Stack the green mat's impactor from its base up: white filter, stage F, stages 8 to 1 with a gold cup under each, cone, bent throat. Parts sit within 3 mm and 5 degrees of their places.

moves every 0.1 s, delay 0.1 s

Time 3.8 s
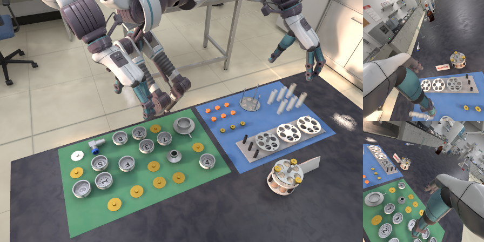C549 R466630382500600501576500434119t521486652i530630654m506630655e382540484 L598627422500600500424500565119t522514652i530370654m506370654e614613542

hold
Ri499500500m500498500
Ri497500500m500476498
Ri494500500m501446482
Ri493500499m502434454
Rm502453449
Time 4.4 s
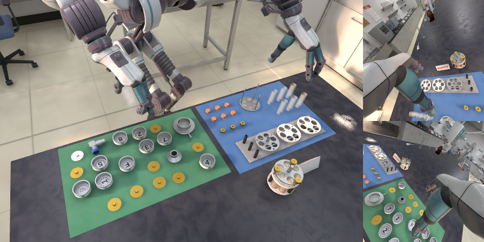C549 R467630382500600501576500434102t521486652i525629653m506588644e382540484 L598627422500600500424500565119t522514652i530370654m506370654e614613542

Rm502480464
hold
Rm500498492
Rm500500494
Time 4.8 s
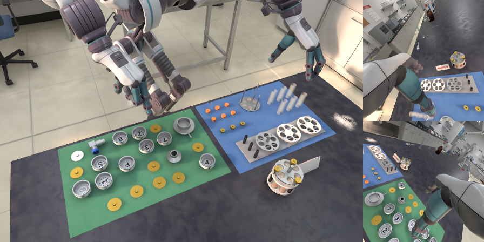C549 R467630382500600501576500434083t521486652i522625654m508555598e382540484 L598627422500600500424500565119t522514652i530370654m506370654e614613542

Rm500500496 B499498500
B496492500
B492483500
B489475500
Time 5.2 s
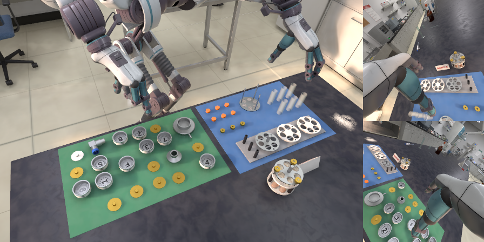C549 R465629382500600500576501434083t521486652i522625654m508554593e381540484 L597627422499600500424499565119t522514652i530370654m506370654e613613542

B486469500
B485467500
B485467500
B487471500
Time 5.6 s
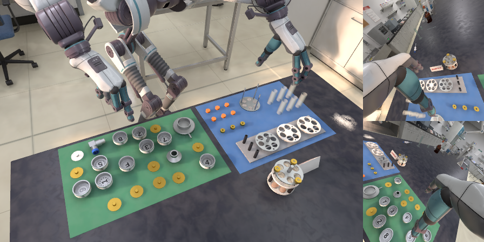C549 R452630375500600501576500434083t521486652i522625654m508554593e369540478 L584627416500600500424500565119t522514652i530370654m506370654e601613537

B489476500
B492483500
hold
hold
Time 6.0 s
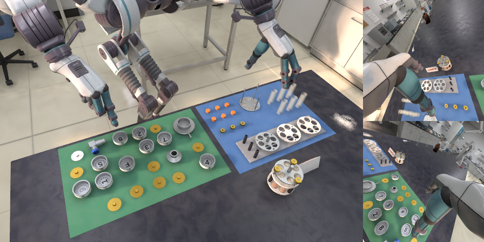C549 R443630371500600501576500434083t521486652i522625654m508554593e359541474 L574627412500600500424500565119t522514652i530370654m506370654e591613532

hold
hold
hold
hold
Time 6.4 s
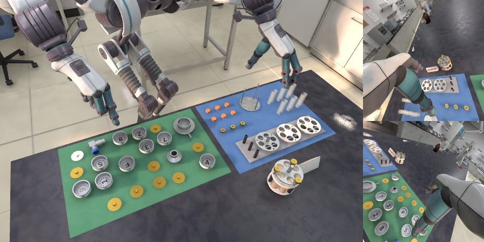C549 R444630372500600500576500434083t521486652i522625654m508554593e359541474 L576627412500600500424500565119t522514652i530370654m506370654e591613532

hold
hold
hold
hold
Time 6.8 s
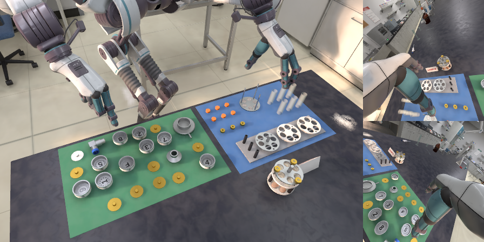C549 R443630372500600501575500434083t521486652i522625654m508554593e359541474 L575627412500600500424500565119t522514652i530370654m506370654e591613532

hold
R496506500t500502501i499497501 L502500503
R491513501t500506501i499493500 L507500508
R483525503500499500500t500509501i500491500 L514500516
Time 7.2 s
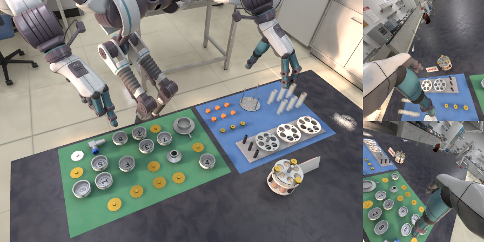C549 R442631372500600501576500434081t521487652i521623655m508554593e359541474 L576627413500600500424500565119t522514652i530370654m506370654e591613532

R476535505500498500500t500511501i500490500 L518500521
R470544506500495500500t500511501i500491500 L517500521
R467547506500493500500i500490500e467533494 L514500518
R466550506500492500500t500504498i500490495e465538494 L510500513
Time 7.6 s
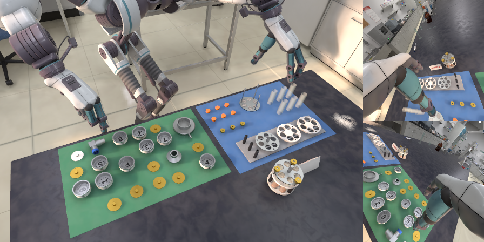C549 R433646374500600500579500438061t522501654i521610655m508554593e351547473 L583627420500600500424500565119t522514652i530370654m506370654e596615539

R466550506500492500500t500506499i501490490e468538495 L506500508
R467549505500492501500t500508499i502491485e472537496 L504500503
R467549505500492501500t500508498i503491485e474537497
R468550506500492501500t500510492i502491490e477536497
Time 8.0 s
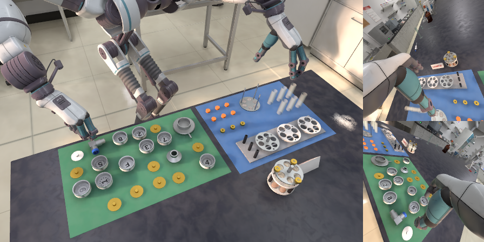C549 R419666376501600500585499447046t522509653i523595642m508554593e337563472 L585627423500600500424500565119t522514652i530370654m506370654e598616543

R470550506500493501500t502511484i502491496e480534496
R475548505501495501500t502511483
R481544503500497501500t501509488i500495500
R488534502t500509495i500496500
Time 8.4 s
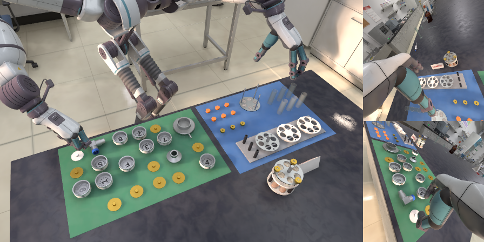C549 R408686379501600500589499455026t524523636i526585635m508554593e328577470 L585627423500600500424500565119t522514652i530370654m506370654e598615543

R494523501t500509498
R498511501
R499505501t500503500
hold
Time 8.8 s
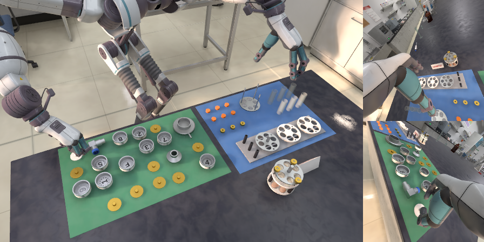C549 R406694379500600500590500456015t524533633i526582635m508554593e327581468 L585627423500600500424500565119t522514652i530370654m506370654e598615543

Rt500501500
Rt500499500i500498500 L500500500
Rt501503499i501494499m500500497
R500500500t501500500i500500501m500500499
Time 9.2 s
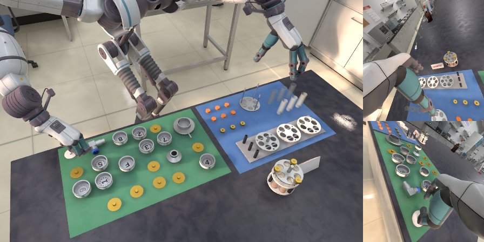C549 R405694379500600500590500456014t524533633i526581635m508554593e328581468 L585627423500600500424500565119t522514652i530370654m506370654e598615543

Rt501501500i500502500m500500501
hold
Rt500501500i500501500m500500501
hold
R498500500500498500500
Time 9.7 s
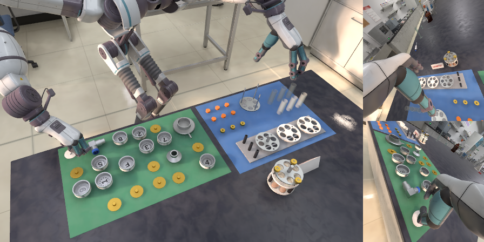C549 R405694379500600500590500456013t525535633i526582635m508554593e328581468 L585627423500600500424500565119t522514652i530370654m506370654e598615543

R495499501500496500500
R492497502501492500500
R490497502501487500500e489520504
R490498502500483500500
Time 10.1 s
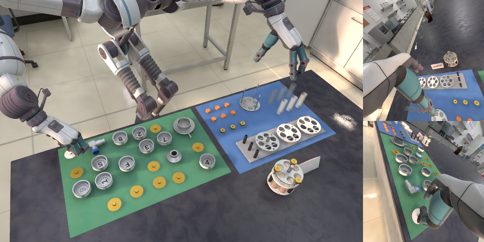C549 R403693380500600500593500463012t525535633i526582635m508554593e326583469 L585627423500600500424500565119t522514652i530370654m506370654e598615543

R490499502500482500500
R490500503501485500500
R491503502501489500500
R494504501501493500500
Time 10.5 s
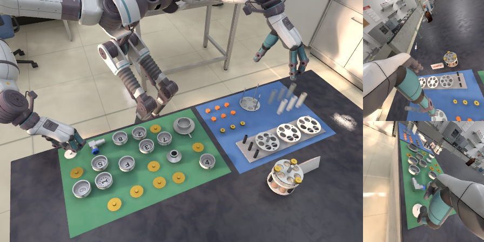C549 R399693381501600500599499485012t525535633i526582635m508554593e322592470 L585627423500600500424500565119t522514652i530370654m506370654e598615543

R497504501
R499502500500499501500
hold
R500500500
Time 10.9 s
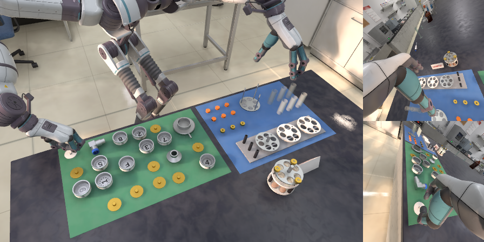C549 R398694381500600500599500489012t524535633i526582635m508554593e322593469 L585627423500600500424500565119t522514652i530370654m506370654e598615543

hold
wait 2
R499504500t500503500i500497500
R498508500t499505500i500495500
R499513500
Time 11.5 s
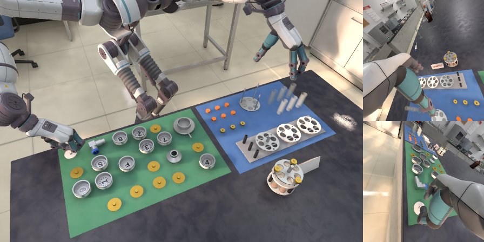C549 R398695381500600500599500489012t525536633i526581635m508554593e322593468 L585627423500600500424500565119t522514652i530370654m506370654e598615543

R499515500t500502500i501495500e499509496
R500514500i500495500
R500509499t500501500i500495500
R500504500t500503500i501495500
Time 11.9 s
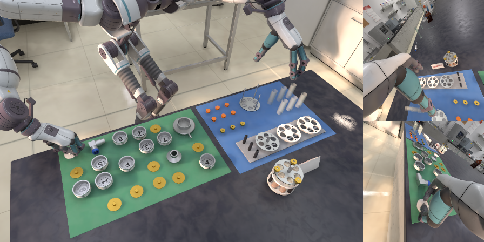C549 R397700381500600500599500489004t524540633i527575635m508554593e322596467 L585627423500600500424500565119t522514652i530370654m506370654e598615543

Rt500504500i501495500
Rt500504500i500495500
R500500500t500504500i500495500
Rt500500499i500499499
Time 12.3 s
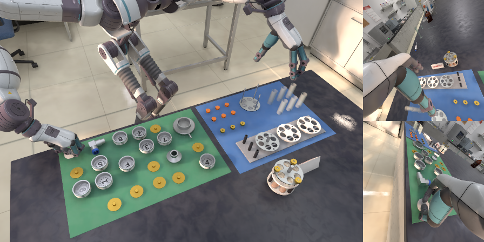C549 R397701381500600500599500489000t524543634i527569636m508554593e322596467 L585627423500600500424500565119t522514652i530370654m506370654e598615543

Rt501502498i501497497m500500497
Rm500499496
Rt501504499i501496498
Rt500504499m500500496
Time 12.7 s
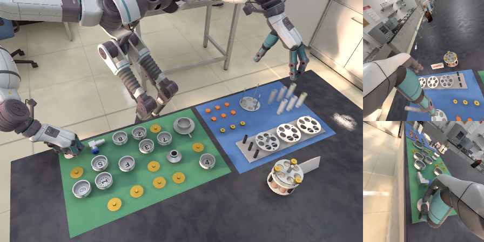C549 R397701381500600500599500489000t524542633i528569635m508554590e322596467 L585627423500600500424500565119t522514652i530370654m506370654e598615543

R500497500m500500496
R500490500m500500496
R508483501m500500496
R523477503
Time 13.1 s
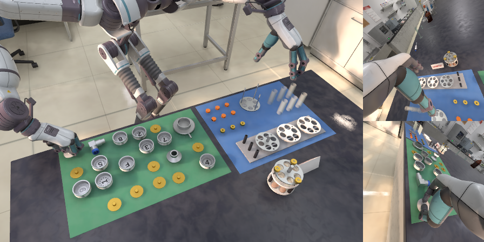C549 R397699381500600500599500489000t524543633i528569636m509554585e322596467 L585627423500600500424500565119t522514652i530370654m506370654e598615543

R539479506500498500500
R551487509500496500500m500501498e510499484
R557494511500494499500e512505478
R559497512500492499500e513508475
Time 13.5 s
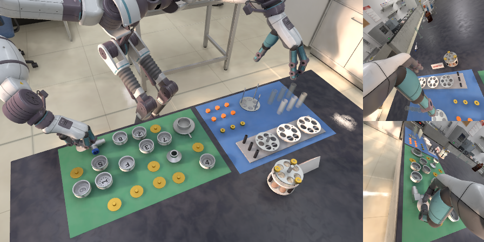C549 R414692383499600500600500493000t524543633i528569636m509554582e325592464 L585627423500600500424500565119t522514652i530370654m506370654e598615543

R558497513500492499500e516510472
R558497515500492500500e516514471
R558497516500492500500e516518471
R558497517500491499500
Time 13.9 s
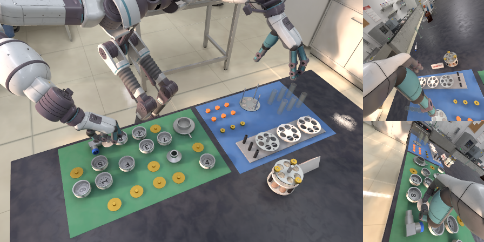C549 R437691389499600500600501504000t524543633i528569636m509555582e331596453 L585627423500600500424500565119t522514652i530370654m506370654e598615543

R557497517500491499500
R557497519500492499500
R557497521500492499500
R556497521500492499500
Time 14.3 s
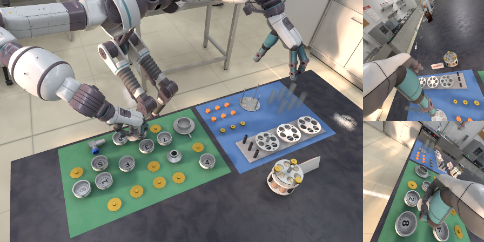C549 R461690395500600500599500516000t524543633i528569636m509555582e338606440 L585627423500600500424500565119t522514652i530370654m506370654e598615543

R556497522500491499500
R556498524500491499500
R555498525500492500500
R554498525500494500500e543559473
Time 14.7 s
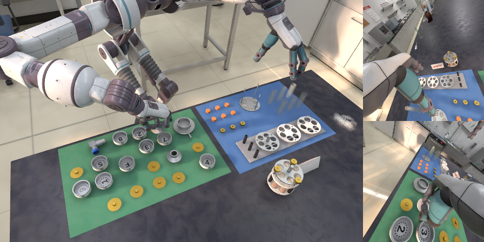C549 R483689404500600500596500528000t524543633i528569636m509555582e350626427 L585627423500600500424500565119t522514652i530370654m506370654e598615543

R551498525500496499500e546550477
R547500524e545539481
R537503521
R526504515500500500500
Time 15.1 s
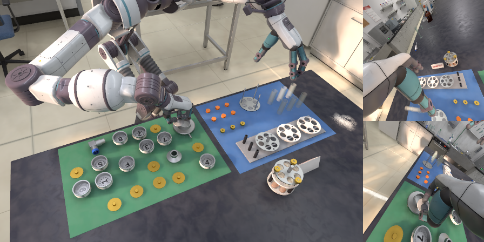C549 R504688413500600500595500532000t524543633i528569636m509555582e367647417 L585627423500600500424500565119t522514652i530370654m506370654e598616543

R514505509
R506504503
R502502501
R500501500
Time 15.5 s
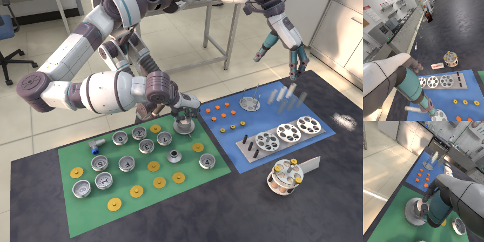C549 R509690416500600500595500532000t524543633i528569636m509555582e375653414 L585627423500600500424500565119t522514652i530370654m506370654e598615543

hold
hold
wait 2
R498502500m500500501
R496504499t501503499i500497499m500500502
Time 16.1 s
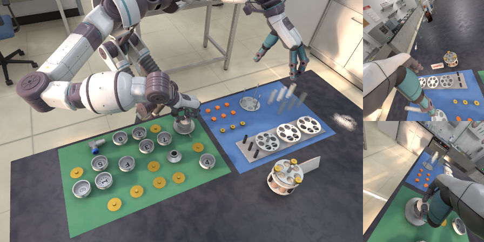C549 R509690416500600500595500532000t524543633i528569636m509555582e375653414 L585627423500600500424500565119t522514652i530370654m506370654e598616543

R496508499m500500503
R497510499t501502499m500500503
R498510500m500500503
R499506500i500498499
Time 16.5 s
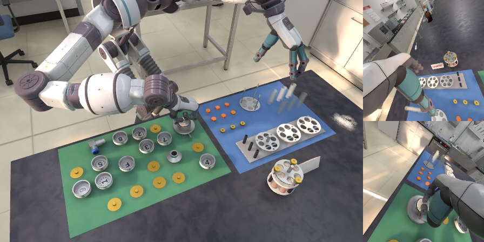C549 R508693416500600500595500532000t524542633i527569636m509555585e373653415 L585627423500600500424500565119t522514652i530370654m506370654e598616543

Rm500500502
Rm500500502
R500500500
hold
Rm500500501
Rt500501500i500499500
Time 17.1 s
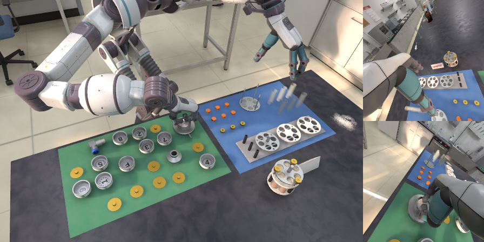C549 R507694416500600500595500532000t525542633i527569636m509555588e373653415 L585627423500600500424500565119t522514652i530370654m506370654e598616543

Rt500500501i500499500m500500499
R500499500t500499500i500501500m500500499
R500498500
R500497500t500498500i500503500m500500501
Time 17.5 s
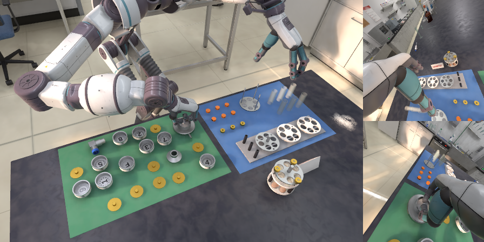C549 R507694416500600500595500532000t524542634i527569636m509555587e373653415 L585627423500600500424500565119t522514652i530370654m506370654e598616543

R500495500t500495499i499507499m500500503
R500492500t500492500i499510499
R500489500t500490500i499511499m500500503
R497484498t500490501i499511500m500500502
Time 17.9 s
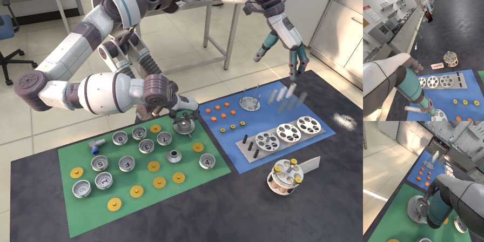C549 R507692416500600500595500532010t524536633i526578635m509554590e373653415 L585627423500600500424500565119t522514652i530370654m506370654e598616543

R492479493t500490500i499511500m500500502
R483479484t498489506i498511502
R472483473t496489512i497510507m500500501
R463491464t497489515i497510512
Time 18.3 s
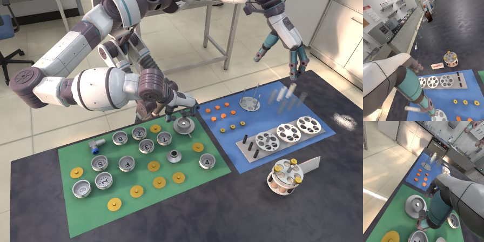C549 R503684412500600500595500533030t523523637i525592637m509554592e370649415 L585627423500600500424500565119t522514652i530370654m506370654e598616543

R459498461t499491513i497510516
R458502461t502493507i499508511
R459503461t502498503
R459504461
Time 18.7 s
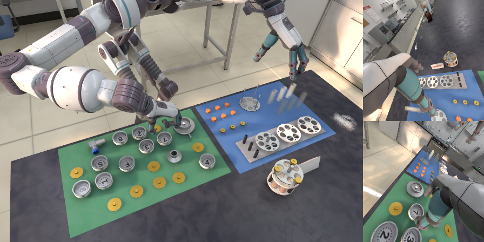C549 R486683397501600500595499533049t522511652i521605654m509554593e358638421 L585627423500600500424500565119t522514652i530370654m506370654e598616543

R459504461
R459505461t500499500
R459505462t499499500
R461506464
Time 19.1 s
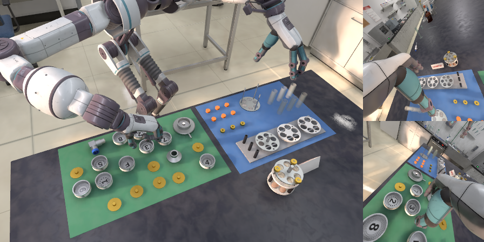C549 R469685382501600501594499533048t523511653i522605654m509554593e351627426 L585627423500600500424500565119t522514652i530370654m506370654e598616543

R466506468499501501500t499500500
R474508476
R482508484
R490506491
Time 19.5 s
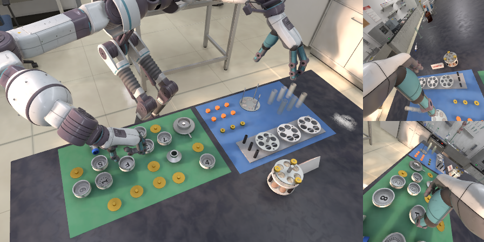C549 R456688370501600500595499532048t522511653i522605654m509554593e348622429 L585627423500600500424500565119t522514652i530370654m506370654e598616543

R496504496
R499503499
hold
hold
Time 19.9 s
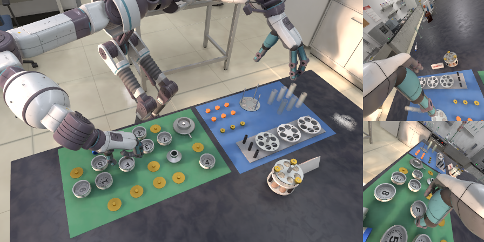C549 R455689368500600500595500532048t522511653i522605654m509554593e348622429 L585627423500600500424500565119t522514652i530370654m506370654e598616543

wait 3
R498505499t500503497i500495494
R496512499t500506492i500494492
R496520499i500495492
R498523500t500502495i501496492
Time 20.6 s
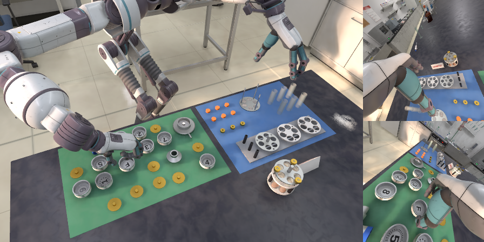C549 R454691368500600500595500532042t522515650i522600649m509554593e348622429 L585627423500600500424500565119t522514652i530370654m506370654e598616543

R500519500t501503494i502496492
R500512500t502505490i502496492
R500506500t502505491i500501501
Rt500503497i500499500
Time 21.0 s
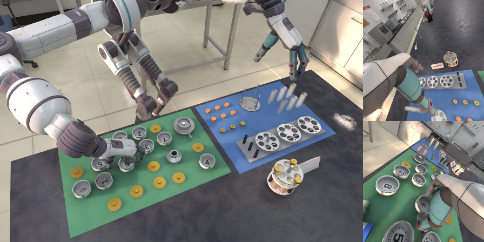C549 R453699368500600500595500532034t523520640i524595638m509554593e348623428 L585627423500600500424500565119t522514652i530370654m506370654e598616543

R500500500t499501504i500495500m500500499
Rt499503504i501491497m500499496
Rt500507502i501491497
Rm500500496
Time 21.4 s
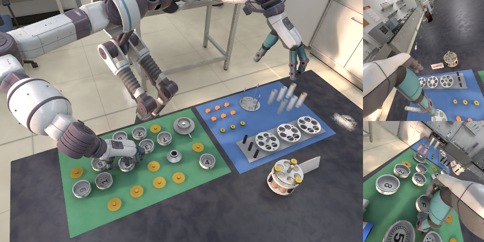C549 R453699368500600500595500532033t523520640i524594639m509554591e348623428 L585627423500600500424500565119t522514652i530370654m506370654e598616543

Rt501509498i501493497m500500496
R500497500m500500496
R500492500m500500496
R505484504
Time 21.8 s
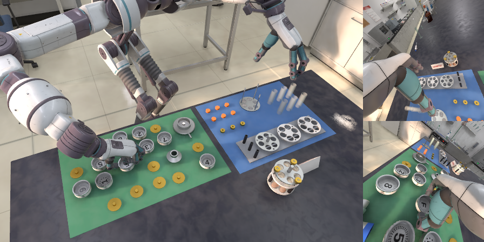C549 R453699368500600500595500532032t523521640i524593637m509554586e348623428 L585627423500600500424500565119t522514652i530370654m506370654e598616543

R512477512m500500496
R523477521
R532483530m500501497
R539491535
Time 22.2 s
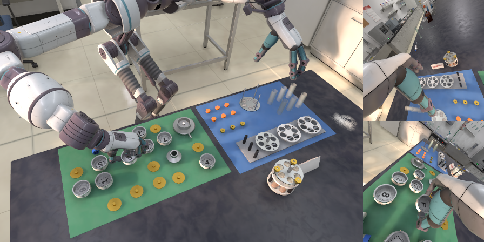C549 R458691372500600500595500532032t523521640i524593637m509554581e348622429 L585627423500600500424500565119t522514652i530370654m506370654e598615543

R540495537
R541496537m500501499
R540496538
R540495538e518525488
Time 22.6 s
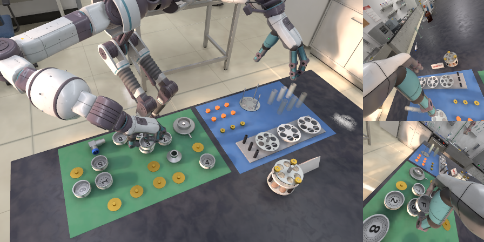C549 R474688387499600499595501532033t523521640i524593637m509555580e351628426 L585627423500600500424500565119t522514652i530370654m506370654e598616543

R540495537501499499500e522526487
R541495537e525526486
R540498538
R537498535
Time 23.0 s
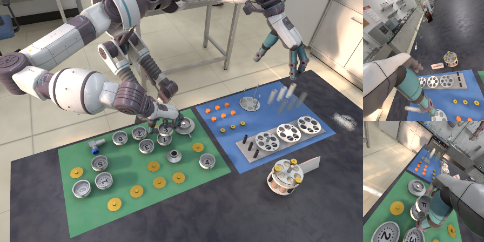C549 R490687401500600500595500532033t523521640i524593637m509556579e360639420 L585627423500600500424500565119t522514652i530370654m506370654e598615543

R532500531
R525502524
R517504516
R509504508
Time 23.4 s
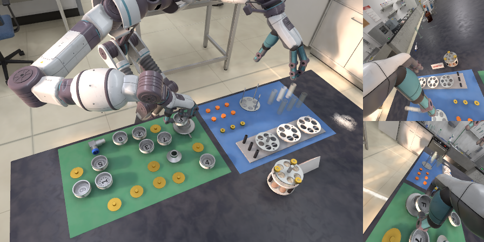C549 R504687414500600500595500532033t523521640i524593637m509556579e370649415 L585627423500600500424500565119t522514652i530370654m506370654e598616543

R504503504
hold
R500501500
hold
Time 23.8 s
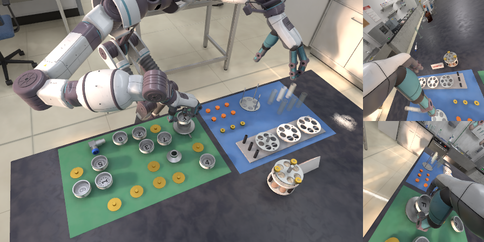C549 R507688416500600500595500532033t523521640i524593637m509556579e373651415 L585627423500600500424500565119t522514652i530370654m506370654e598616543

hold
hold
hold
R500500500499500501500
R500503501497500503500
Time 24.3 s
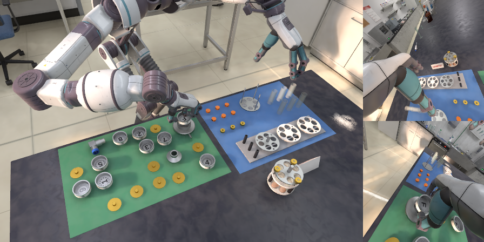C549 R507688416500600500595500532033t523521640i524593637m509556579e372651415 L585627423500600500424500565119t522514652i530370654m506370654e598616543

R501505501496500504500
R501506501496500504500
R501506501
R500506501
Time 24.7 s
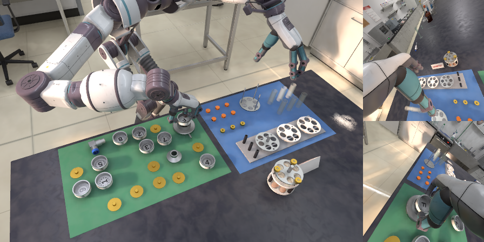C549 R507690416495600495594506532033t523521640i524593637m509556579e375653414 L585627423500600500424500565119t522514652i530370654m506370654e598616543

R499505500
R499504499
R500503500
hold
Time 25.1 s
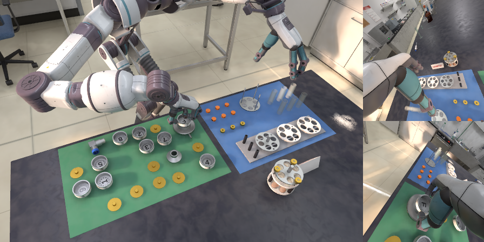C549 R507692416495600495594506532033t523521640i524594637m509556579e375653414 L585627423500600500424500565119t522514652i530370654m506370654e598616543

hold
hold
Rt500506499i501494499
R500499500t500502500i500498500
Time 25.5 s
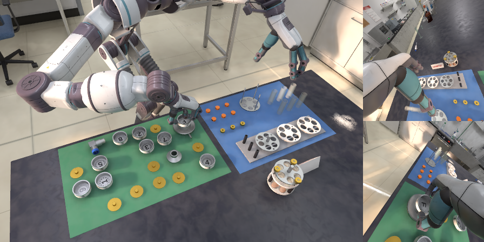C549 R507692416495600495594506532033t523521640i524593637m509556579e375653414 L585627423500600500424500565119t522514652i530370654m506370654e598616543

Rt500500501i500500501
R500498500t500499502i500501502
R500498500t499500501i500501502
R500497500t498499503i499501503
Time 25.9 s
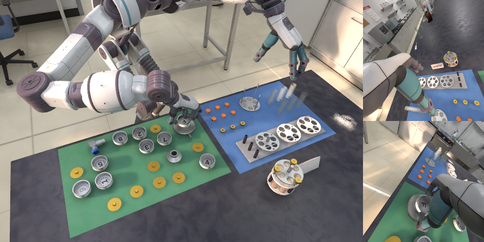C549 R507692416495600495594506532036t523520641i524595639m509556579e375653414 L585627423500600500424500565119t522514652i530370654m506370654e598616543

R500495500t498497506i499502505
R500492500t498493510i498506512m500499504
R500488500t500496506i499505509m500500507
R500485500i499503505m500500507
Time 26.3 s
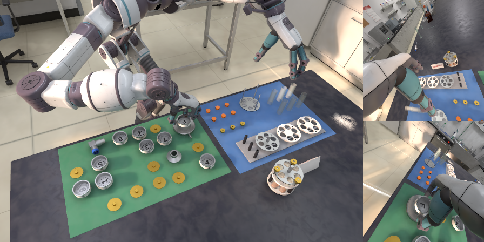C549 R507690416495600495594506532044t520514650i522601650m509555581e375653414 L585627423500600500424500565119t522514652i530370654m506370654e598616543

R500486499t499500499m500500507
R500491500t500500499m500499506
R500496500t501501499m500499505
Rt499501500
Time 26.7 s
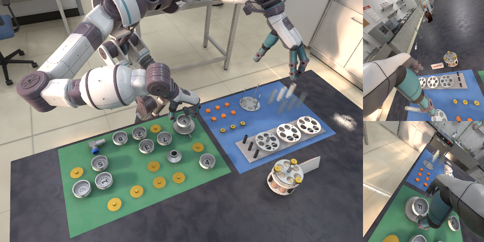C549 R507685416495600495594506532044t521514650i521602652m509554590e376652413 L585627423500600500424500565119t522514652i530370654m506370654e598616543

Rt498500500m500500502
hold
Rt499499500
R501496499t502500497i501497494
R501490498t504505491i502493489
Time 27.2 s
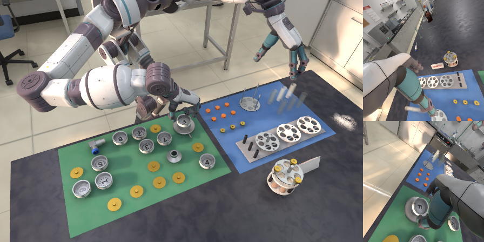C549 R507685416495600495594506532043t519515650i521602651m509554593e376652413 L585627423500600500424500565119t522514652i530370654m506370654e598616543

R507487489501500500500t504508485i503491485
R515489476501500499500t502510487i502491490
R524499463502500498500t501510492i502491495
R527513456502500498500t500510497i501491499
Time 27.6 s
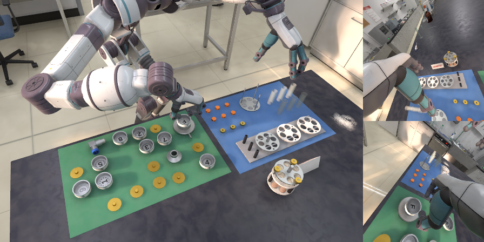C549 R510680410496600496594505532027t524525635i525590636m509554593e380653412 L585627423500600500424500565119t522514652i530370654m506370654e598616543

R527524458502500497500i501494499
R523528463502500497500t500505500i500496500
R517526472t501501500i500498500
R511521482t501500500e509507500
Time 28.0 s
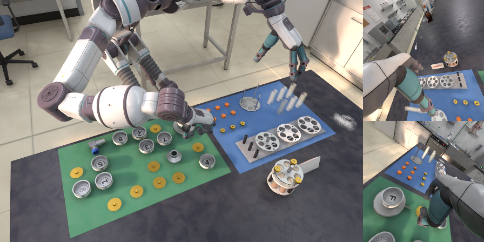C549 R520689393500600501594500533014t523534633i526582635m509554593e391661410 L585627423500600500424500565119t522514652i530370654m506370654e598616543

R506515491
R502508497t500500499i500498499m500500499
Rt500501500i500499500m499500500
Rt500501500i500499500m500500499
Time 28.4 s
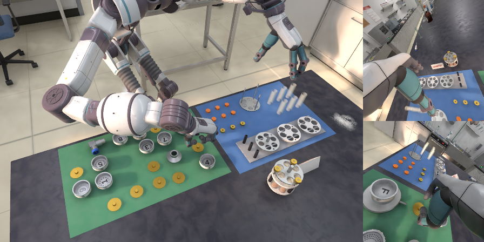C549 R523694390500600500595500533014t524533633i526581635m509554593e395663410 L585627423500600500424500565119t522514652i530370654m506370654e598615543

Rt500503499i500497499m500500498
Rt500501500i500501500m500500501
Rm500500501
hold
hold
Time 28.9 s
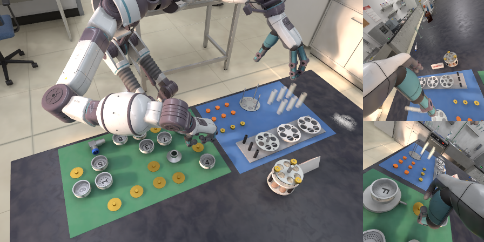C549 R523694390500600500595500533012t524535633i526581635m508554593e394663410 L585627423500600500424500565119t522514652i530370654m506370654e598615543

R498504499t500503500i500497500
R497508499t500505500i501495500
R497513499
R498515500i501495500
R499514500i500495500
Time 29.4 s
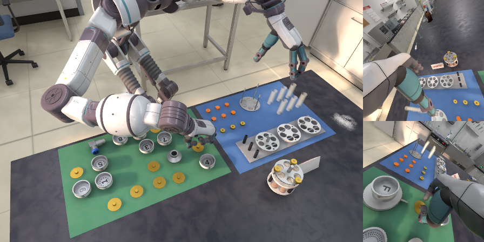C549 R522697390500600500595500533006t524539633i527577635m508554593e393664410 L585627423500600500424500565119t522514652i530370654m506370654e598615543

R500509500t500501500
Rt500503500i500495500
Rt500504500i501495500
Rt500504500i501495500
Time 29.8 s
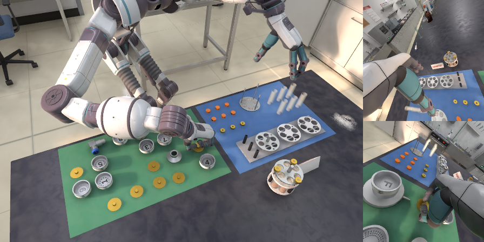C549 R522701390500600500595500533002t524541633i527572635m508554593e393665411 L585627423500600500424500565119t522514652i530370654m506370654e598615543

Rt500504500i501495500
Rt500500499i500499499
Rt500502498i500497498m500500497
Rm500499496
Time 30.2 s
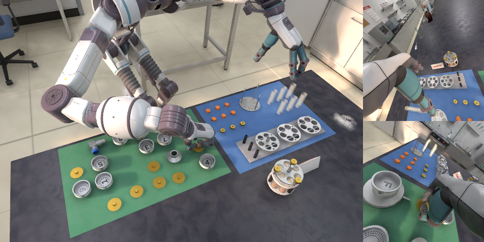C549 R522701390500600500595500533000t524543634i528569636m508554593e393665411 L585627423500600500424500565119t522514652i530370654m506370654e598615543

Rt500504499i500496499m500500496
Rm500500496
R499498500m500500496
R499493500m500500496
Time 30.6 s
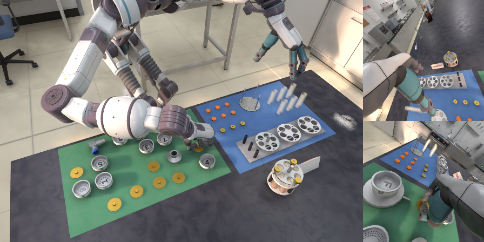C549 R522701390500600500595500533000t524542634i527568636m509554587e393665411 L585627423500600500424500565119t522514652i530370654m506370654e598615543

R498484502
R496474508i501496497m500501497
R491468517
R485467528
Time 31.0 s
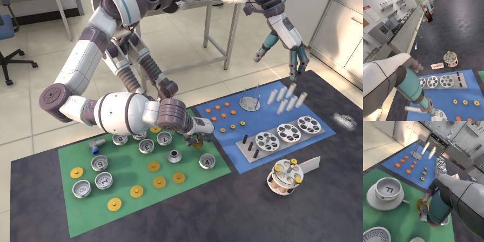C549 R520694392500600500595500533000t524542634i527568636m509555583e392663410 L585627423500600500424500565119t522514652i530370654m506370654e598615543

R480472535
R478478540
R478487539501500500500
R481495534
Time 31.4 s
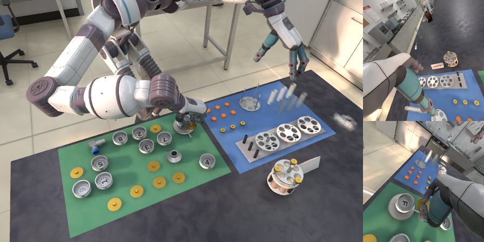C549 R513683406500600499595500532000t524542634i527568636m509555582e383656412 L585627423500600500424500565119t522514652i530370654m506370654e598615543

R486503525
R491508515
R496508507
R498505502
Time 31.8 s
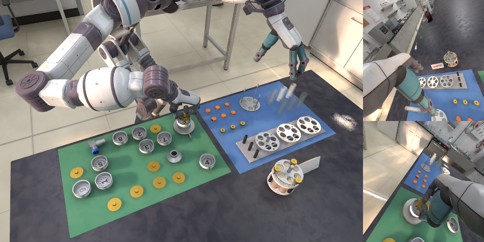C549 R508684415500600499595500532000t524542634i527568636m509555582e375652414 L585627423500600500424500565119t522514652i530370654m506370654e598615543

R500502501
hold
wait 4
R500503500t501504498i500497498
R500506501i500498499m500500501
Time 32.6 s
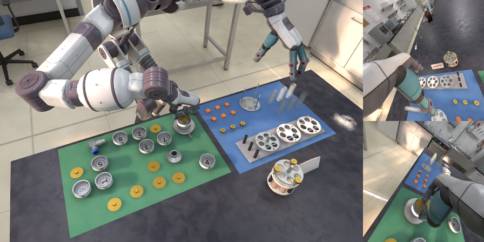C549 R507685416500600500595500532000t524542634i527568636m509555582e374652414 L585627423500600500424500565119t522514652i530370654m506370654e598615543

R500509501t501503499m500500502
R500510500m500499503
R500509500m500499503
R500506500t500502499i500498499m500500503
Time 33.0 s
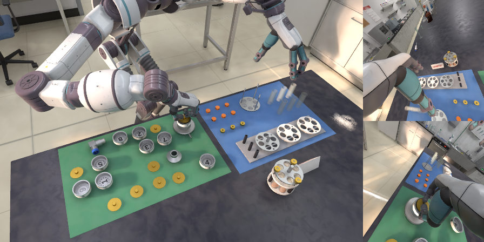C549 R508688416500600500595500532000t525543634i527569636m509555584e374653415 L585627423500600500424500565119t522514652i530370654m506370654e598615543

hold
Rm500500502
hold
hold
Rt500501500i500499500
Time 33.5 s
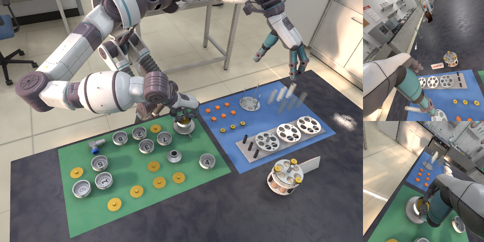C549 R508690416500600500595500532000t525543634i527569636m509554588e374653415 L585627423500600500424500565119t522514652i530370654m506370654e598615543

R500499500t501500500i500499500m500500499
Rt500499500i500501500
R500498500
R500496500t500498500i500503500m500500501
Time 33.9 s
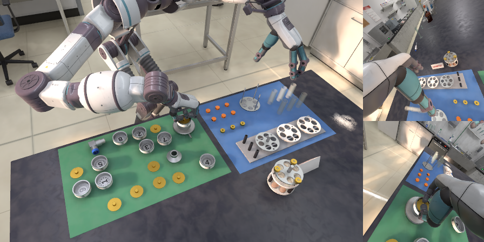C549 R508689416500600500595500532000t525542634i527569636m509554587e374653415 L585627423500600500424500565119t522514652i530370654m506370654e598615543

R500493500t499496500i499507500m500500503
R500491500t500493500i499510500
R499488500t500490501i499511499m500500503
R493482498t500489501i499511499m500500503
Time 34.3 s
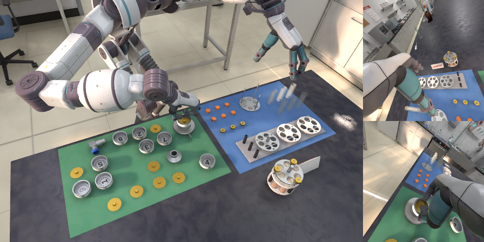C549 R508686416500600500595500532009t524537634i526578636m509554590e374653415 L585627423500600500424500565119t522514652i530370654m506370654e598615543

R485478495500499500500t500490500i499511499
R474482492500494500500t499489504i498511501
R465490490500488500500t496489510i497510507
R463497489501483500500t496489514i497510512
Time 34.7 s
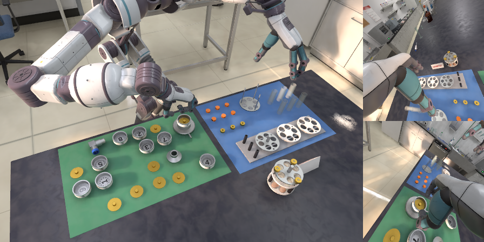C549 R500679414500600499593500537029t524523637i525592636m509554592e370648416 L585627423500600500424500565119t522514652i530370654m506370654e598615543

R464501489501481500500t499492513i498510516
R465505489500481501500t503493508i499508512
R465506489500481501500t502497504
R465506490500481501500t501500501
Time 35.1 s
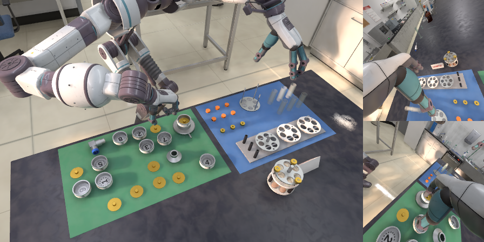C549 R485680410501600499580500560048t523511652i522605654m509554592e360640420 L585627423500600500424500565119t522514652i530370654m506370654e598616543

R465506490501480501500t500500501
R465506490501480501500t500499500
R465506489500480501500t499499500
R466506489500481501500t498499500
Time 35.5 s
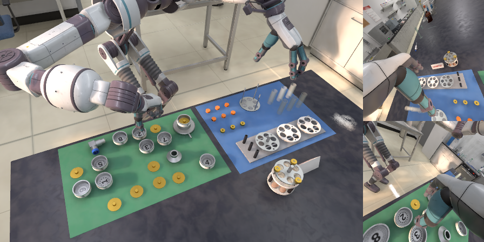C549 R471682406501600500561499579048t523511653i522605655m509554592e356635423 L585627423500600500424500565119t522514652i530370654m506370654e598615543

R465506490500481502500
R465507490500480502500t499500500
R464507489500481501500
R463509489500487501500
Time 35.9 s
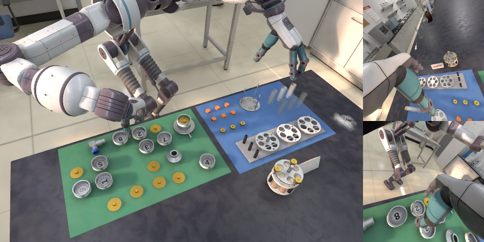C549 R457684402501600500537500593049t521510653i522605655m509554592e353631424 L585627423500600500424500565119t522514652i530370654m506370654e598615543

R464510489500492502500
R471510492
R481509495500499501500
R491507497
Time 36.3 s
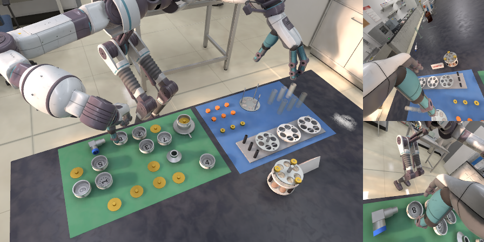C549 R444688399500600500528500596049t521511653i522605655m509554592e348623428 L585627423500600500424500565119t522514652i530370654m506370654e598615543

R497504498
hold
hold
hold
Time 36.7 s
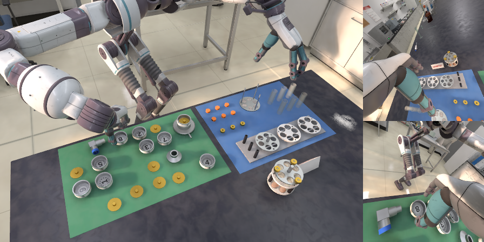C549 R443689398500600500528500596049t521511653i522605655m509554592e348621429 L585627423500600500424500565119t522514652i530370654m506370654e598615543

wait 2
R498506499t501503497i500496496e498503501
R496513498t501506492i500495494
R497520498i500495491
R498523499i501496492
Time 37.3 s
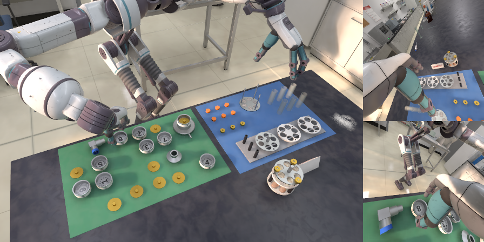C549 R442691398500600500528500596042t522515650i522601651m509554592e347622429 L585627423500600500424500565119t522514652i530370654m506370654e598615543

R500519500t500503493i501496492
R500512500t502506490i502496492
Rt501505490i501496492
Rt500503496i500499500
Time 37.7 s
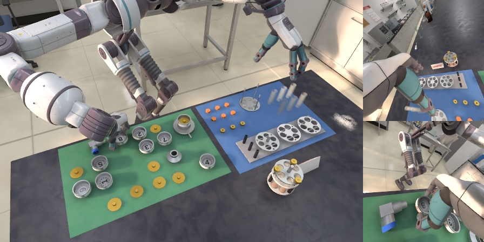C549 R442699398500600500528500596034t523520640i523595640m509554592e348623428 L585627423500600500424500565119t522514652i530370654m506370654e598615543

R500500500t499502503i500497502m500500499
Rt499504504i500493502m500500496
Rt500507502i501491499
Rm500500496
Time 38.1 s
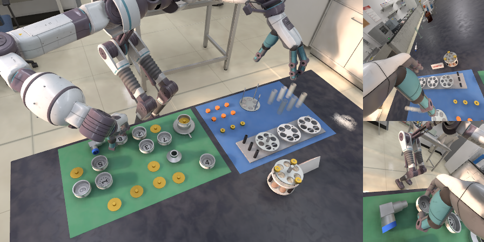C549 R442699398500600500528500596033t523521639i524594640m509554591e348623428 L585627423500600500424500565119t522514652i530370654m506370654e598615543

Rt501509497i501492497m500500496
R500497500m500500496
R500490500m500500496
R507482500500502500500m500500496
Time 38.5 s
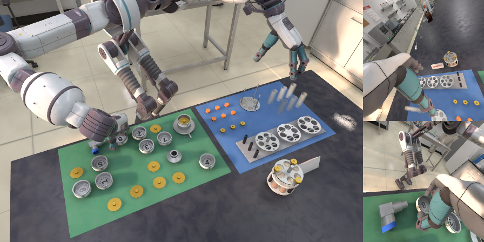C549 R442699398500600500528500596032t524522639i524594639m509554585e348623428 L585627423500600500424500565119t522514652i530370654m506370654e598615543

R519475501500504500500
R531476503500509500500t500507499m500500497
R538482504500515500500
R539489505500519500500m500501498
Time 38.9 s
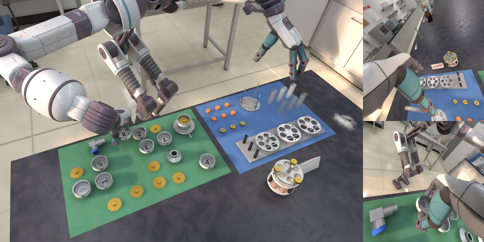C549 R449690398500600500534500594032t523522638i524594639m509554581e350626427 L585627423500600500424500565119t522514652i530370654m506370654e598615543

R540491505500520499500
R539492507500521499500
R540492509500521499500
R539493510500521499500
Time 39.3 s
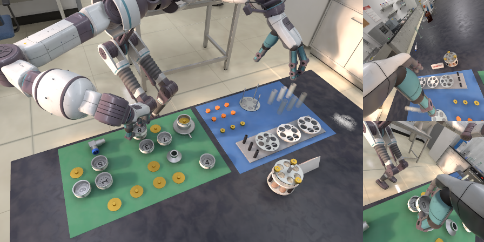C549 R464686400499600500558501581033t523521639i524594639m509555579e354632424 L585627423500600500424500565119t522514652i530370654m506370654e598615543

R539493511500520499500
R538492512500520498500
R538492514500520498500
R538493515500521499500
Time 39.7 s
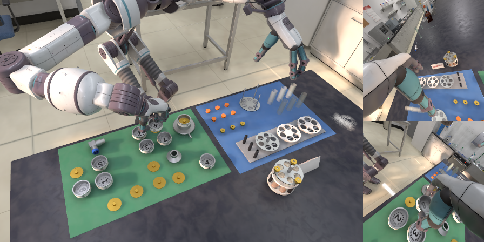C549 R480683404499600500579501562033t523521639i524594639m509555579e358638421 L585627423500600500424500565119t522514652i530370654m506370654e598615543

R538494516499521499500
R539495518499517499500
R539497521500512499500e525519489
R534501519500507499500
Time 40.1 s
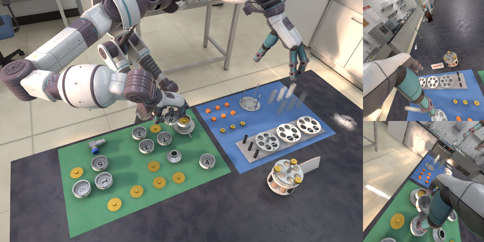C549 R495681410499600500593501538033t523521639i524593639m509555579e365644418 L585627423500600500424500565119t522514652i530370654m506370654e598615543

R525506514
R513508508
R505506504
R501503501
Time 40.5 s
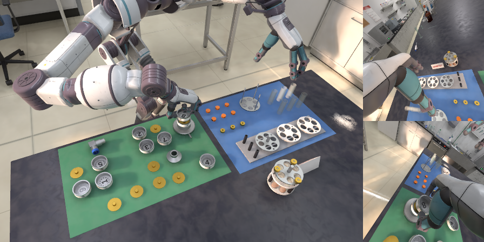C549 R506682416499600500595501532033t523521639i524594639m509555579e373651414 L585627423500600500424500565119t522514652i530370654m506370654e598615543

hold
hold
hold
hold
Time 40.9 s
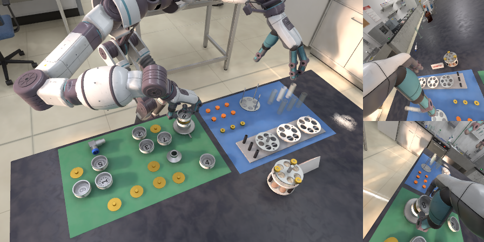C549 R507683416500600500595500532033t523521639i524593639m509555579e373651414 L585627423500600500424500565119t522514652i530370654m506370654e598615543

hold
R500501501
R500503502499500499500
R500505502498500499500
R500505502498500499500
R500506501
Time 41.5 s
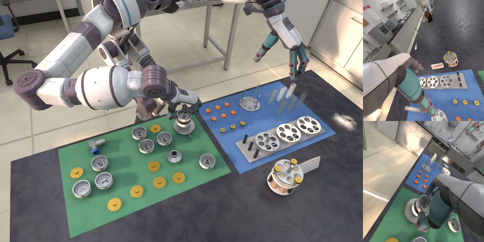C549 R507684416501600499595500532033t523521639i524593639m509555579e373651415 L585627423500600500424500565119t522514652i530370654m506370654e598616543

R500506500
R500505499
R500503499
R500503500
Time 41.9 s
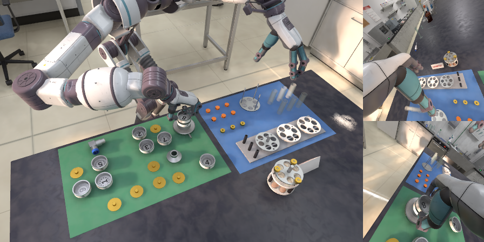C549 R507687416501600498595500532033t523521639i524593639m509555579e372651415 L585627423500600500424500565119t522514652i530370654m506370654e598616543

hold
R500500500
hold
hold
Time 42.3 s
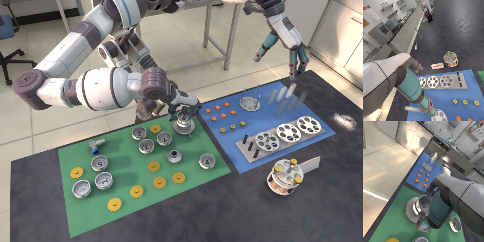C549 R507687416501600498595500532033t523521639i524593638m509555579e372651415 L585627423500600500424500565119t522514652i530370654m506370654e598615543

hold
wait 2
Rt501508499i501493498m500501499
R500500501t501504500i500497500
R500499501t500500501i500500501m500499500
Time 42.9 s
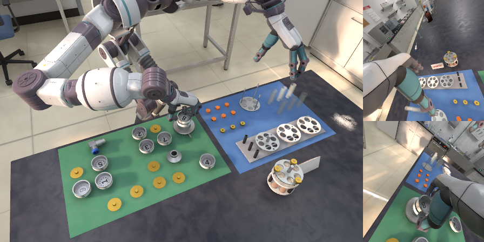C549 R507687416501600498595500532033t523521639i524593638m509556579e372651415 L585627423500600500424500565119t522514652i530370654m506370654e598615543

Rt500499501i500500501m500499501
R500499500t499500502i500500502
R500499500t498500501i499501502
R500498500t498498504i499502504
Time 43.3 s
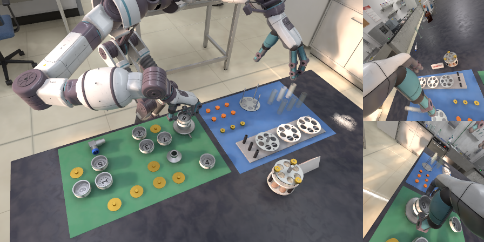C549 R507686417501600498595500532035t522519640i523595641m509555579e372651415 L585627423500600500424500565119t522514652i530370654m506370654e598615543

R500495500t497494509i498504509m500500501
R500492500t499493510i498506510m500499507
R500487500t500496506i499504506m500500507
R500485500t500496502m500500508
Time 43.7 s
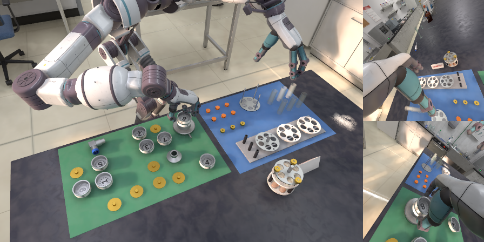C549 R507684417501600498595500532045t520513650i521601651m509554584e372651415 L585627423500600500424500565119t522514652i530370654m506370654e598615543

R500487499t500501499m500500507
R500491500t500500499
R500495500t500503499m500500503
hold
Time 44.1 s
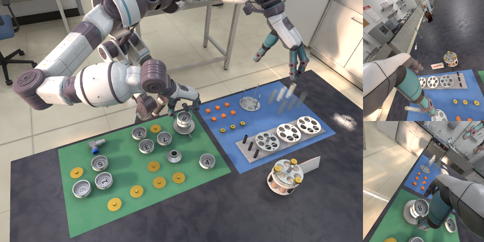C549 R507679417501600498595500532045t520513650i521602651m509554592e373650414 L585627423500600500424500565119t522514652i530370654m506370654e598615543

Rm500500501
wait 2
R500494499t502501498i501497495
R500489495t503505491i502494489
R499486482t503508485i503492485
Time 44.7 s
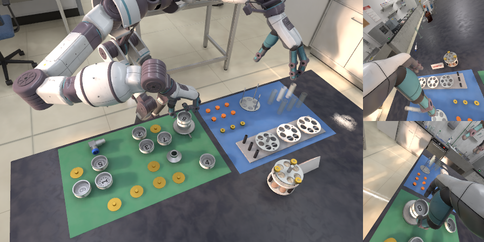C549 R507679416501600498595500532042t521515649i522600650m509554593e374650414 L585627423500600500424500565119t522514652i530370654m506370654e598616543

R498490468t502510486i502491489
R498499455t501510492i502491495
R498509449t500510497i501490499
R497515446501500501500t500507499i501495500
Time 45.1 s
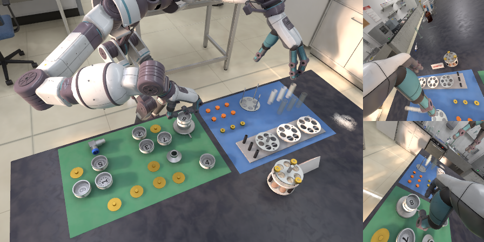C549 R506675405501600498595499532025t524526634i525589635m509554593e375650413 L585627423500600500424500565119t522514652i530370654m506370654e598615543

R497517446i500496500
R497519447t500501500i500498500
R497520448
R497520448
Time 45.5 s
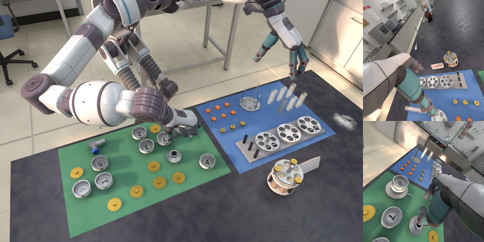C549 R504681384501600500595499532014t524534633i526582635m509554593e380654412 L585627423500600500424500565119t522514652i530370654m506370654e598615543

R497520449500500501500t501500499i501498499m500500499
R497520454t501500500i500500499m500501500
R498519462i500499500
R499515474t500503500i500498500m500500499
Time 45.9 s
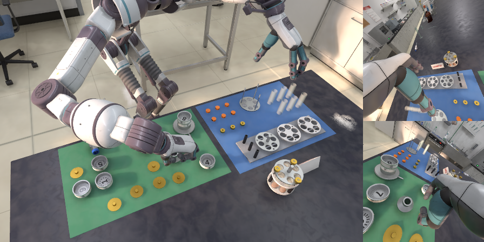C549 R503689363501600502595499533014t524533633i526580635m509554592e388659410 L585627423500600500424500565119t522514652i530370654m506370654e598615543

R500511484t500505499i501495499m500499496
R500507493t500501500i500501500m500500501
R499504497m500500502
hold
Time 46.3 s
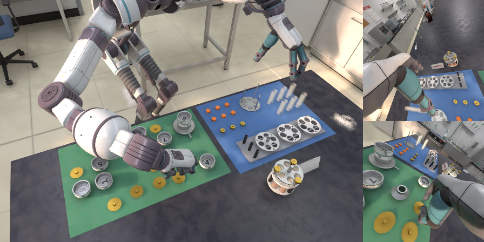C549 R502694356500600501595499533009t524537633i527578634m509554590e392661410 L585627423500600500424500565119t522514652i530370654m506370654e598615543

hold
hold
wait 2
R501504500t500503500i500497500
R501508501t500505500i500496500
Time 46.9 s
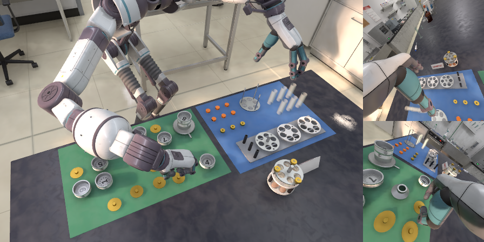C549 R502695355500600500595500532012t524535633i526581635m509554593e392661410 L585627423500600500424500565119t522514652i530370654m506370654e598615543

R501513501i501496500
R500514500i501496500
R500512500i501496500
R500508500t500502500i500496500
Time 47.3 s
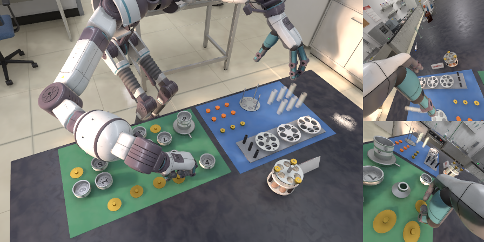C549 R502699356500600500595500532005t524540633i527576635m509554593e392662410 L585627423500600500424500565119t522514652i530370654m506370654e598616543

R500504500t500503500i500496500
R500502500t500504500i500496500
Rt500504500i501496500
Rt500504500i501496501
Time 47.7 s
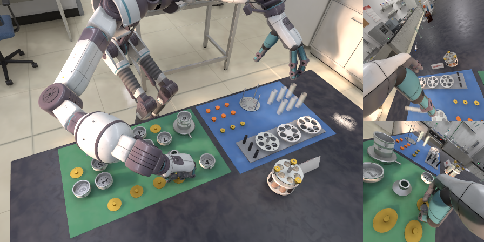C549 R502701356500600500595500532000t524542633i527571635m509554593e392663410 L585627423500600500424500565119t522514652i530370654m506370654e598615543

Rt500499500i499500500
Rt500501498i500498498m500500499
Rt500502498m500499496
Rt500503499i500497499
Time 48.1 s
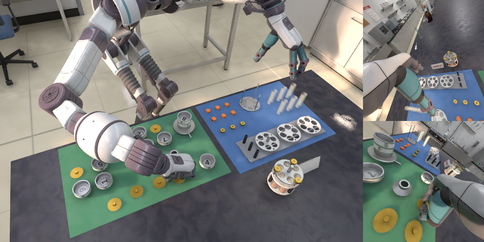C549 R502701356500600500595500532000t524543633i527570635m509554593e392663410 L585627423500600500424500565119t522514652i530370654m506370654e598615543

Rm500500496
R500496500m500500496
R500491500m500500496
R501482506t501504498m500500496
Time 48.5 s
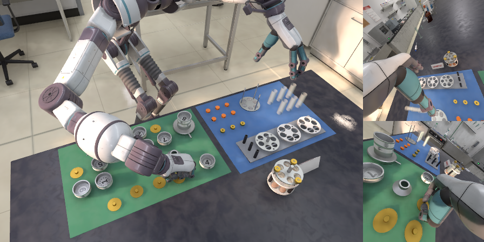C549 R502701356500600500595500532000t524543633i527570636m509554587e392663410 L585627423500600500424500565119t522514652i530370654m506370654e598616543

R501474516
R502471530i501496498m500501497
R503473543
R504479551e478487504
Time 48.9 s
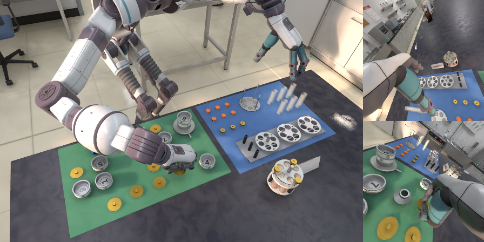C549 R503692362500600500595500532000t525544633i527570636m509554583e389659410 L585627423500600500424500565119t522514652i530370654m506370654e598615543

R503482553
R503483554
R504483555
R504484555
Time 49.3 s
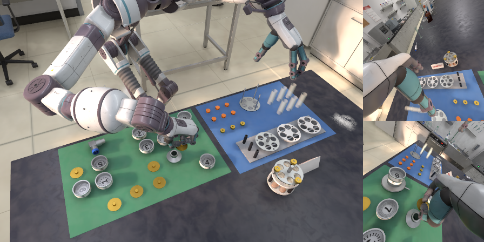C549 R505684382500600499595501532000t525544633i527570636m509555582e381654412 L585627423500600500424500565119t522514652i530370654m506370654e598615543

R504485555
R504489552
R504495547
R503501537t500503499
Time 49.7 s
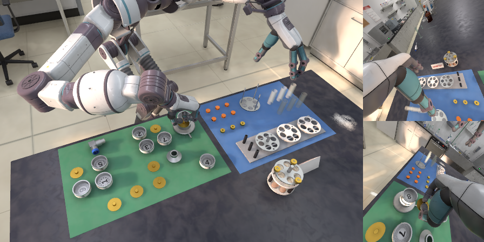C549 R507678404500600499595501532000t525544633i527570636m509555582e377652413 L585627423500600500424500565119t522514652i530370654m506370654e598615543

R502507524
R501508512
R500506504
R500502500
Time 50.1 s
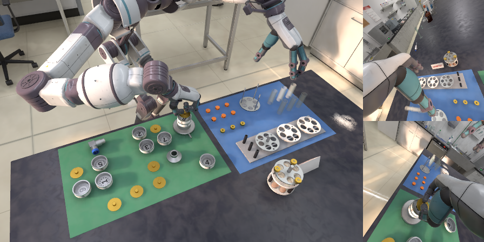C549 R508680415500600500595501532000t525543633i527570636m509555582e376652414 L585627423500600500424500565119t522514652i530370654m506370654e598615543

hold
hold
R500500500
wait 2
R500503500t500503499i500497498
R499505501t500502499m500500501
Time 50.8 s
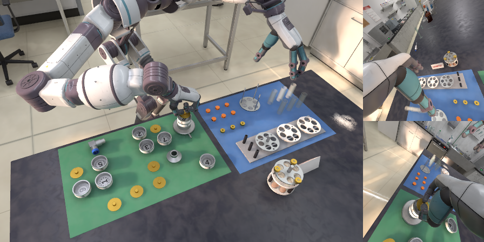C549 R508680416500600500595500532000t524543633i527570636m509555582e375652414 L585627423500600500424500565119t522514652i530370654m506370654e598615543

R499509501i500498498m500500502
R500510501i500498499m500500503
R500509500m500500503
R500505500m500500503
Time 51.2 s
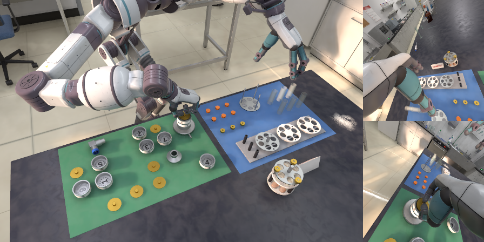C549 R507683416500600500595500532000t524543633i527570635m509555584e375652414 L585627423500600500424500565119t522514652i530370654m506370654e598615543

R500502500m500500503
Ri500499499
Rm500500502
hold
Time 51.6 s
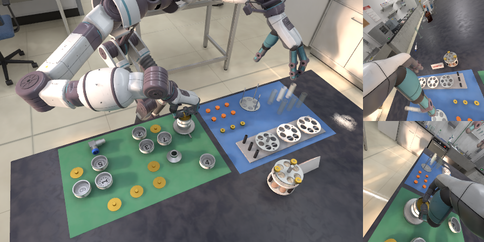C549 R508685416500600500595500532000t524543633i527570635m509555588e374653414 L585627423500600500424500565119t522514652i530370654m506370654e598615543

Rt500501500
Ri500499500
Rt500499500i500499500m500500499
R500499500i500501500
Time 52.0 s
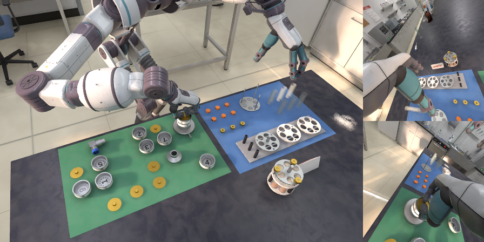C549 R508685416500600500595500532000t524543633i527570636m509555588e374653414 L585627423500600500424500565119t522514652i530370654m506370654e598615543

R500498500
R500497500t500497500i499505500m500500501
R500495500t500494500i499508500m500500503
R500492500t500492500i499510500
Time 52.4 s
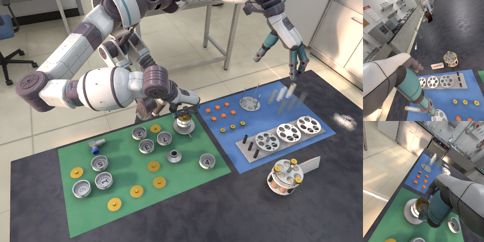C549 R508684416500600500595500532002t524541633i527573635m509555588e375653414 L585627423500600500424500565119t522514652i530370654m506370654e598615543

R500489500t500490500i499510500m500500503
R499485498500499500500t500490500i499510500m500500503
R496480496500497500500t500489502i499511500
R492480493500493500500t498489507i498511504
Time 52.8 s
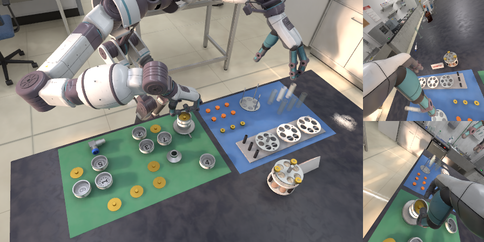C549 R507679415500600500594500533020t524529633i525586635m509554592e375652414 L585627423500600500424500565119t522514652i530370654m506370654e598615543

R490485491500487500500t496489512i497511509
R489492490500483500500t497489515i497508513
R489496490501481500500t499490512i498508514
R488499489501481501500t502494507i499503509
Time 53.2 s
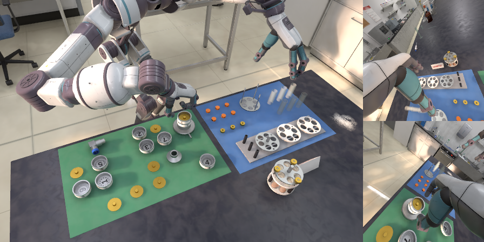C549 R503673412501600500586499550042t521515648i522600648m509554593e376651413 L585627423500600500424500565119t522514652i530370654m506370654e598615543

R488500489500481501500t502498503i500504505
R488501489500480501500t502500501i500502501
R488502490500480501500e511503496
R489503490500481501500t500499500
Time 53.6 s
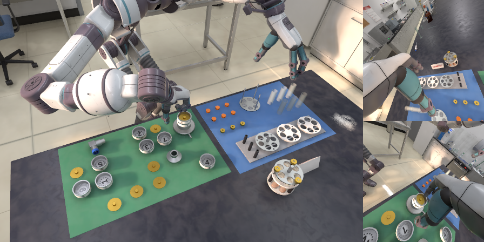C549 R498673408501600500570499572048t523511653i521605655m509554593e380653412 L585627423500600500424500565119t522514652i530370654m506370654e598615543

R489504490500481501500t498500500
R489505490500480501500t498500500
R489507490500480501500
R490509490499481501500
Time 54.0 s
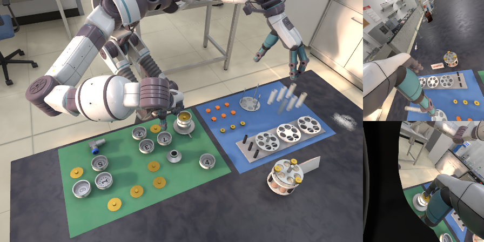C549 R493674404501600501548499588049t522511653i521605654m509554593e384655411 L585627423500600500424500565119t522514652i530370654m506370654e598616543

R490510491499481501500
R491512492499481501500e512503497
R492513494500480501500e512497496
R494515495500481501500e509493496
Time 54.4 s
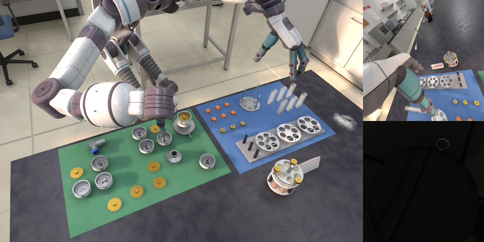C549 R489679400501600500523500597049t521511653i521605654m509554593e388657410 L585627423500600500424500565119t522514652i530370654m506370654e598616543

R494519495500484501500e505492497
R495521496499489501500e502495498
R497519497499494501500
R499514499
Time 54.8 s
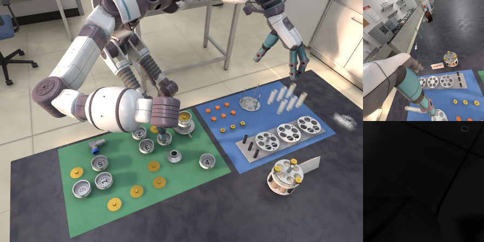C549 R487686399500600500503500600049t521511653i521605654m509554593e390654409 L585627423500600500424500565119t522514652i530370654m506370654e598615543

R500508500
R500503500
R500501500
hold
hold
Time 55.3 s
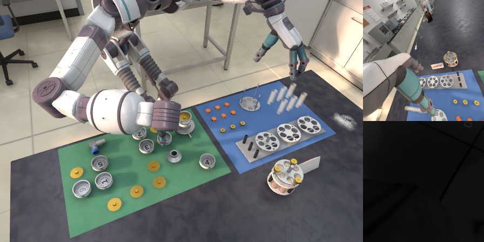C549 R487689398500600500502500600049t521511653i521605654m509554593e390655409 L585627423500600500424500565119t522514652i530370654m506370654e598616543

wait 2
R501505497t500503497i500496496
R503511495t500506492i500494493
R503518495i501495492
R502522497t500502495i501496492
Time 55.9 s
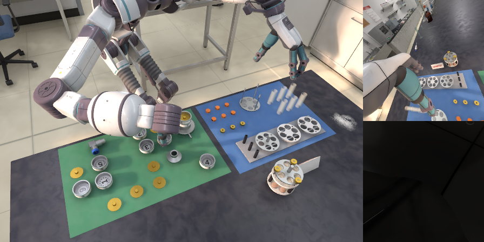C549 R487692397500600500502500600041t522516648i522600649m509554593e391656409 L585627423500600500424500565119t522514652i530370654m506370654e598616543

R500519499t501503494i501496492
R499512500t502506490i500501500
R500505500t502505490i499502503
Rt501503495i500501502
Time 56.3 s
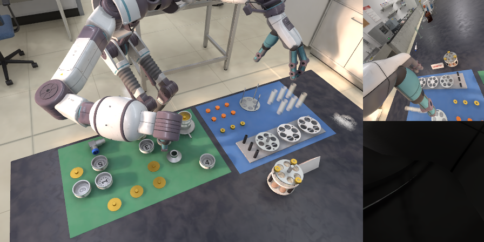C549 R487698397500600500502500600034t523521638i523598643m509554593e391658409 L585627423500600500424500565119t522514652i530370654m506370654e598616543

Rt499500504i501494497m500500499
Rt500503505i502491496m500499496
Rt500506502i502490496
Rt501508499i501493498m500500496
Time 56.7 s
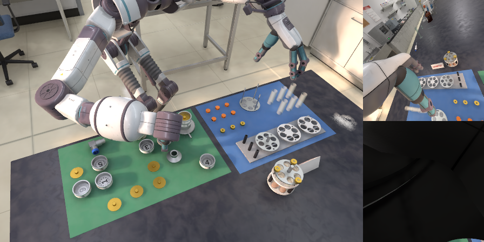C549 R488699397500600500502500600033t523521640i523595642m509554590e391658409 L585627423500600500424500565119t522514652i530370654m506370654e598616543

Rt501509498m500500496
R500497500m500500496
R500491500m500500496
R500483501500503500500m500500496
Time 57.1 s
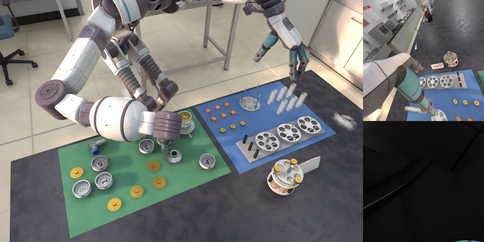C549 R488698397500600500502500600032t523522640i523595642m509554585e391658409 L585627423500600500424500565119t522514652i530370654m506370654e598616543

R501476502500507500500
R502474502500512500500m500500496
R503476503500516500500
R504480504501518500500
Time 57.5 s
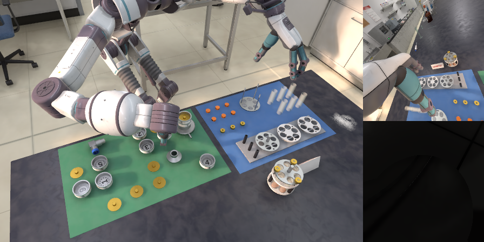C549 R488689397500600500514500599032t523523640i523595642m509554581e390655409 L585627423500600500424500565119t522514652i530370654m506370654e598616543

R505481505501519499500m500502498
R506482506500519499500
R507482508500519499500
R508483509500519499500
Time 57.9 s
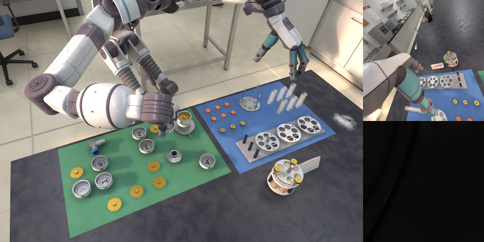C549 R491681399499600500539501592033t524523640i523595642m509556578e384652410 L585627423500600500424500565119t522514652i530370654m506370654e598616543

R509484509500519499500
R509486510500519499500
R510486511501519499500
R510487511501519499500
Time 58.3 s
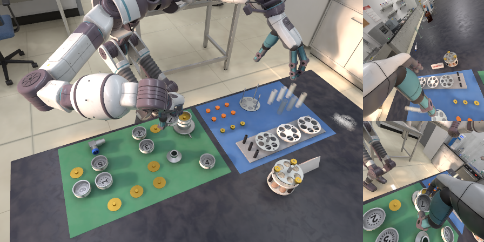C549 R494675403499600500562501578033t524523640i523595642m509556578e379648411 L585627423500600500424500565119t522514652i530370654m506370654e598616543

R511488512500518499500
R512490513500518499500
R513492513500519499500
R513494513500519499500e490492503
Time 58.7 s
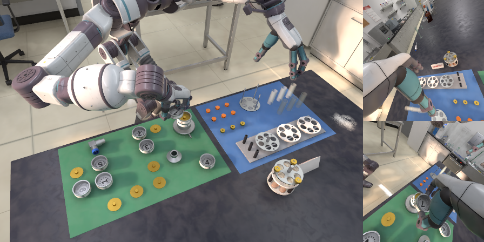C549 R499671408500600500580500559033t524523640i523595642m509556578e376646412 L585627423500600500424500565119t522514652i530370654m506370654e598616543

R513498514500519499500e491492503
R513505515500517499500
R513515514500513499500
R510520511500508500500
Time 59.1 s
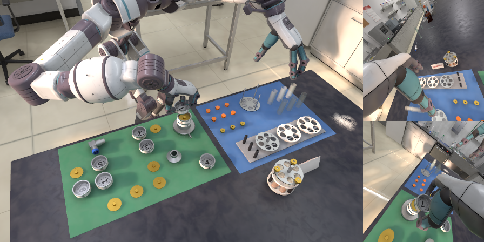C549 R504671414500600500593500537033t524523640i523595642m509556578e374643413 L585627423500600500424500565119t522514652i530370654m506370654e598615543

R506520506500504500500
R502514502
R500508501
hold
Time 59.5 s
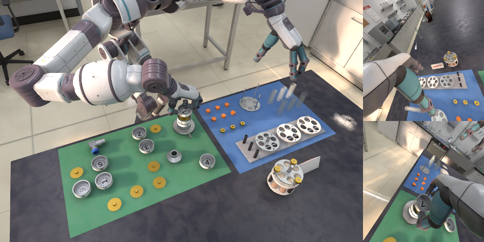C549 R507678416500600500595500532033t524523640i523595642m509556578e373645413 L585627423500600500424500565119t522514652i530370654m506370654e598615543

hold
hold
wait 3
R500501499500500501500
R500503498499500503500
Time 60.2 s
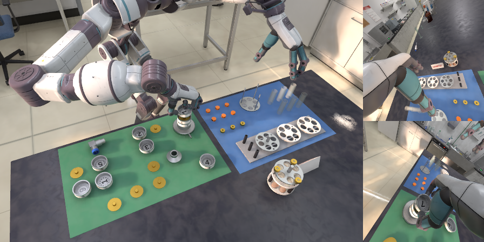C549 R507678416500600500595500532033t524523640i523595642m509556578e373645414 L585627423500600500424500565119t522514652i530370654m506370654e598615543

R500505497498500504500
R500505498498500504500
R500505499
R500505500
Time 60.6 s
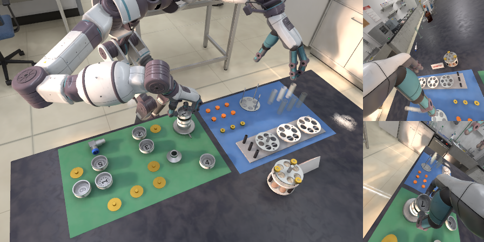C549 R507680415495600498595505532033t524523640i523595642m509556578e375646413 L585627423500600500424500565119t522514652i530370654m506370654e598615543

R499505500
R499504500
R500503500
R500502500
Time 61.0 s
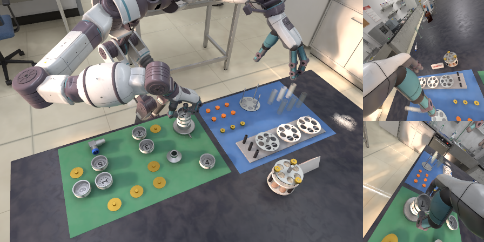C549 R506682415495600498595506532032t523523639i523595642m509556578e375646413 L585627423500600500424500565119t522514652i530370654m506370654e598615543

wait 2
R500500500
hold
Rt501505499i501495499
Rt500502500i500498500
R500499500t500500501i500500501
Rt500499502i500500502
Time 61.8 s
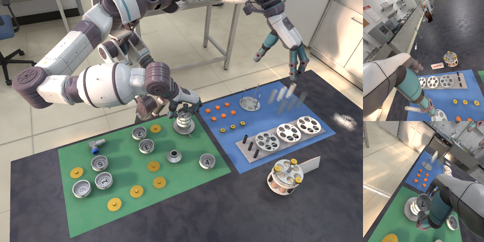C549 R506682415495600498595506532033t524522640i523596642m509556578e375647413 L585627423500600500424500565119t522514652i530370654m506370654e598615543

R500499500t499500501i499501502
R500499500t499499503i499501503
R500498500t499497506i499503506
R500495500t498493509i499503508m500499504
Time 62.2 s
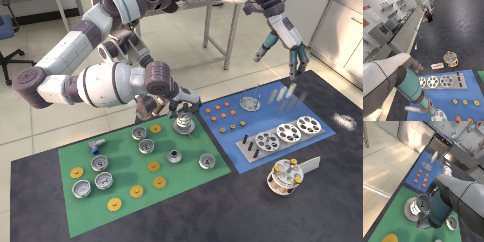C549 R506682415495600498595506532036t523521642i522598645m509556578e375646413 L585627423500600500424500565119t522514652i530370654m506370654e598615543

R500492500t499495507i500503505m500498508
R500488500t499495503i500501501m500498509
R500485500t500496501m500499509
R500486500t500498500m500500506
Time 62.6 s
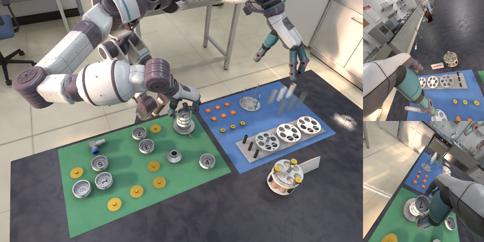C549 R506678415495600498594506532043t521514651i522602651m509554587e376646412 L585627423500600500424500565119t522514652i530370654m506370654e598615543

R500490500t500501499m500501504
hold
hold
Rm500500501
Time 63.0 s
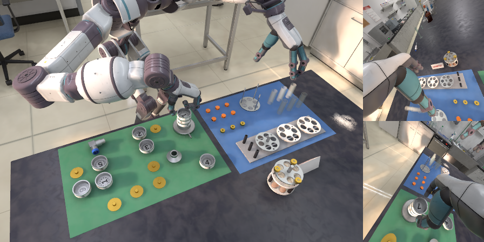C549 R506675415495600498595506532044t521514650i522602651m509554592e377645412 L585627423500600500424500565119t522514652i530370654m506370654e598615543

Rt500501500
hold
R500496499t501503495i501497494
R500490497t503507487i502493489
R497487488t502509485i502491486
R491489472t501510489i502491490
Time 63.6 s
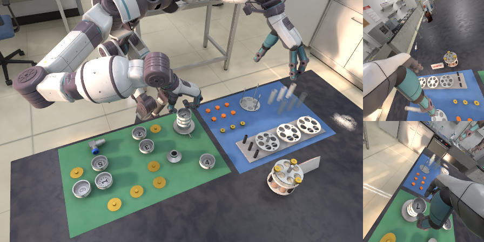C549 R506672414495600498595505532034t524521641i523595642m509554593e377645412 L585627423500600500424500565119t522514652i530370654m506370654e598615543

R486496457t501510495i502491495
R483507448501500499500t500509499i501491499
R483516446501500498500i501495500e489496504
R482521445t500503500i500496500
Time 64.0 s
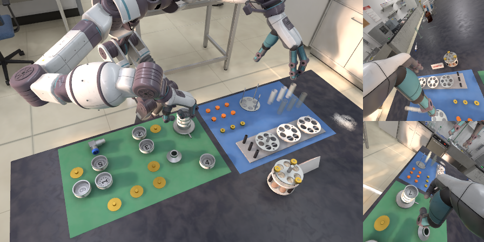C549 R500672397496600499594504532016t524532634i525584635m509554593e375644413 L585627423500600500424500565119t522514652i530370654m506370654e598615543

R483522446500500499500t500500499
R483523447500500499500t500500499
R483523447500501498500t500498500i500499500
R483523447t501501499i501497499m500500498
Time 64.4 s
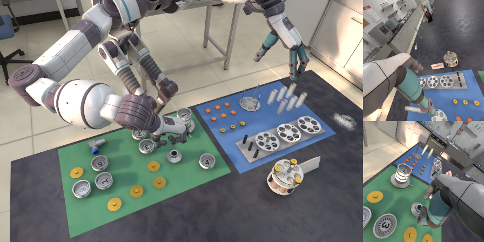C549 R493681375498600500594501533014t524534633i526581635m509554593e373645414 L585627423500600500424500565119t522514652i530370654m506370654e598616543

R484524450499500499500t501500500i500499500m499500500
R487523455t500502500i500501500m500500501
R489520464499500500500m500500501
R493516476
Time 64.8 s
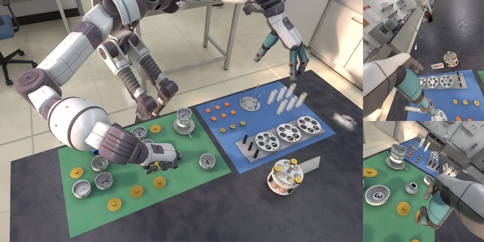C549 R487690356500600501595499533013t524534633i526581635m509554593e376648413 L585627423500600500424500565119t522514652i530370654m506370654e598616543

R496511487
R498507495
hold
hold
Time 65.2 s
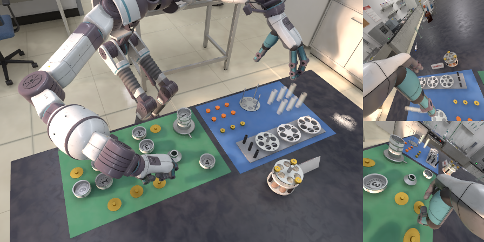C549 R485694351500600500595499532012t524535633i526581635m509554593e379650412 L585627423500600500424500565119t522514652i530370654m506370654e598616543

R501500500
hold
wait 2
R500504500t500503500i500497500
R500508500t500505500i500495500
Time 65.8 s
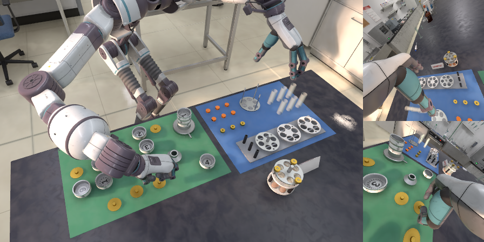C549 R485695351500600500595500532012t524535633i526581635m509554593e379650412 L585627423500600500424500565119t522514652i530370654m506370654e598616543

R500513500
R501515500i501495500
R501513500i501495500
R500509500t500501500i501495500
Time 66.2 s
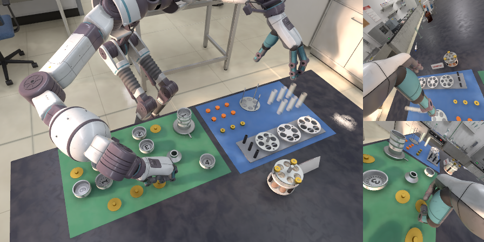C549 R485699351500600500595500532005t524540633i526576635m509554593e379652412 L585627423500600500424500565119t522514652i530370654m506370654e598616543

Rt500503500i500495500
Rt500504500i500495500
Rt500504500i500495500
Rt499500500i500498500
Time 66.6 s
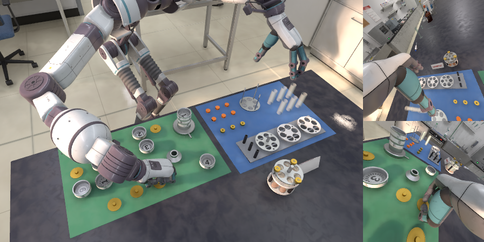C549 R485701351500600500595500532000t524542633i527570635m509554593e379652412 L585627423500600500424500565119t522514652i530370654m506370654e598616543

Rt500501499i500499499m500500499
R500501500t501502498i501498498m500499496
hold
Rt501504499i501496499m500500496
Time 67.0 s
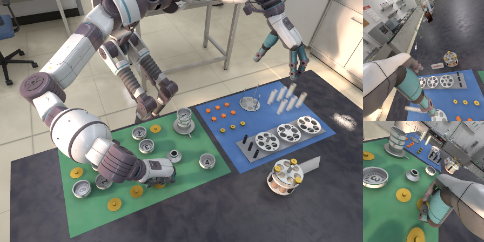C549 R485701351500600500595500532000t524543633i528569635m509554590e379652412 L585627423500600500424500565119t522514652i530370654m506370654e598616543

Rm500500496
R500497500t500503499i500497499m500500496
R500492500m500500496
R502483505
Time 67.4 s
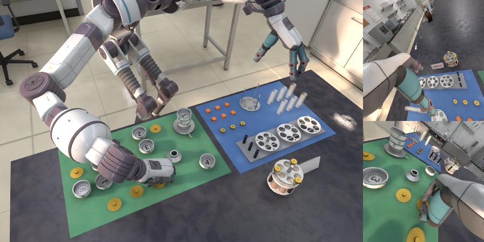C549 R485701351500600500595500532000t524543633i528569636m509554585e379652412 L585627423500600500424500565119t522514652i530370654m506370654e598616543

R505474515m500501499
R509470528t500503499
R512472539m500500501e487486503
R514476546e486487504
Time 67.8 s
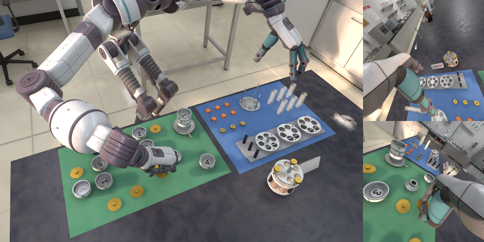C549 R488691358500600500595500532000t524543633i527569636m509555584e377649413 L585627423500600500424500565119t522514652i530370654m506370654e598616543

R516479549e487488504
R516481550
R516481551
R516481550
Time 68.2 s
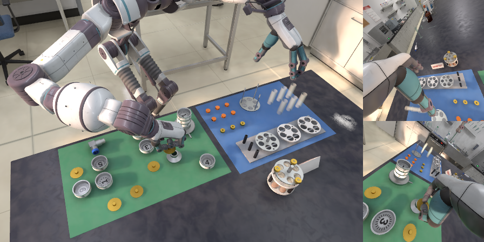C549 R494682378500600499595501532000t524543634i527569636m509554584e372644414 L585627423500600500424500565119t522514652i530370654m506370654e598616543

R516481550t501504498m500501499
R517483551m500501498
R517484552
R516489548
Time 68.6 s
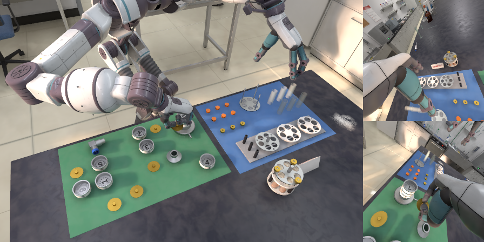C549 R501675398500600499595501532000t525543633i527569636m509555583e371643414 L585627423500600500424500565119t522514652i530370654m506370654e598615543

R514494543
R510501533
R506506521
R503508510
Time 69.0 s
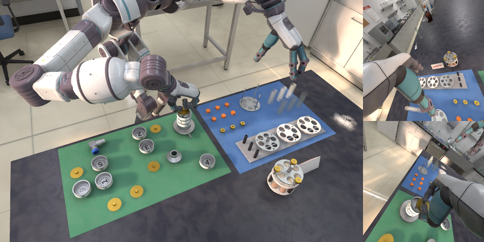C549 R507673414500600499595501532000t525543633i527569636m509555583e374644413 L585627423500600500424500565119t522514652i530370654m506370654e598615543

R502506504t500503499
Rt500502499m500500501
Rm500500502
hold
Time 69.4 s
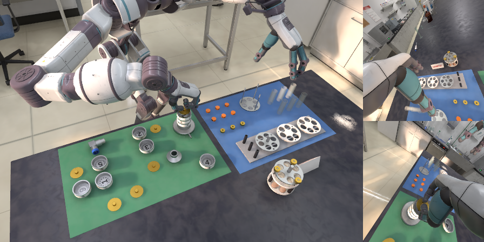C549 R507675416500600500595500532000t525543633i527569636m509555583e374645413 L585627423500600500424500565119t522514652i530370654m506370654e598615543

hold
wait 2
R500503500
R500506500
R500509500i500498499m500499501
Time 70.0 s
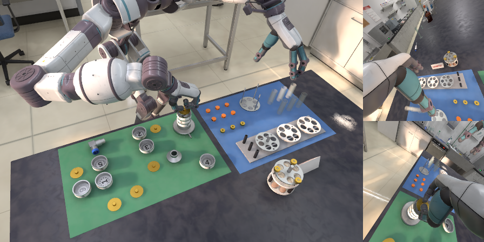C549 R507675416500600500595500532000t525543633i527569636m509555584e374645413 L585627423500600500424500565119t522514652i530370654m506370654e598615543

R500510500m500499502
R500509500
R500506500m500500502
Rt500501500
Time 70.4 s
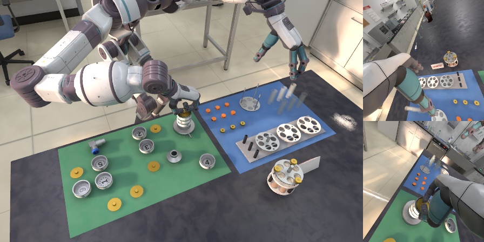C549 R507679416500600500595500532000t525543633i527569636m509554586e374646413 L585627423500600500424500565119t522514652i530370654m506370654e598615543

Rm500500502
hold
Ri500499499
hold
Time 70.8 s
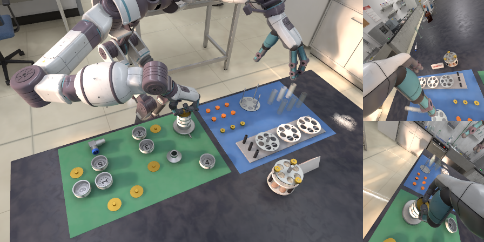C549 R507680416500600500595500532000t524542634i527568636m509554588e374646413 L585627423500600500424500565119t522514652i530370654m506370654e598615543

hold
R500499500t500499500i500500501
Ri500501500
R500498500
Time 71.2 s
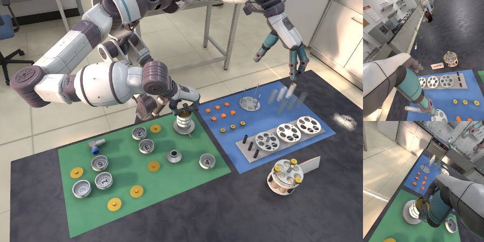C549 R507680416500600500595500532000t524542634i527569636m509554588e374646413 L585627423500600500424500565119t522514652i530370654m506370654e598615543

R501497500t500496500i499506500m500500502
R501495500t500494500i499509500m500500503
R500492500t500491500i499511500
R500489500t500490500i499511500m500500503
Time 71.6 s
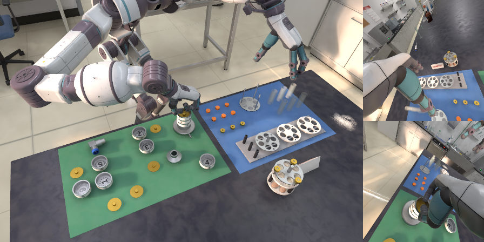C549 R508678416500600500595500532005t524539634i527574636m509554590e374646413 L585627423500600500424500565119t522514652i530370654m506370654e598615543

R497485497t500490499i499511500
R492480493t499489503i498511500
R481481484500501500500t497489509i498511505
R470487474500502500500t496489514i497509509
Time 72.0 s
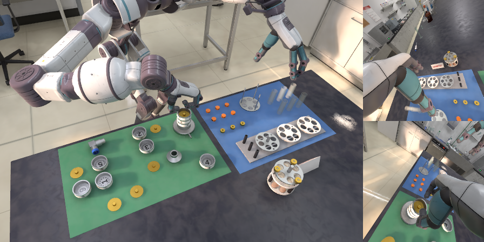C549 R506673415500600500595500532025t524526634i525588636m509554593e374644413 L585627423500600500424500565119t522514652i530370654m506370654e598615543

R460496466501506500500t498491515i497510515
R457503464501510500500t502492510i498506513
R457507463500513500500
R458509464500514500500t502499501i500503503
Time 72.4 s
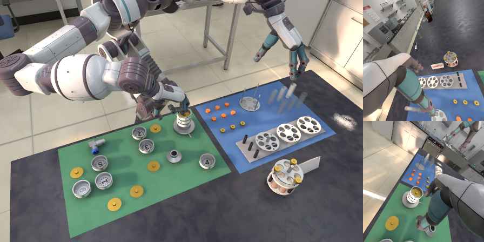C549 R492670403500600500597499525045t521513651i521602651m509554593e360635420 L585627423500600500424500565119t522514652i530370654m506370654e598616543

R458510464500515500500t499500501
R458510464499515501500e471470524
R458510464499514501500e476475522
R458509464500514500500t499499500e479478521
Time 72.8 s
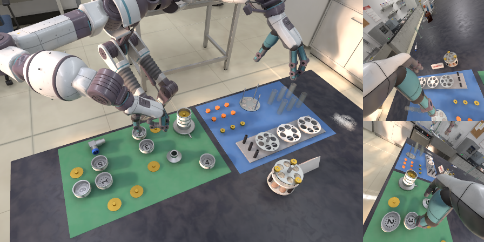C549 R474674389500600500600500505048t522511653i521605654m509554593e346622430 L585627423500600500424500565119t522514652i530370654m506370654e598616543

R457510464500515500500e479478522
R457510464499515500500e484480519
R457509464499515500500e486484517
R458510464499514500500
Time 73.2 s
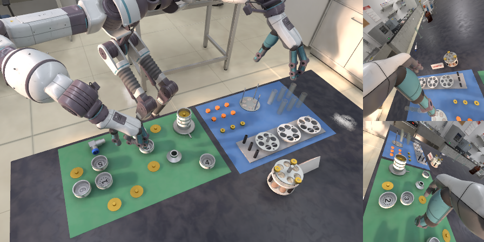C549 R457678374500600501599500484049t521511653i521605654m509554593e338614439 L585627423500600500424500565119t522514652i530370654m506370654e598616543

R458510465500514500500
R458510465500515501500
R458509464499513501500
R458511464499510501500e496499505
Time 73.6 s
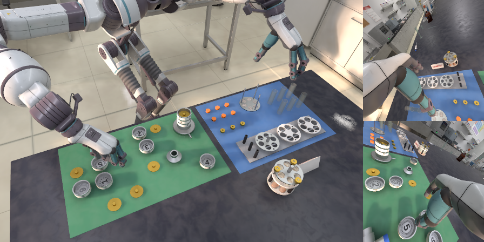C549 R440681360501600501594500465049t521510653i521605654m509554593e335608444 L585627423500600500424500565119t522514652i530370654m506370654e598615543

R461511466499506500500
R466512471
R474511478
R483510485
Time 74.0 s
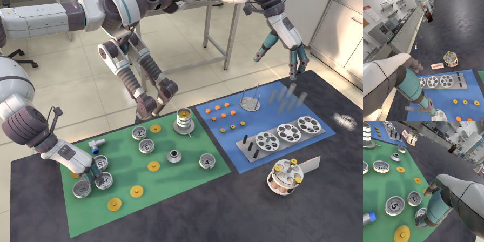C549 R424686347501600500590499456049t521510653i521605654m509554593e334609445 L585627423500600500424500565119t522514652i530370654m506370654e598616543

R491507492
R496505497
hold
hold
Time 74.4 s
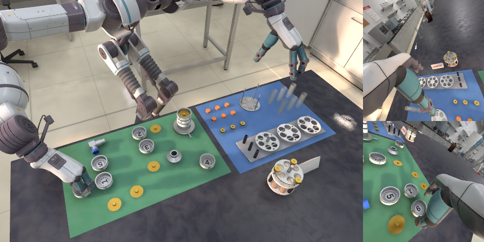C549 R419689343501600500590499456049t521510653i521605654m509554593e334610444 L585627423500600500424500565119t522514652i530370654m506370654e598615543

R500500500
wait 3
R501506500t500503497i500496495
R501512501t501506492i501495493
R501520501i501495492
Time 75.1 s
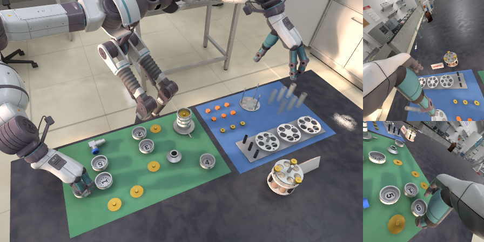C549 R419691343500600500590500456045t521513652i521602652m509554593e334610444 L585627423500600500424500565119t522514652i530370654m506370654e598615543

R500523500i501496492
R500520500t500503494i501496492
R500512500t502506490i502496492
R500505500t502505490i501498497
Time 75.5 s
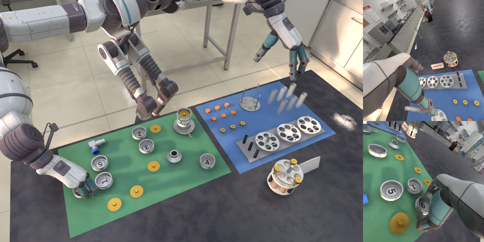C549 R419699343501600500590500456036t523519643i523596641m509554593e336612442 L585627423500600500424500565119t522514652i530370654m506370654e598615543

Rt500503496
Rt499501504i500496501m500500499
Rt499503504i501492499m500500496
Rt500507502i501491498
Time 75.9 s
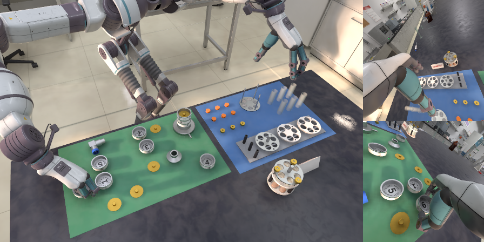C549 R419699343501600500590499456034t523520639i524595639m509554592e336612442 L585627423500600500424500565119t522514652i530370654m506370654e598615543

Rm500500496
Rt501509498i501493497m500500496
R500497500m500500496e499504500
R500492500m500500496
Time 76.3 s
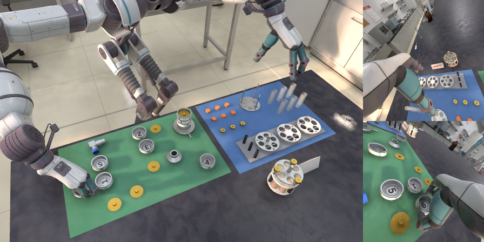C549 R419699343500600500590500456032t523521640i524593638m509554587e336612442 L585627423500600500424500565119t522514652i530370654m506370654e598615543

R502481502m500500496
R506469506
R516464514500498500500m500500496
R528469524500495500500
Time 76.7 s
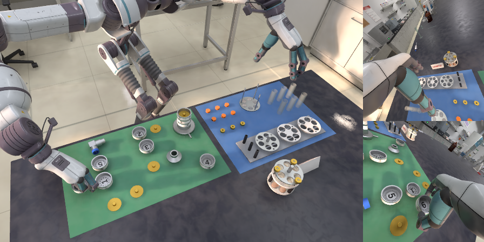C549 R421690344500600500590500456032t523521640i524594638m509554582e334611443 L585627423500600500424500565119t522514652i530370654m506370654e598615543

R537478531501491500500e500499500
R541486534501488500500m500502498e502506496
R543490535500487500500
R543492537500486500500
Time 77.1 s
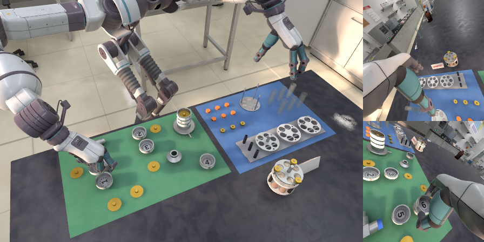C549 R436682357500600500595500468033t523521640i524594638m509555579e334609444 L585627423500600500424500565119t522514652i530370654m506370654e598615543

R542492537501486500500
R542491537501486500500
R543492536501486499500e512516485
R542492536501486499500e513519484
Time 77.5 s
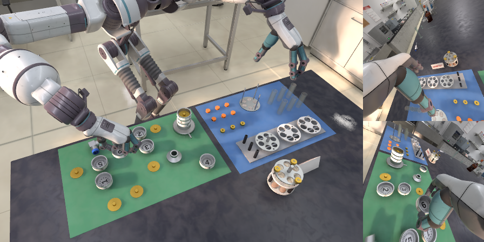C549 R453679371499600499599501487033t523521640i524594638m509556578e337612440 L585627423500600500424500565119t522514652i530370654m506370654e598615543

R542492536501486500500e517521481
R542491537501486500500e519522480
R543492537501486500500
R543491536500486499500
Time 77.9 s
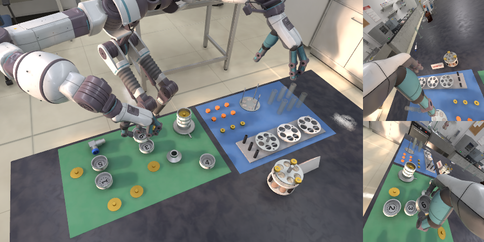C549 R470676386500600500600500507033t523521640i524594638m509556578e343620433 L585627423500600500424500565119t522514652i530370654m506370654e598615543

R542492536500486500500
R542491536501486500500
R542492537501488500500
R542493537501491500500
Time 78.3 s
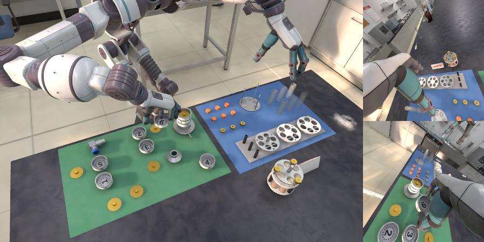C549 R487672400500600500597500526033t523521640i524594638m509556578e355631423 L585627423500600500424500565119t522514652i530370654m506370654e598615543

R540495535500495500500
R535498531
R527502523501499499500
R517506515
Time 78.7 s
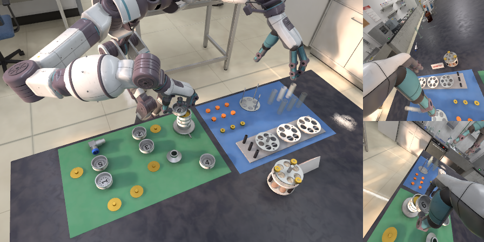C549 R503671413499600500595501532033t523521640i524594638m509556578e370641415 L585627423500600500424500565119t522514652i530370654m506370654e598615543

R508508507
R502506503
Re499495500
hold
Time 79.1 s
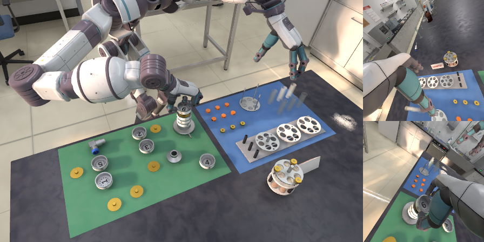C549 R506673416500600501595500533033t523521640i524594638m509556578e374644413 L585627423500600500424500565119t522514652i530370654m506370654e598615543

hold
hold
R500500500
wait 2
R500501500499500500500
R501503500498500501500
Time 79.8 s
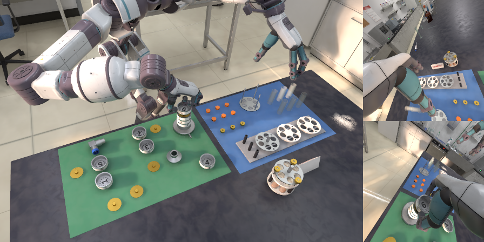C549 R506673416500600501595500533033t523521640i524594638m509556578e373643413 L585627423500600500424500565119t522514652i530370654m506370654e598616543

R501505500
R501506501
R501506501499500500500
R500506500
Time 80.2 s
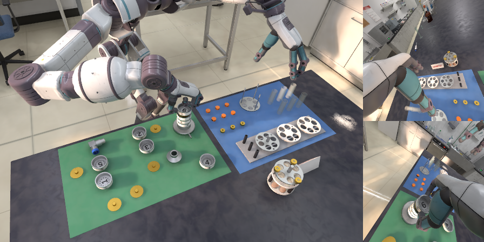C549 R507675416499600499595501533033t523521640i524594638m509556578e374643413 L585627423500600500424500565119t522514652i530370654m506370654e598616543

R500505500
R500504500
R500502500
hold
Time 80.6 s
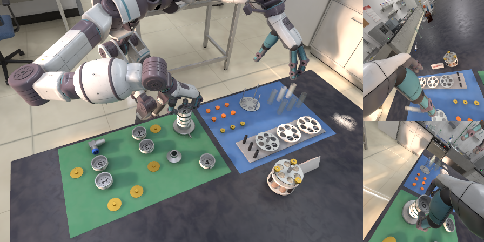C549 R507677416499600498595501533033t523521640i524594638m509556578e373644413 L585627423500600500424500565119t522514652i530370654m506370654e598616543

R500500500
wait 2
Rt501505499i501495499
Rt500502500i500498500
R500499500t500500501i500500501
R500498500t499499502i499501502
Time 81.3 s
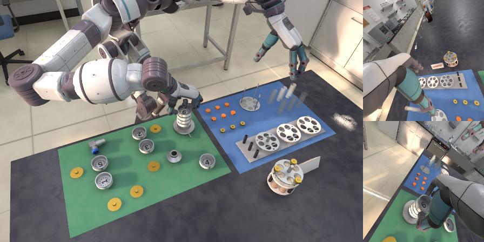C549 R507677416499600498595501533034t523521640i524594638m509556578e373644413 L585627423500600500424500565119t522514652i530370654m506370654e598616543

Ri499501502
R500498500t499499503i500501503
R500496500t498497506i499503506
R500492500t498494510i498505511m500499505
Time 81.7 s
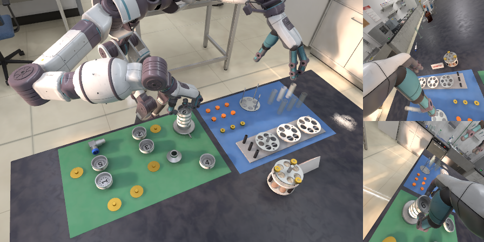C549 R507676416499600498595501532037t522519643i523596642m509556578e373644413 L585627423500600500424500565119t522514652i530370654m506370654e598616543

R500488500t499497506i498504508m500499507
R500485500t500497502i499502504m500500507
R500486500t499498499m500500508
R500490500t500500499i500501500m500500507
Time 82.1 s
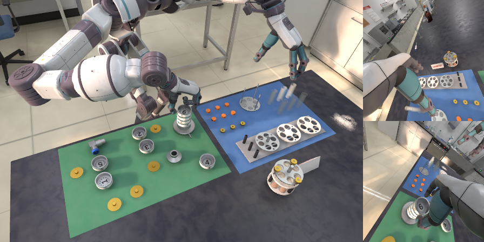C549 R507672416499600498595501533044t521514650i521602651m509555586e374643413 L585627423500600500424500565119t522514652i530370654m506370654e598616543

Rt501502499m500499506
R500499500t499502499
Rt499500500
hold
hold
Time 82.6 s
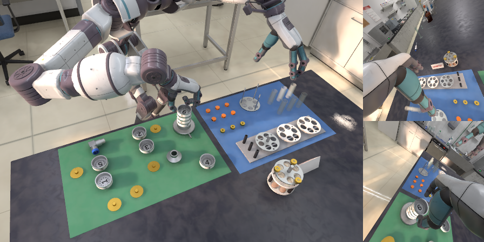C549 R507670416499600498595501533043t520515650i521602651m509554593e375643412 L585627423500600500424500565119t522514652i530370654m506370654e598616543

R500494499t502503495i501496494
R498489496t504507487i502493489
R492487485500502500500t504510485i503491486
R484490472500504500500t502510489i502491490
R478501461501508500500t501510495i502491495
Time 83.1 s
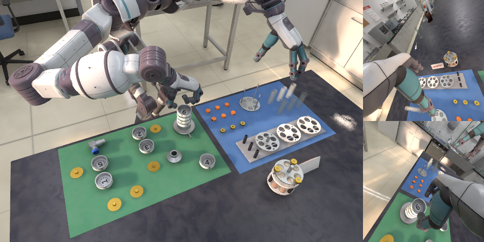C549 R505666414499600498595501532032t524522638i524594640m509554593e374642412 L585627423500600500424500565119t522514652i530370654m506370654e598616543

R475514456501512500500t500508499i501490499
R475524455500514500500i501495500
R476527456500514499500t500503500i501496500
R477528458500514499500t500500499
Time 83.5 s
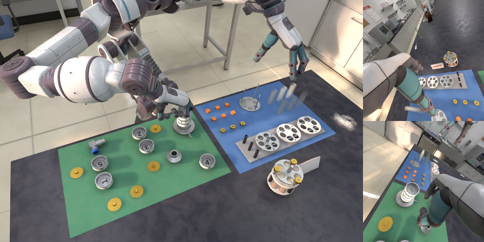C549 R496670397499600500598501518016t524532634i526583635m509554593e364638417 L585627423500600500424500565119t522514652i530370654m506370654e598616543

R476529458500514500500t500501500i500499500
R476529458499514500500t500498500i500499500
R477530459499513500500t500501499i500497499m500500498
R480528464499509500500t500502500i499500500m499500500
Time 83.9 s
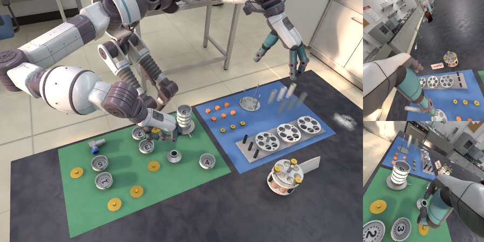C549 R486682380500600501600500498014t524533634i526581635m509554593e357634422 L585627423500600500424500565119t522514652i530370654m506370654e598616543

R484525470499505500500t500502499i500499499
R489520480t500501500i500502500m500500501
R494515488
R497509495i500501501
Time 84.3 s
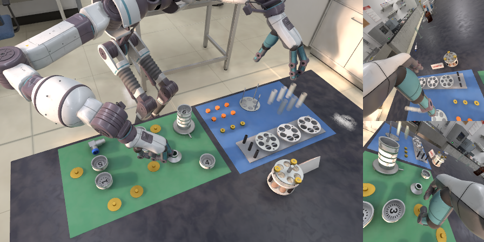C549 R479692368500600500599500489012t524535633i526580634m508554593e355633423 L585627423500600500424500565119t522514652i530370654m506370654e598616543

R499504498
hold
R500500500
hold
hold
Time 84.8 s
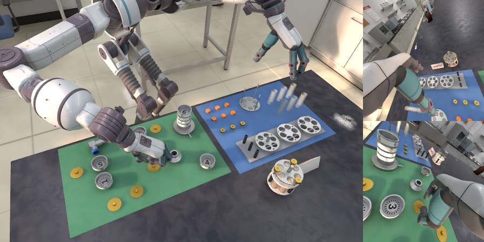C549 R478694367500600500599500489012t524535633i526581635m509554593e355633423 L585627423500600500424500565119t522514652i530370654m506370654e598616543

hold
R501504501t500503500i500496500
R502508502t500505500i500495500
R502513502i500495500
R501515501i501495500
R500514500i501495500
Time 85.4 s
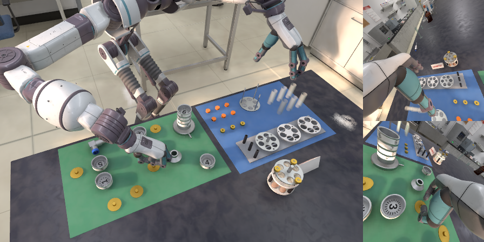C549 R479697367500600500599500489006t524539633i526577635m509554593e355634423 L585627423500600500424500565119t522514652i530370654m506370654e598616543

R500509500t500502500i501495500
R500504500t500503500i500495500
Rt500504500i500495500
Rt500504500i500495500
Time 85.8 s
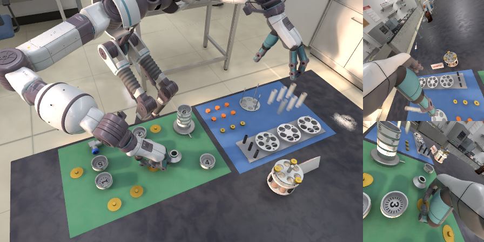C549 R479701367500600500599500489001t524541633i527571636m509554593e355635423 L585627423500600500424500565119t522514652i530370654m506370654e598616543

Rt500500501i500498500
Rt500501499i500498498m500500499
Rt501502498i501497497m500500496
hold
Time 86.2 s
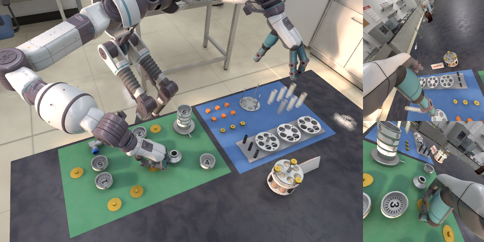C549 R479701367500600500599500489000t524543634i527569636m509554592e355635423 L585627423500600500424500565119t522514652i530370654m506370654e598616543

Rt501504498i501496498m500500496
Rt500504499m500500496
R500496500m500500496
R500491500m500500496
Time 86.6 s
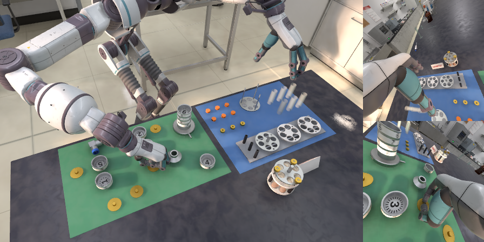C549 R479701367500600500599500489000t525542633i528569635m509554587e355635423 L585627423500600500424500565119t522514652i530370654m506370654e598616543

R502480504
R507469511500498499500m500501497
R513462521500494500500
R518463532501490500500
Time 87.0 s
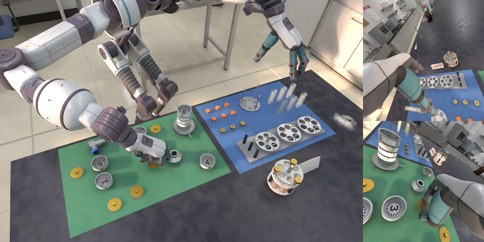C549 R480694369500600499600500490000t524543633i528569636m509555583e355634423 L585627423500600500424500565119t522514652i530370654m506370654e598616543

R522464538501487500500
R523466540501486500500e514503491
R524468542500486500500e517505490
R525469543500486500500
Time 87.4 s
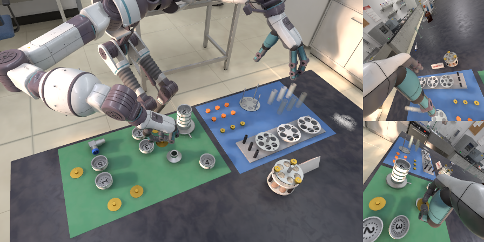C549 R488680383500600500600500506000t524543633i528569636m509555582e358635421 L585627423500600500424500565119t522514652i530370654m506370654e598616543

R526475546501486501500
R527479547501486500500
R527488546501488500500
R524495542501493500500
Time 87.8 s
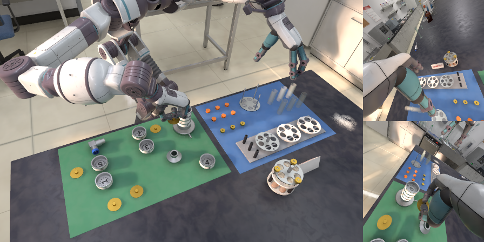C549 R498669401500600499597500525000t524543633i528569636m509555582e367639416 L585627423500600500424500565119t522514652i530370654m506370654e598616543

R519503533501497500500
R512507523501499500500
R507507512
R503505505
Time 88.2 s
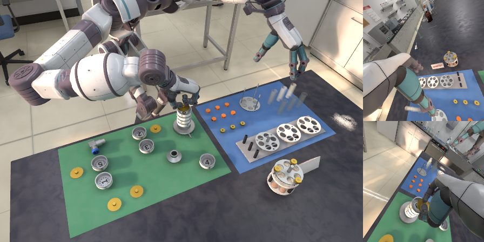C549 R506669415500600500595500532000t524543633i528569636m509555582e375643413 L585627423500600500424500565119t522514652i530370654m506370654e598616543

R501503501
hold
hold
hold
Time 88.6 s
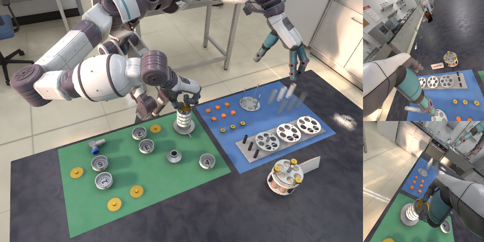C549 R507670416500600500595500532000t524543633i528569636m509555582e375644412 L585627423500600500424500565119t522514652i530370654m506370654e598616543

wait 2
R500502500i500497499m500500501
R500505500m500499502
R500509500t500503499m500499503
R500510500
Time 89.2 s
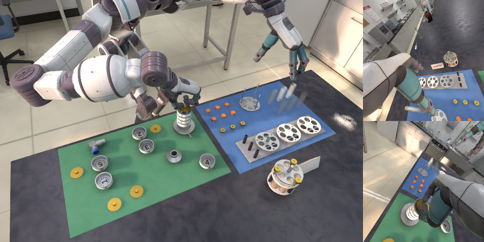C549 R507671416500600500595500532000t524543633i527569636m509555583e375644412 L585627423500600500424500565119t522514652i530370654m506370654e598616543

R500509500i500497499m500500503
R500505500t500502499
R500503501m500500503
hold
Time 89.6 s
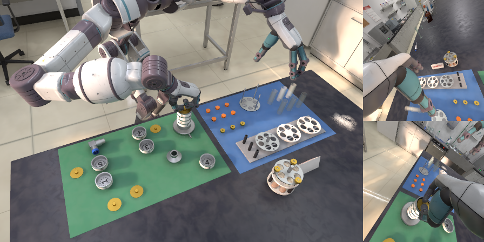C549 R507674416500600500595500532000t524543633i527569636m509554586e374644413 L585627423500600500424500565119t522514652i530370654m506370654e598616543

Ri500498499
Rm500500501
hold
Rt500501499i500499499
R500499500t500499500i500499500m500500499
Ri500501500
R500498500t500499500
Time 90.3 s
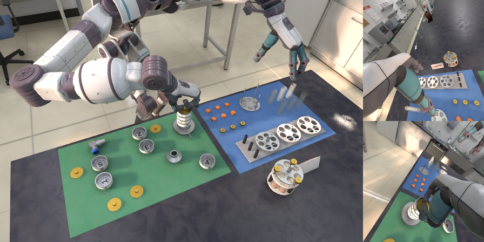C549 R507675416500600500595500532000t524542633i527569636m509554588e374644413 L585627423500600500424500565119t522514652i530370654m506370654e598616543

R500497500t500498500i499504500m500500501
R500495500t500495500i499508499m500500503
R500492500t500492501i499510499
R500489500t500490501i499511499m500500503
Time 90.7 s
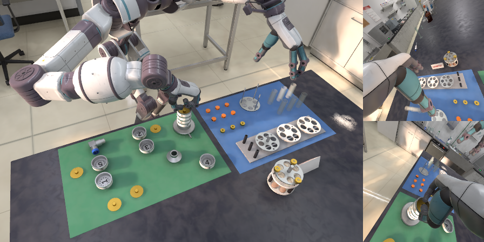C549 R507673416500600500595500532003t524540633i527573636m509554589e374644413 L585627423500600500424500565119t522514652i530370654m506370654e598616543

R497485497t501490500i499510500m500500503
R490480493t500490500i498510500
R478482486t498489506i498510502
R465489478500501500500t496489512i498510507
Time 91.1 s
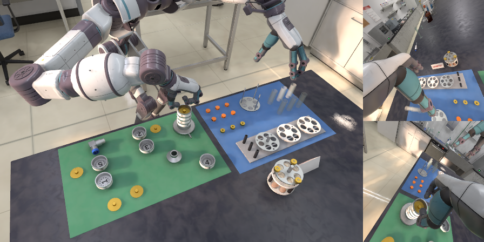C549 R506668415500600500595500532022t524528634i525586635m509554592e374643413 L585627423500600500424500565119t522514652i530370654m506370654e598616543

R455498472500502500500t497489515i497509511
R452505470500503500500t499491513i497511516
R452510470500504500500t502493507i499505511
R453512470500504500500t502498503
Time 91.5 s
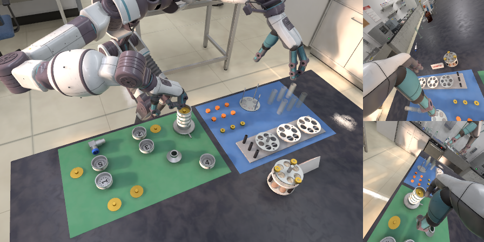C549 R489666405500600500595500530044t521513650i521601649m509554593e359633421 L585627423500600500424500565119t522514652i530370654m506370654e598616543

R453514470500504501500i500501501
R454516471500504501500t499500501e472475524
R454516471500504500500t499499500
R454516471500504500500
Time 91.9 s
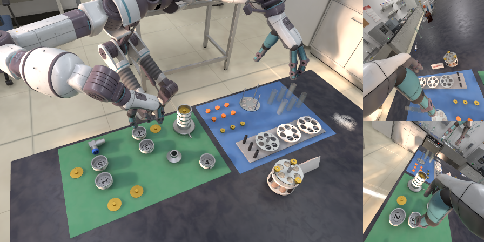C549 R470671394500600500597500524047t522511653i521604654m509554593e345621431 L585627423500600500424500565119t522514652i530370654m506370654e598616543

R453517471500504501500
R454517471500504501500
R455517471500504500500e488488515
R454518471500504500500e490494512
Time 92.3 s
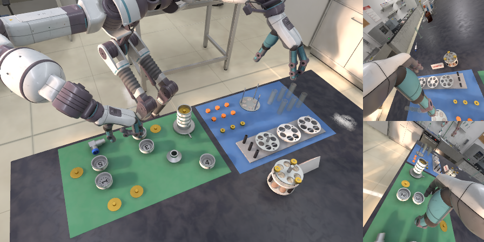C549 R451678382500600500598500519049t521510653i521605654m509554593e337613440 L585627423500600500424500565119t522514652i530370654m506370654e598616543

R457517473
R462516477
R471516483
R481513488
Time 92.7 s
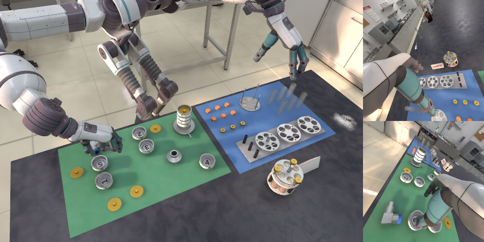C549 R434685372501600501599499516049t521510653i521605654m509554593e334611444 L585627423500600500424500565119t522514652i530370654m506370654e598615543

R490509493
R496505497
hold
R501501500
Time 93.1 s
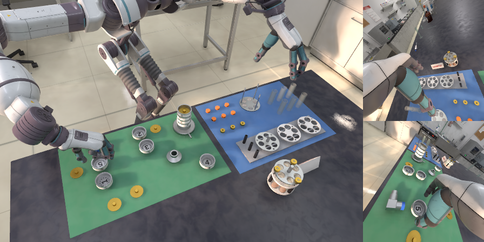C549 R428689369501600501599499516049t521510653i521605654m509554593e334611444 L585627423500600500424500565119t522514652i530370654m506370654e598615543

hold
hold
hold
hold
R499506500t500503497i500496494
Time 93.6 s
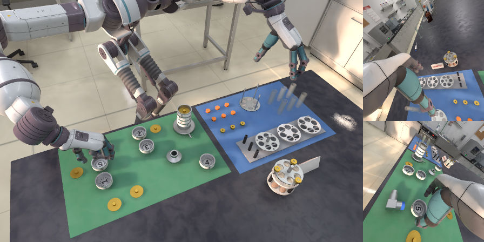C549 R429689368501600500599499516049t521510653i521605654m509554593e334611444 L585627423500600500424500565119t522514652i530370654m506370654e598615543

R499513501t501507492i501494492
R500520501500500501500i501495492
R500523500i502496492
R500519500t501503493i502496492
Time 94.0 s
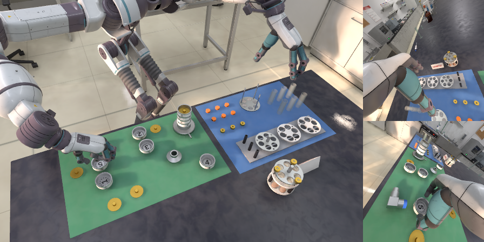C549 R429695369500600500599500516038t523517646i522598646m509554593e334611443 L585627423500600500424500565119t522514652i530370654m506370654e598615543

R499512500t501505490i501496492
R500505500t501505491i499501502
R500502500t499501502i500499501
Rt499502505i501494500m500500497
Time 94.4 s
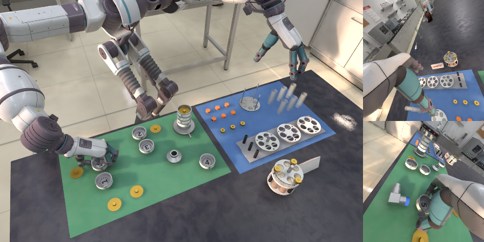C549 R428699369500600500599500516033t524522637i523597641m509554593e335612442 L585627423500600500424500565119t522514652i530370654m506370654e598615543

Rt499505504i501490497m500499496
Rt500507500
Rt501508498i501492497m500500496
Ri501493497m500500496
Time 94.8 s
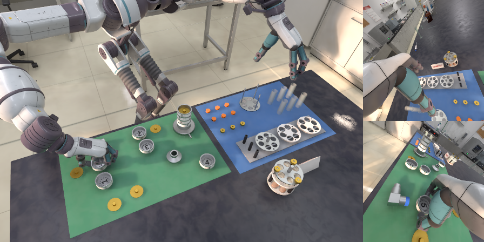C549 R428699369500600500599500516032t523520642i524593640m509553589e335612442 L585627423500600500424500565119t522514652i530370654m506370654e598615543

R500497500m500500496e498502502
R500491500t500508498m500500496e497501503
R505482503e497500503
R513474508m500500496
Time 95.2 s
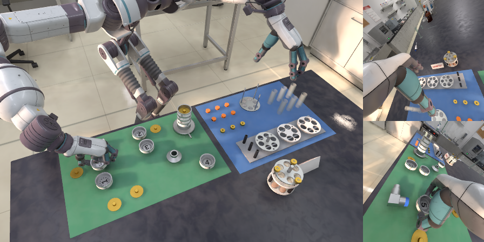C549 R428697369500600500599500515032t523521641i524593639m509554583e335613443 L585627423500600500424500565119t522514652i530370654m506370654e598616543

R525471516
R535474522500498500500
R543478526500497500500m500502498
R545481528500496499500
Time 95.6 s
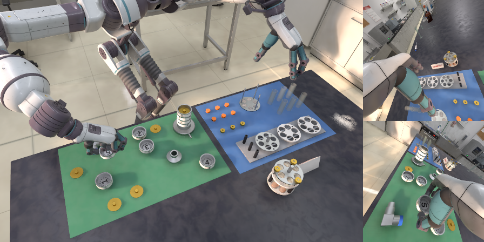C549 R439686375499600500599501517032t523521641i524593639m509554580e335611443 L585627423500600500424500565119t522514652i530370654m506370654e598615543

R545483529501496499500e511511487
R545483528501496499500e512516485
R546482528500496500500e514518483
R546482528500496500500e517519481
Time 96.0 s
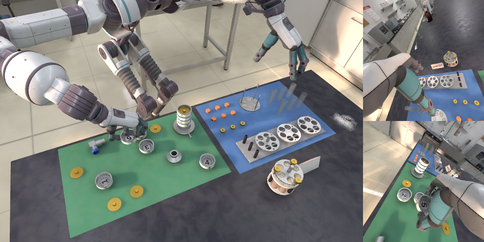C549 R458679386500600500598500522033t523521641i524593639m509556579e339615438 L585627423500600500424500565119t522514652i530370654m506370654e598616543

R546483529501496499500e521522479
R545483529501496499500
R545483529500496499500
R545484529500496499500
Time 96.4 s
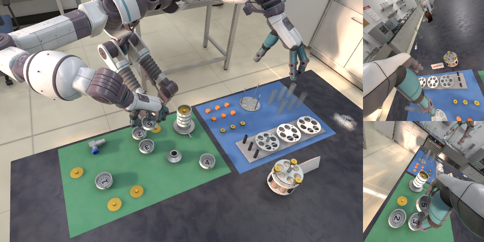C549 R476672398500600500596500528033t523521641i524593639m509556579e347624429 L585627423500600500424500565119t522514652i530370654m506370654e598615543

R546484529500497499500
R546486529501497500500
R543490527
R539495524500499500500
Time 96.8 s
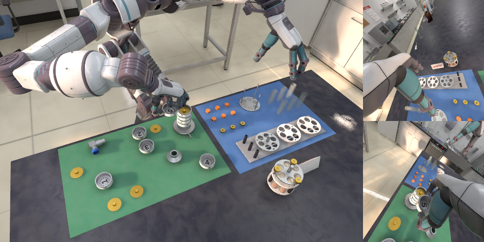C549 R495666409500600500595500532033t523521641i524593639m509556579e362635419 L585627423500600500424500565119t522514652i530370654m506370654e598615543

R529501519e527513488
R519505513e516506493
R509507506
R503505502
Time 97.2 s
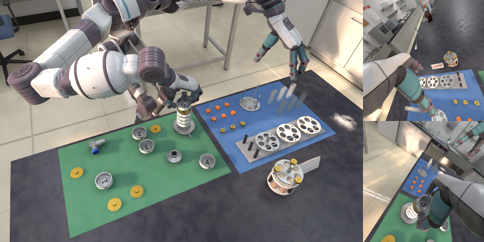C549 R506667416500600500595500532033t523521641i524593639m509556579e374642413 L585627423500600500424500565119t522514652i530370654m506370654e598615543

R500503500
R500501500
Rt502508499
hold
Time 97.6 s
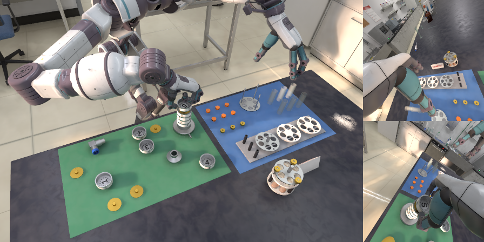C549 R506668416500600500595500532033t523521641i524593639m509556579e374642413 L585627423500600500424500565119t522514652i530370654m506370654e598616543

hold
hold
R500501501499500500500
R500503502498500501500
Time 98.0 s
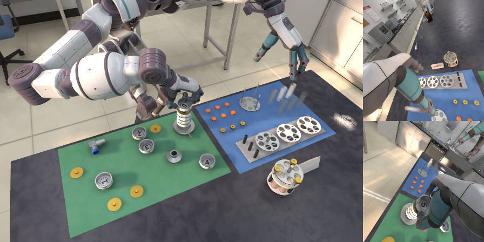C549 R506668416500600500595500532033t524521641i524593639m509556579e374642413 L585627423500600500424500565119t522514652i530370654m506370654e598616543

R501505503497500502500
R502506502497500502500
R501506502
R500505501
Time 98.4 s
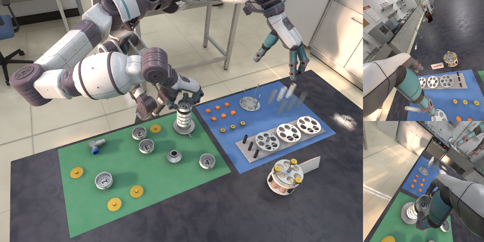C549 R507670416498600497595503532033t524521641i524593639m509556579e375643412 L585627423500600500424500565119t522514652i530370654m506370654e598616543

R499505500499500500500
R500504500
R500503500
hold
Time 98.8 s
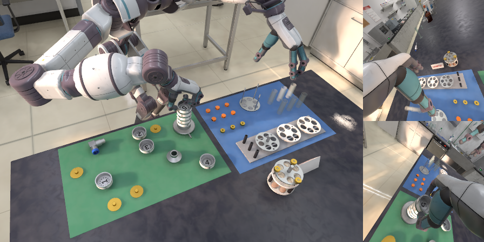C549 R507672416498600496595504532033t524521641i524593638m509556579e375643412 L585627423500600500424500565119t522514652i530370654m506370654e598616543

R500502500
R500500500
hold
hold
hold
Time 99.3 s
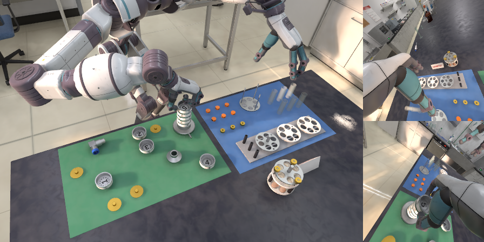C549 R507672416498600496595504532033t524521641i524593638m509556579e375643412 L585627423500600500424500565119t522514652i530370654m506370654e598616543

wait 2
R500500500t500505499i501496499
R500499500t500501500i500499500
Rt500499501i500500501
R500499500t500499502i500500502
R500498500t499499503i499500503
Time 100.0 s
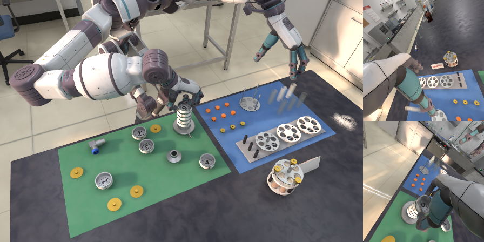C549 R507672416498600496595504532036t524519642i524594639m509556579e375643412 L585627423500600500424500565119t522514652i530370654m506370654e598616543

R500497500t499499503i499501503
R500495500t498496506i499501505
R500492500t498495508i498504509m500499505
R500488500t499496505i499503507m500498509
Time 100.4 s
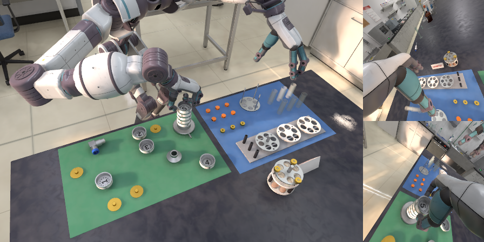C549 R507670416498600495595504532040t522516647i523596645m509556579e375643412 L585627423500600500424500565119t522514652i530370654m506370654e598616543

R500486500i499505504m500498509
R500487500t499501499m500500508
R500490500t500499499m500501505
R500495500t500501499
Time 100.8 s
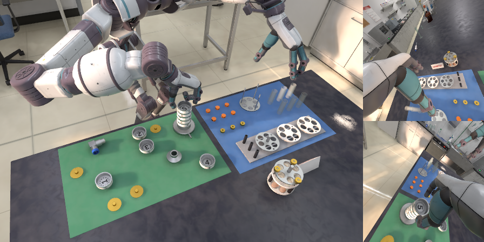C549 R507665416498600496595503532043t521514651i521601651m509554590e377642412 L585627423500600500424500565119t522514652i530370654m506370654e598616543

Rt499501500m500500502
Rt498501500m500500501
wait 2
R500493499t502501497i501497494
R499486497t503505490i502493489
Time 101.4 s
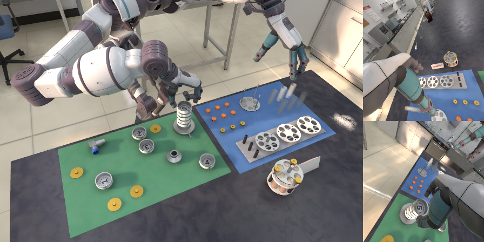C549 R507665416498600496595504532043t520515650i521602651m509554593e377642411 L585627423500600500424500565119t522514652i530370654m506370654e598616543

R494479487t504508485i503491486
R487479475t502510487i502491491
R479491461501502500500t502510493i502491496
R475508453501503500500t500510497i501491499
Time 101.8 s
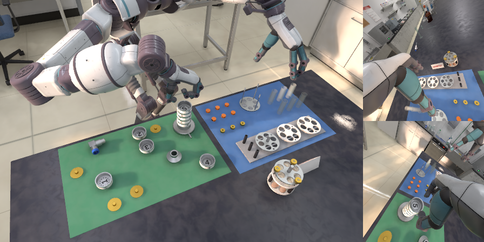C549 R504657412498600495595503532029t524523636i524591636m509554593e377641411 L585627423500600500424500565119t522514652i530370654m506370654e598616543

R473521450501504500500t500507499
R474525450501504500500
R475526452501505499500t500501500
R475526452500505499500i500499500
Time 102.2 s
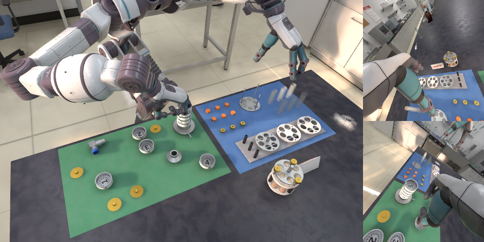C549 R493663392498600498596502528015t524533633i526582635m509554593e368638415 L585627423500600500424500565119t522514652i530370654m506370654e598616543

R474526452500504500500t500498500
R475527453500504500500t501501499i501497499m500500499
R475527453500504500500t500501500i500499500m500500501
R475527452500505500500t500501500i500499500m499500500
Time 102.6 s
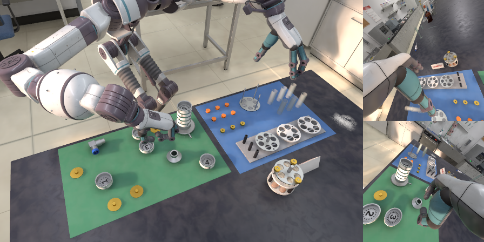C549 R483674374499600499598501522015t524533633i526581635m509554592e363637418 L585627423500600500424500565119t522514652i530370654m506370654e598616543

R475527452500504500500t500501500i500501500m500500501e500500500
R476527454500504500500t500501500i500501500e504503498
R478525458
R481525464
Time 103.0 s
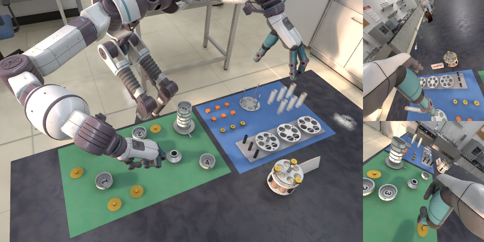C549 R473685354500600501599500516013t524534633i526581635m509554593e363638418 L585627423500600500424500565119t522514652i530370654m506370654e598616543

R487520474499500500500
R492515484
R497509493
R499505497
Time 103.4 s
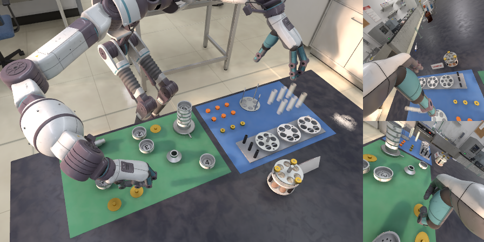C549 R466693343500600501599499516013t524535633i526581635m509554593e366642417 L585627423500600500424500565119t522514652i530370654m506370654e598616543

hold
hold
hold
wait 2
R499503500t500503500i500497500
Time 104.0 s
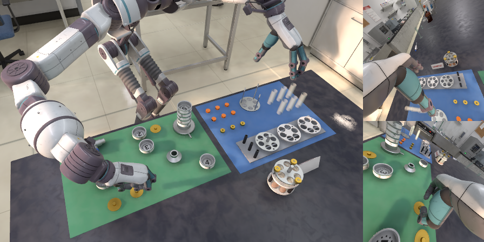C549 R466695342500600500599500515013t524535633i526581635m509554593e366642417 L585627423500600500424500565119t522514652i530370654m506370654e598616543

R498508500t500505500i500495500
R498513500
R499515499i501495500
R500513500i501495500
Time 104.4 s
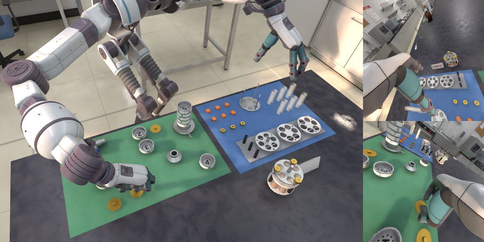C549 R466697342500600500599500515007t524539633i526577635m509554593e366643417 L585627423500600500424500565119t522514652i530370654m506370654e598616543

R500509500t500501500i501495500
Rt500503500i500495500
Rt500504500i500495500
Rt500504500i500495500
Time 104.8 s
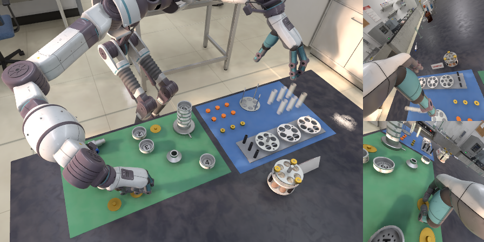C549 R466701342500600500599500515002t524540633i527571635m509554593e366644417 L585627423500600500424500565119t522514652i530370654m506370654e598616543

Rt500504500i501495500
Rt500501499i500499499m500500499
Rt500503498i500497498m500500496
hold
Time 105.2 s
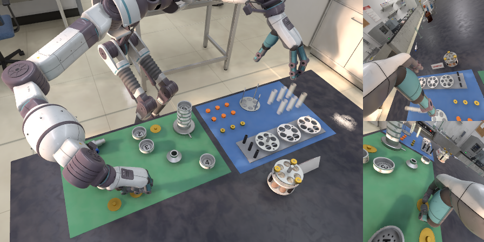C549 R466701342500600500599500515000t524542634i527568636m509554593e366643417 L585627423500600500424500565119t522514652i530370654m506370654e598616543

Rt500504498i501496498m500500496
Rm500500496
R500497500
R500491500m500500496
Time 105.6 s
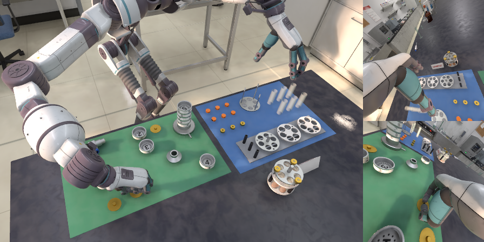C549 R466701342500600500599500515000t524542633i527569636m509554588e366643417 L585627423500600500424500565119t522514652i530370654m506370654e598616543

R503481505
R509471515m500500497
R515467528500499500500
R521469539500497500500
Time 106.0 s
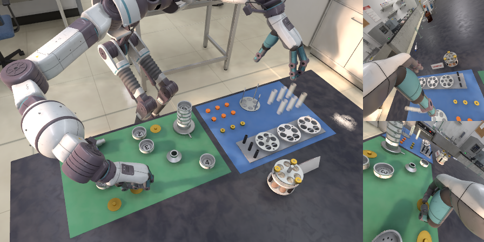C549 R467694345500600500599500515000t524542633i528569636m509554584e365642417 L585627423500600500424500565119t522514652i530370654m506370654e598616543

R525474546500496500500
R526477548501496500500
R526477548501496500500
R526477548501496499500
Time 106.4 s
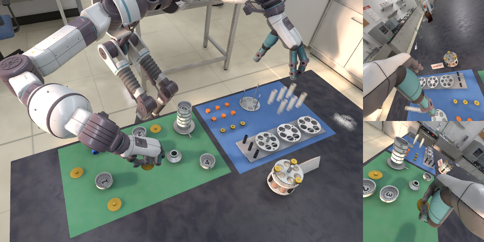C549 R477683362499600499598501519000t524543633i528569636m509554583e362638419 L585627423500600500424500565119t522514652i530370654m506370654e598616543

R526477548501495499500
R526477548501495500500e507500496
R527477548501496500500e511501494
R527478548501496500500e513502493
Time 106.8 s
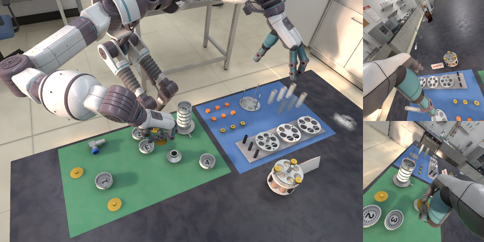C549 R487674381500600499597501526000t524543633i528569636m509554583e363638418 L585627423500600500424500565119t522514652i530370654m506370654e598615543

R527479549501496499500
R527480549501496499500
R525484547501497500500
R523491543501498500500
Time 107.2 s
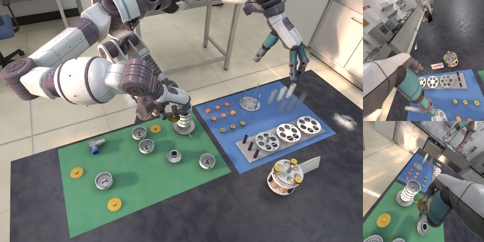C549 R498665400500600499595500530000t524543633i528569636m509554583e369639415 L585627423500600500424500565119t522514652i530370654m506370654e598616543

R519498535
R513505523
R507508513
R502507505
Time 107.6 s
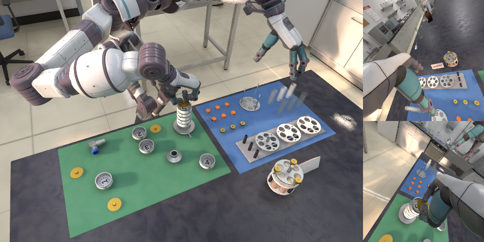C549 R507663415500600500595501532000t524543633i528569636m509554583e376642412 L585627423500600500424500565119t522514652i530370654m506370654e598616543

hold
hold
Rt502504499m500501499
hold
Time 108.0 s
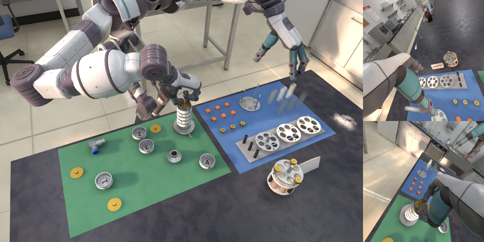C549 R507665416500600500595500532000t524543633i528569636m509554583e376643412 L585627423500600500424500565119t522514652i530370654m506370654e598616543

hold
hold
R500503500
R501506500t500503498m500499501
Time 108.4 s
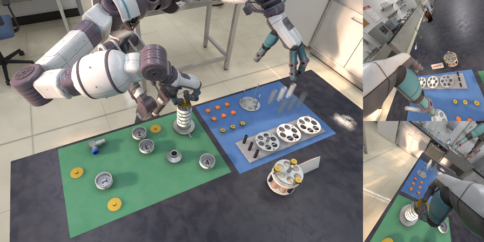C549 R507665416500600500595500532000t525543634i528569636m509555582e376643412 L585627423500600500424500565119t522514652i530370654m506370654e598616543

R501509500t500503499i500497499m500499502
R501510500m500499503
R500509500t500502499m500500503
R500505500m500500503
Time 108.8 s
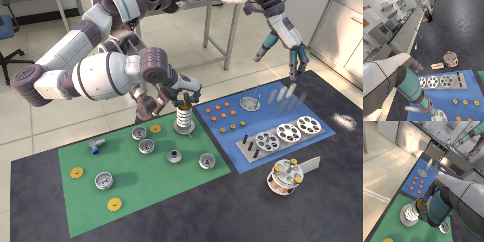C549 R507668416500600500595500532000t525542634i527568636m509554584e376643412 L585627423500600500424500565119t522514652i530370654m506370654e598616543

R500502500m500500503
hold
hold
Rm500500501
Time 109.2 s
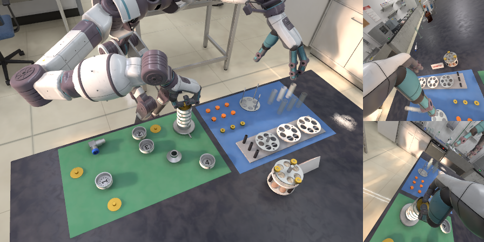C549 R507670416500600500595500532000t525542634i527568636m509554588e375644412 L585627423500600500424500565119t522514652i530370654m506370654e598616543

hold
Rt500501499i500499499
R500499500t500500501i500499500m500500499
Rt500499500i500501500
R500498500
R500497500t500498500i500504500m500500501
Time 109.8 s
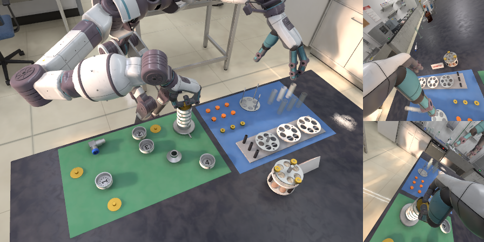C549 R507669416500600500595500532000t525542634i527568636m509554587e375644412 L585627423500600500424500565119t522514652i530370654m506370654e598616543

R500495500t500495499i499508499m500500503
R500492500t500492499i499510499m500500504
R500489500t499490499i498511499m500500504
R502485497t500490500i499511500
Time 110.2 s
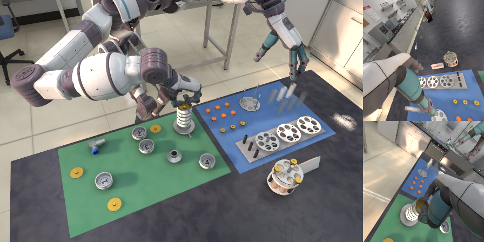C549 R507668416500600500595500532008t525537633i527576635m509554590e376643412 L585627423500600500424500565119t522514652i530370654m506370654e598616543

R505480492t500490502i499511500
R510484481t498489507i499511502
R517496467t497489512i497510507e523504492
R521511457t497489515i497509511
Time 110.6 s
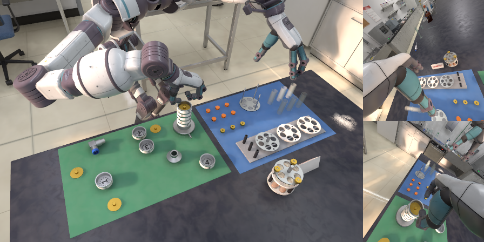C549 R509661412500600500595500532028t524524636i525590636m509554592e380644410 L585627423500600500424500565119t522514652i530370654m506370654e598616543

R523522455t499491513i497510516
R522529457t502492507i499504511
R521532459t501497503
R520533460t500500501i500502502
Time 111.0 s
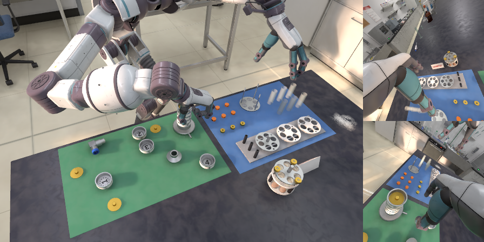C549 R518668395500600501595500532048t522511652i521603653m509554592e391648407 L585627423500600500424500565119t522514652i530370654m506370654e598616543

R520533461
R518532464
R516530468t499500500
R512525476
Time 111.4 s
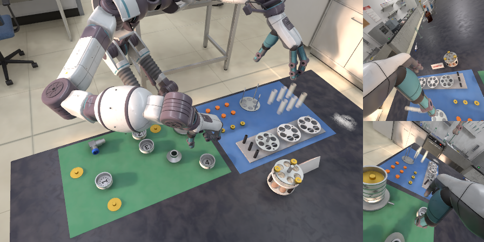C549 R525680379500600502595500532049t522511654i521605655m509554592e401654406 L585627423500600500424500565119t522514652i530370654m506370654e598616543

R507519485
R503512493
R501507497
hold
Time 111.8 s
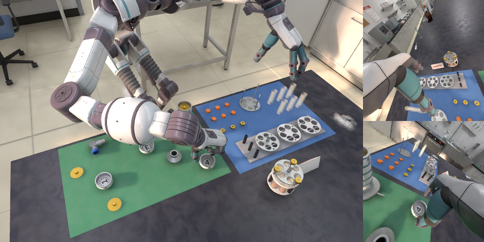C549 R529689372500600501595500532049t521511654i521605655m509554592e406657406 L585627423500600500424500565119t522514652i530370654m506370654e598616543

R500501500499500500500
R500500500
hold
hold
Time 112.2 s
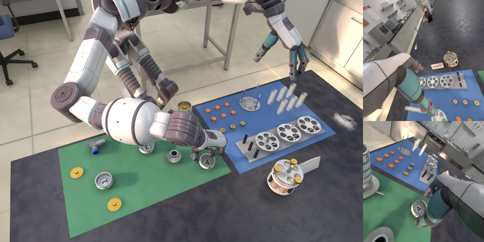C549 R529689372500600500595500532049t521511654i521605655m509554592e406657406 L585627423500600500424500565119t522514652i530370654m506370654e598616543

hold
R500505500t500501499i500498498
R499512500t500504496i500496496
R499519499t501505494i501495493
R500522499t501504493i501496492
R500519500i501496492
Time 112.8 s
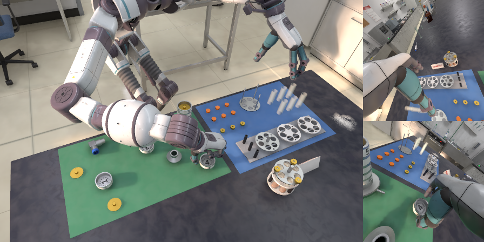C549 R528693372500600500595500532042t521515650i522600651m509554592e405659406 L585627423500600500424500565119t522514652i530370654m506370654e598616543

R500512501t500502494i501496492
R500504500t502505490i502496492
Rt502505491i502496493
Rt501504494i500501500
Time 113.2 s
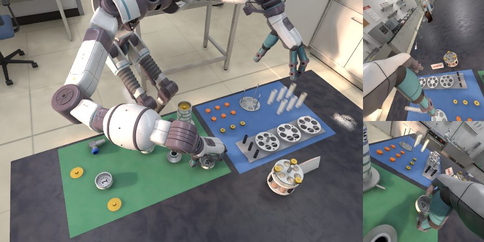C549 R529699372500600500595500532035t523519641i524595640m509554592e405661407 L585627423500600500424500565119t522514652i530370654m506370654e598616543

Rt499502503i500497502
Rt499504504i500493501m500500497
Rt499506503i501490498m500499496
Rt500508500
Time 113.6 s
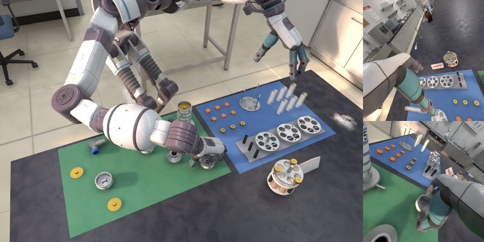C549 R529699372500600500595500532033t523520640i524594639m509554592e405661407 L585627423500600500424500565119t522514652i530370654m506370654e598616543

R500497500t501509498i501493497m500500496
R500492500t501509497m500500496
R498481503m500500496
R496469509t500508498m500500496
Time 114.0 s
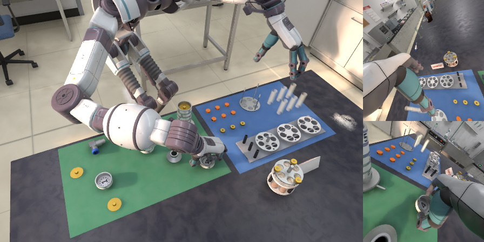C549 R528698372500600500595500532032t523521640i524593638m509554586e405660406 L585627423500600500424500565119t522514652i530370654m506370654e598616543

R491459517e488482498
R487457525m500500496
R483457531
R482459535m500501498
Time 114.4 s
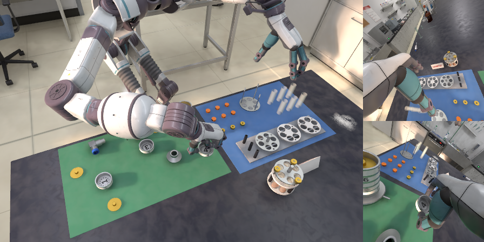C549 R525683378500600499595500532032t523521640i524593638m509554582e401654406 L585627423500600500424500565119t522514652i530370654m506370654e598615543

R481461536
R480463538m500502499
R479468541
R477476544
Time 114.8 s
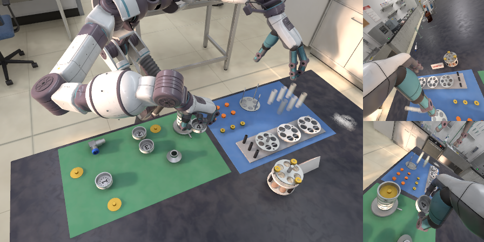C549 R518667392500600499595500532032t523521640i524593638m509555580e391648407 L585627423500600500424500565119t522514652i530370654m506370654e598616543

R477486544
R479495540
R483503532
R489507521
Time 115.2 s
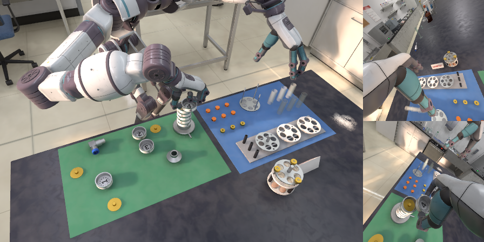C549 R509661410500600499595500532033t523521640i524593638m509556579e381643410 L585627423500600500424500565119t522514652i530370654m506370654e598616543

R494507511
R498505505
hold
R500501500501500500500
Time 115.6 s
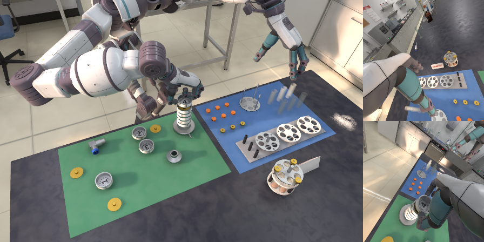C549 R506663416500600499595500532033t523521640i524593638m509556579e376642412 L585627423500600500424500565119t522514652i530370654m506370654e598616543

hold
hold
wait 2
R500501500499500500500
R501503500498500500500
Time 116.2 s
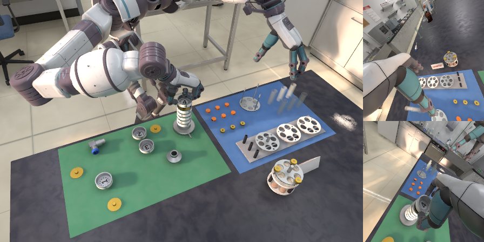C549 R506663416500600500595500532033t523521640i524593638m509556579e376642412 L585627423500600500424500565119t522514652i530370654m506370654e598615543

R501505501497500501500
R501506501
R501506500499500500500
R500506500
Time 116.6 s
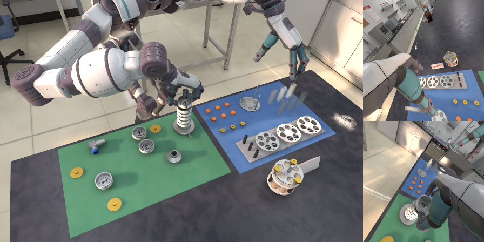C549 R507665416499600497595502532033t523521640i524593638m509556579e376643412 L585627423500600500424500565119t522514652i530370654m506370654e598615543

R500505500
hold
R500502500
hold
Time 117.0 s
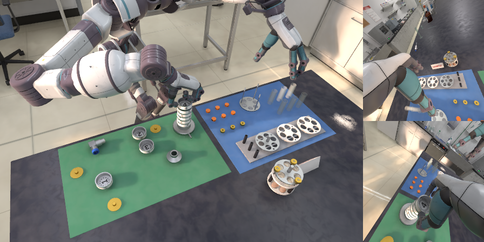C549 R507667416499600497595501532033t523521640i524593638m509556579e376643412 L585627423500600500424500565119t522514652i530370654m506370654e598615543

hold
hold
Rt501504499i501496499
Rt501500500i500499500
R500500500t500499501i500500501
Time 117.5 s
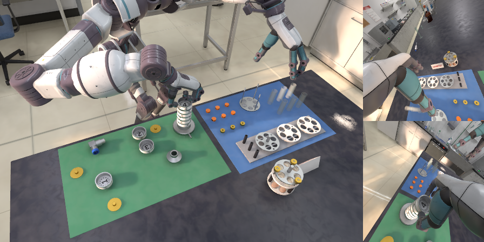C549 R507667416499600497595502532033t523521639i524594638m509556579e375643412 L585627423500600500424500565119t522514652i530370654m506370654e598615543

R500498500t498499502i499501502
Rt498500502i499501503
R500498500t498500503i499501504
R500495500t497495509i499502508m500500501
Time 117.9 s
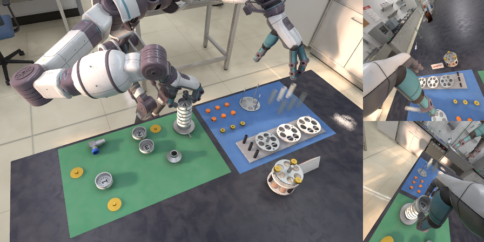C549 R507667416499600497595502532036t522519642i523595641m509556579e376643412 L585627423500600500424500565119t522514652i530370654m506370654e598615543

R500492500t499494510i499502509m500499506
R500488500t500496505i499502506m500500507
R500485500t500498501i499504503m500500507e504495498
R500486500t500500499m500500507e503495498
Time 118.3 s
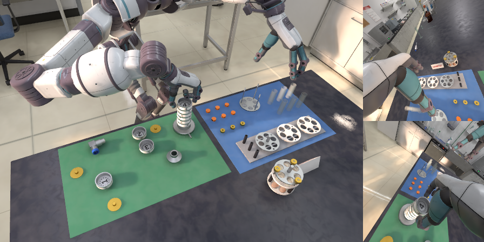C549 R507663416500600497595501532043t521514651i522599650m509555585e376643412 L585627423500600500424500565119t522514652i530370654m506370654e598615543

R500490500t501501499m500499506
Rt501502499
Rt499500500m500500502
Rt500499500
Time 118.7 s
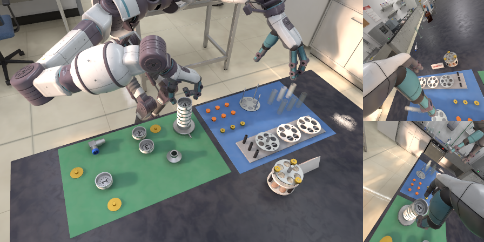C549 R507660416499600497595502532043t520515650i521602651m509554592e377641411 L585627423500600500424500565119t522514652i530370654m506370654e598616543

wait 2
R500494499t501503495i501497494
R498488496t502508488i502494489
R490486485t503510485i503492486
R482490473t502511488i503491490
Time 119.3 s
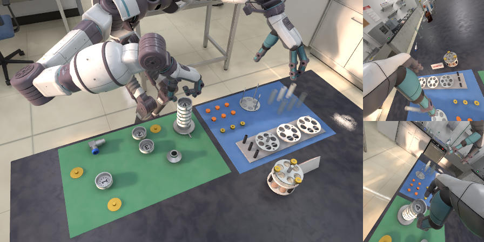C549 R506657415499600497595501532035t523520642i523596642m509555592e378641411 L585627423500600500424500565119t522514652i530370654m506370654e598616543

R475499462500502500500t501510494i502491495
R472509456500503500500t500508498i501490499
R470517454500504500500t500505500i500495500
R471519455501505500500t500503500i500496500
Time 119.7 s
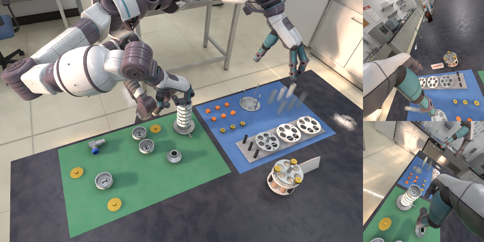C549 R496657400500600497596501530017t524532633i525584635m509555592e370638414 L585627423500600500424500565119t522514652i530370654m506370654e598616543

R471521456500505500500t500501500
R472521456500505500500t500501500
R471522456500505500500t500498500i500499500
R472522457500506500500t500501499i500497499m500500499
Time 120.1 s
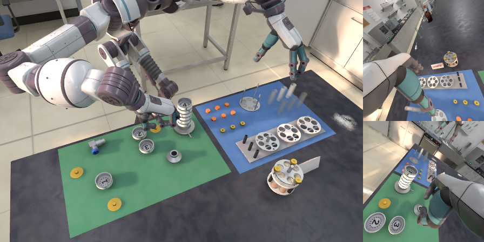C549 R484666382500600499597500523014t524534633i526582635m509555592e361635419 L585627423500600500424500565119t522514652i530370654m506370654e598616543

R471522457500505501500t500499500i500500501m500500501
R471521457500505500500t500502499i500498499m500500499
R471521456500505500500t500501500i500501500m500500501
R472521456500506500500t500501501i500501500
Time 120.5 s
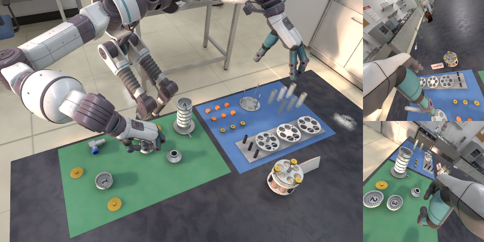C549 R472674365500600500599500516013t524534632i526580635m509555592e357633422 L585627423500600500424500565119t522514652i530370654m506370654e598616543

R472522456499505501500t500500501
R472522456499505501500
R472522457500504500500
R473522458500503500500e508505495
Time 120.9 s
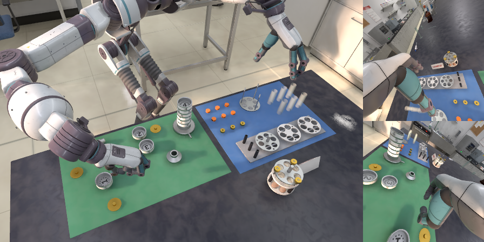C549 R460683347500600500600500509013t524535633i526581635m509554593e357634421 L585627423500600500424500565119t522514652i530370654m506370654e598616543

R476521463e510507495
R480519468499501501500
R485518478
R491513486
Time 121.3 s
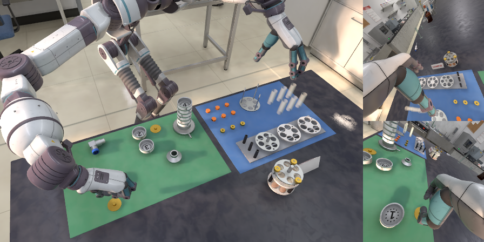C549 R450692333501600501600499507013t524535633i526581635m509554593e361638419 L585627423500600500424500565119t522514652i530370654m506370654e598615543

R497507494
R499503498
hold
hold
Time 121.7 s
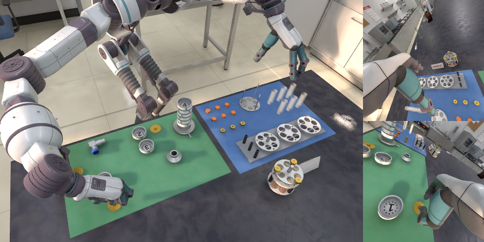C549 R449694330500600500600500507013t524535633i526581635m509554593e363640418 L585627423500600500424500565119t522514652i530370654m506370654e598616543

hold
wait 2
R500504500t500504500i500497500
R500509500t500505500i500495500
R500514500
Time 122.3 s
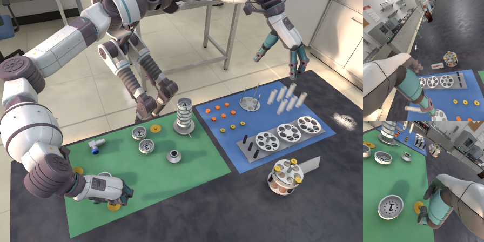C549 R449695331500600500600500507010t524537633i526580635m509554593e363640418 L585627423500600500424500565119t522514652i530370654m506370654e598616543

R500516500i501495500
R500513500t500501500i501495500
R500509500t500502500i501495500
Rt500503500i500495500
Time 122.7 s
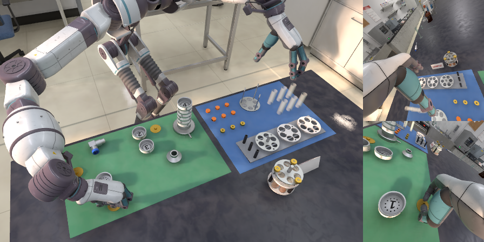C549 R449701331500600500600500507004t524540633i527573635m509554593e363641418 L585627423500600500424500565119t522514652i530370654m506370654e598616543

Rt500504500i500495500
Rt500504500i500495500
Rt500500499i500499500
Rt500501498i500498498m500500499
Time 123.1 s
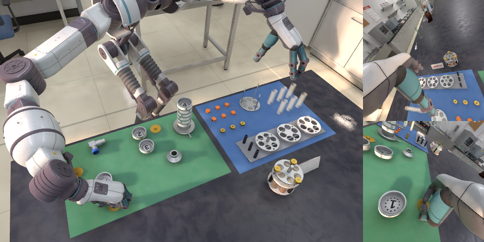C549 R449701331500600500600500507000t524543634i527569636m509554593e363641418 L585627423500600500424500565119t522514652i530370654m506370654e598616543

Rt501502498i501497498m500499496
Rt501504499i501496498
Rt500504499m500500496
Rt500503499i500497498m500500496
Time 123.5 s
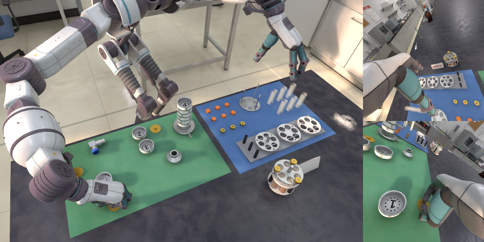C549 R449701331500600500600500507000t524542633i528569636m509554589e363641418 L585627423500600500424500565119t522514652i530370654m506370654e598616543

R500497500i500498499m500500496
R500491500m500500497
R503482505
R509473514t500502499
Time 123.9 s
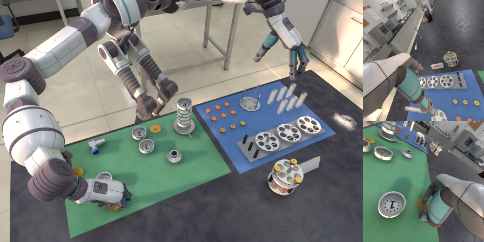C549 R449699331500600500600500507000t524543633i527569636m509554585e363641418 L585627423500600500424500565119t522514652i530370654m506370654e598616543

R517469525500499500500
R524470535500498499500
R528475541500496499500
R529478544500495500500
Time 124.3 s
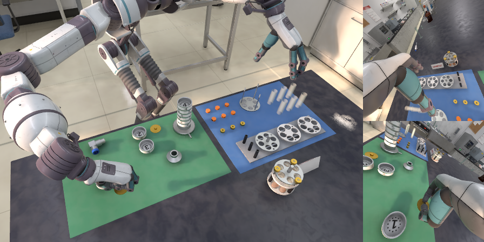C549 R456687341500600500600500508000t524543633i527569636m509554585e359636420 L585627423500600500424500565119t522514652i530370654m506370654e598615543

R530480545501495500500
R530479545501495499500t501503499i501497498
R530479545501495499500i501496498
R530479544501495499500m500501499
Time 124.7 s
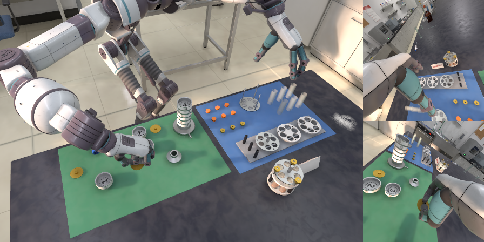C549 R468679359500600499599500515000t524543633i527569636m509554585e357634422 L585627423500600500424500565119t522514652i530370654m506370654e598616543

R530480544501495500500t500504499m500501498
R530479545501494500500
R530479545501494500500m500500498
R530479545501495499500e513502492
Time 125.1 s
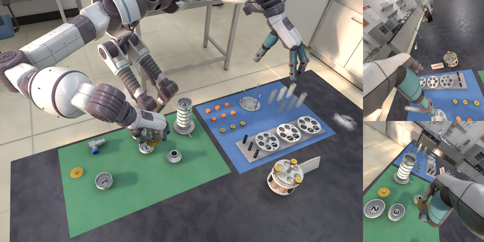C549 R481670377499600499597501523000t524543634i528569636m509555583e359634420 L585627423500600500424500565119t522514652i530370654m506370654e598616543

R530480545501495499500e514504492
R529479545501495500500e519507490
R530481545501495500500e524508488
R530482545501496500500e525509488
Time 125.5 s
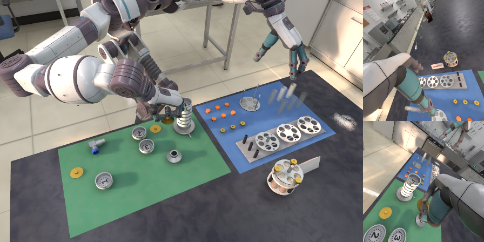C549 R493662395500600500596501529000t524543634i528569636m509555582e365637417 L585627423500600500424500565119t522514652i530370654m506370654e598615543

R529486543
R526493540
R520500531
R513505520
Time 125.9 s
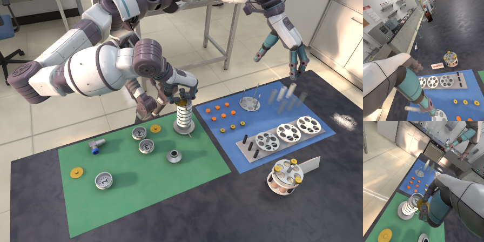C549 R504658412499600500595501532000t524543634i528569636m509555582e375640412 L585627423500600500424500565119t522514652i530370654m506370654e598615543

R507507510
R503506504
R501503501
R500501500500499499500
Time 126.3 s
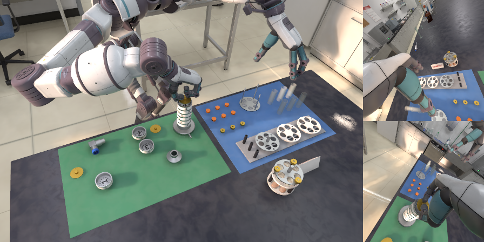C549 R507660416500600500595500532000t524543634i528569636m509555582e378642411 L585627423500600500424500565119t522514652i530370654m506370654e598616543

hold
hold
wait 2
R500503500t501503499
R500506501i500497499m500500501
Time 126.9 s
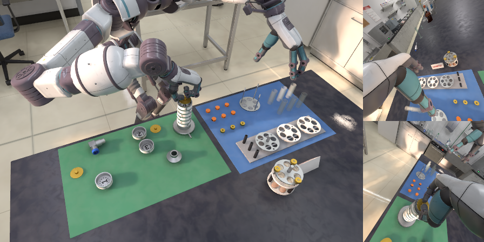C549 R507660416500600500595500533000t524543634i528569636m509555582e377642411 L585627423500600500424500565119t522514652i530370654m506370654e598616543

R499509501t501502499i500498499m500500503
R499510501
R500509500m500500503
R500506500m500500503
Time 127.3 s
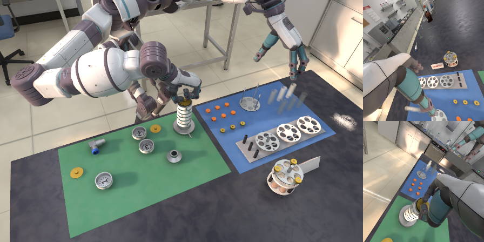C549 R507663416500600500595500533000t525542634i527569636m509555584e376642412 L585627423500600500424500565119t522514652i530370654m506370654e598616543

hold
Rm500500502
hold
hold
Rt500501500i500499500
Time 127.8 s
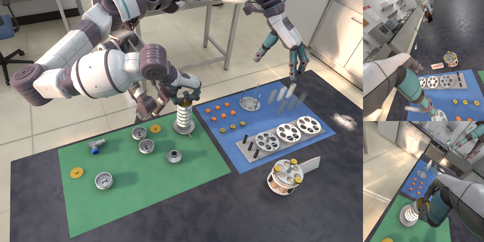C549 R507665416500600500595500533000t525542634i527569636m509555588e376643412 L585627423500600500424500565119t522514652i530370654m506370654e598616543

R500499500t500500501i500499500
R500498500t500499500i500501500
hold
R500496500t500497499i500505499m500500501
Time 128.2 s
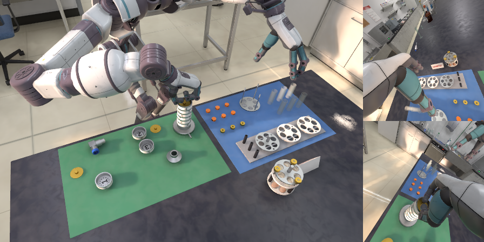C549 R507664416500600500595500533000t525542634i527569636m509555588e376643412 L585627423500600500424500565119t522514652i530370654m506370654e598616543

R500494500t500495499i499508499m500500503
R501490500t500492501i499510500m500500504
R500487499t500490501i499511500
R497480497t500490500i499511500
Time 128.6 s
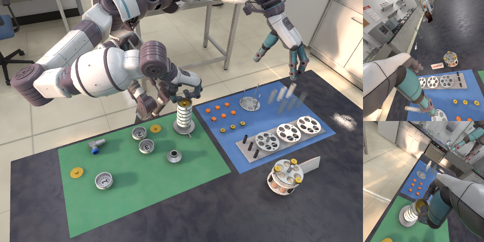C549 R507661416500600500595500533011t524536634i526578635m509555591e377642412 L585627423500600500424500565119t522514652i530370654m506370654e598616543

R492476494t500490502i499511500m499500501
R481477485t497489506i498510503
R469484476t496489512i497510508
R461498470t498490514i497509512
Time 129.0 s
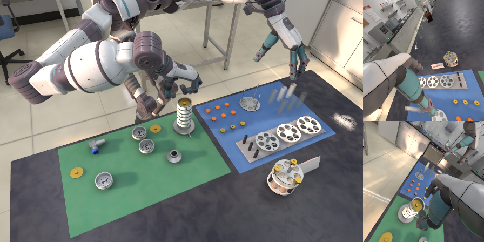C549 R502653412500600500595500533031t523522638i525592637m508555592e376640412 L585627423500600500424500565119t522514652i530370654m506370654e598616543

R459512470t500492512i498507515
R462525471t502494507i499504510
R466531473t502498503i500502505
R469537475t501500501i500503502
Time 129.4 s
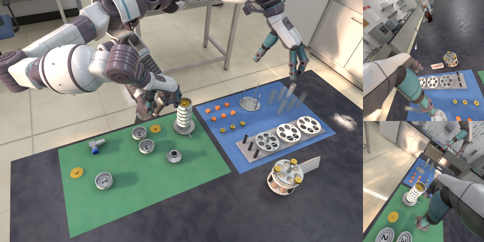C549 R486658401501600500595499533047t523511653i522602654m508555592e361634419 L585627423500600500424500565119t522514652i530370654m506370654e598616543

R471539477t499500500i500503501
R473542480t499499500
R476543482t499499500
R481540485t499499500
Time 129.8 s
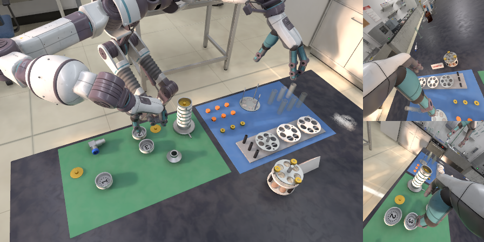C549 R475675392501600500594499533048t522511653i522605655m508555592e351627426 L585627423500600500424500565119t522514652i530370654m506370654e598616543

R487534490
R493525494499501501500
R497517498
R499509500
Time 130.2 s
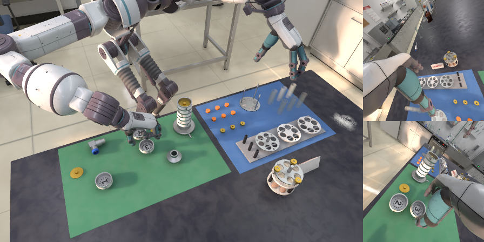C549 R470687388500600500595500532049t521511653i522605655m508555592e348625428 L585627423500600500424500565119t522514652i530370654m506370654e598616543

R500505500
hold
hold
hold
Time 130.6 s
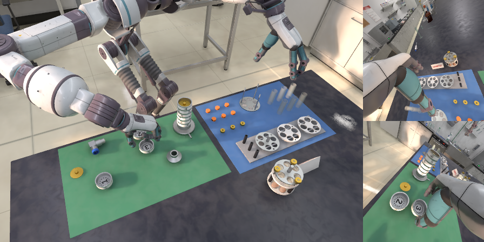C549 R470689388500600500595500532049t521511653i522605655m508555592e348625428 L585627423500600500424500565119t522514652i530370654m506370654e598616543

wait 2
R500506500t501503497i500498498
R500512500t501506492i500496495
R500520501i500495492
R500522500i501496492
R500519500t500503494i501496492
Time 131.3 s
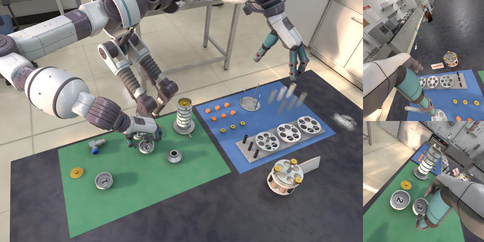C549 R470693388500600500595500532040t522517647i522600650m508555592e348625428 L585627423500600500424500565119t522514652i530370654m506370654e598616543

R500512500t501505490i501496492
R500505500t501505490i501496492
Rt501503495i500500499
Rt500501503i500497502
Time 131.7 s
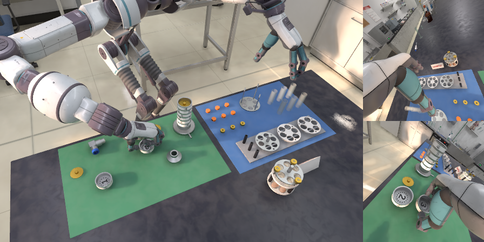C549 R470699388500600500595500532034t524521637i523596639m508555592e349626428 L585627423500600500424500565119t522514652i530370654m506370654e598616543

Rt499504504i500493502m501500496
Rt499506503i501491500
Rt500507500m500500496
Rt501508498i501492497m500500496
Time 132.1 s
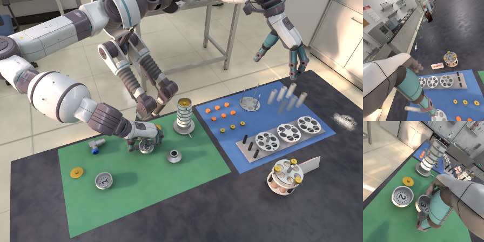C549 R470699388500600500595500532033t523521640i523594641m509555589e349626428 L585627423500600500424500565119t522514652i530370654m506370654e598616543

R500497500m500500496
R500491500m500500496
R501479501i501493498m500500496
R503465502
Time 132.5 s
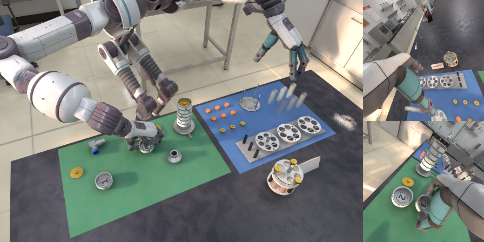C549 R470698388500600500595500532032t523522639i523594640m509555585e349626428 L585627423500600500424500565119t522514652i530370654m506370654e598616543

R507453505m500500496
R512448509
R519449515
R525453520m500501499
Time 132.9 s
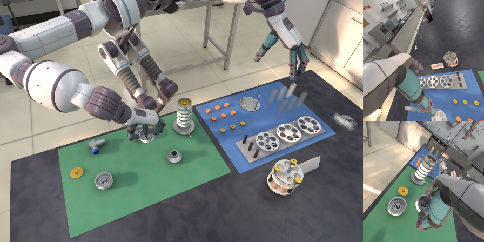C549 R472681390500600499595500532032t523522639i523594640m509555580e349625428 L585627423500600500424500565119t522514652i530370654m506370654e598615543

R531457524
R535462526e528519480
R539468529e533519479
R542473532e538517478
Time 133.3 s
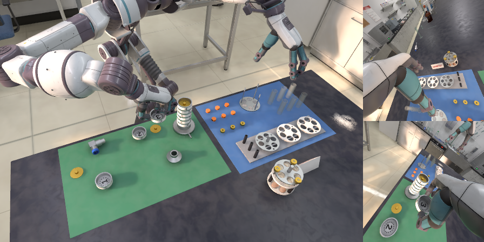C549 R484663399500600499595501532033t523522639i523594640m509556579e356632422 L585627423500600500424500565119t522514652i530370654m506370654e598615543

R543483534501499500500
R539494530
R530502524
R520506517500500499500
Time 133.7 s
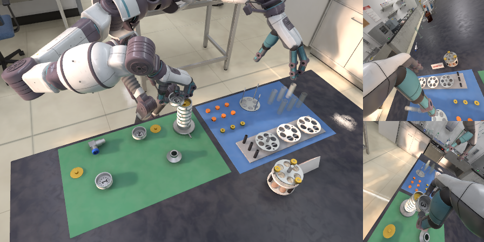C549 R500656411499600500595501532033t523522639i523594640m509556579e373639413 L585627423500600500424500565119t522514652i530370654m506370654e598615543

R511506509
R504505504
R501503501
hold
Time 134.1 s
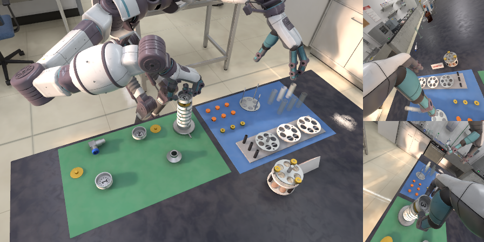C549 R506658416500600500595500532033t523522639i523594640m509556579e377641411 L585627423500600500424500565119t522514652i530370654m506370654e598616543

hold
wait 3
R500501500499500500500
R500503501498500500500
R501505501498500500500
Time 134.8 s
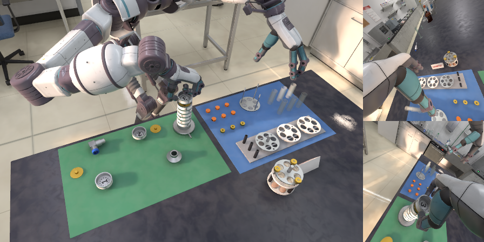C549 R506658416500600500595500532033t523522639i523594640m509556579e377641411 L585627423500600500424500565119t522514652i530370654m506370654e598616543

R501506501
R500506500499500500500
R500505500
R500504500
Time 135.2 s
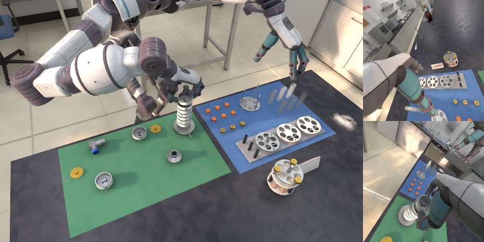C549 R507661416500600497595501532033t523522639i523594640m509556579e377642411 L585627423500600500424500565119t522514652i530370654m506370654e598616543

R500503500
R500503500
hold
hold
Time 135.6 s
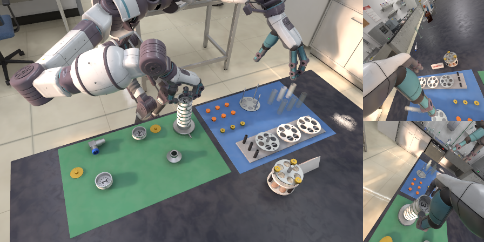C549 R507662416500600497595501532033t523522639i523594640m509556579e376642412 L585627423500600500424500565119t522514652i530370654m506370654e598616543

Rt501507499
Rt500503499i500497499
R500499500t500500501i500500501
Rt500499501i500500501
R500498500t500499502i500500502
Rt499500502i499501503
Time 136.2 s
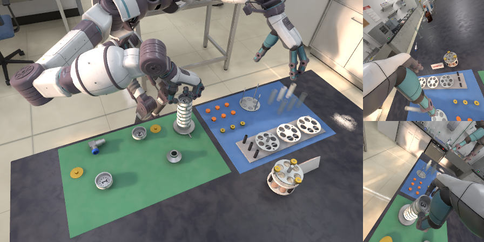C549 R507662416500600497595501532035t523520640i523595641m509556579e377642412 L585627423500600500424500565119t522514652i530370654m506370654e598616543

R500498500t498499504i499501504
R499496500t497495509i498504509m500500501
R500492500t498496508i499502506m500499507
R500487500t500497504i499504504m500500507
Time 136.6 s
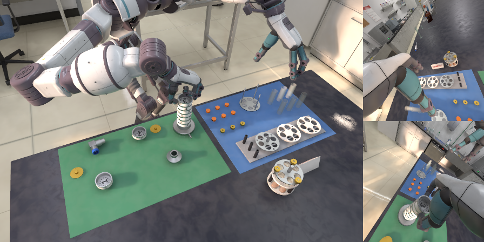C549 R507661416500600497595501532039t521518645i522598647m509556579e377642411 L585627423500600500424500565119t522514652i530370654m506370654e598616543

R500485500t501499501i500502501m500500507
R500486500t501498500m500500507
R500491500t501500500m500499506
R501495500t499501500m500499504
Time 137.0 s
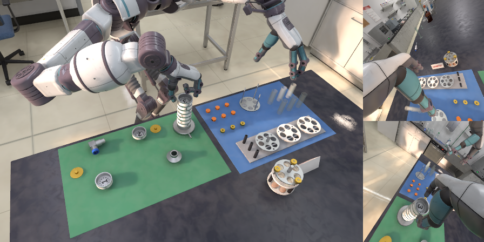C549 R506656416500600497595501532043t521515650i521602651m509555588e378641411 L585627423500600500424500565119t522514652i530370654m506370654e598616543

Rt499500500
R500500500t498499500m500500501
hold
hold
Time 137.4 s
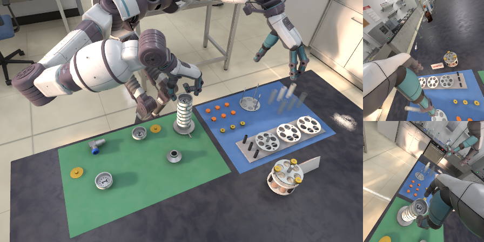C549 R507654416500600497595501532043t520514650i521602651m509554592e379641410 L585627423500600500424500565119t522514652i530370654m506370654e598616543

R499494499t502503495i501497494
R495488497t504507488i502494489
R482486489t504510484i503492485
R468491481500501500500t502511489i502491490
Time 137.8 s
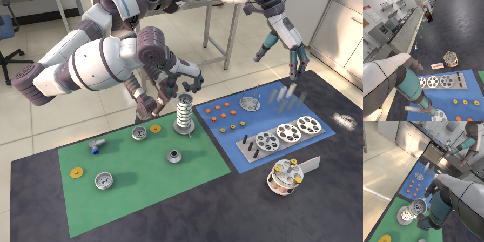C549 R505652415500600497595501532035t523520642i523596643m509554593e379641410 L585627423500600500424500565119t522514652i530370654m506370654e598616543

R456502474501503500500t501510494i502491495
R451512471501504500500t500509498i501490499
R450520470501505500500t500505500i500495500
R452521471500506500500t500503500i500496500
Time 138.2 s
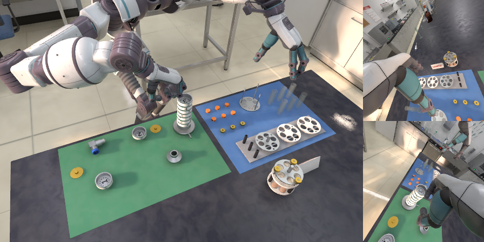C549 R487653405500600498596501529017t524532633i525584635m509554593e362634418 L585627423500600500424500565119t522514652i530370654m506370654e598616543

R453523472500507500500t501500500i500498500
R453523472500507500500t500501500e462472532
R452523471501507500500t500498500e467475531
R452523470501507500500t500501499i500497499m500500499
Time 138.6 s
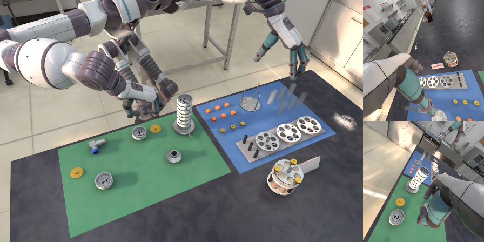C549 R468663394500600498598500520014t524534633i526582635m509554593e344621432 L585627423500600500424500565119t522514652i530370654m506370654e598616543

R451524471500507501500t500499500i500499500m500500501
R452524471500507501500t500502499i500498499m500500499
R452524472500507500500t500501501i500501501m500500501e485486520
R452524471500507500500e487491517
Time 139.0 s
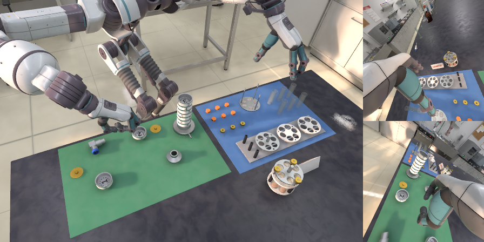C549 R449672382500600499600500510012t524534633i526580635m509554592e335612443 L585627423500600500424500565119t522514652i530370654m506370654e598616543

R452524471500506500500e489493515
R452523471500506501500i500501500e492495511
R453524472500506501500e494498508
R454523472500505501500e495500506
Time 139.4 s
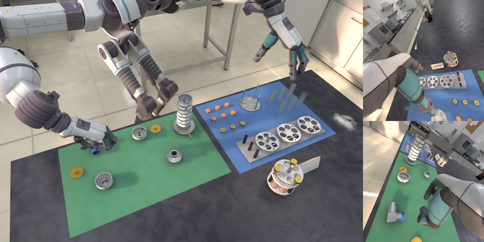C549 R429682371500600500600500501013t524535634i526581636m509554593e330609449 L585627423500600500424500565119t522514652i530370654m506370654e598616543

R457524475e498503502
R463523478
R474519484
R484515490
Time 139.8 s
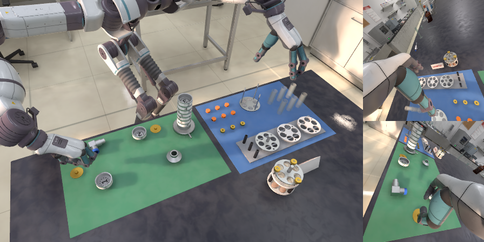C549 R412691362500600500600500498013t524535634i526582635m509554593e329610450 L585627423500600500424500565119t522514652i530370654m506370654e598616543

R492509495
R497504498
R499501500
hold
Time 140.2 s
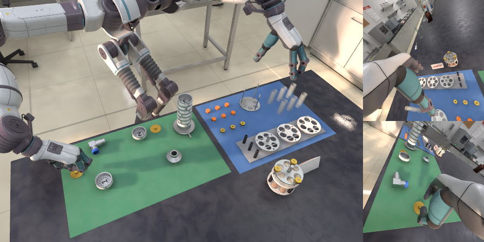C549 R409694360500600500600500498013t524535634i526582635m509554593e330611449 L585627423500600500424500565119t522514652i530370654m506370654e598616543

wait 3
R500504500t500504500i500496500
R500508499t500505500i500495500
R500513499i501495500
R500515500i501495500
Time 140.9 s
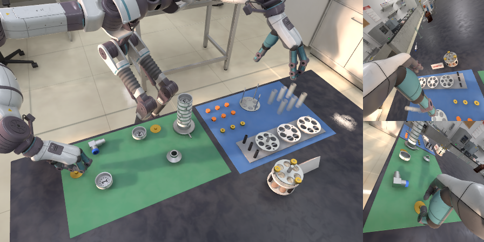C549 R409696360500600500600500498008t524538634i526578636m509554593e330611449 L585627423500600500424500565119t522514652i530370654m506370654e598616543

R500514501i501495500
R500509500t500502500i500495500
Rt500503500i500495500
Rt500504500i501495500
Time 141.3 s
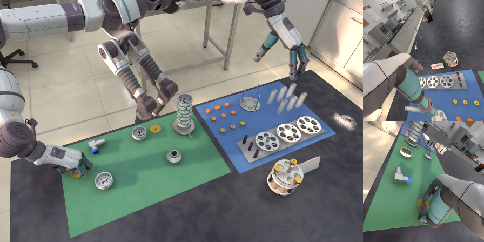C549 R409701360500600500600500498003t524540634i527572636m509554593e330612448 L585627423500600500424500565119t522514652i530370654m506370654e598616543

Rt500505500i501495500
Rt500500499i500499499
Rt500502498i500498498m500500498
Rt500503498i500497498m500499496
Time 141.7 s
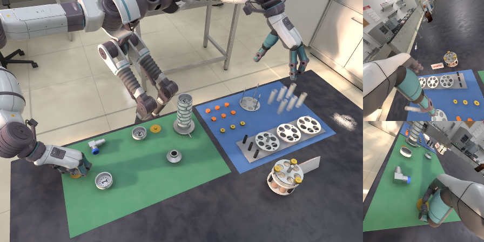C549 R409701360500600500600500498000t524543634i527569636m509554593e331612448 L585627423500600500424500565119t522514652i530370654m506370654e598616543

hold
Ri501496499m500500496
Rm500500496
R500497500m500500496
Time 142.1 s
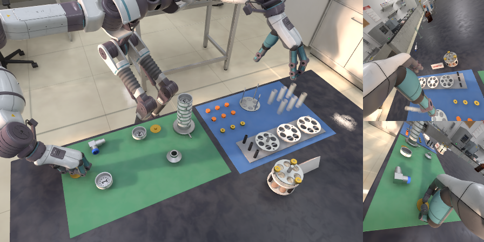C549 R409701360500600500600500498000t524543633i527569636m509554588e331612448 L585627423500600500424500565119t522514652i530370654m506370654e598616543

R500492500i500497498m500500496
R505483503e496499505
R514473509m500501497
R525468515500499500500
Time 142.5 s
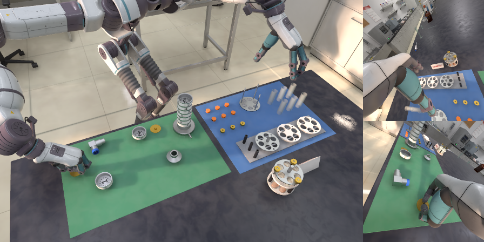C549 R410697361500600500600500498000t524543634i527569636m509554584e330611449 L585627423500600500424500565119t522514652i530370654m506370654e598616543

R536470521500498500500
R543475525500496500500e502499498
R546478527500495499500
R546479527501494499500
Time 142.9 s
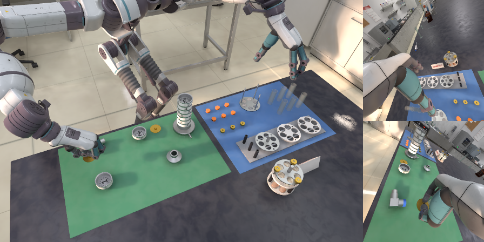C549 R425685369499600500600501502000t524543634i527569636m509555582e330609450 L585627423500600500424500565119t522514652i530370654m506370654e598615543

R545479527501494499500
R546479527501494500500e509508487
R546479527500494500500e511511485
R546479527500493499500e514513482
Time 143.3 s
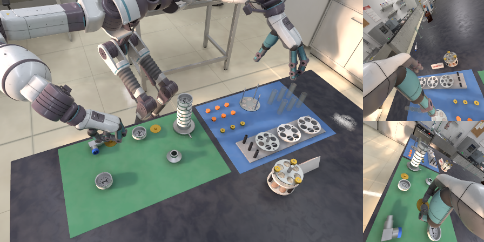C549 R444677380499600500599501510000t524543634i527569636m509555582e333611446 L585627423500600500424500565119t522514652i530370654m506370654e598616543

R545479527501493499500e516516480
R546478527501494499500
R546479527500494500500
R546479527500494500500
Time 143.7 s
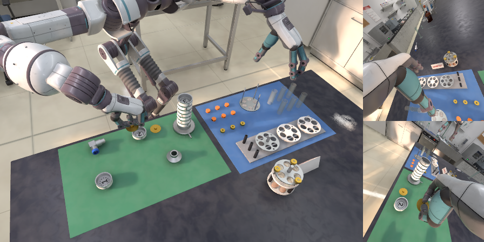C549 R462668390500600500598500519000t524543634i527569636m509555582e339617438 L585627423500600500424500565119t522514652i530370654m506370654e598616543

R546479527500494499500
R546479527501494499500
R546479527501494500500
R547481527500494500500e545527470
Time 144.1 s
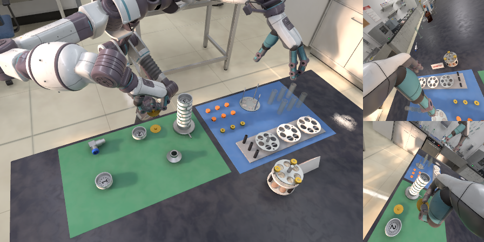C549 R481659401500600500596500527000t524543634i527569636m509555582e351627426 L585627423500600500424500565119t522514652i530370654m506370654e598616542

R547483528500496500500
R544486527500497500500
R540493525
R531500519
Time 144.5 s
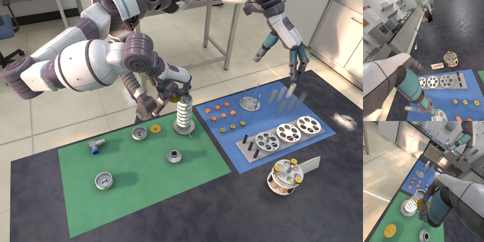C549 R499653411499600500595501532000t524543634i527569636m509555582e370637414 L585627423500600500424500565119t522514652i530370654m506370654e598616543

R520506512
R510507506
R504506502
R501503501500500499500
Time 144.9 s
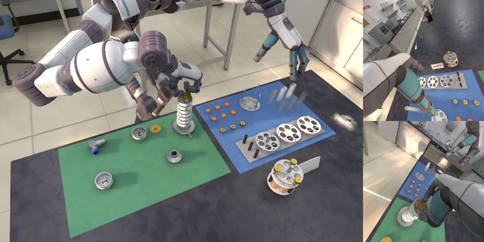C549 R507655416499600500595501532000t524543634i527569636m509555582e379641410 L585627423500600500424500565119t522514652i530370654m506370654e598616543

R500501500
hold
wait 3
R500502500t501503499
R500505500t501502499m500500501
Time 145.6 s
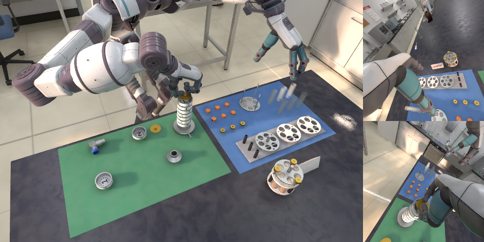C549 R507655416500600500595500532000t524543634i527569636m509555582e379641410 L585627423500600500424500565119t522514652i530370654m506370654e598616543

R501509501i501498498m500500502
R501510501i500498499m500500503
R500509501t500502499m500500503
R500506500m500500503
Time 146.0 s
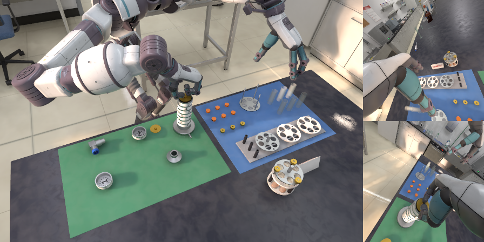C549 R508658416500600500595500532000t525542634i527569635m509555584e378642411 L585627423500600500424500565119t522514652i530370654m506370654e598616543

hold
Ri500499499m500500502
Rt500501499
Rm500500502
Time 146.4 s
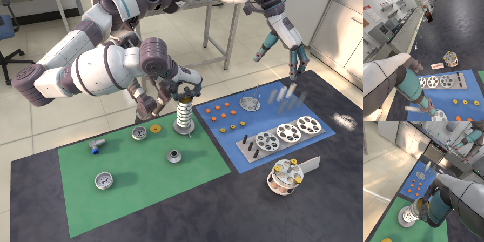C549 R508660416500600500595500532000t525542633i527569636m509555587e378642411 L585627423500600500424500565119t522514652i530370654m506370654e598616543

hold
Rt500501500i500499500m500500501
Rt500500501i500500501m500500499
R500499500t500499500i500501500
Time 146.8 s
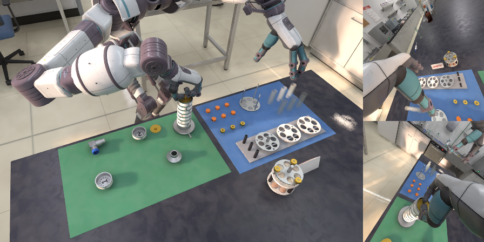C549 R508660416500600500595500532000t525542633i527569636m509554589e378642411 L585627423500600500424500565119t522514652i530370654m506370654e598616543

R500498500
R500497500t500496500i499506500m500500502
R500495500t500494500i499509500m500500503
R500492500t500491501i499511500
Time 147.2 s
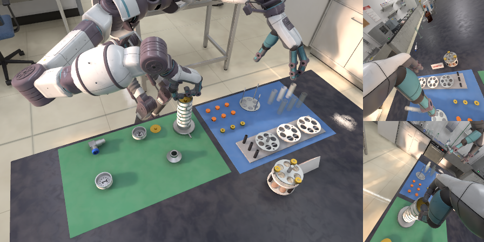C549 R508659416500600500595500532003t525540633i527572636m509554589e378642411 L585627423500600500424500565119t522514652i530370654m506370654e598616543

R500489500t500490500i499511499m500500503
R497484499t500490500i499511500
R493476498t499489503i498511500
R482474495500501500500t497489509i498511505
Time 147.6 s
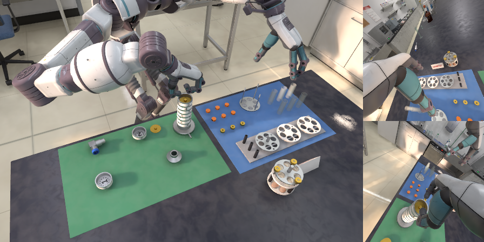C549 R507654416500600500595500532022t524528634i525587635m509554592e379641410 L585627423500600500424500565119t522514652i530370654m506370654e598616543

R465480490500504500500t496489514i497510511
R452494487500506500500t498491514i497510515
R448508486500507500500t502492510i498506513
R450522487500507500500
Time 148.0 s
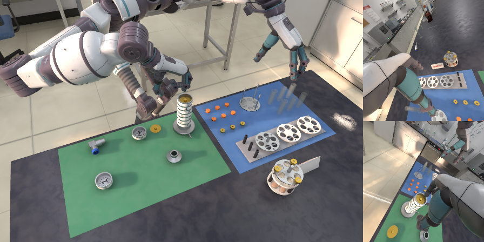C549 R492648412500600499596500527044t521514650i522602650m509554592e368635415 L585627423500600500424500565119t522514652i530370654m506370654e598616543

R455531488501508501500t502499502i500503503
R459537489501508501500t499500501i500502501
R462541489500508500500t499499500e461468537
R464544490500507500500t498499500e467473534
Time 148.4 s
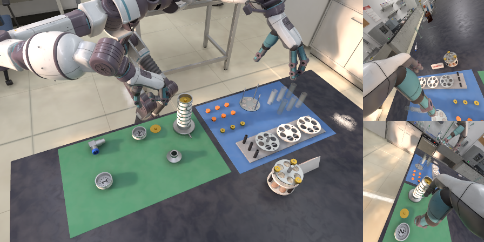C549 R475661408500600500599500516048t523512653i521605655m509554593e345622431 L585627423500600500424500565119t522514652i530370654m506370654e598616543

R468546492500507500500e475479528
R475547494500506500500e484484520
R483543495e490491512
R490536497
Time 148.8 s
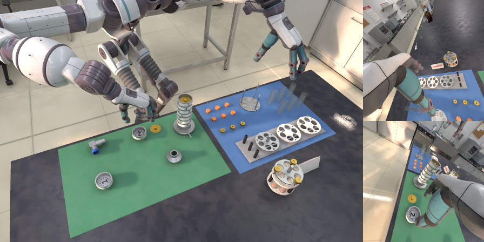C549 R463679405500600500600500507049t521511653i521605655m509554593e335612443 L585627423500600500424500565119t522514652i530370654m506370654e598615543

R495526498
R498516499
R500507500499501500500
R500503500
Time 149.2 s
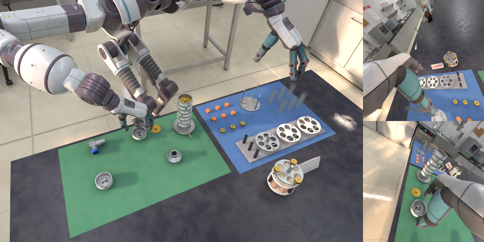C549 R461689404500600500600500507049t521511653i521605655m509554593e334612444 L585627423500600500424500565119t522514652i530370654m506370654e598616543

hold
hold
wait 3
R500505501t500503497i500497496
R501512502t501506492i501495494
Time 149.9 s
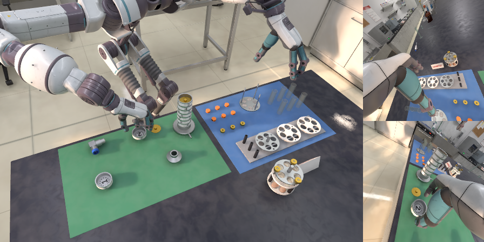C549 R461689404500600500600500506049t521511653i521605655m509554593e334611444 L585627423500600500424500565119t522514652i530370654m506370654e598616543

R501520502t501505492i501495492
R500523501i501496492
R499519500t501503494i501496492
R500512500t502506490i502496492
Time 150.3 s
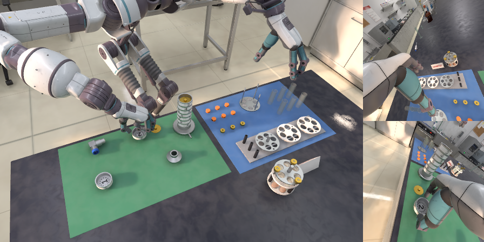C549 R461696405500600500600500506039t522517645i522598646m509554593e335612442 L585627423500600500424500565119t522514652i530370654m506370654e598616543

R500505500t501506490i501496492
Rt500503496i500500501
Rt499501503i500497502m500500499
Rt499503504i501493501m500500496
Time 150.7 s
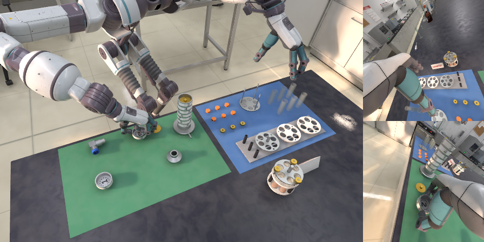C549 R461699405500600500600500506033t524522636i524596638m509554593e336612442 L585627423500600500424500565119t522514652i530370654m506370654e598616543

Rt500506502i501491498
Rt501508500m500500496
Rt501508498i501492497m500500496
R500497500m500500496
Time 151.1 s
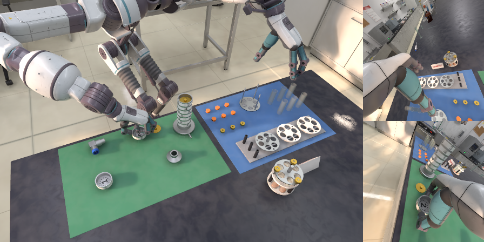C549 R461699405500600500600500506033t523521640i524594640m509554588e336612442 L585627423500600500424500565119t522514652i530370654m506370654e598616543

R500492500m500500496
R503481500t500508498i501493498m500500496e498502502
R507469501500499500500
R514458502501497500500m500500496
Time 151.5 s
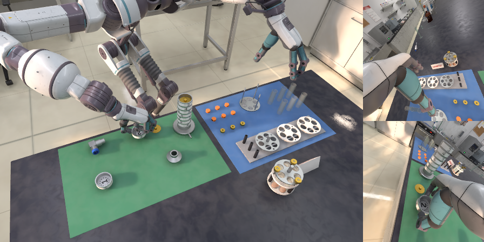C549 R461696405500600500600500506032t524521639i524593639m509555583e335612442 L585627423500600500424500565119t522514652i530370654m506370654e598616543

R521454503501495500500
R527453503500494500500
R529453503500493500500m500501499
R530453505500493500500
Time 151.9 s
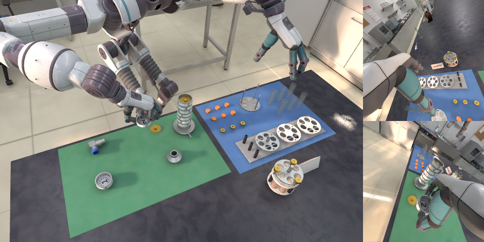C549 R469678406500600500599500512032t523521639i524594639m509555579e338615439 L585627423500600500424500565119t522514652i530370654m506370654e598616543

R530453506501492500500
R532455507501493501500
R535458508500493500500
R541466511500493500500e552529465
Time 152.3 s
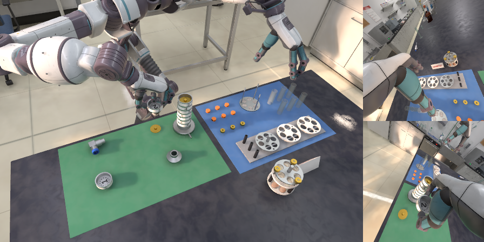C549 R481659408500600500597500523033t523521639i524594639m509556579e349626427 L585627423500600500424500565119t522514652i530370654m506370654e598616543

R546475514500493500500
R546488516500494501500
R540501516
R529509512500499500500
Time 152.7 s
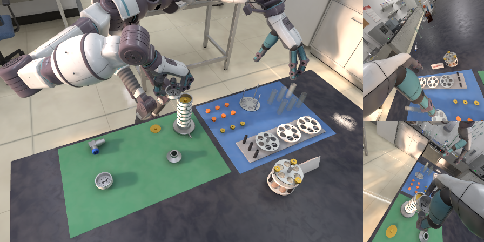C549 R498648413500600500595500531033t523521639i524594639m509556579e371636413 L585627423500600500424500565119t522514652i530370654m506370654e598616543

R516512508
R506511503
R502507501
hold
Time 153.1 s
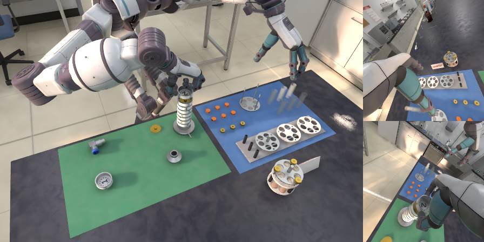C549 R506653416500600500595500532033t523521639i524594639m509556579e379640410 L585627423500600500424500565119t522514652i530370654m506370654e598616543

hold
hold
hold
hold
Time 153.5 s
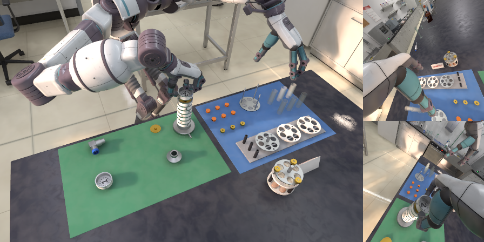C549 R507653416500600500595500532033t523521639i524594639m509556579e379640410 L585627423500600500424500565119t522514652i530370654m506370654e598616543

hold
R500501501
R500503501498500500500
R500505502497500499500
R499506502497500499500
R499506502
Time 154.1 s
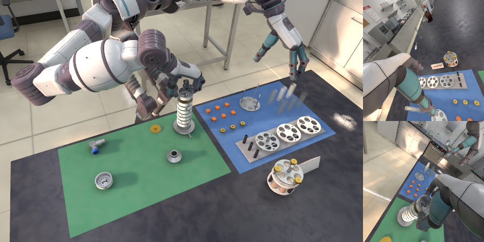C549 R507654416500600498595500532033t523521639i524594639m509556579e378640411 L585627423500600500424500565119t522514652i530370654m506370654e598616543

R500505500
R500505500
R500504500
R500503500
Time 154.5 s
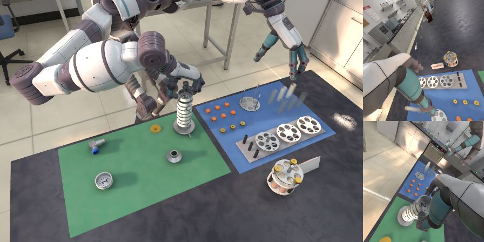C549 R507657416501600496595500532033t523521639i524594639m509556579e377641411 L585627423500600500424500565119t522514652i530370654m506370654e598616543

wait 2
Rt501506499i501495498
Rt500502500i500498500
R500499500t500500501i500500501
Rt499499502i499500502
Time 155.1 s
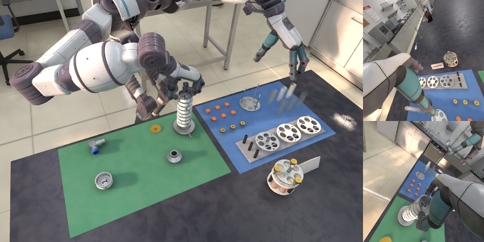C549 R507657416501600496595500532034t523521639i524594639m509556579e377641411 L585627423500600500424500565119t522514652i530370654m506370654e598616543

R500498500t499500501i500500502
R500498500t498499503i499501503
R500495500t498497506i499503506
R500492500t498492510i499502509m500499504
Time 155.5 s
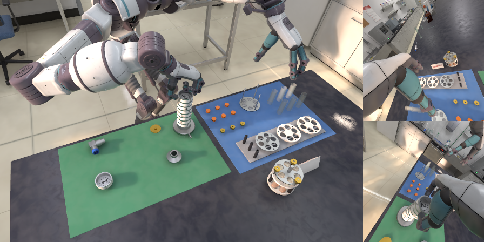C549 R507657416501600497595500532036t522519642i523596643m509556579e377641411 L585627423500600500424500565119t522514652i530370654m506370654e598616543

R500488500t499495507m500500507
R500485500t500498503i499503504m500500507
R500486500t500501500m500500508
R500491500t501500500m500500506
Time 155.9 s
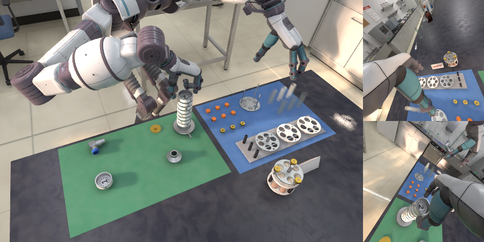C549 R507651416501600496595500532044t521514650i522600651m509555586e378640410 L585627423500600500424500565119t522514652i530370654m506370654e598616543

R500496500t501500499i500501500m500499505
Ri500501500
Rm500500502
Rt498501500
Rt499501500
R500497500t501503495i501497494
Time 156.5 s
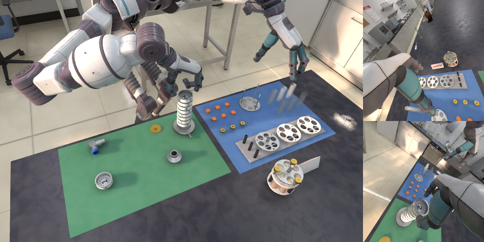C549 R507650416501600496595500532043t521514649i521602651m509554593e379640410 L585627423500600500424500565119t522514652i530370654m506370654e598616543

R499491500t503507487i502493489
R492484499t503510485i503491485
R481478498500499500500t502510489i503491490
R467481496501498500500t501510495i502491495
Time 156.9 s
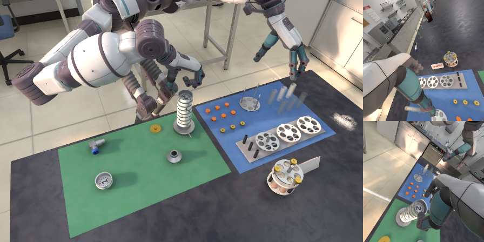C549 R506647416501600496595500532032t523522638i524594640m509555593e380639410 L585627423500600500424500565119t522514652i530370654m506370654e598616543

R454490495501495500500t500508499i501491499
R450507494501494501500i500495500
R454523495501493501500t500503500i500496500
R465538496502493501500t501500500
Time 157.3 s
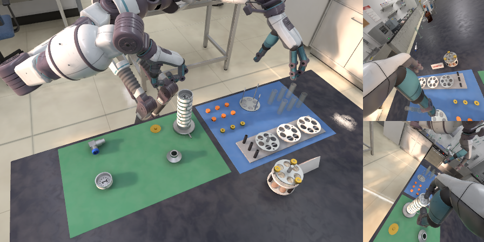C549 R489643415501600497593500537016t524533633i526583635m509555593e364633417 L585627423500600500424500565119t522514652i530370654m506370654e598616543

R478548497502492501500t500501500
R488554498501492501500t500498500i500499500
R494556499501493501500t500501499i501497499m500500498
R496556499501493501500t500499500i500499500m499500500
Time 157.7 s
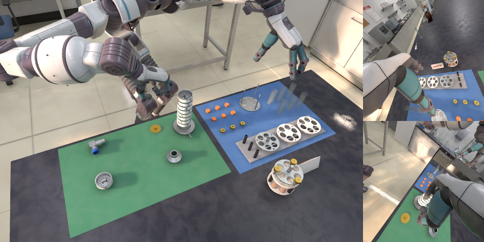C549 R479660414501600499588500547014t524534633i526581635m509555593e351627426 L585627423500600500424500565119t522514652i530370654m506370654e598616543

R498555499501493500500t500502499i500498499m500500499
R499552500500495500500t500501500i500502500m500500501
R500545500
R500535500i500502501
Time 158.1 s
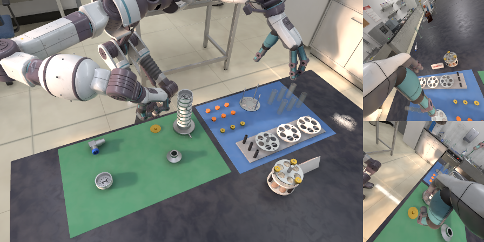C549 R478683414500600500583500555012t524535633i526580634m509555592e351628426 L585627423500600500424500565119t522514652i530370654m506370654e598616543

R500524500
R500514500
R500507500
hold
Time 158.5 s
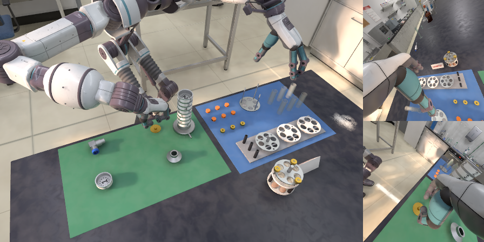C549 R478694414500600500583500555013t524535633i526582635m509555593e351629426 L585627423500600500424500565119t522514652i530370654m506370654e598616543

hold
hold
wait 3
R499504500t500503500i500496500
R498508499t500505500i500495500
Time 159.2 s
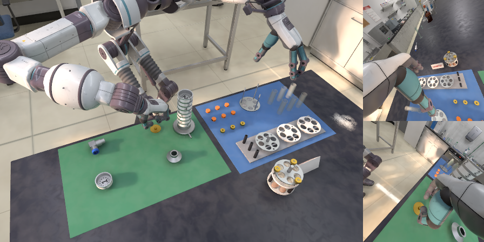C549 R478694414500600500583500555013t524535633i526582635m509555593e351629426 L585627423500600500424500565119t522514652i530370654m506370654e598616543

R498513499i500495500
R499515499500499500500i501495500
R499513500i501495500
R500509500t500501500i501495500
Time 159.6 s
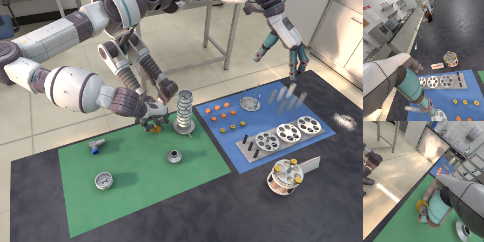C549 R477700414500600500583500556005t524540633i527575636m509555593e351630426 L585627423500600500424500565119t522514652i530370654m506370654e598616543

R500504500t500503500i501495500
Rt500504500i500495500
Rt500504500i500495500
Rt500504500i500495500
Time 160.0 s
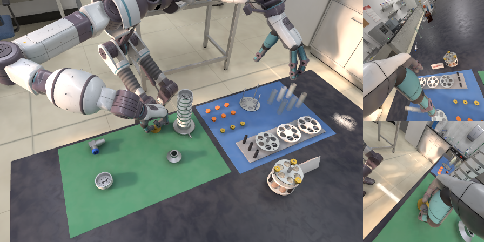C549 R477701414500600500583500556000t524543633i527569636m509555593e351630425 L585627423500600500424500565119t522514652i530370654m506370654e598616543

Rt500501499i500498498
Rt500503498i501497497m500500496
hold
Rt500504498i501495498m500500496
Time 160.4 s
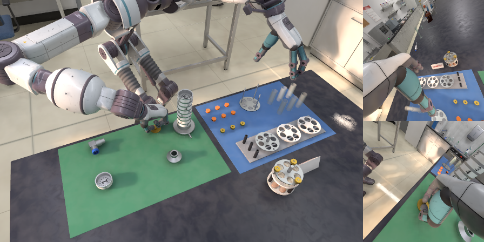C549 R477701414500600500583500556000t524542633i527569636m509555590e351630426 L585627423500600500424500565119t522514652i530370654m506370654e598616543

Rm500500496
R500496500
R500490500m500500496
R500478500500501500500
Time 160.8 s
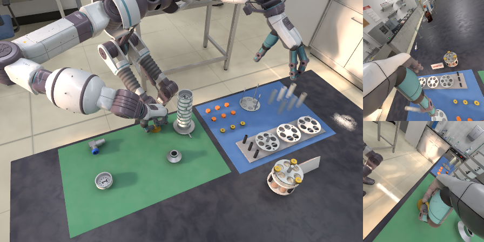C549 R477700414500600500583500556000t524542633i527568636m509555586e351630426 L585627423500600500424500565119t522514652i530370654m506370654e598616543

R500463500500502500500m500500497
R501450500500504500500
R502443500500506500500
R504441500501507500500
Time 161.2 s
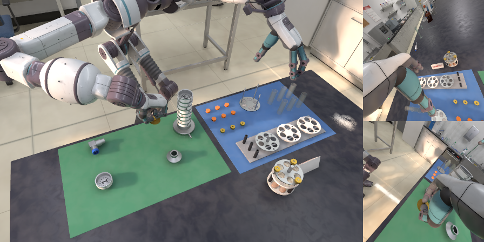C549 R477684414500600500585500553000t524542633i527568636m509555583e350627427 L585627423500600500424500565119t522514652i530370654m506370654e598616543

R505441499501508500500
R510442499501508500500
R516444500500508500500
R528452501500508500500e533519477
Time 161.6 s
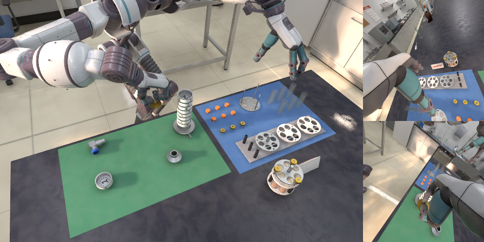C549 R480660413500600500590500543000t524542633i527568636m509555582e351626426 L585627423500600500424500565119t522514652i530370654m506370654e598616543

R542464502500508501500e548522470
R551479504500507501500
R552493506
R543501506500502500500
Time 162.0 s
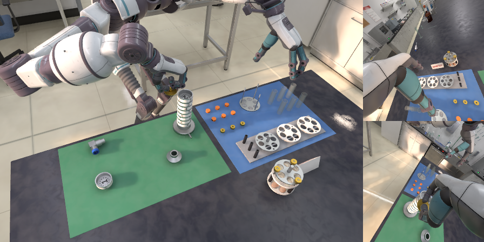C549 R497647414499600500594500533000t524542633i527568636m509555582e368635415 L585627423500600500424500565119t522514652i530370654m506370654e598616543

R528507505
R514507503
R505506502
R502503501
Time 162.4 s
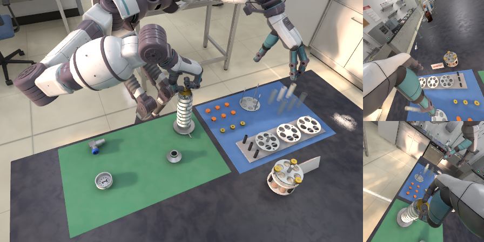C549 R507650416499600500595501532000t524542633i527568636m509555582e381640409 L585627423500600500424500565119t522514652i530370654m506370654e598615543

hold
R500500500500500499500
hold
hold
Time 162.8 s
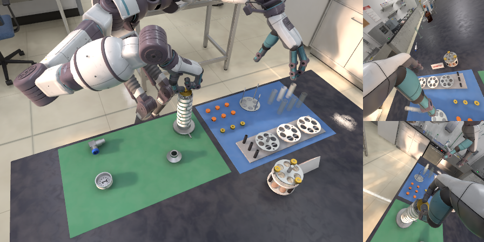C549 R507650416500600500595500532000t524542633i527568636m509555582e381640409 L585627423500600500424500565119t522514652i530370654m506370654e598615543

hold
hold
R500503500t501504499
R500506501i500496498
R500509502t501503499i500497498m500500501
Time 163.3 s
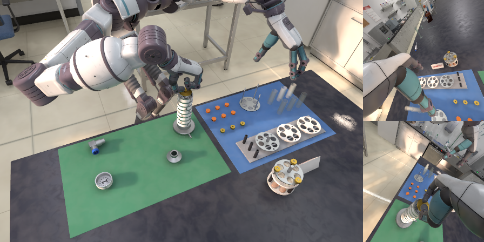C549 R507650416500600500595500532000t524542633i527568636m509555582e381640410 L585627423500600500424500565119t522514652i530370654m506370654e598615543

R500510502m500500503
R500509501
R500506500i500498499m500500503
Rm500500503
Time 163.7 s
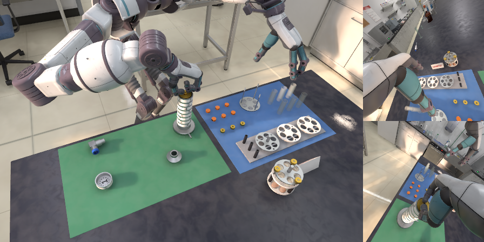C549 R507654416500600500595500532000t524542634i527568636m509555585e379641410 L585627423500600500424500565119t522514652i530370654m506370654e598616543

Rt500502499
R500500500
Rm500500501
hold
Rt500501500i500499500
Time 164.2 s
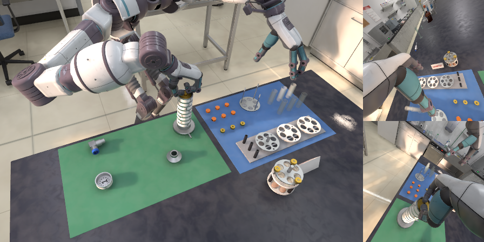C549 R507655416500600500595500532000t524542634i527569636m509555588e379641410 L585627423500600500424500565119t522514652i530370654m506370654e598615543

R500499500t500501500i500499500m500500499
Rt500499500i500501500
R500498500
R500497500t500498500i500502500
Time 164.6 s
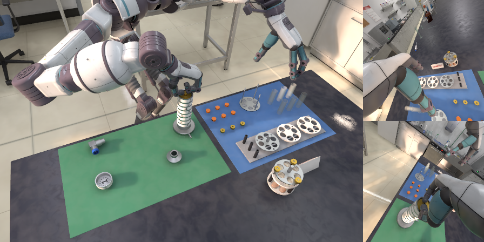C549 R507655416500600500595500532000t524542634i527569636m509555587e379641410 L585627423500600500424500565119t522514652i530370654m506370654e598615543

R500495500t500496500i499507500m500500502
R500492500t500493499i499509499m500500503
R500489500t500491501i499511499m500500505
R499483499t500490501i499511499
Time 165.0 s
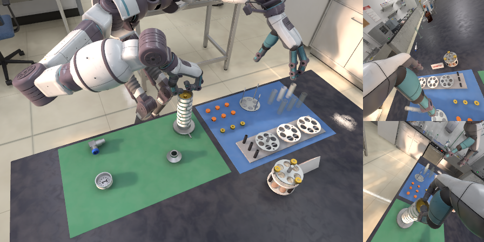C549 R507652416500600500595499532009t524536633i526577636m509554590e380641410 L585627423500600500424500565119t522514652i530370654m506370654e598615543

R497475496t500490501i499511500
R488475488t499489503i498510500
R474485476500501500500t497489509i498510505
R463500466500503501500t496490514i497510511
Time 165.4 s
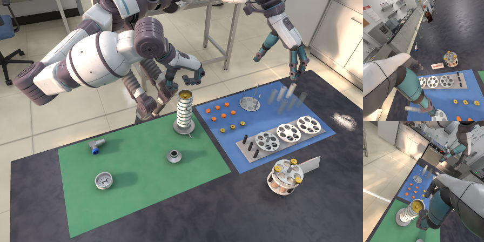C549 R504643413500600500595500532029t524523636i525590635m509555592e381639409 L585627423500600500424500565119t522514652i530370654m506370654e598615543

R459513462500504501500t498491514i497510515
R460522462500505500500t500491509i498508513
R461526463500505500500t502495504
R462526464500505500500t502498502i500502503
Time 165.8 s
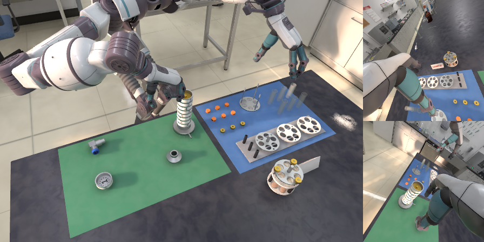C549 R488649399500600500596500527048t521511652i521604653m509555592e365635416 L585627423500600500424500565119t522514652i530370654m506370654e598616543

R462527464499505500500t502501501
R462527464499506501500
R462528464500506501500t498500500
R463527465500505500500e479486516
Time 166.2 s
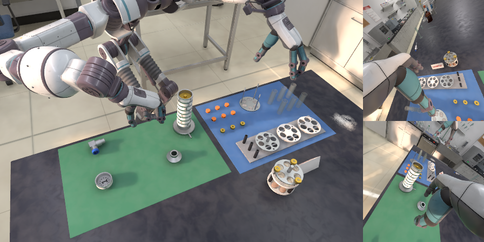C549 R472660384500600500598500519049t523511654i521605654m509555592e351627426 L585627423500600500424500565119t522514652i530370654m506370654e598616543

R462528464499505500500e482489515
R462527464499506500500
R462528464500506501500
R462528465500505501500
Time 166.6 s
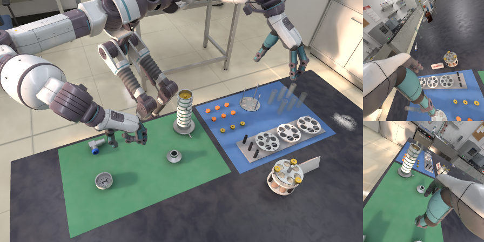C549 R457671370500600501599500512049t521511654i521605654m509555592e344622432 L585627423500600500424500565119t522514652i530370654m506370654e598616543

R462528464499504500500
R465527467499503500500
R469526470
R476523477
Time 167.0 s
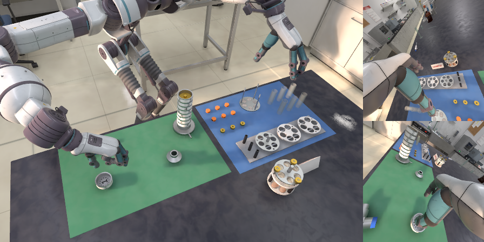C549 R442682357501600501600499507049t521511654i521605654m509555592e342620434 L585627423500600500424500565119t522514652i530370654m506370654e598616543

R484518485
R491512492
R496506497
R499503499
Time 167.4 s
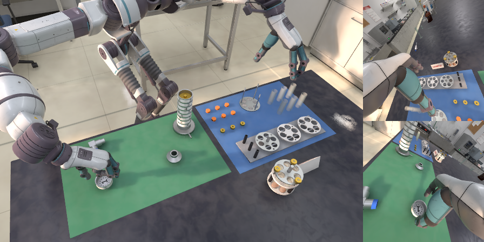C549 R436689351501600500600499507049t521511654i521605654m509555592e343621433 L585627423500600500424500565119t522514652i530370654m506370654e598616543

hold
hold
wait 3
R500505500t500501499i500496495
R501512500t500504496i500495493
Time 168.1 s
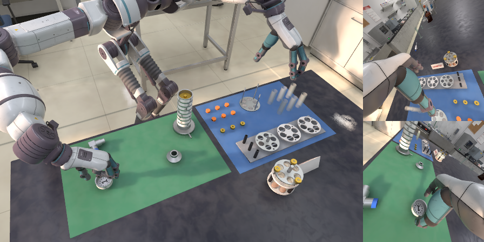C549 R436689351500600500600500507049t521511654i521605654m509555592e343621433 L585627423500600500424500565119t522514652i530370654m506370654e598616543

R501520501t500505494i501495492
R500523500t501504493i502496492
R500519500t501502495i502496492
R500512500t501503494i502496492
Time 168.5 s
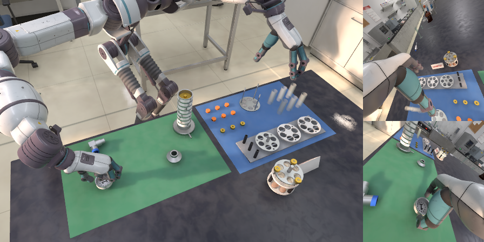C549 R436696351500600500600500507040t522516648i522598645m509555592e344622432 L585627423500600500424500565119t522514652i530370654m506370654e598616543

R500505500t502505490i500501501
Rt501505491i499502503
Rt499501501i500497499
Rt498501505i501491495m500500498
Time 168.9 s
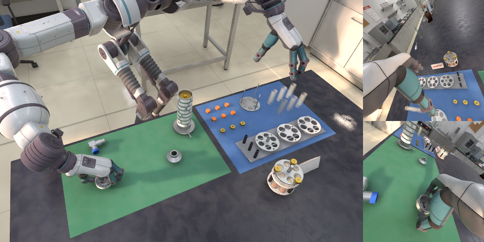C549 R436699351500600500600500507034t524521637i523597642m509555592e344622432 L585627423500600500424500565119t522514652i530370654m506370654e598616543

Rt499504505i502489495m500499496
Rt500508501
Rt501510498i501494497m500500496
R500498500m500500496
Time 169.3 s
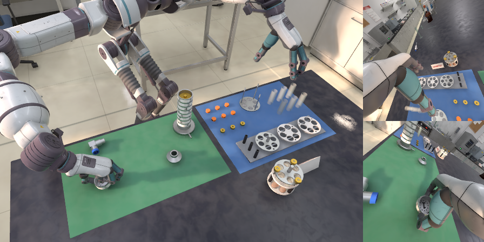C549 R436699351500600500600500507033t522519643i524592638m509554589e344622432 L585627423500600500424500565119t522514652i530370654m506370654e598616543

R500492500m500500496
R504481503t501508498m500500496
R510470509
R519465518500499500500i501493498m500500496e496497504
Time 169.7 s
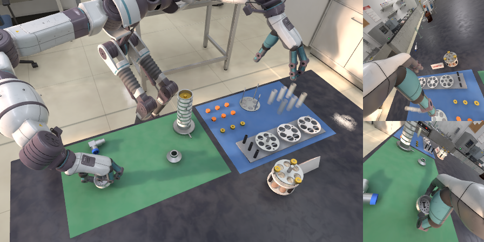C549 R436696351500600500600500507032t522521642i524593637m509554584e344621432 L585627423500600500424500565119t522514652i530370654m506370654e598616543

R527465526500498500500e497499503
R533467531500496500500e500500500
R535469533500495500500m500501498e503502497
R535471534501495500500
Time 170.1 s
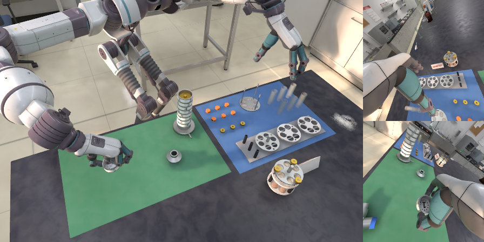C549 R446682360500600499600500509032t523521641i524593637m509554580e343620434 L585627423500600500424500565119t522514652i530370654m506370654e598616543

R535472534501495500500
R535470533501495499500
R536470533501495499500
R535470533501495500500
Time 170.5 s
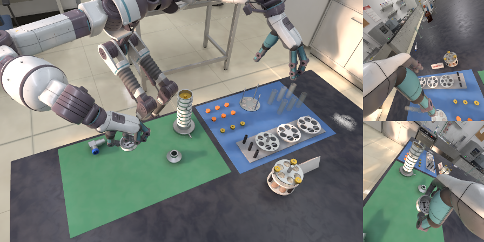C549 R461670374500600500599500516033t523521641i524593637m509555579e345622431 L585627423500600500424500565119t522514652i530370654m506370654e598616543

R536471533501495500500
R536471533500495500500
R536472534500494499500
R536473535501494499500e530515480
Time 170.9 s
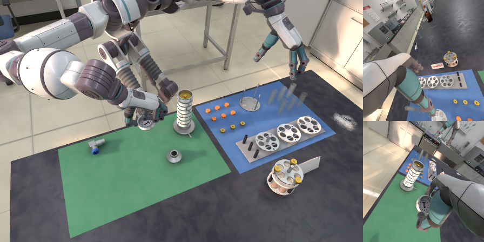C549 R475658387499600500597501523033t523521641i524593637m509555579e353628425 L585627423500600500424500565119t522514652i530370654m506370654e598616543

R537475536501495500500e533514480
R538478536500496500500e536513480
R539484537500496500500e540514480
R537491536e537513483
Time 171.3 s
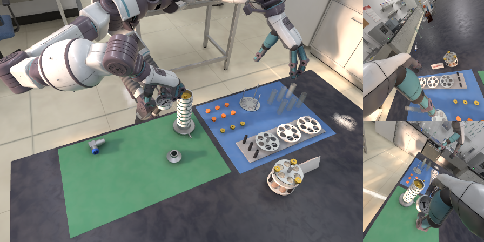C549 R490648401500600499595500530033t523521641i524593637m509555579e366634416 L585627423500600500424500565119t522514652i530370654m506370654e598615543

R534497532e534510486
R526503525
R517506517
R509507509
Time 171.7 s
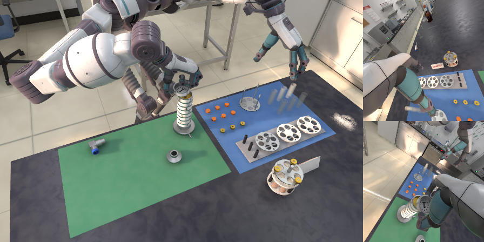C549 R504646414499600500595501532033t523521641i524593637m509555579e379639410 L585627423500600500424500565119t522514652i530370654m506370654e598616543

R503505504
hold
hold
hold
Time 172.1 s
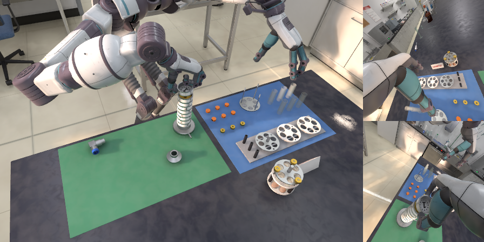C549 R506648416500600500595500532033t523521641i524593637m509555579e381640410 L585627423500600500424500565119t522514652i530370654m506370654e598616543

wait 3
R500502500499499501500
R501504501497499503500
R502505502495500505500
R502505503494500505500
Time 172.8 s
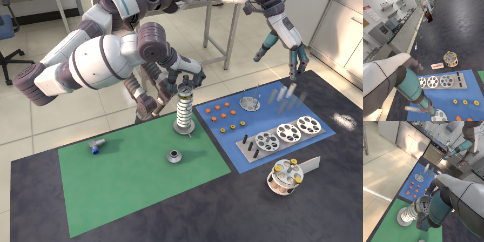C549 R506649416498600498594502533033t523521641i524593637m509555579e381640409 L585627423500600500424500565119t522514652i530370654m506370654e598616543

R502505502496500504500
R500506501
R500506500
R499505500
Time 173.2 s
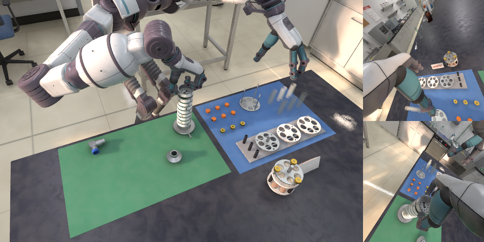C549 R507651416493599493594509532033t523521641i524593637m509555579e385640408 L585627423500600500424500565119t522514652i530370654m506370654e598616543

R500503500
R500502500
hold
hold
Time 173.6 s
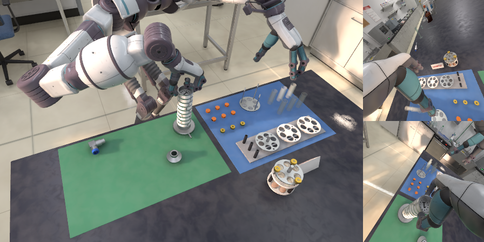C549 R507653416493599493594509532033t523521641i524592637m509555579e384641408 L585627423500600500424500565119t522514652i530370654m506370654e598616543

R500500500t499506500i500495499m500501500
Rt500502500i500498500
R500499500t500500501i500500501m500499500
R500499500t500499501i500501501m500499500
R500499500t500500501i500501502
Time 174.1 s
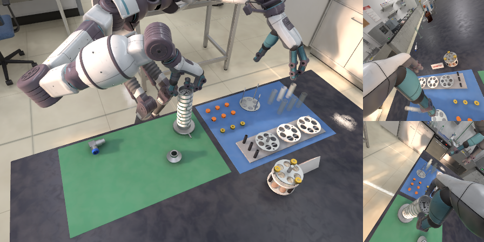C549 R507653416493599493594509532035t522519642i524593638m509555579e384641408 L585627423500600500424500565119t522514652i530370654m506370654e598616543

R500498500t499499503i499501503
R500495500t499497505i499502505
R500492500t498493509i498507513m500500503
R500488500t499496507i498506511m500500507
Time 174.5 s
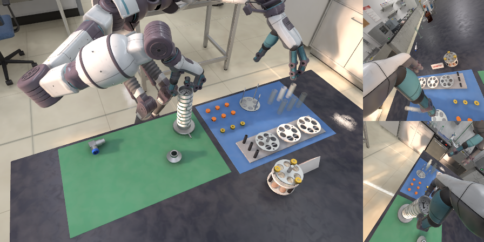C549 R507651416493599493594509532039t521516647i523596643m509555579e385640408 L585627423500600500424500565119t522514652i530370654m506370654e598616543

R500485500t500499502i499504506m500501509
R500487500t499500499m500500508
R501491500t500499498i500500499m500500507
R501495500t500502498
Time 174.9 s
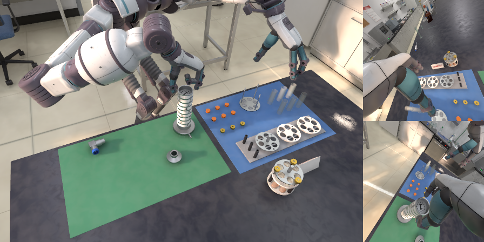C549 R507646416493599493594509532044t520514651i521602652m509555589e386640407 L585627423500600500424500565119t522514652i530370654m506370654e598616543

Rt499501500
Rt499501500
Rt499500500
Rm500500501
Rt498499501i500502501
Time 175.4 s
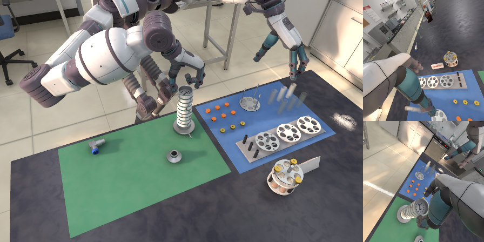C549 R507645416493599493594509532043t520515650i521602651m509555592e387639407 L585627423500600500424500565119t522514652i530370654m506370654e598616543

Rt501493502i500508503
Rt502483504i500515504
Rt504477502i500521502
Rt504484501i501518499
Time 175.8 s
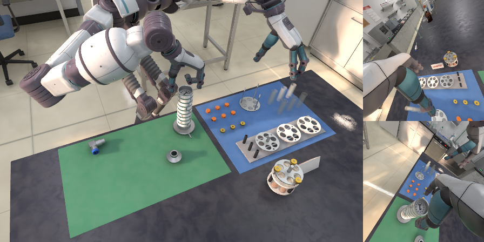C549 R507645416493599493594509532063t520502653i521615655m509555593e387639407 L585627423500600500424500565119t522514652i530370654m506370654e598616543

Rt500489498
Ri500504499
hold
hold
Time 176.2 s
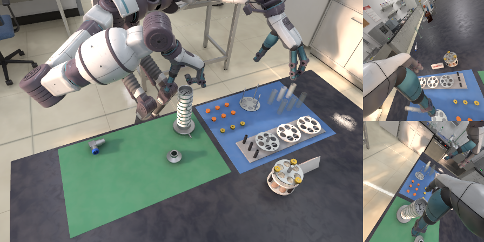C549 R507645416493599493594509532085t521487652i522629653m509555593e387639407 L585627423500600500424500565119t522514652i530370654m506370654e598616543

Rt500499500
R499502497t500507501i500497501
R498506493t500511502i500494502
R496512483t500513501i500491501
R493519473t500510501i500490501
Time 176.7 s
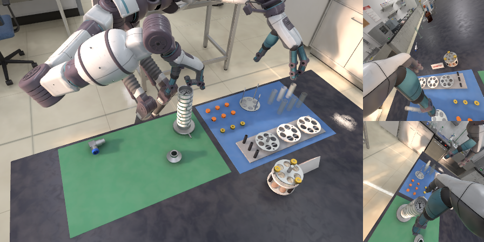C549 R506647415493599493594509532076t521494653i522625654m509555593e387640407 L585627423500600500424500565119t522514652i530370654m506370654e598616543

R491526463501500498500t500506500i500490500
R489531457502500498500i499490500
R488533454503500497500t500501498i500490500e480501508
R489534455503500497500t500504499i500489500
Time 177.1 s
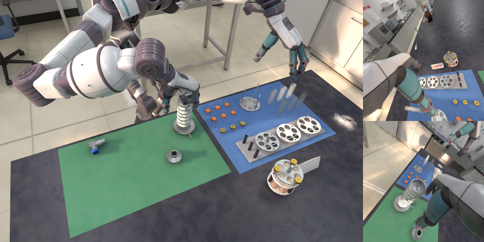C549 R502657400495600495594507532060t521502654i521611655m509555593e380641410 L585627423500600500424500565119t522514652i530370654m506370654e598616543

R489536457502501497500t500508500i500489500
R490541461502500498500t500510500i500489500
R491542467501500498500t500511500i500490500
R494541476501500498500t500511500i500495500
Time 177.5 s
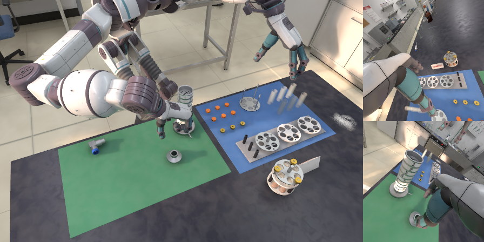C549 R498673383499600500595501533044t521511653i521597655m509555593e375643412 L585627423500600500424500565119t522514652i530370654m506370654e598616543

R496535485t500510500i500495500
R498526494t500499500i500498500
R500515498t500501499i501494499m500500499
R500508500t500500499i500498500m499500500
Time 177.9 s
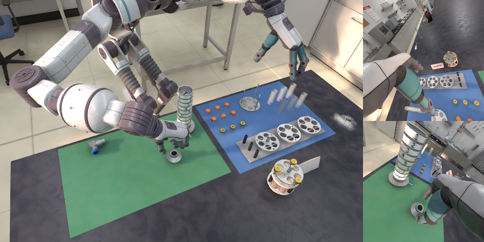C549 R496686378500600501595500532034t521519653i522592655m509555593e374646413 L585627423500600500424500565119t522514652i530370654m506370654e598615543

Rt500505500
Rt500505500
hold
Ri500497499
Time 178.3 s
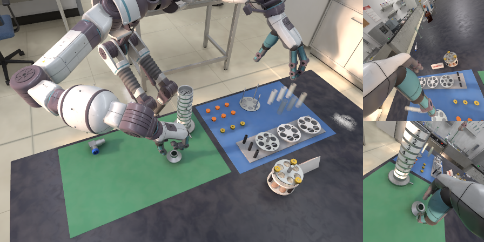C549 R496687378500600500595500532029t521524653i522590655m508555593e373646414 L585627423500600500424500565119t522514652i530370654m506370654e598615543

Rt501505500i501493499m501500497
Rt500501500i500501500m501500500
Rt500502500i500499500m501500500
Rt499499500i499504500m500500502
Rt500499500
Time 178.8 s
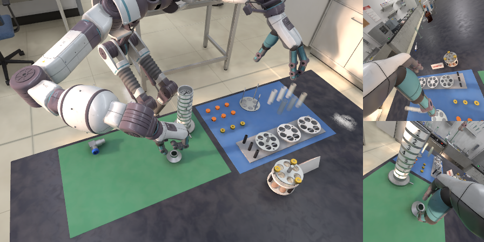C549 R496687378500600500595500532024t522527653i522588654m509554592e373646414 L585627423500600500424500565119t522514652i530370654m506370654e598615543

R500501500t500501500i500500501
R500503500t500504500i500497500
R500506500i500496500
R500509500t500504500i501494500
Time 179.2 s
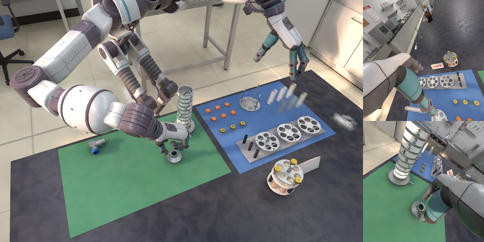C549 R497688378500600500595500532022t521528653i522588655m509554593e373646414 L585627423500600500424500565119t522514652i530370654m506370654e598615543

R500511500t500503500
R500510500i501495500
R500506500t500503500i501495500
R500503500i499500500
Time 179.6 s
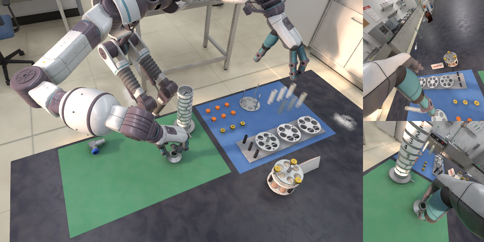C549 R497691378500600500595500532017t522532653i523583655m509554593e373647414 L585627423500600500424500565119t522514652i530370654m506370654e598615543

Rt500503501
Rt500503501i500501500
Rt500504500
hold
Rt500505499i501495499m500500499
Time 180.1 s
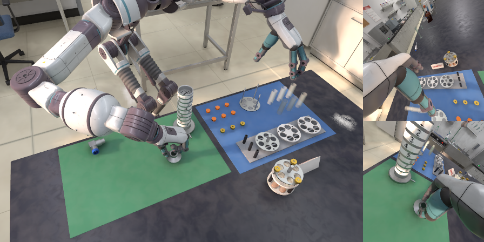C549 R496692378500600500595500532013t522535654i523583655m509555593e373647414 L585627423500600500424500565119t522514652i530370654m506370654e598615543

Rt500509498i501490498m500499496
Rt501512497i502487497
Ri501488497m500500496
R500496500t501513497m500500496
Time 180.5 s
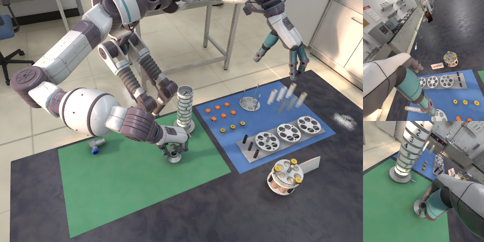C549 R497692378500600500595500532011t522536653i523581655m509554590e373647414 L585627423500600500424500565119t522514652i530370654m506370654e598615543

R500491500m500500496
R501479501m500500496
R501466502
R502454505i502488497m500500496
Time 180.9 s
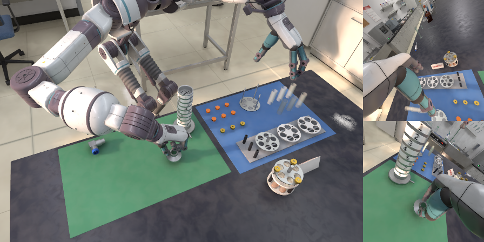C549 R497688378500600500595500532010t522537653i523581655m509554585e373646414 L585627423500600500424500565119t522514652i530370654m506370654e598615543

R502448509
R503445512m500500496e508489495
R504445515e508488495
R505446519m500501498
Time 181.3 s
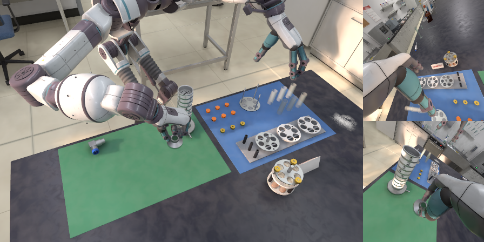C549 R497669381500600500595500532010t522537653i523581655m509554581e375643412 L585627423500600500424500565119t522514652i530370654m506370654e598615543

R505448522
R506450525
R507452529
R509458535
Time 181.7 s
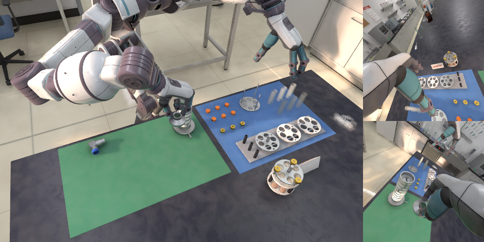C549 R499647389500600499595500532011t522537653i523581655m509555579e380639410 L585627423500600500424500565119t522514652i530370654m506370654e598616543

R510466542
R510479545
R509492543
R508502535
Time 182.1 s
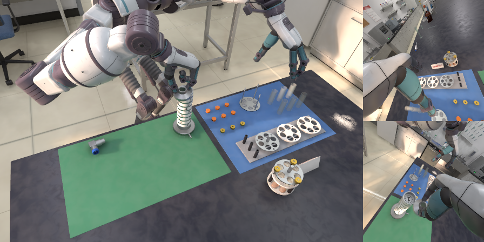C549 R503634405500600499595501532011t522537653i523581655m509555579e385637408 L585627423500600500424500565119t522514652i530370654m506370654e598616543

R506507524
R503508512
R501506504
hold
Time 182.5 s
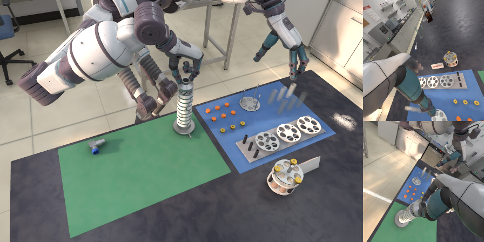C549 R506635416500600499595501532011t522537653i523581655m509555579e386638407 L585627423500600500424500565119t522514652i530370654m506370654e598616543

hold
hold
hold
hold
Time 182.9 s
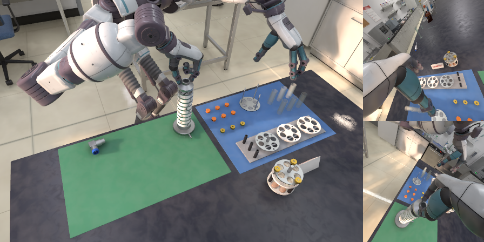C549 R506636416500600500595500532011t522537653i523581655m509555579e386638408 L585627423500600500424500565119t522514652i530370654m506370654e598616543

hold
R500501501
R500503502498500499500
R500505503496500498500
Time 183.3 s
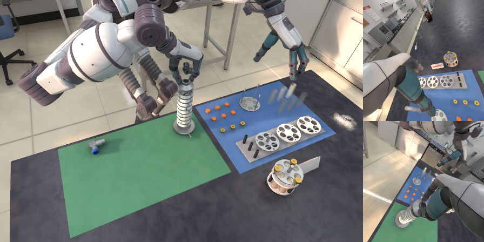C549 R506636416500600500595500532011t522537653i523581655m509555579e386638408 L585627423500600500424500565119t522514652i530370654m506370654e598616543

R499506503496500498500
R499506502
R500505500
R500505499
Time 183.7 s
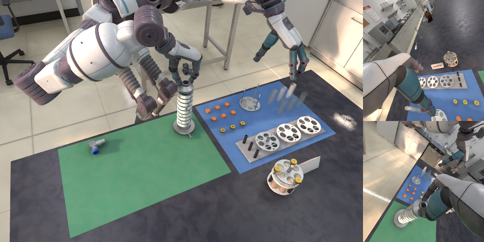C549 R506639417502600495595500532011t522537653i523581655m509555579e383638408 L585627423500600500424500565119t522514652i530370654m506370654e598616543

R500504499
R500503500
hold
hold
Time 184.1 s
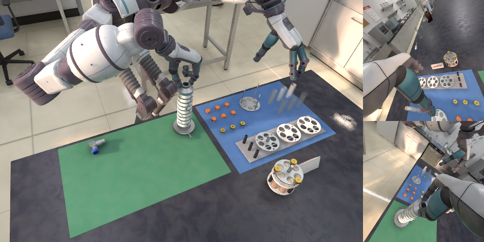C549 R506640417502600495595500532011t521537653i523581655m509555579e383638409 L585627423500600500424500565119t522514652i530370654m506370654e598616543

hold
Rt501506499i501494499
Rt499500500i500499500
Rt500499500i500501500
hold
R500500500t500499500i500501500
Ri500501500
Rt500495500i499505500m500500501
Rt500491499i499508499m500499507
Rm500498509
Rt500495500i499503500m500499509
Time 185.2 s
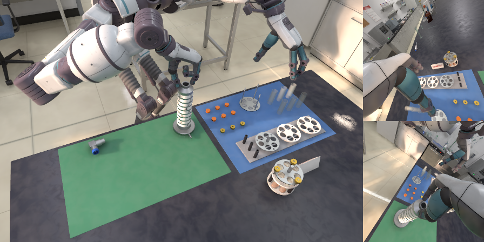C549 R506640417502600495595500532020t521530654i522587655m509555581e383638409 L585627423500600500424500565119t522514652i530370654m506370654e598616543

Rm500501507
hold
hold
Rm499500501
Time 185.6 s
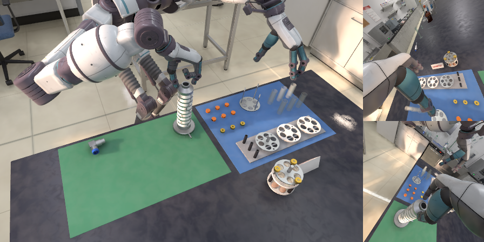C549 R506640417502600495595500532027t521525654i522591655m509554591e383638409 L585627423500600500424500565119t522514652i530370654m506370654e598616543

hold
Rm500500501
R500498500e499496500
R500495500
R500490500
R500486500
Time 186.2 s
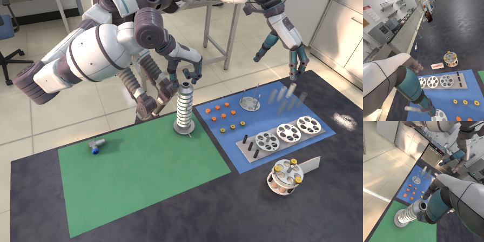C549 R506639417502600495595500532027t521525654i522590655m509554593e382637409 L585627423500600500424500565119t522514652i530370654m506370654e598616543

R500484500
R500486500
R500491500
hold
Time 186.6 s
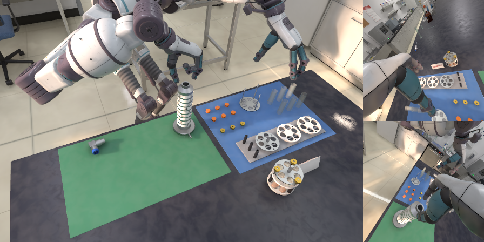C549 R506634417502600495595500532027t521525654i522590655m509554593e385636408 L585627423500600500424500565119t522514652i530370654m506370654e598616543

R500499500
hold
hold
R494500498t501498500i500503500
R486500495t500494500i499506500
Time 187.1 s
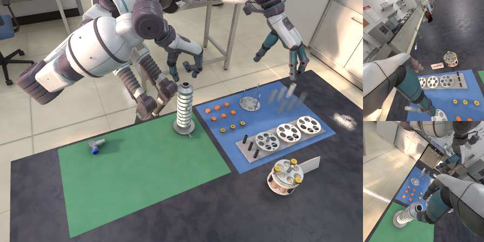C549 R506633417502600495595500532027t521525654i522590655m509554593e386636407 L585627423500600500424500565119t522514652i530370654m506370654e598616543

R471500489501501499500t500491500i499509500
R460501485502503499500t500492500i500508500
R455503483505507498500
R457504484508512497500
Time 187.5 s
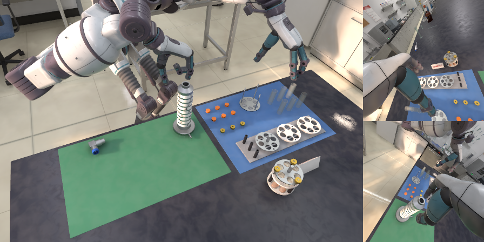C549 R496633413503600496595499531039t521517654i521599655m509554593e374634412 L585627423500600500424500565119t522514652i530370654m506370654e598616543

R461507484511515497500
R464509485511516497500t500499500
R467512485511517497500
R467514486511517496500
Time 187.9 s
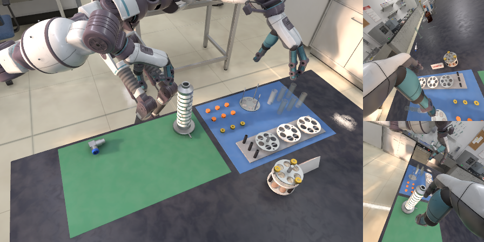C549 R480635408508599509599492512042t521515654i522601655m509554593e351625426 L585627423500600500424500565119t522514652i530370654m506370654e598616543

R467516487511517496500e460473541
R467518487511516496500e464478540
R469520488511516496500e470481537
R470522488511517496500e474482536
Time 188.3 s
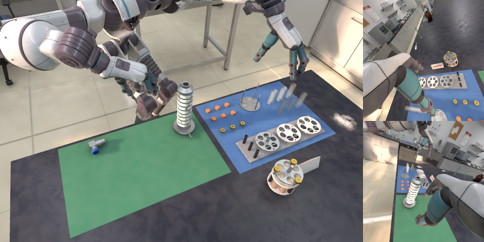C549 R467641403516596521598486487043t521515654i522601655m509554593e334615443 L585627423500600500424500565119t522514652i530370654m506370654e598616543

R471524489511517496500e478485533
R471524489511516497500e481488530
R472524489510516497500e484486528
R472525489510517497500e487479528
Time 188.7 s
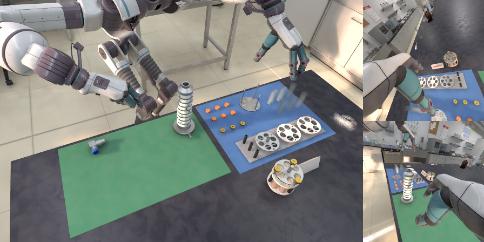C549 R456650399528591531591485462043t521515654i522601655m509554593e325608457 L585627423500600500424500565119t522514652i530370654m506370654e598616543

R472525490510517496500e492471526
R471525490511516496500e495470523
R471524490511516497500e498472519
R471524490511517497500e500475516
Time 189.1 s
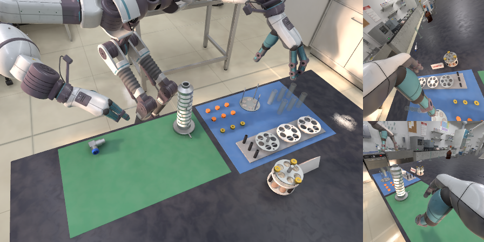C549 R445660395541584536579487440043t521515654i522601655m509554593e322599467 L585627423500600500424500565119t522514652i530370654m506370654e598616543

R472525490510517497500e501477513
R471526490510517497500e500486511
R468528489510515497500
R466530488509514497500
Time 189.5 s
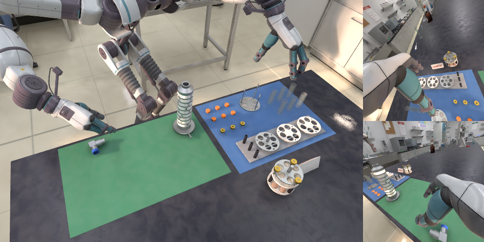C549 R434670392553576538563495422043t521515654i522601655m509554593e322590472 L585627423500600500424500565119t522514652i530370654m506370654e598615543

R466532488506509498500
R469532490
R477526492
R486519495
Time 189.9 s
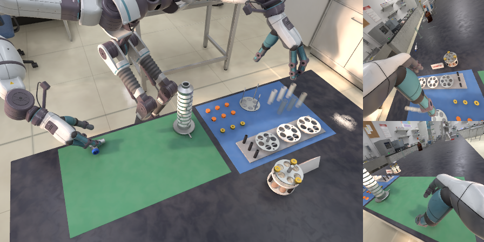C549 R421682387561570537551500414043t521515654i522601655m509554593e319595474 L585627423500600500424500565119t522514652i530370654m506370654e598616543

R494511498
R498505500
R500501500
hold
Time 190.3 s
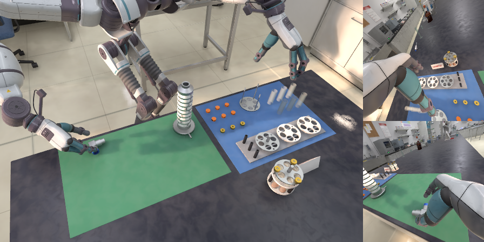C549 R417687386561571537552500414043t521515654i522601655m509554593e319598473 L585627423500600500424500565119t522514652i530370654m506370654e598616543

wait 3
R501503500t500503500i500497500e498504501
R502507501t500505500i500495500
R502513501
R501518500t500504500i500495500
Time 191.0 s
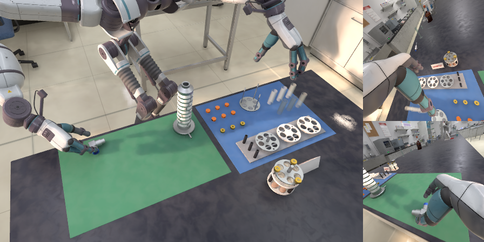C549 R417689386561571536552500414039t521517654i522598655m509554593e318599473 L585627423500600500424500565119t522514652i530370654m506370654e598616543

R500518500t500504500i500495500
R500516500t500504500i500494500
R500510500t500504500i500499500
R500507500t500504500
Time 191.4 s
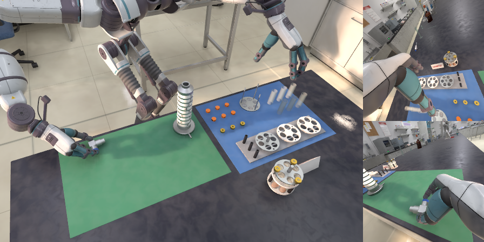C549 R418695386561571537552500414032t521522654i522593655m509554593e318603471 L585627423500600500424500565119t522514652i530370654m506370654e598616543

Rt500502499i500496499
Rt500506499i501491499m500500497
Rt501510498i502487498m500499496
Rt501511498m500499496
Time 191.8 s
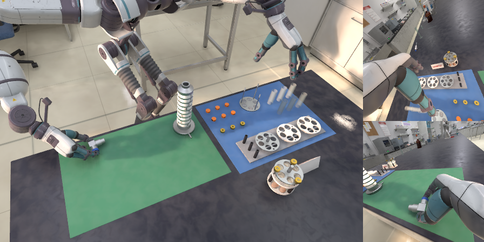C549 R418697386561571537552500414028t521524653i522590654m509554592e319603470 L585627423500600500424500565119t522514652i530370654m506370654e598616543

Rt501512498i501489498m500500496
Rt501512498m500500496
Rm500500496
Rm500500496
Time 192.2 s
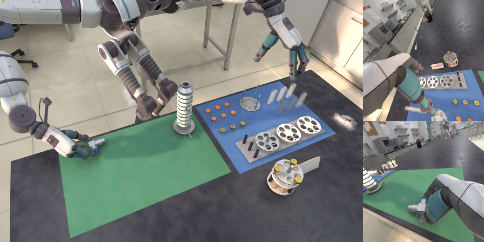C549 R418697386561571536552500414026t521525653i522589654m509554586e319603470 L585627423500600500424500565119t522514652i530370654m506370654e598616543

hold
R500496500m500500496
R500490500
R505479501e499491506
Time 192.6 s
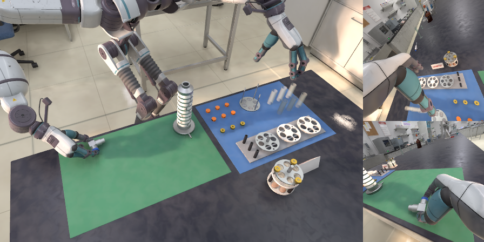C549 R418697386561571537552500414026t521525653i522589654m509554582e319603470 L585627423500600500424500565119t522514652i530370654m506370654e598616543

R514467503499500500500m500501498e501484507
R524462504496497500500e503484504
R529465505491493501500e503489501
R530471506487490501500e502497498
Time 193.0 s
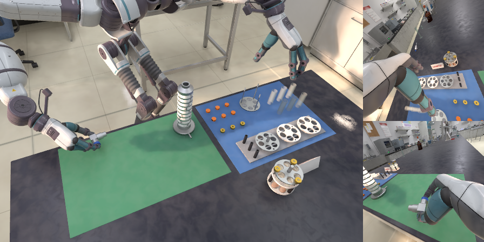C549 R422686387560572536553498415026t521525653i522589654m509555579e319598472 L585627423500600500424500565119t522514652i530370654m506370654e598616543

R527476505485488501500e501501497
R524480506485487501500e500504497
R523481506485487501500e500506496
R523481507485487501500e500506496
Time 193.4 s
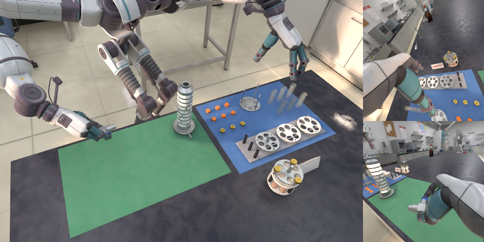C549 R433676389553580530566484426026t521525653i522589654m509555579e320597471 L585627423500600500424500565119t522514652i530370654m506370654e598616543

R523481507484488501500e501504496
R523481507484488501500e502505495
R523480507485487501500e502505493
R523481507485487501500e502506492
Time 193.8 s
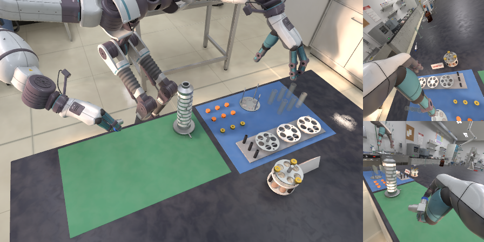C549 R443669391546587520578471444026t521525653i522589654m509555579e320598470 L585627423500600500424500565119t522514652i530370654m506370654e598616543

R523481508485487501500e502506492
R522482508484488501500
R522481508484488501500
R522481509485487501500
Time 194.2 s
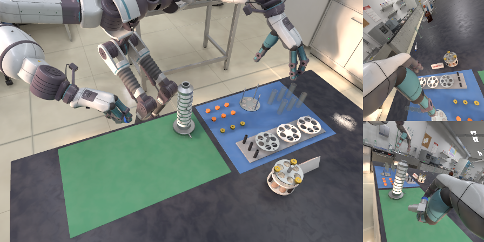C549 R451661393541591508587463466026t521525653i522589654m509555579e321600466 L585627423500600500424500565119t522514652i530370654m506370654e598616543

R522481510485487501500
R521482509485487501500
R521482510485488501500
R522482510485488501500e506507487
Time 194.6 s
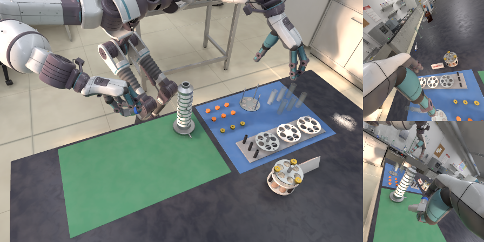C549 R460654396539592495592461491026t521525653i522588654m509555579e323601462 L585627423500600500424500565119t522514652i530370654m506370654e598616543

R521481510484487501500e507508486
R521481510484487501500e508509485
R520482511485487502500e509507485
R521482511485488501500e510508484
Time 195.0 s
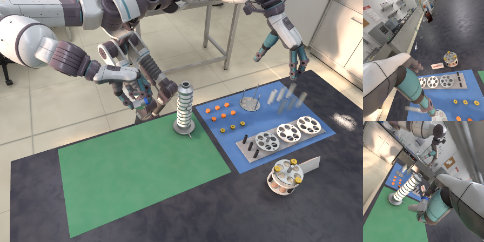C549 R469646399539590481592464515026t521525653i522588654m509555579e326604457 L585627423500600500424500565119t522514652i530370654m506370654e598615543

R521482511485488501500e510510483
R520482511484487501500
R519483511484487502500
R520483512484487501500
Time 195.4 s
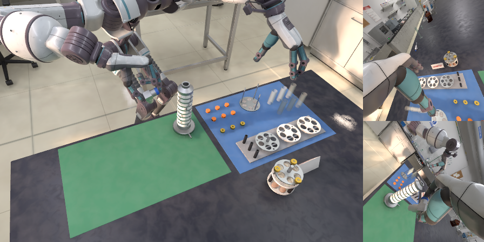C549 R477639403541586469588472538026t521525653i522588654m509555579e330608450 L585627423500600500424500565119t522514652i530370654m506370654e598615543

R521483512485487501500t502512498m500501500
R520483512485488501500
R520483512485488502500
R523481515485488502500
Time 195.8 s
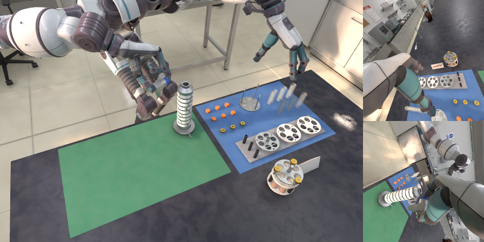C549 R486632407545579458580485558027t522525653i522589654m509556579e336612442 L585627423500600500424500565119t522514652i530370654m506370654e598616543

R529479518486489501500
R534480522490492501500
R538486524
R533495521499499500500e553535465
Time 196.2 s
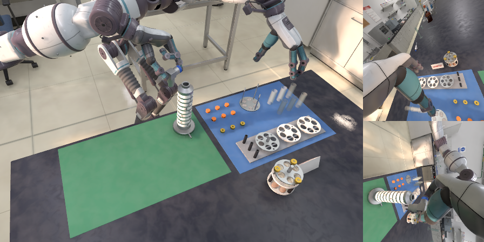C549 R497624414550571451570499571027t523525653i522589654m509556579e350624427 L585627423500600500424500565119t522514652i530370654m506370654e598615543

R524503515e532518481
R512506509
R503505505
hold
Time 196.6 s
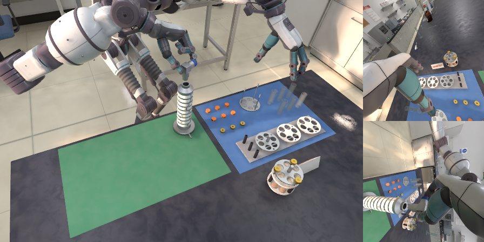C549 R507623420551571451570500572027t523525653i522589654m509556579e365634417 L585627423500600500424500565119t522514652i530370654m506370654e598615543

R500501500
hold
hold
hold
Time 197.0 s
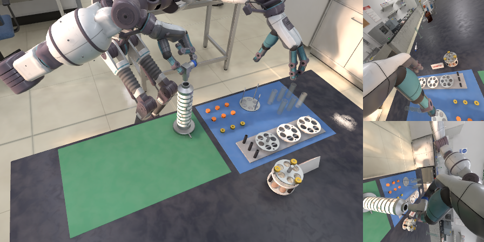C549 R507625420551571451570500572027t523525653i522589654m509556579e364634417 L585627423500600500424500565119t522514652i530370654m506370654e598616543

hold
hold
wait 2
R500502499499500500500
R499504499499500499500
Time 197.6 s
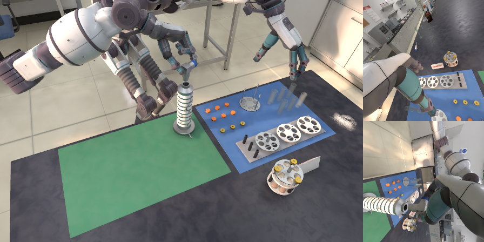C549 R507624420551571451570500572027t523525653i522589654m509556579e364634417 L585627423500600500424500565119t522514652i530370654m506370654e598616543

R499506499499500498500t500511498
R499506499499500498500
R500506499499500498500
R500506499
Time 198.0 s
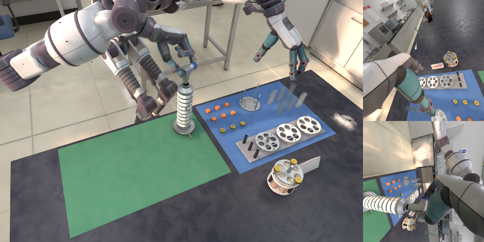C549 R507627420552569450570499572027t522525653i522589654m509556579e361632419 L585627423500600500424500565119t522514652i530370654m506370654e598616543

R500506499
R500506500
R500505500
R500506500
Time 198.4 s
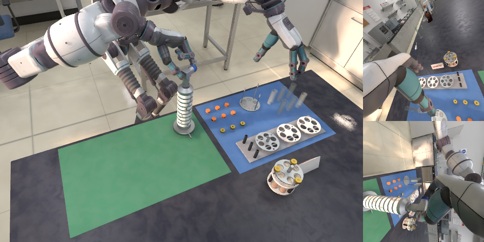C549 R507629419553568449570499572027t522525653i522589654m509556579e359631420 L585627423500600500424500565119t522514652i530370654m506370654e598616543

R499506500
R499506500
R500504500
R500503500
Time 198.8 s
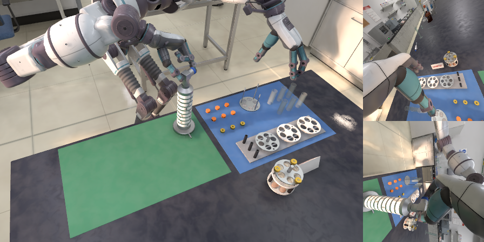C549 R507632419553568450570499572027t522525653i522589654m509556579e357631421 L585627423500600500424500565119t522514652i530370654m506370654e598616543

R500502500
hold
hold
hold
R500500500t500506499i501494499
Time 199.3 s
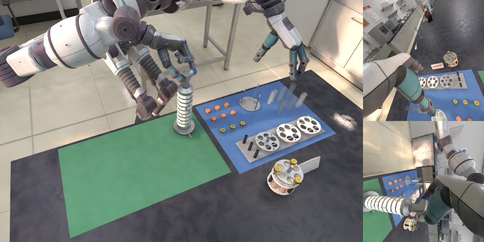C549 R507632419553568450570499572027t522525653i522589654m509556579e357630422 L585627423500600500424500565119t522514652i530370654m506370654e598616543

Rt500501500i500499500
Rt500499500i500501500
hold
Rt500499500i500501500
Rt500499500
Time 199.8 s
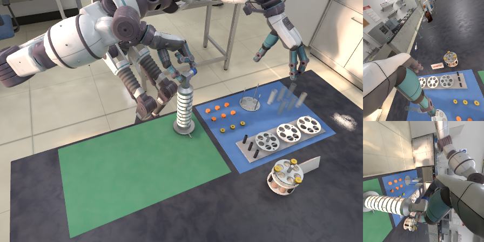C549 R507632419553568450570499572030t522523653i522590654m509556579e357630422 L585627423500600500424500565119t522514652i530370654m506370654e598616543

Rt500496500i500504500
Rt500493500i500509500m500499506
Rt499495500i499508500m500500507
Rm500500507
Ri500501500m500500507
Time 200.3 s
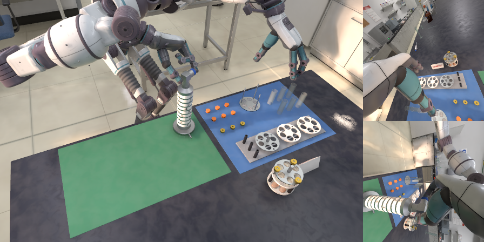C549 R507632419553568450570499572039t522517653i522598654m509555584e357630422 L585627423500600500424500565119t522514652i530370654m506370654e598616543

Rm500499506
R499499501m500499505
R497497503
R494492506
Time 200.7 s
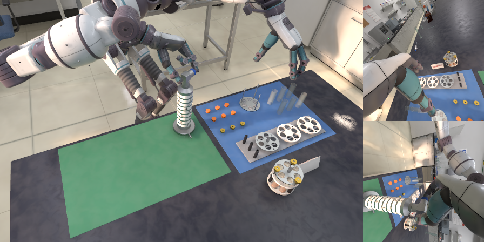C549 R507632419553568450570499572040t521517653i522599655m509554591e357630422 L585627423500600500424500565119t522514652i530370654m506370654e598616543

R490487510
R485479513
R481472516
R479465518
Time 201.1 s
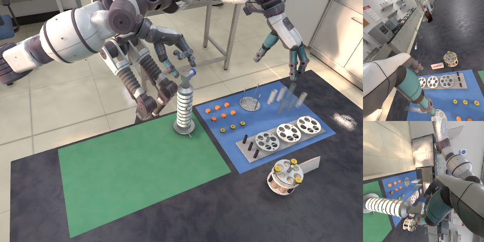C549 R503627423553568449570499572040t521517653i522599655m509554592e354628424 L585627423500600500424500565119t522514652i530370654m506370654e598616543

R480460519
R482461517
R485466514
R488473510
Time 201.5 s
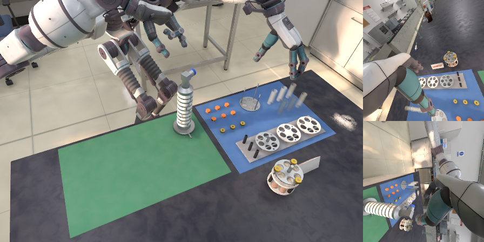C549 R495612431553568449570499572040t521517653i522599655m509554592e353625425 L585627423500600500424500565119t522514652i530370654m506370654e598616543

R492481507
R495489505
R498495503
R499498501
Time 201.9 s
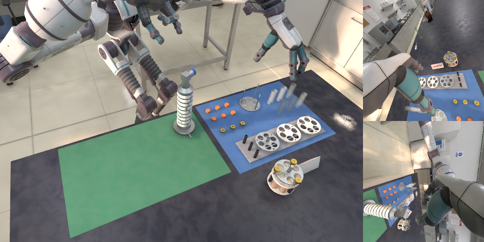C549 R492604434553568449570499572040t521517653i522599655m509554592e356626422 L585627423500600500424500565119t522514652i530370654m506370654e598616543

hold
hold
hold
hold
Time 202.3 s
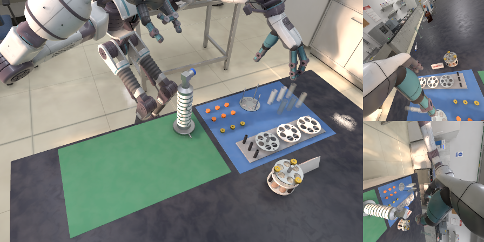C549 R491603434553568449570499572040t521517653i522599655m509554592e356627422 L585627423500600500424500565119t522514652i530370654m506370654e598616543

hold
hold
hold
hold
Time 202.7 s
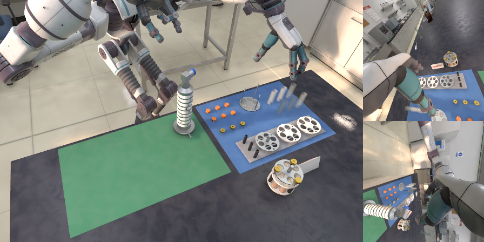C549 R491603434553568449570499572040t521517653i522599655m509554592e356627422 L585627423500600500424500565119t522514652i530370654m506370654e598616543

hold
hold
hold
hold
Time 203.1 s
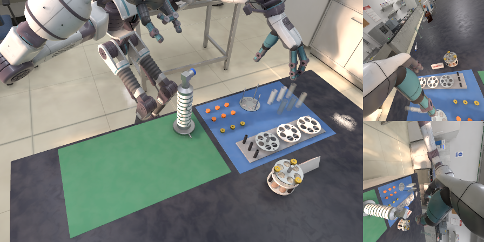C549 R491603434553568449570499572040t521517653i522599655m509554592e356627422 L585627423500600500424500565119t522514652i530370654m506370654e598616543

done
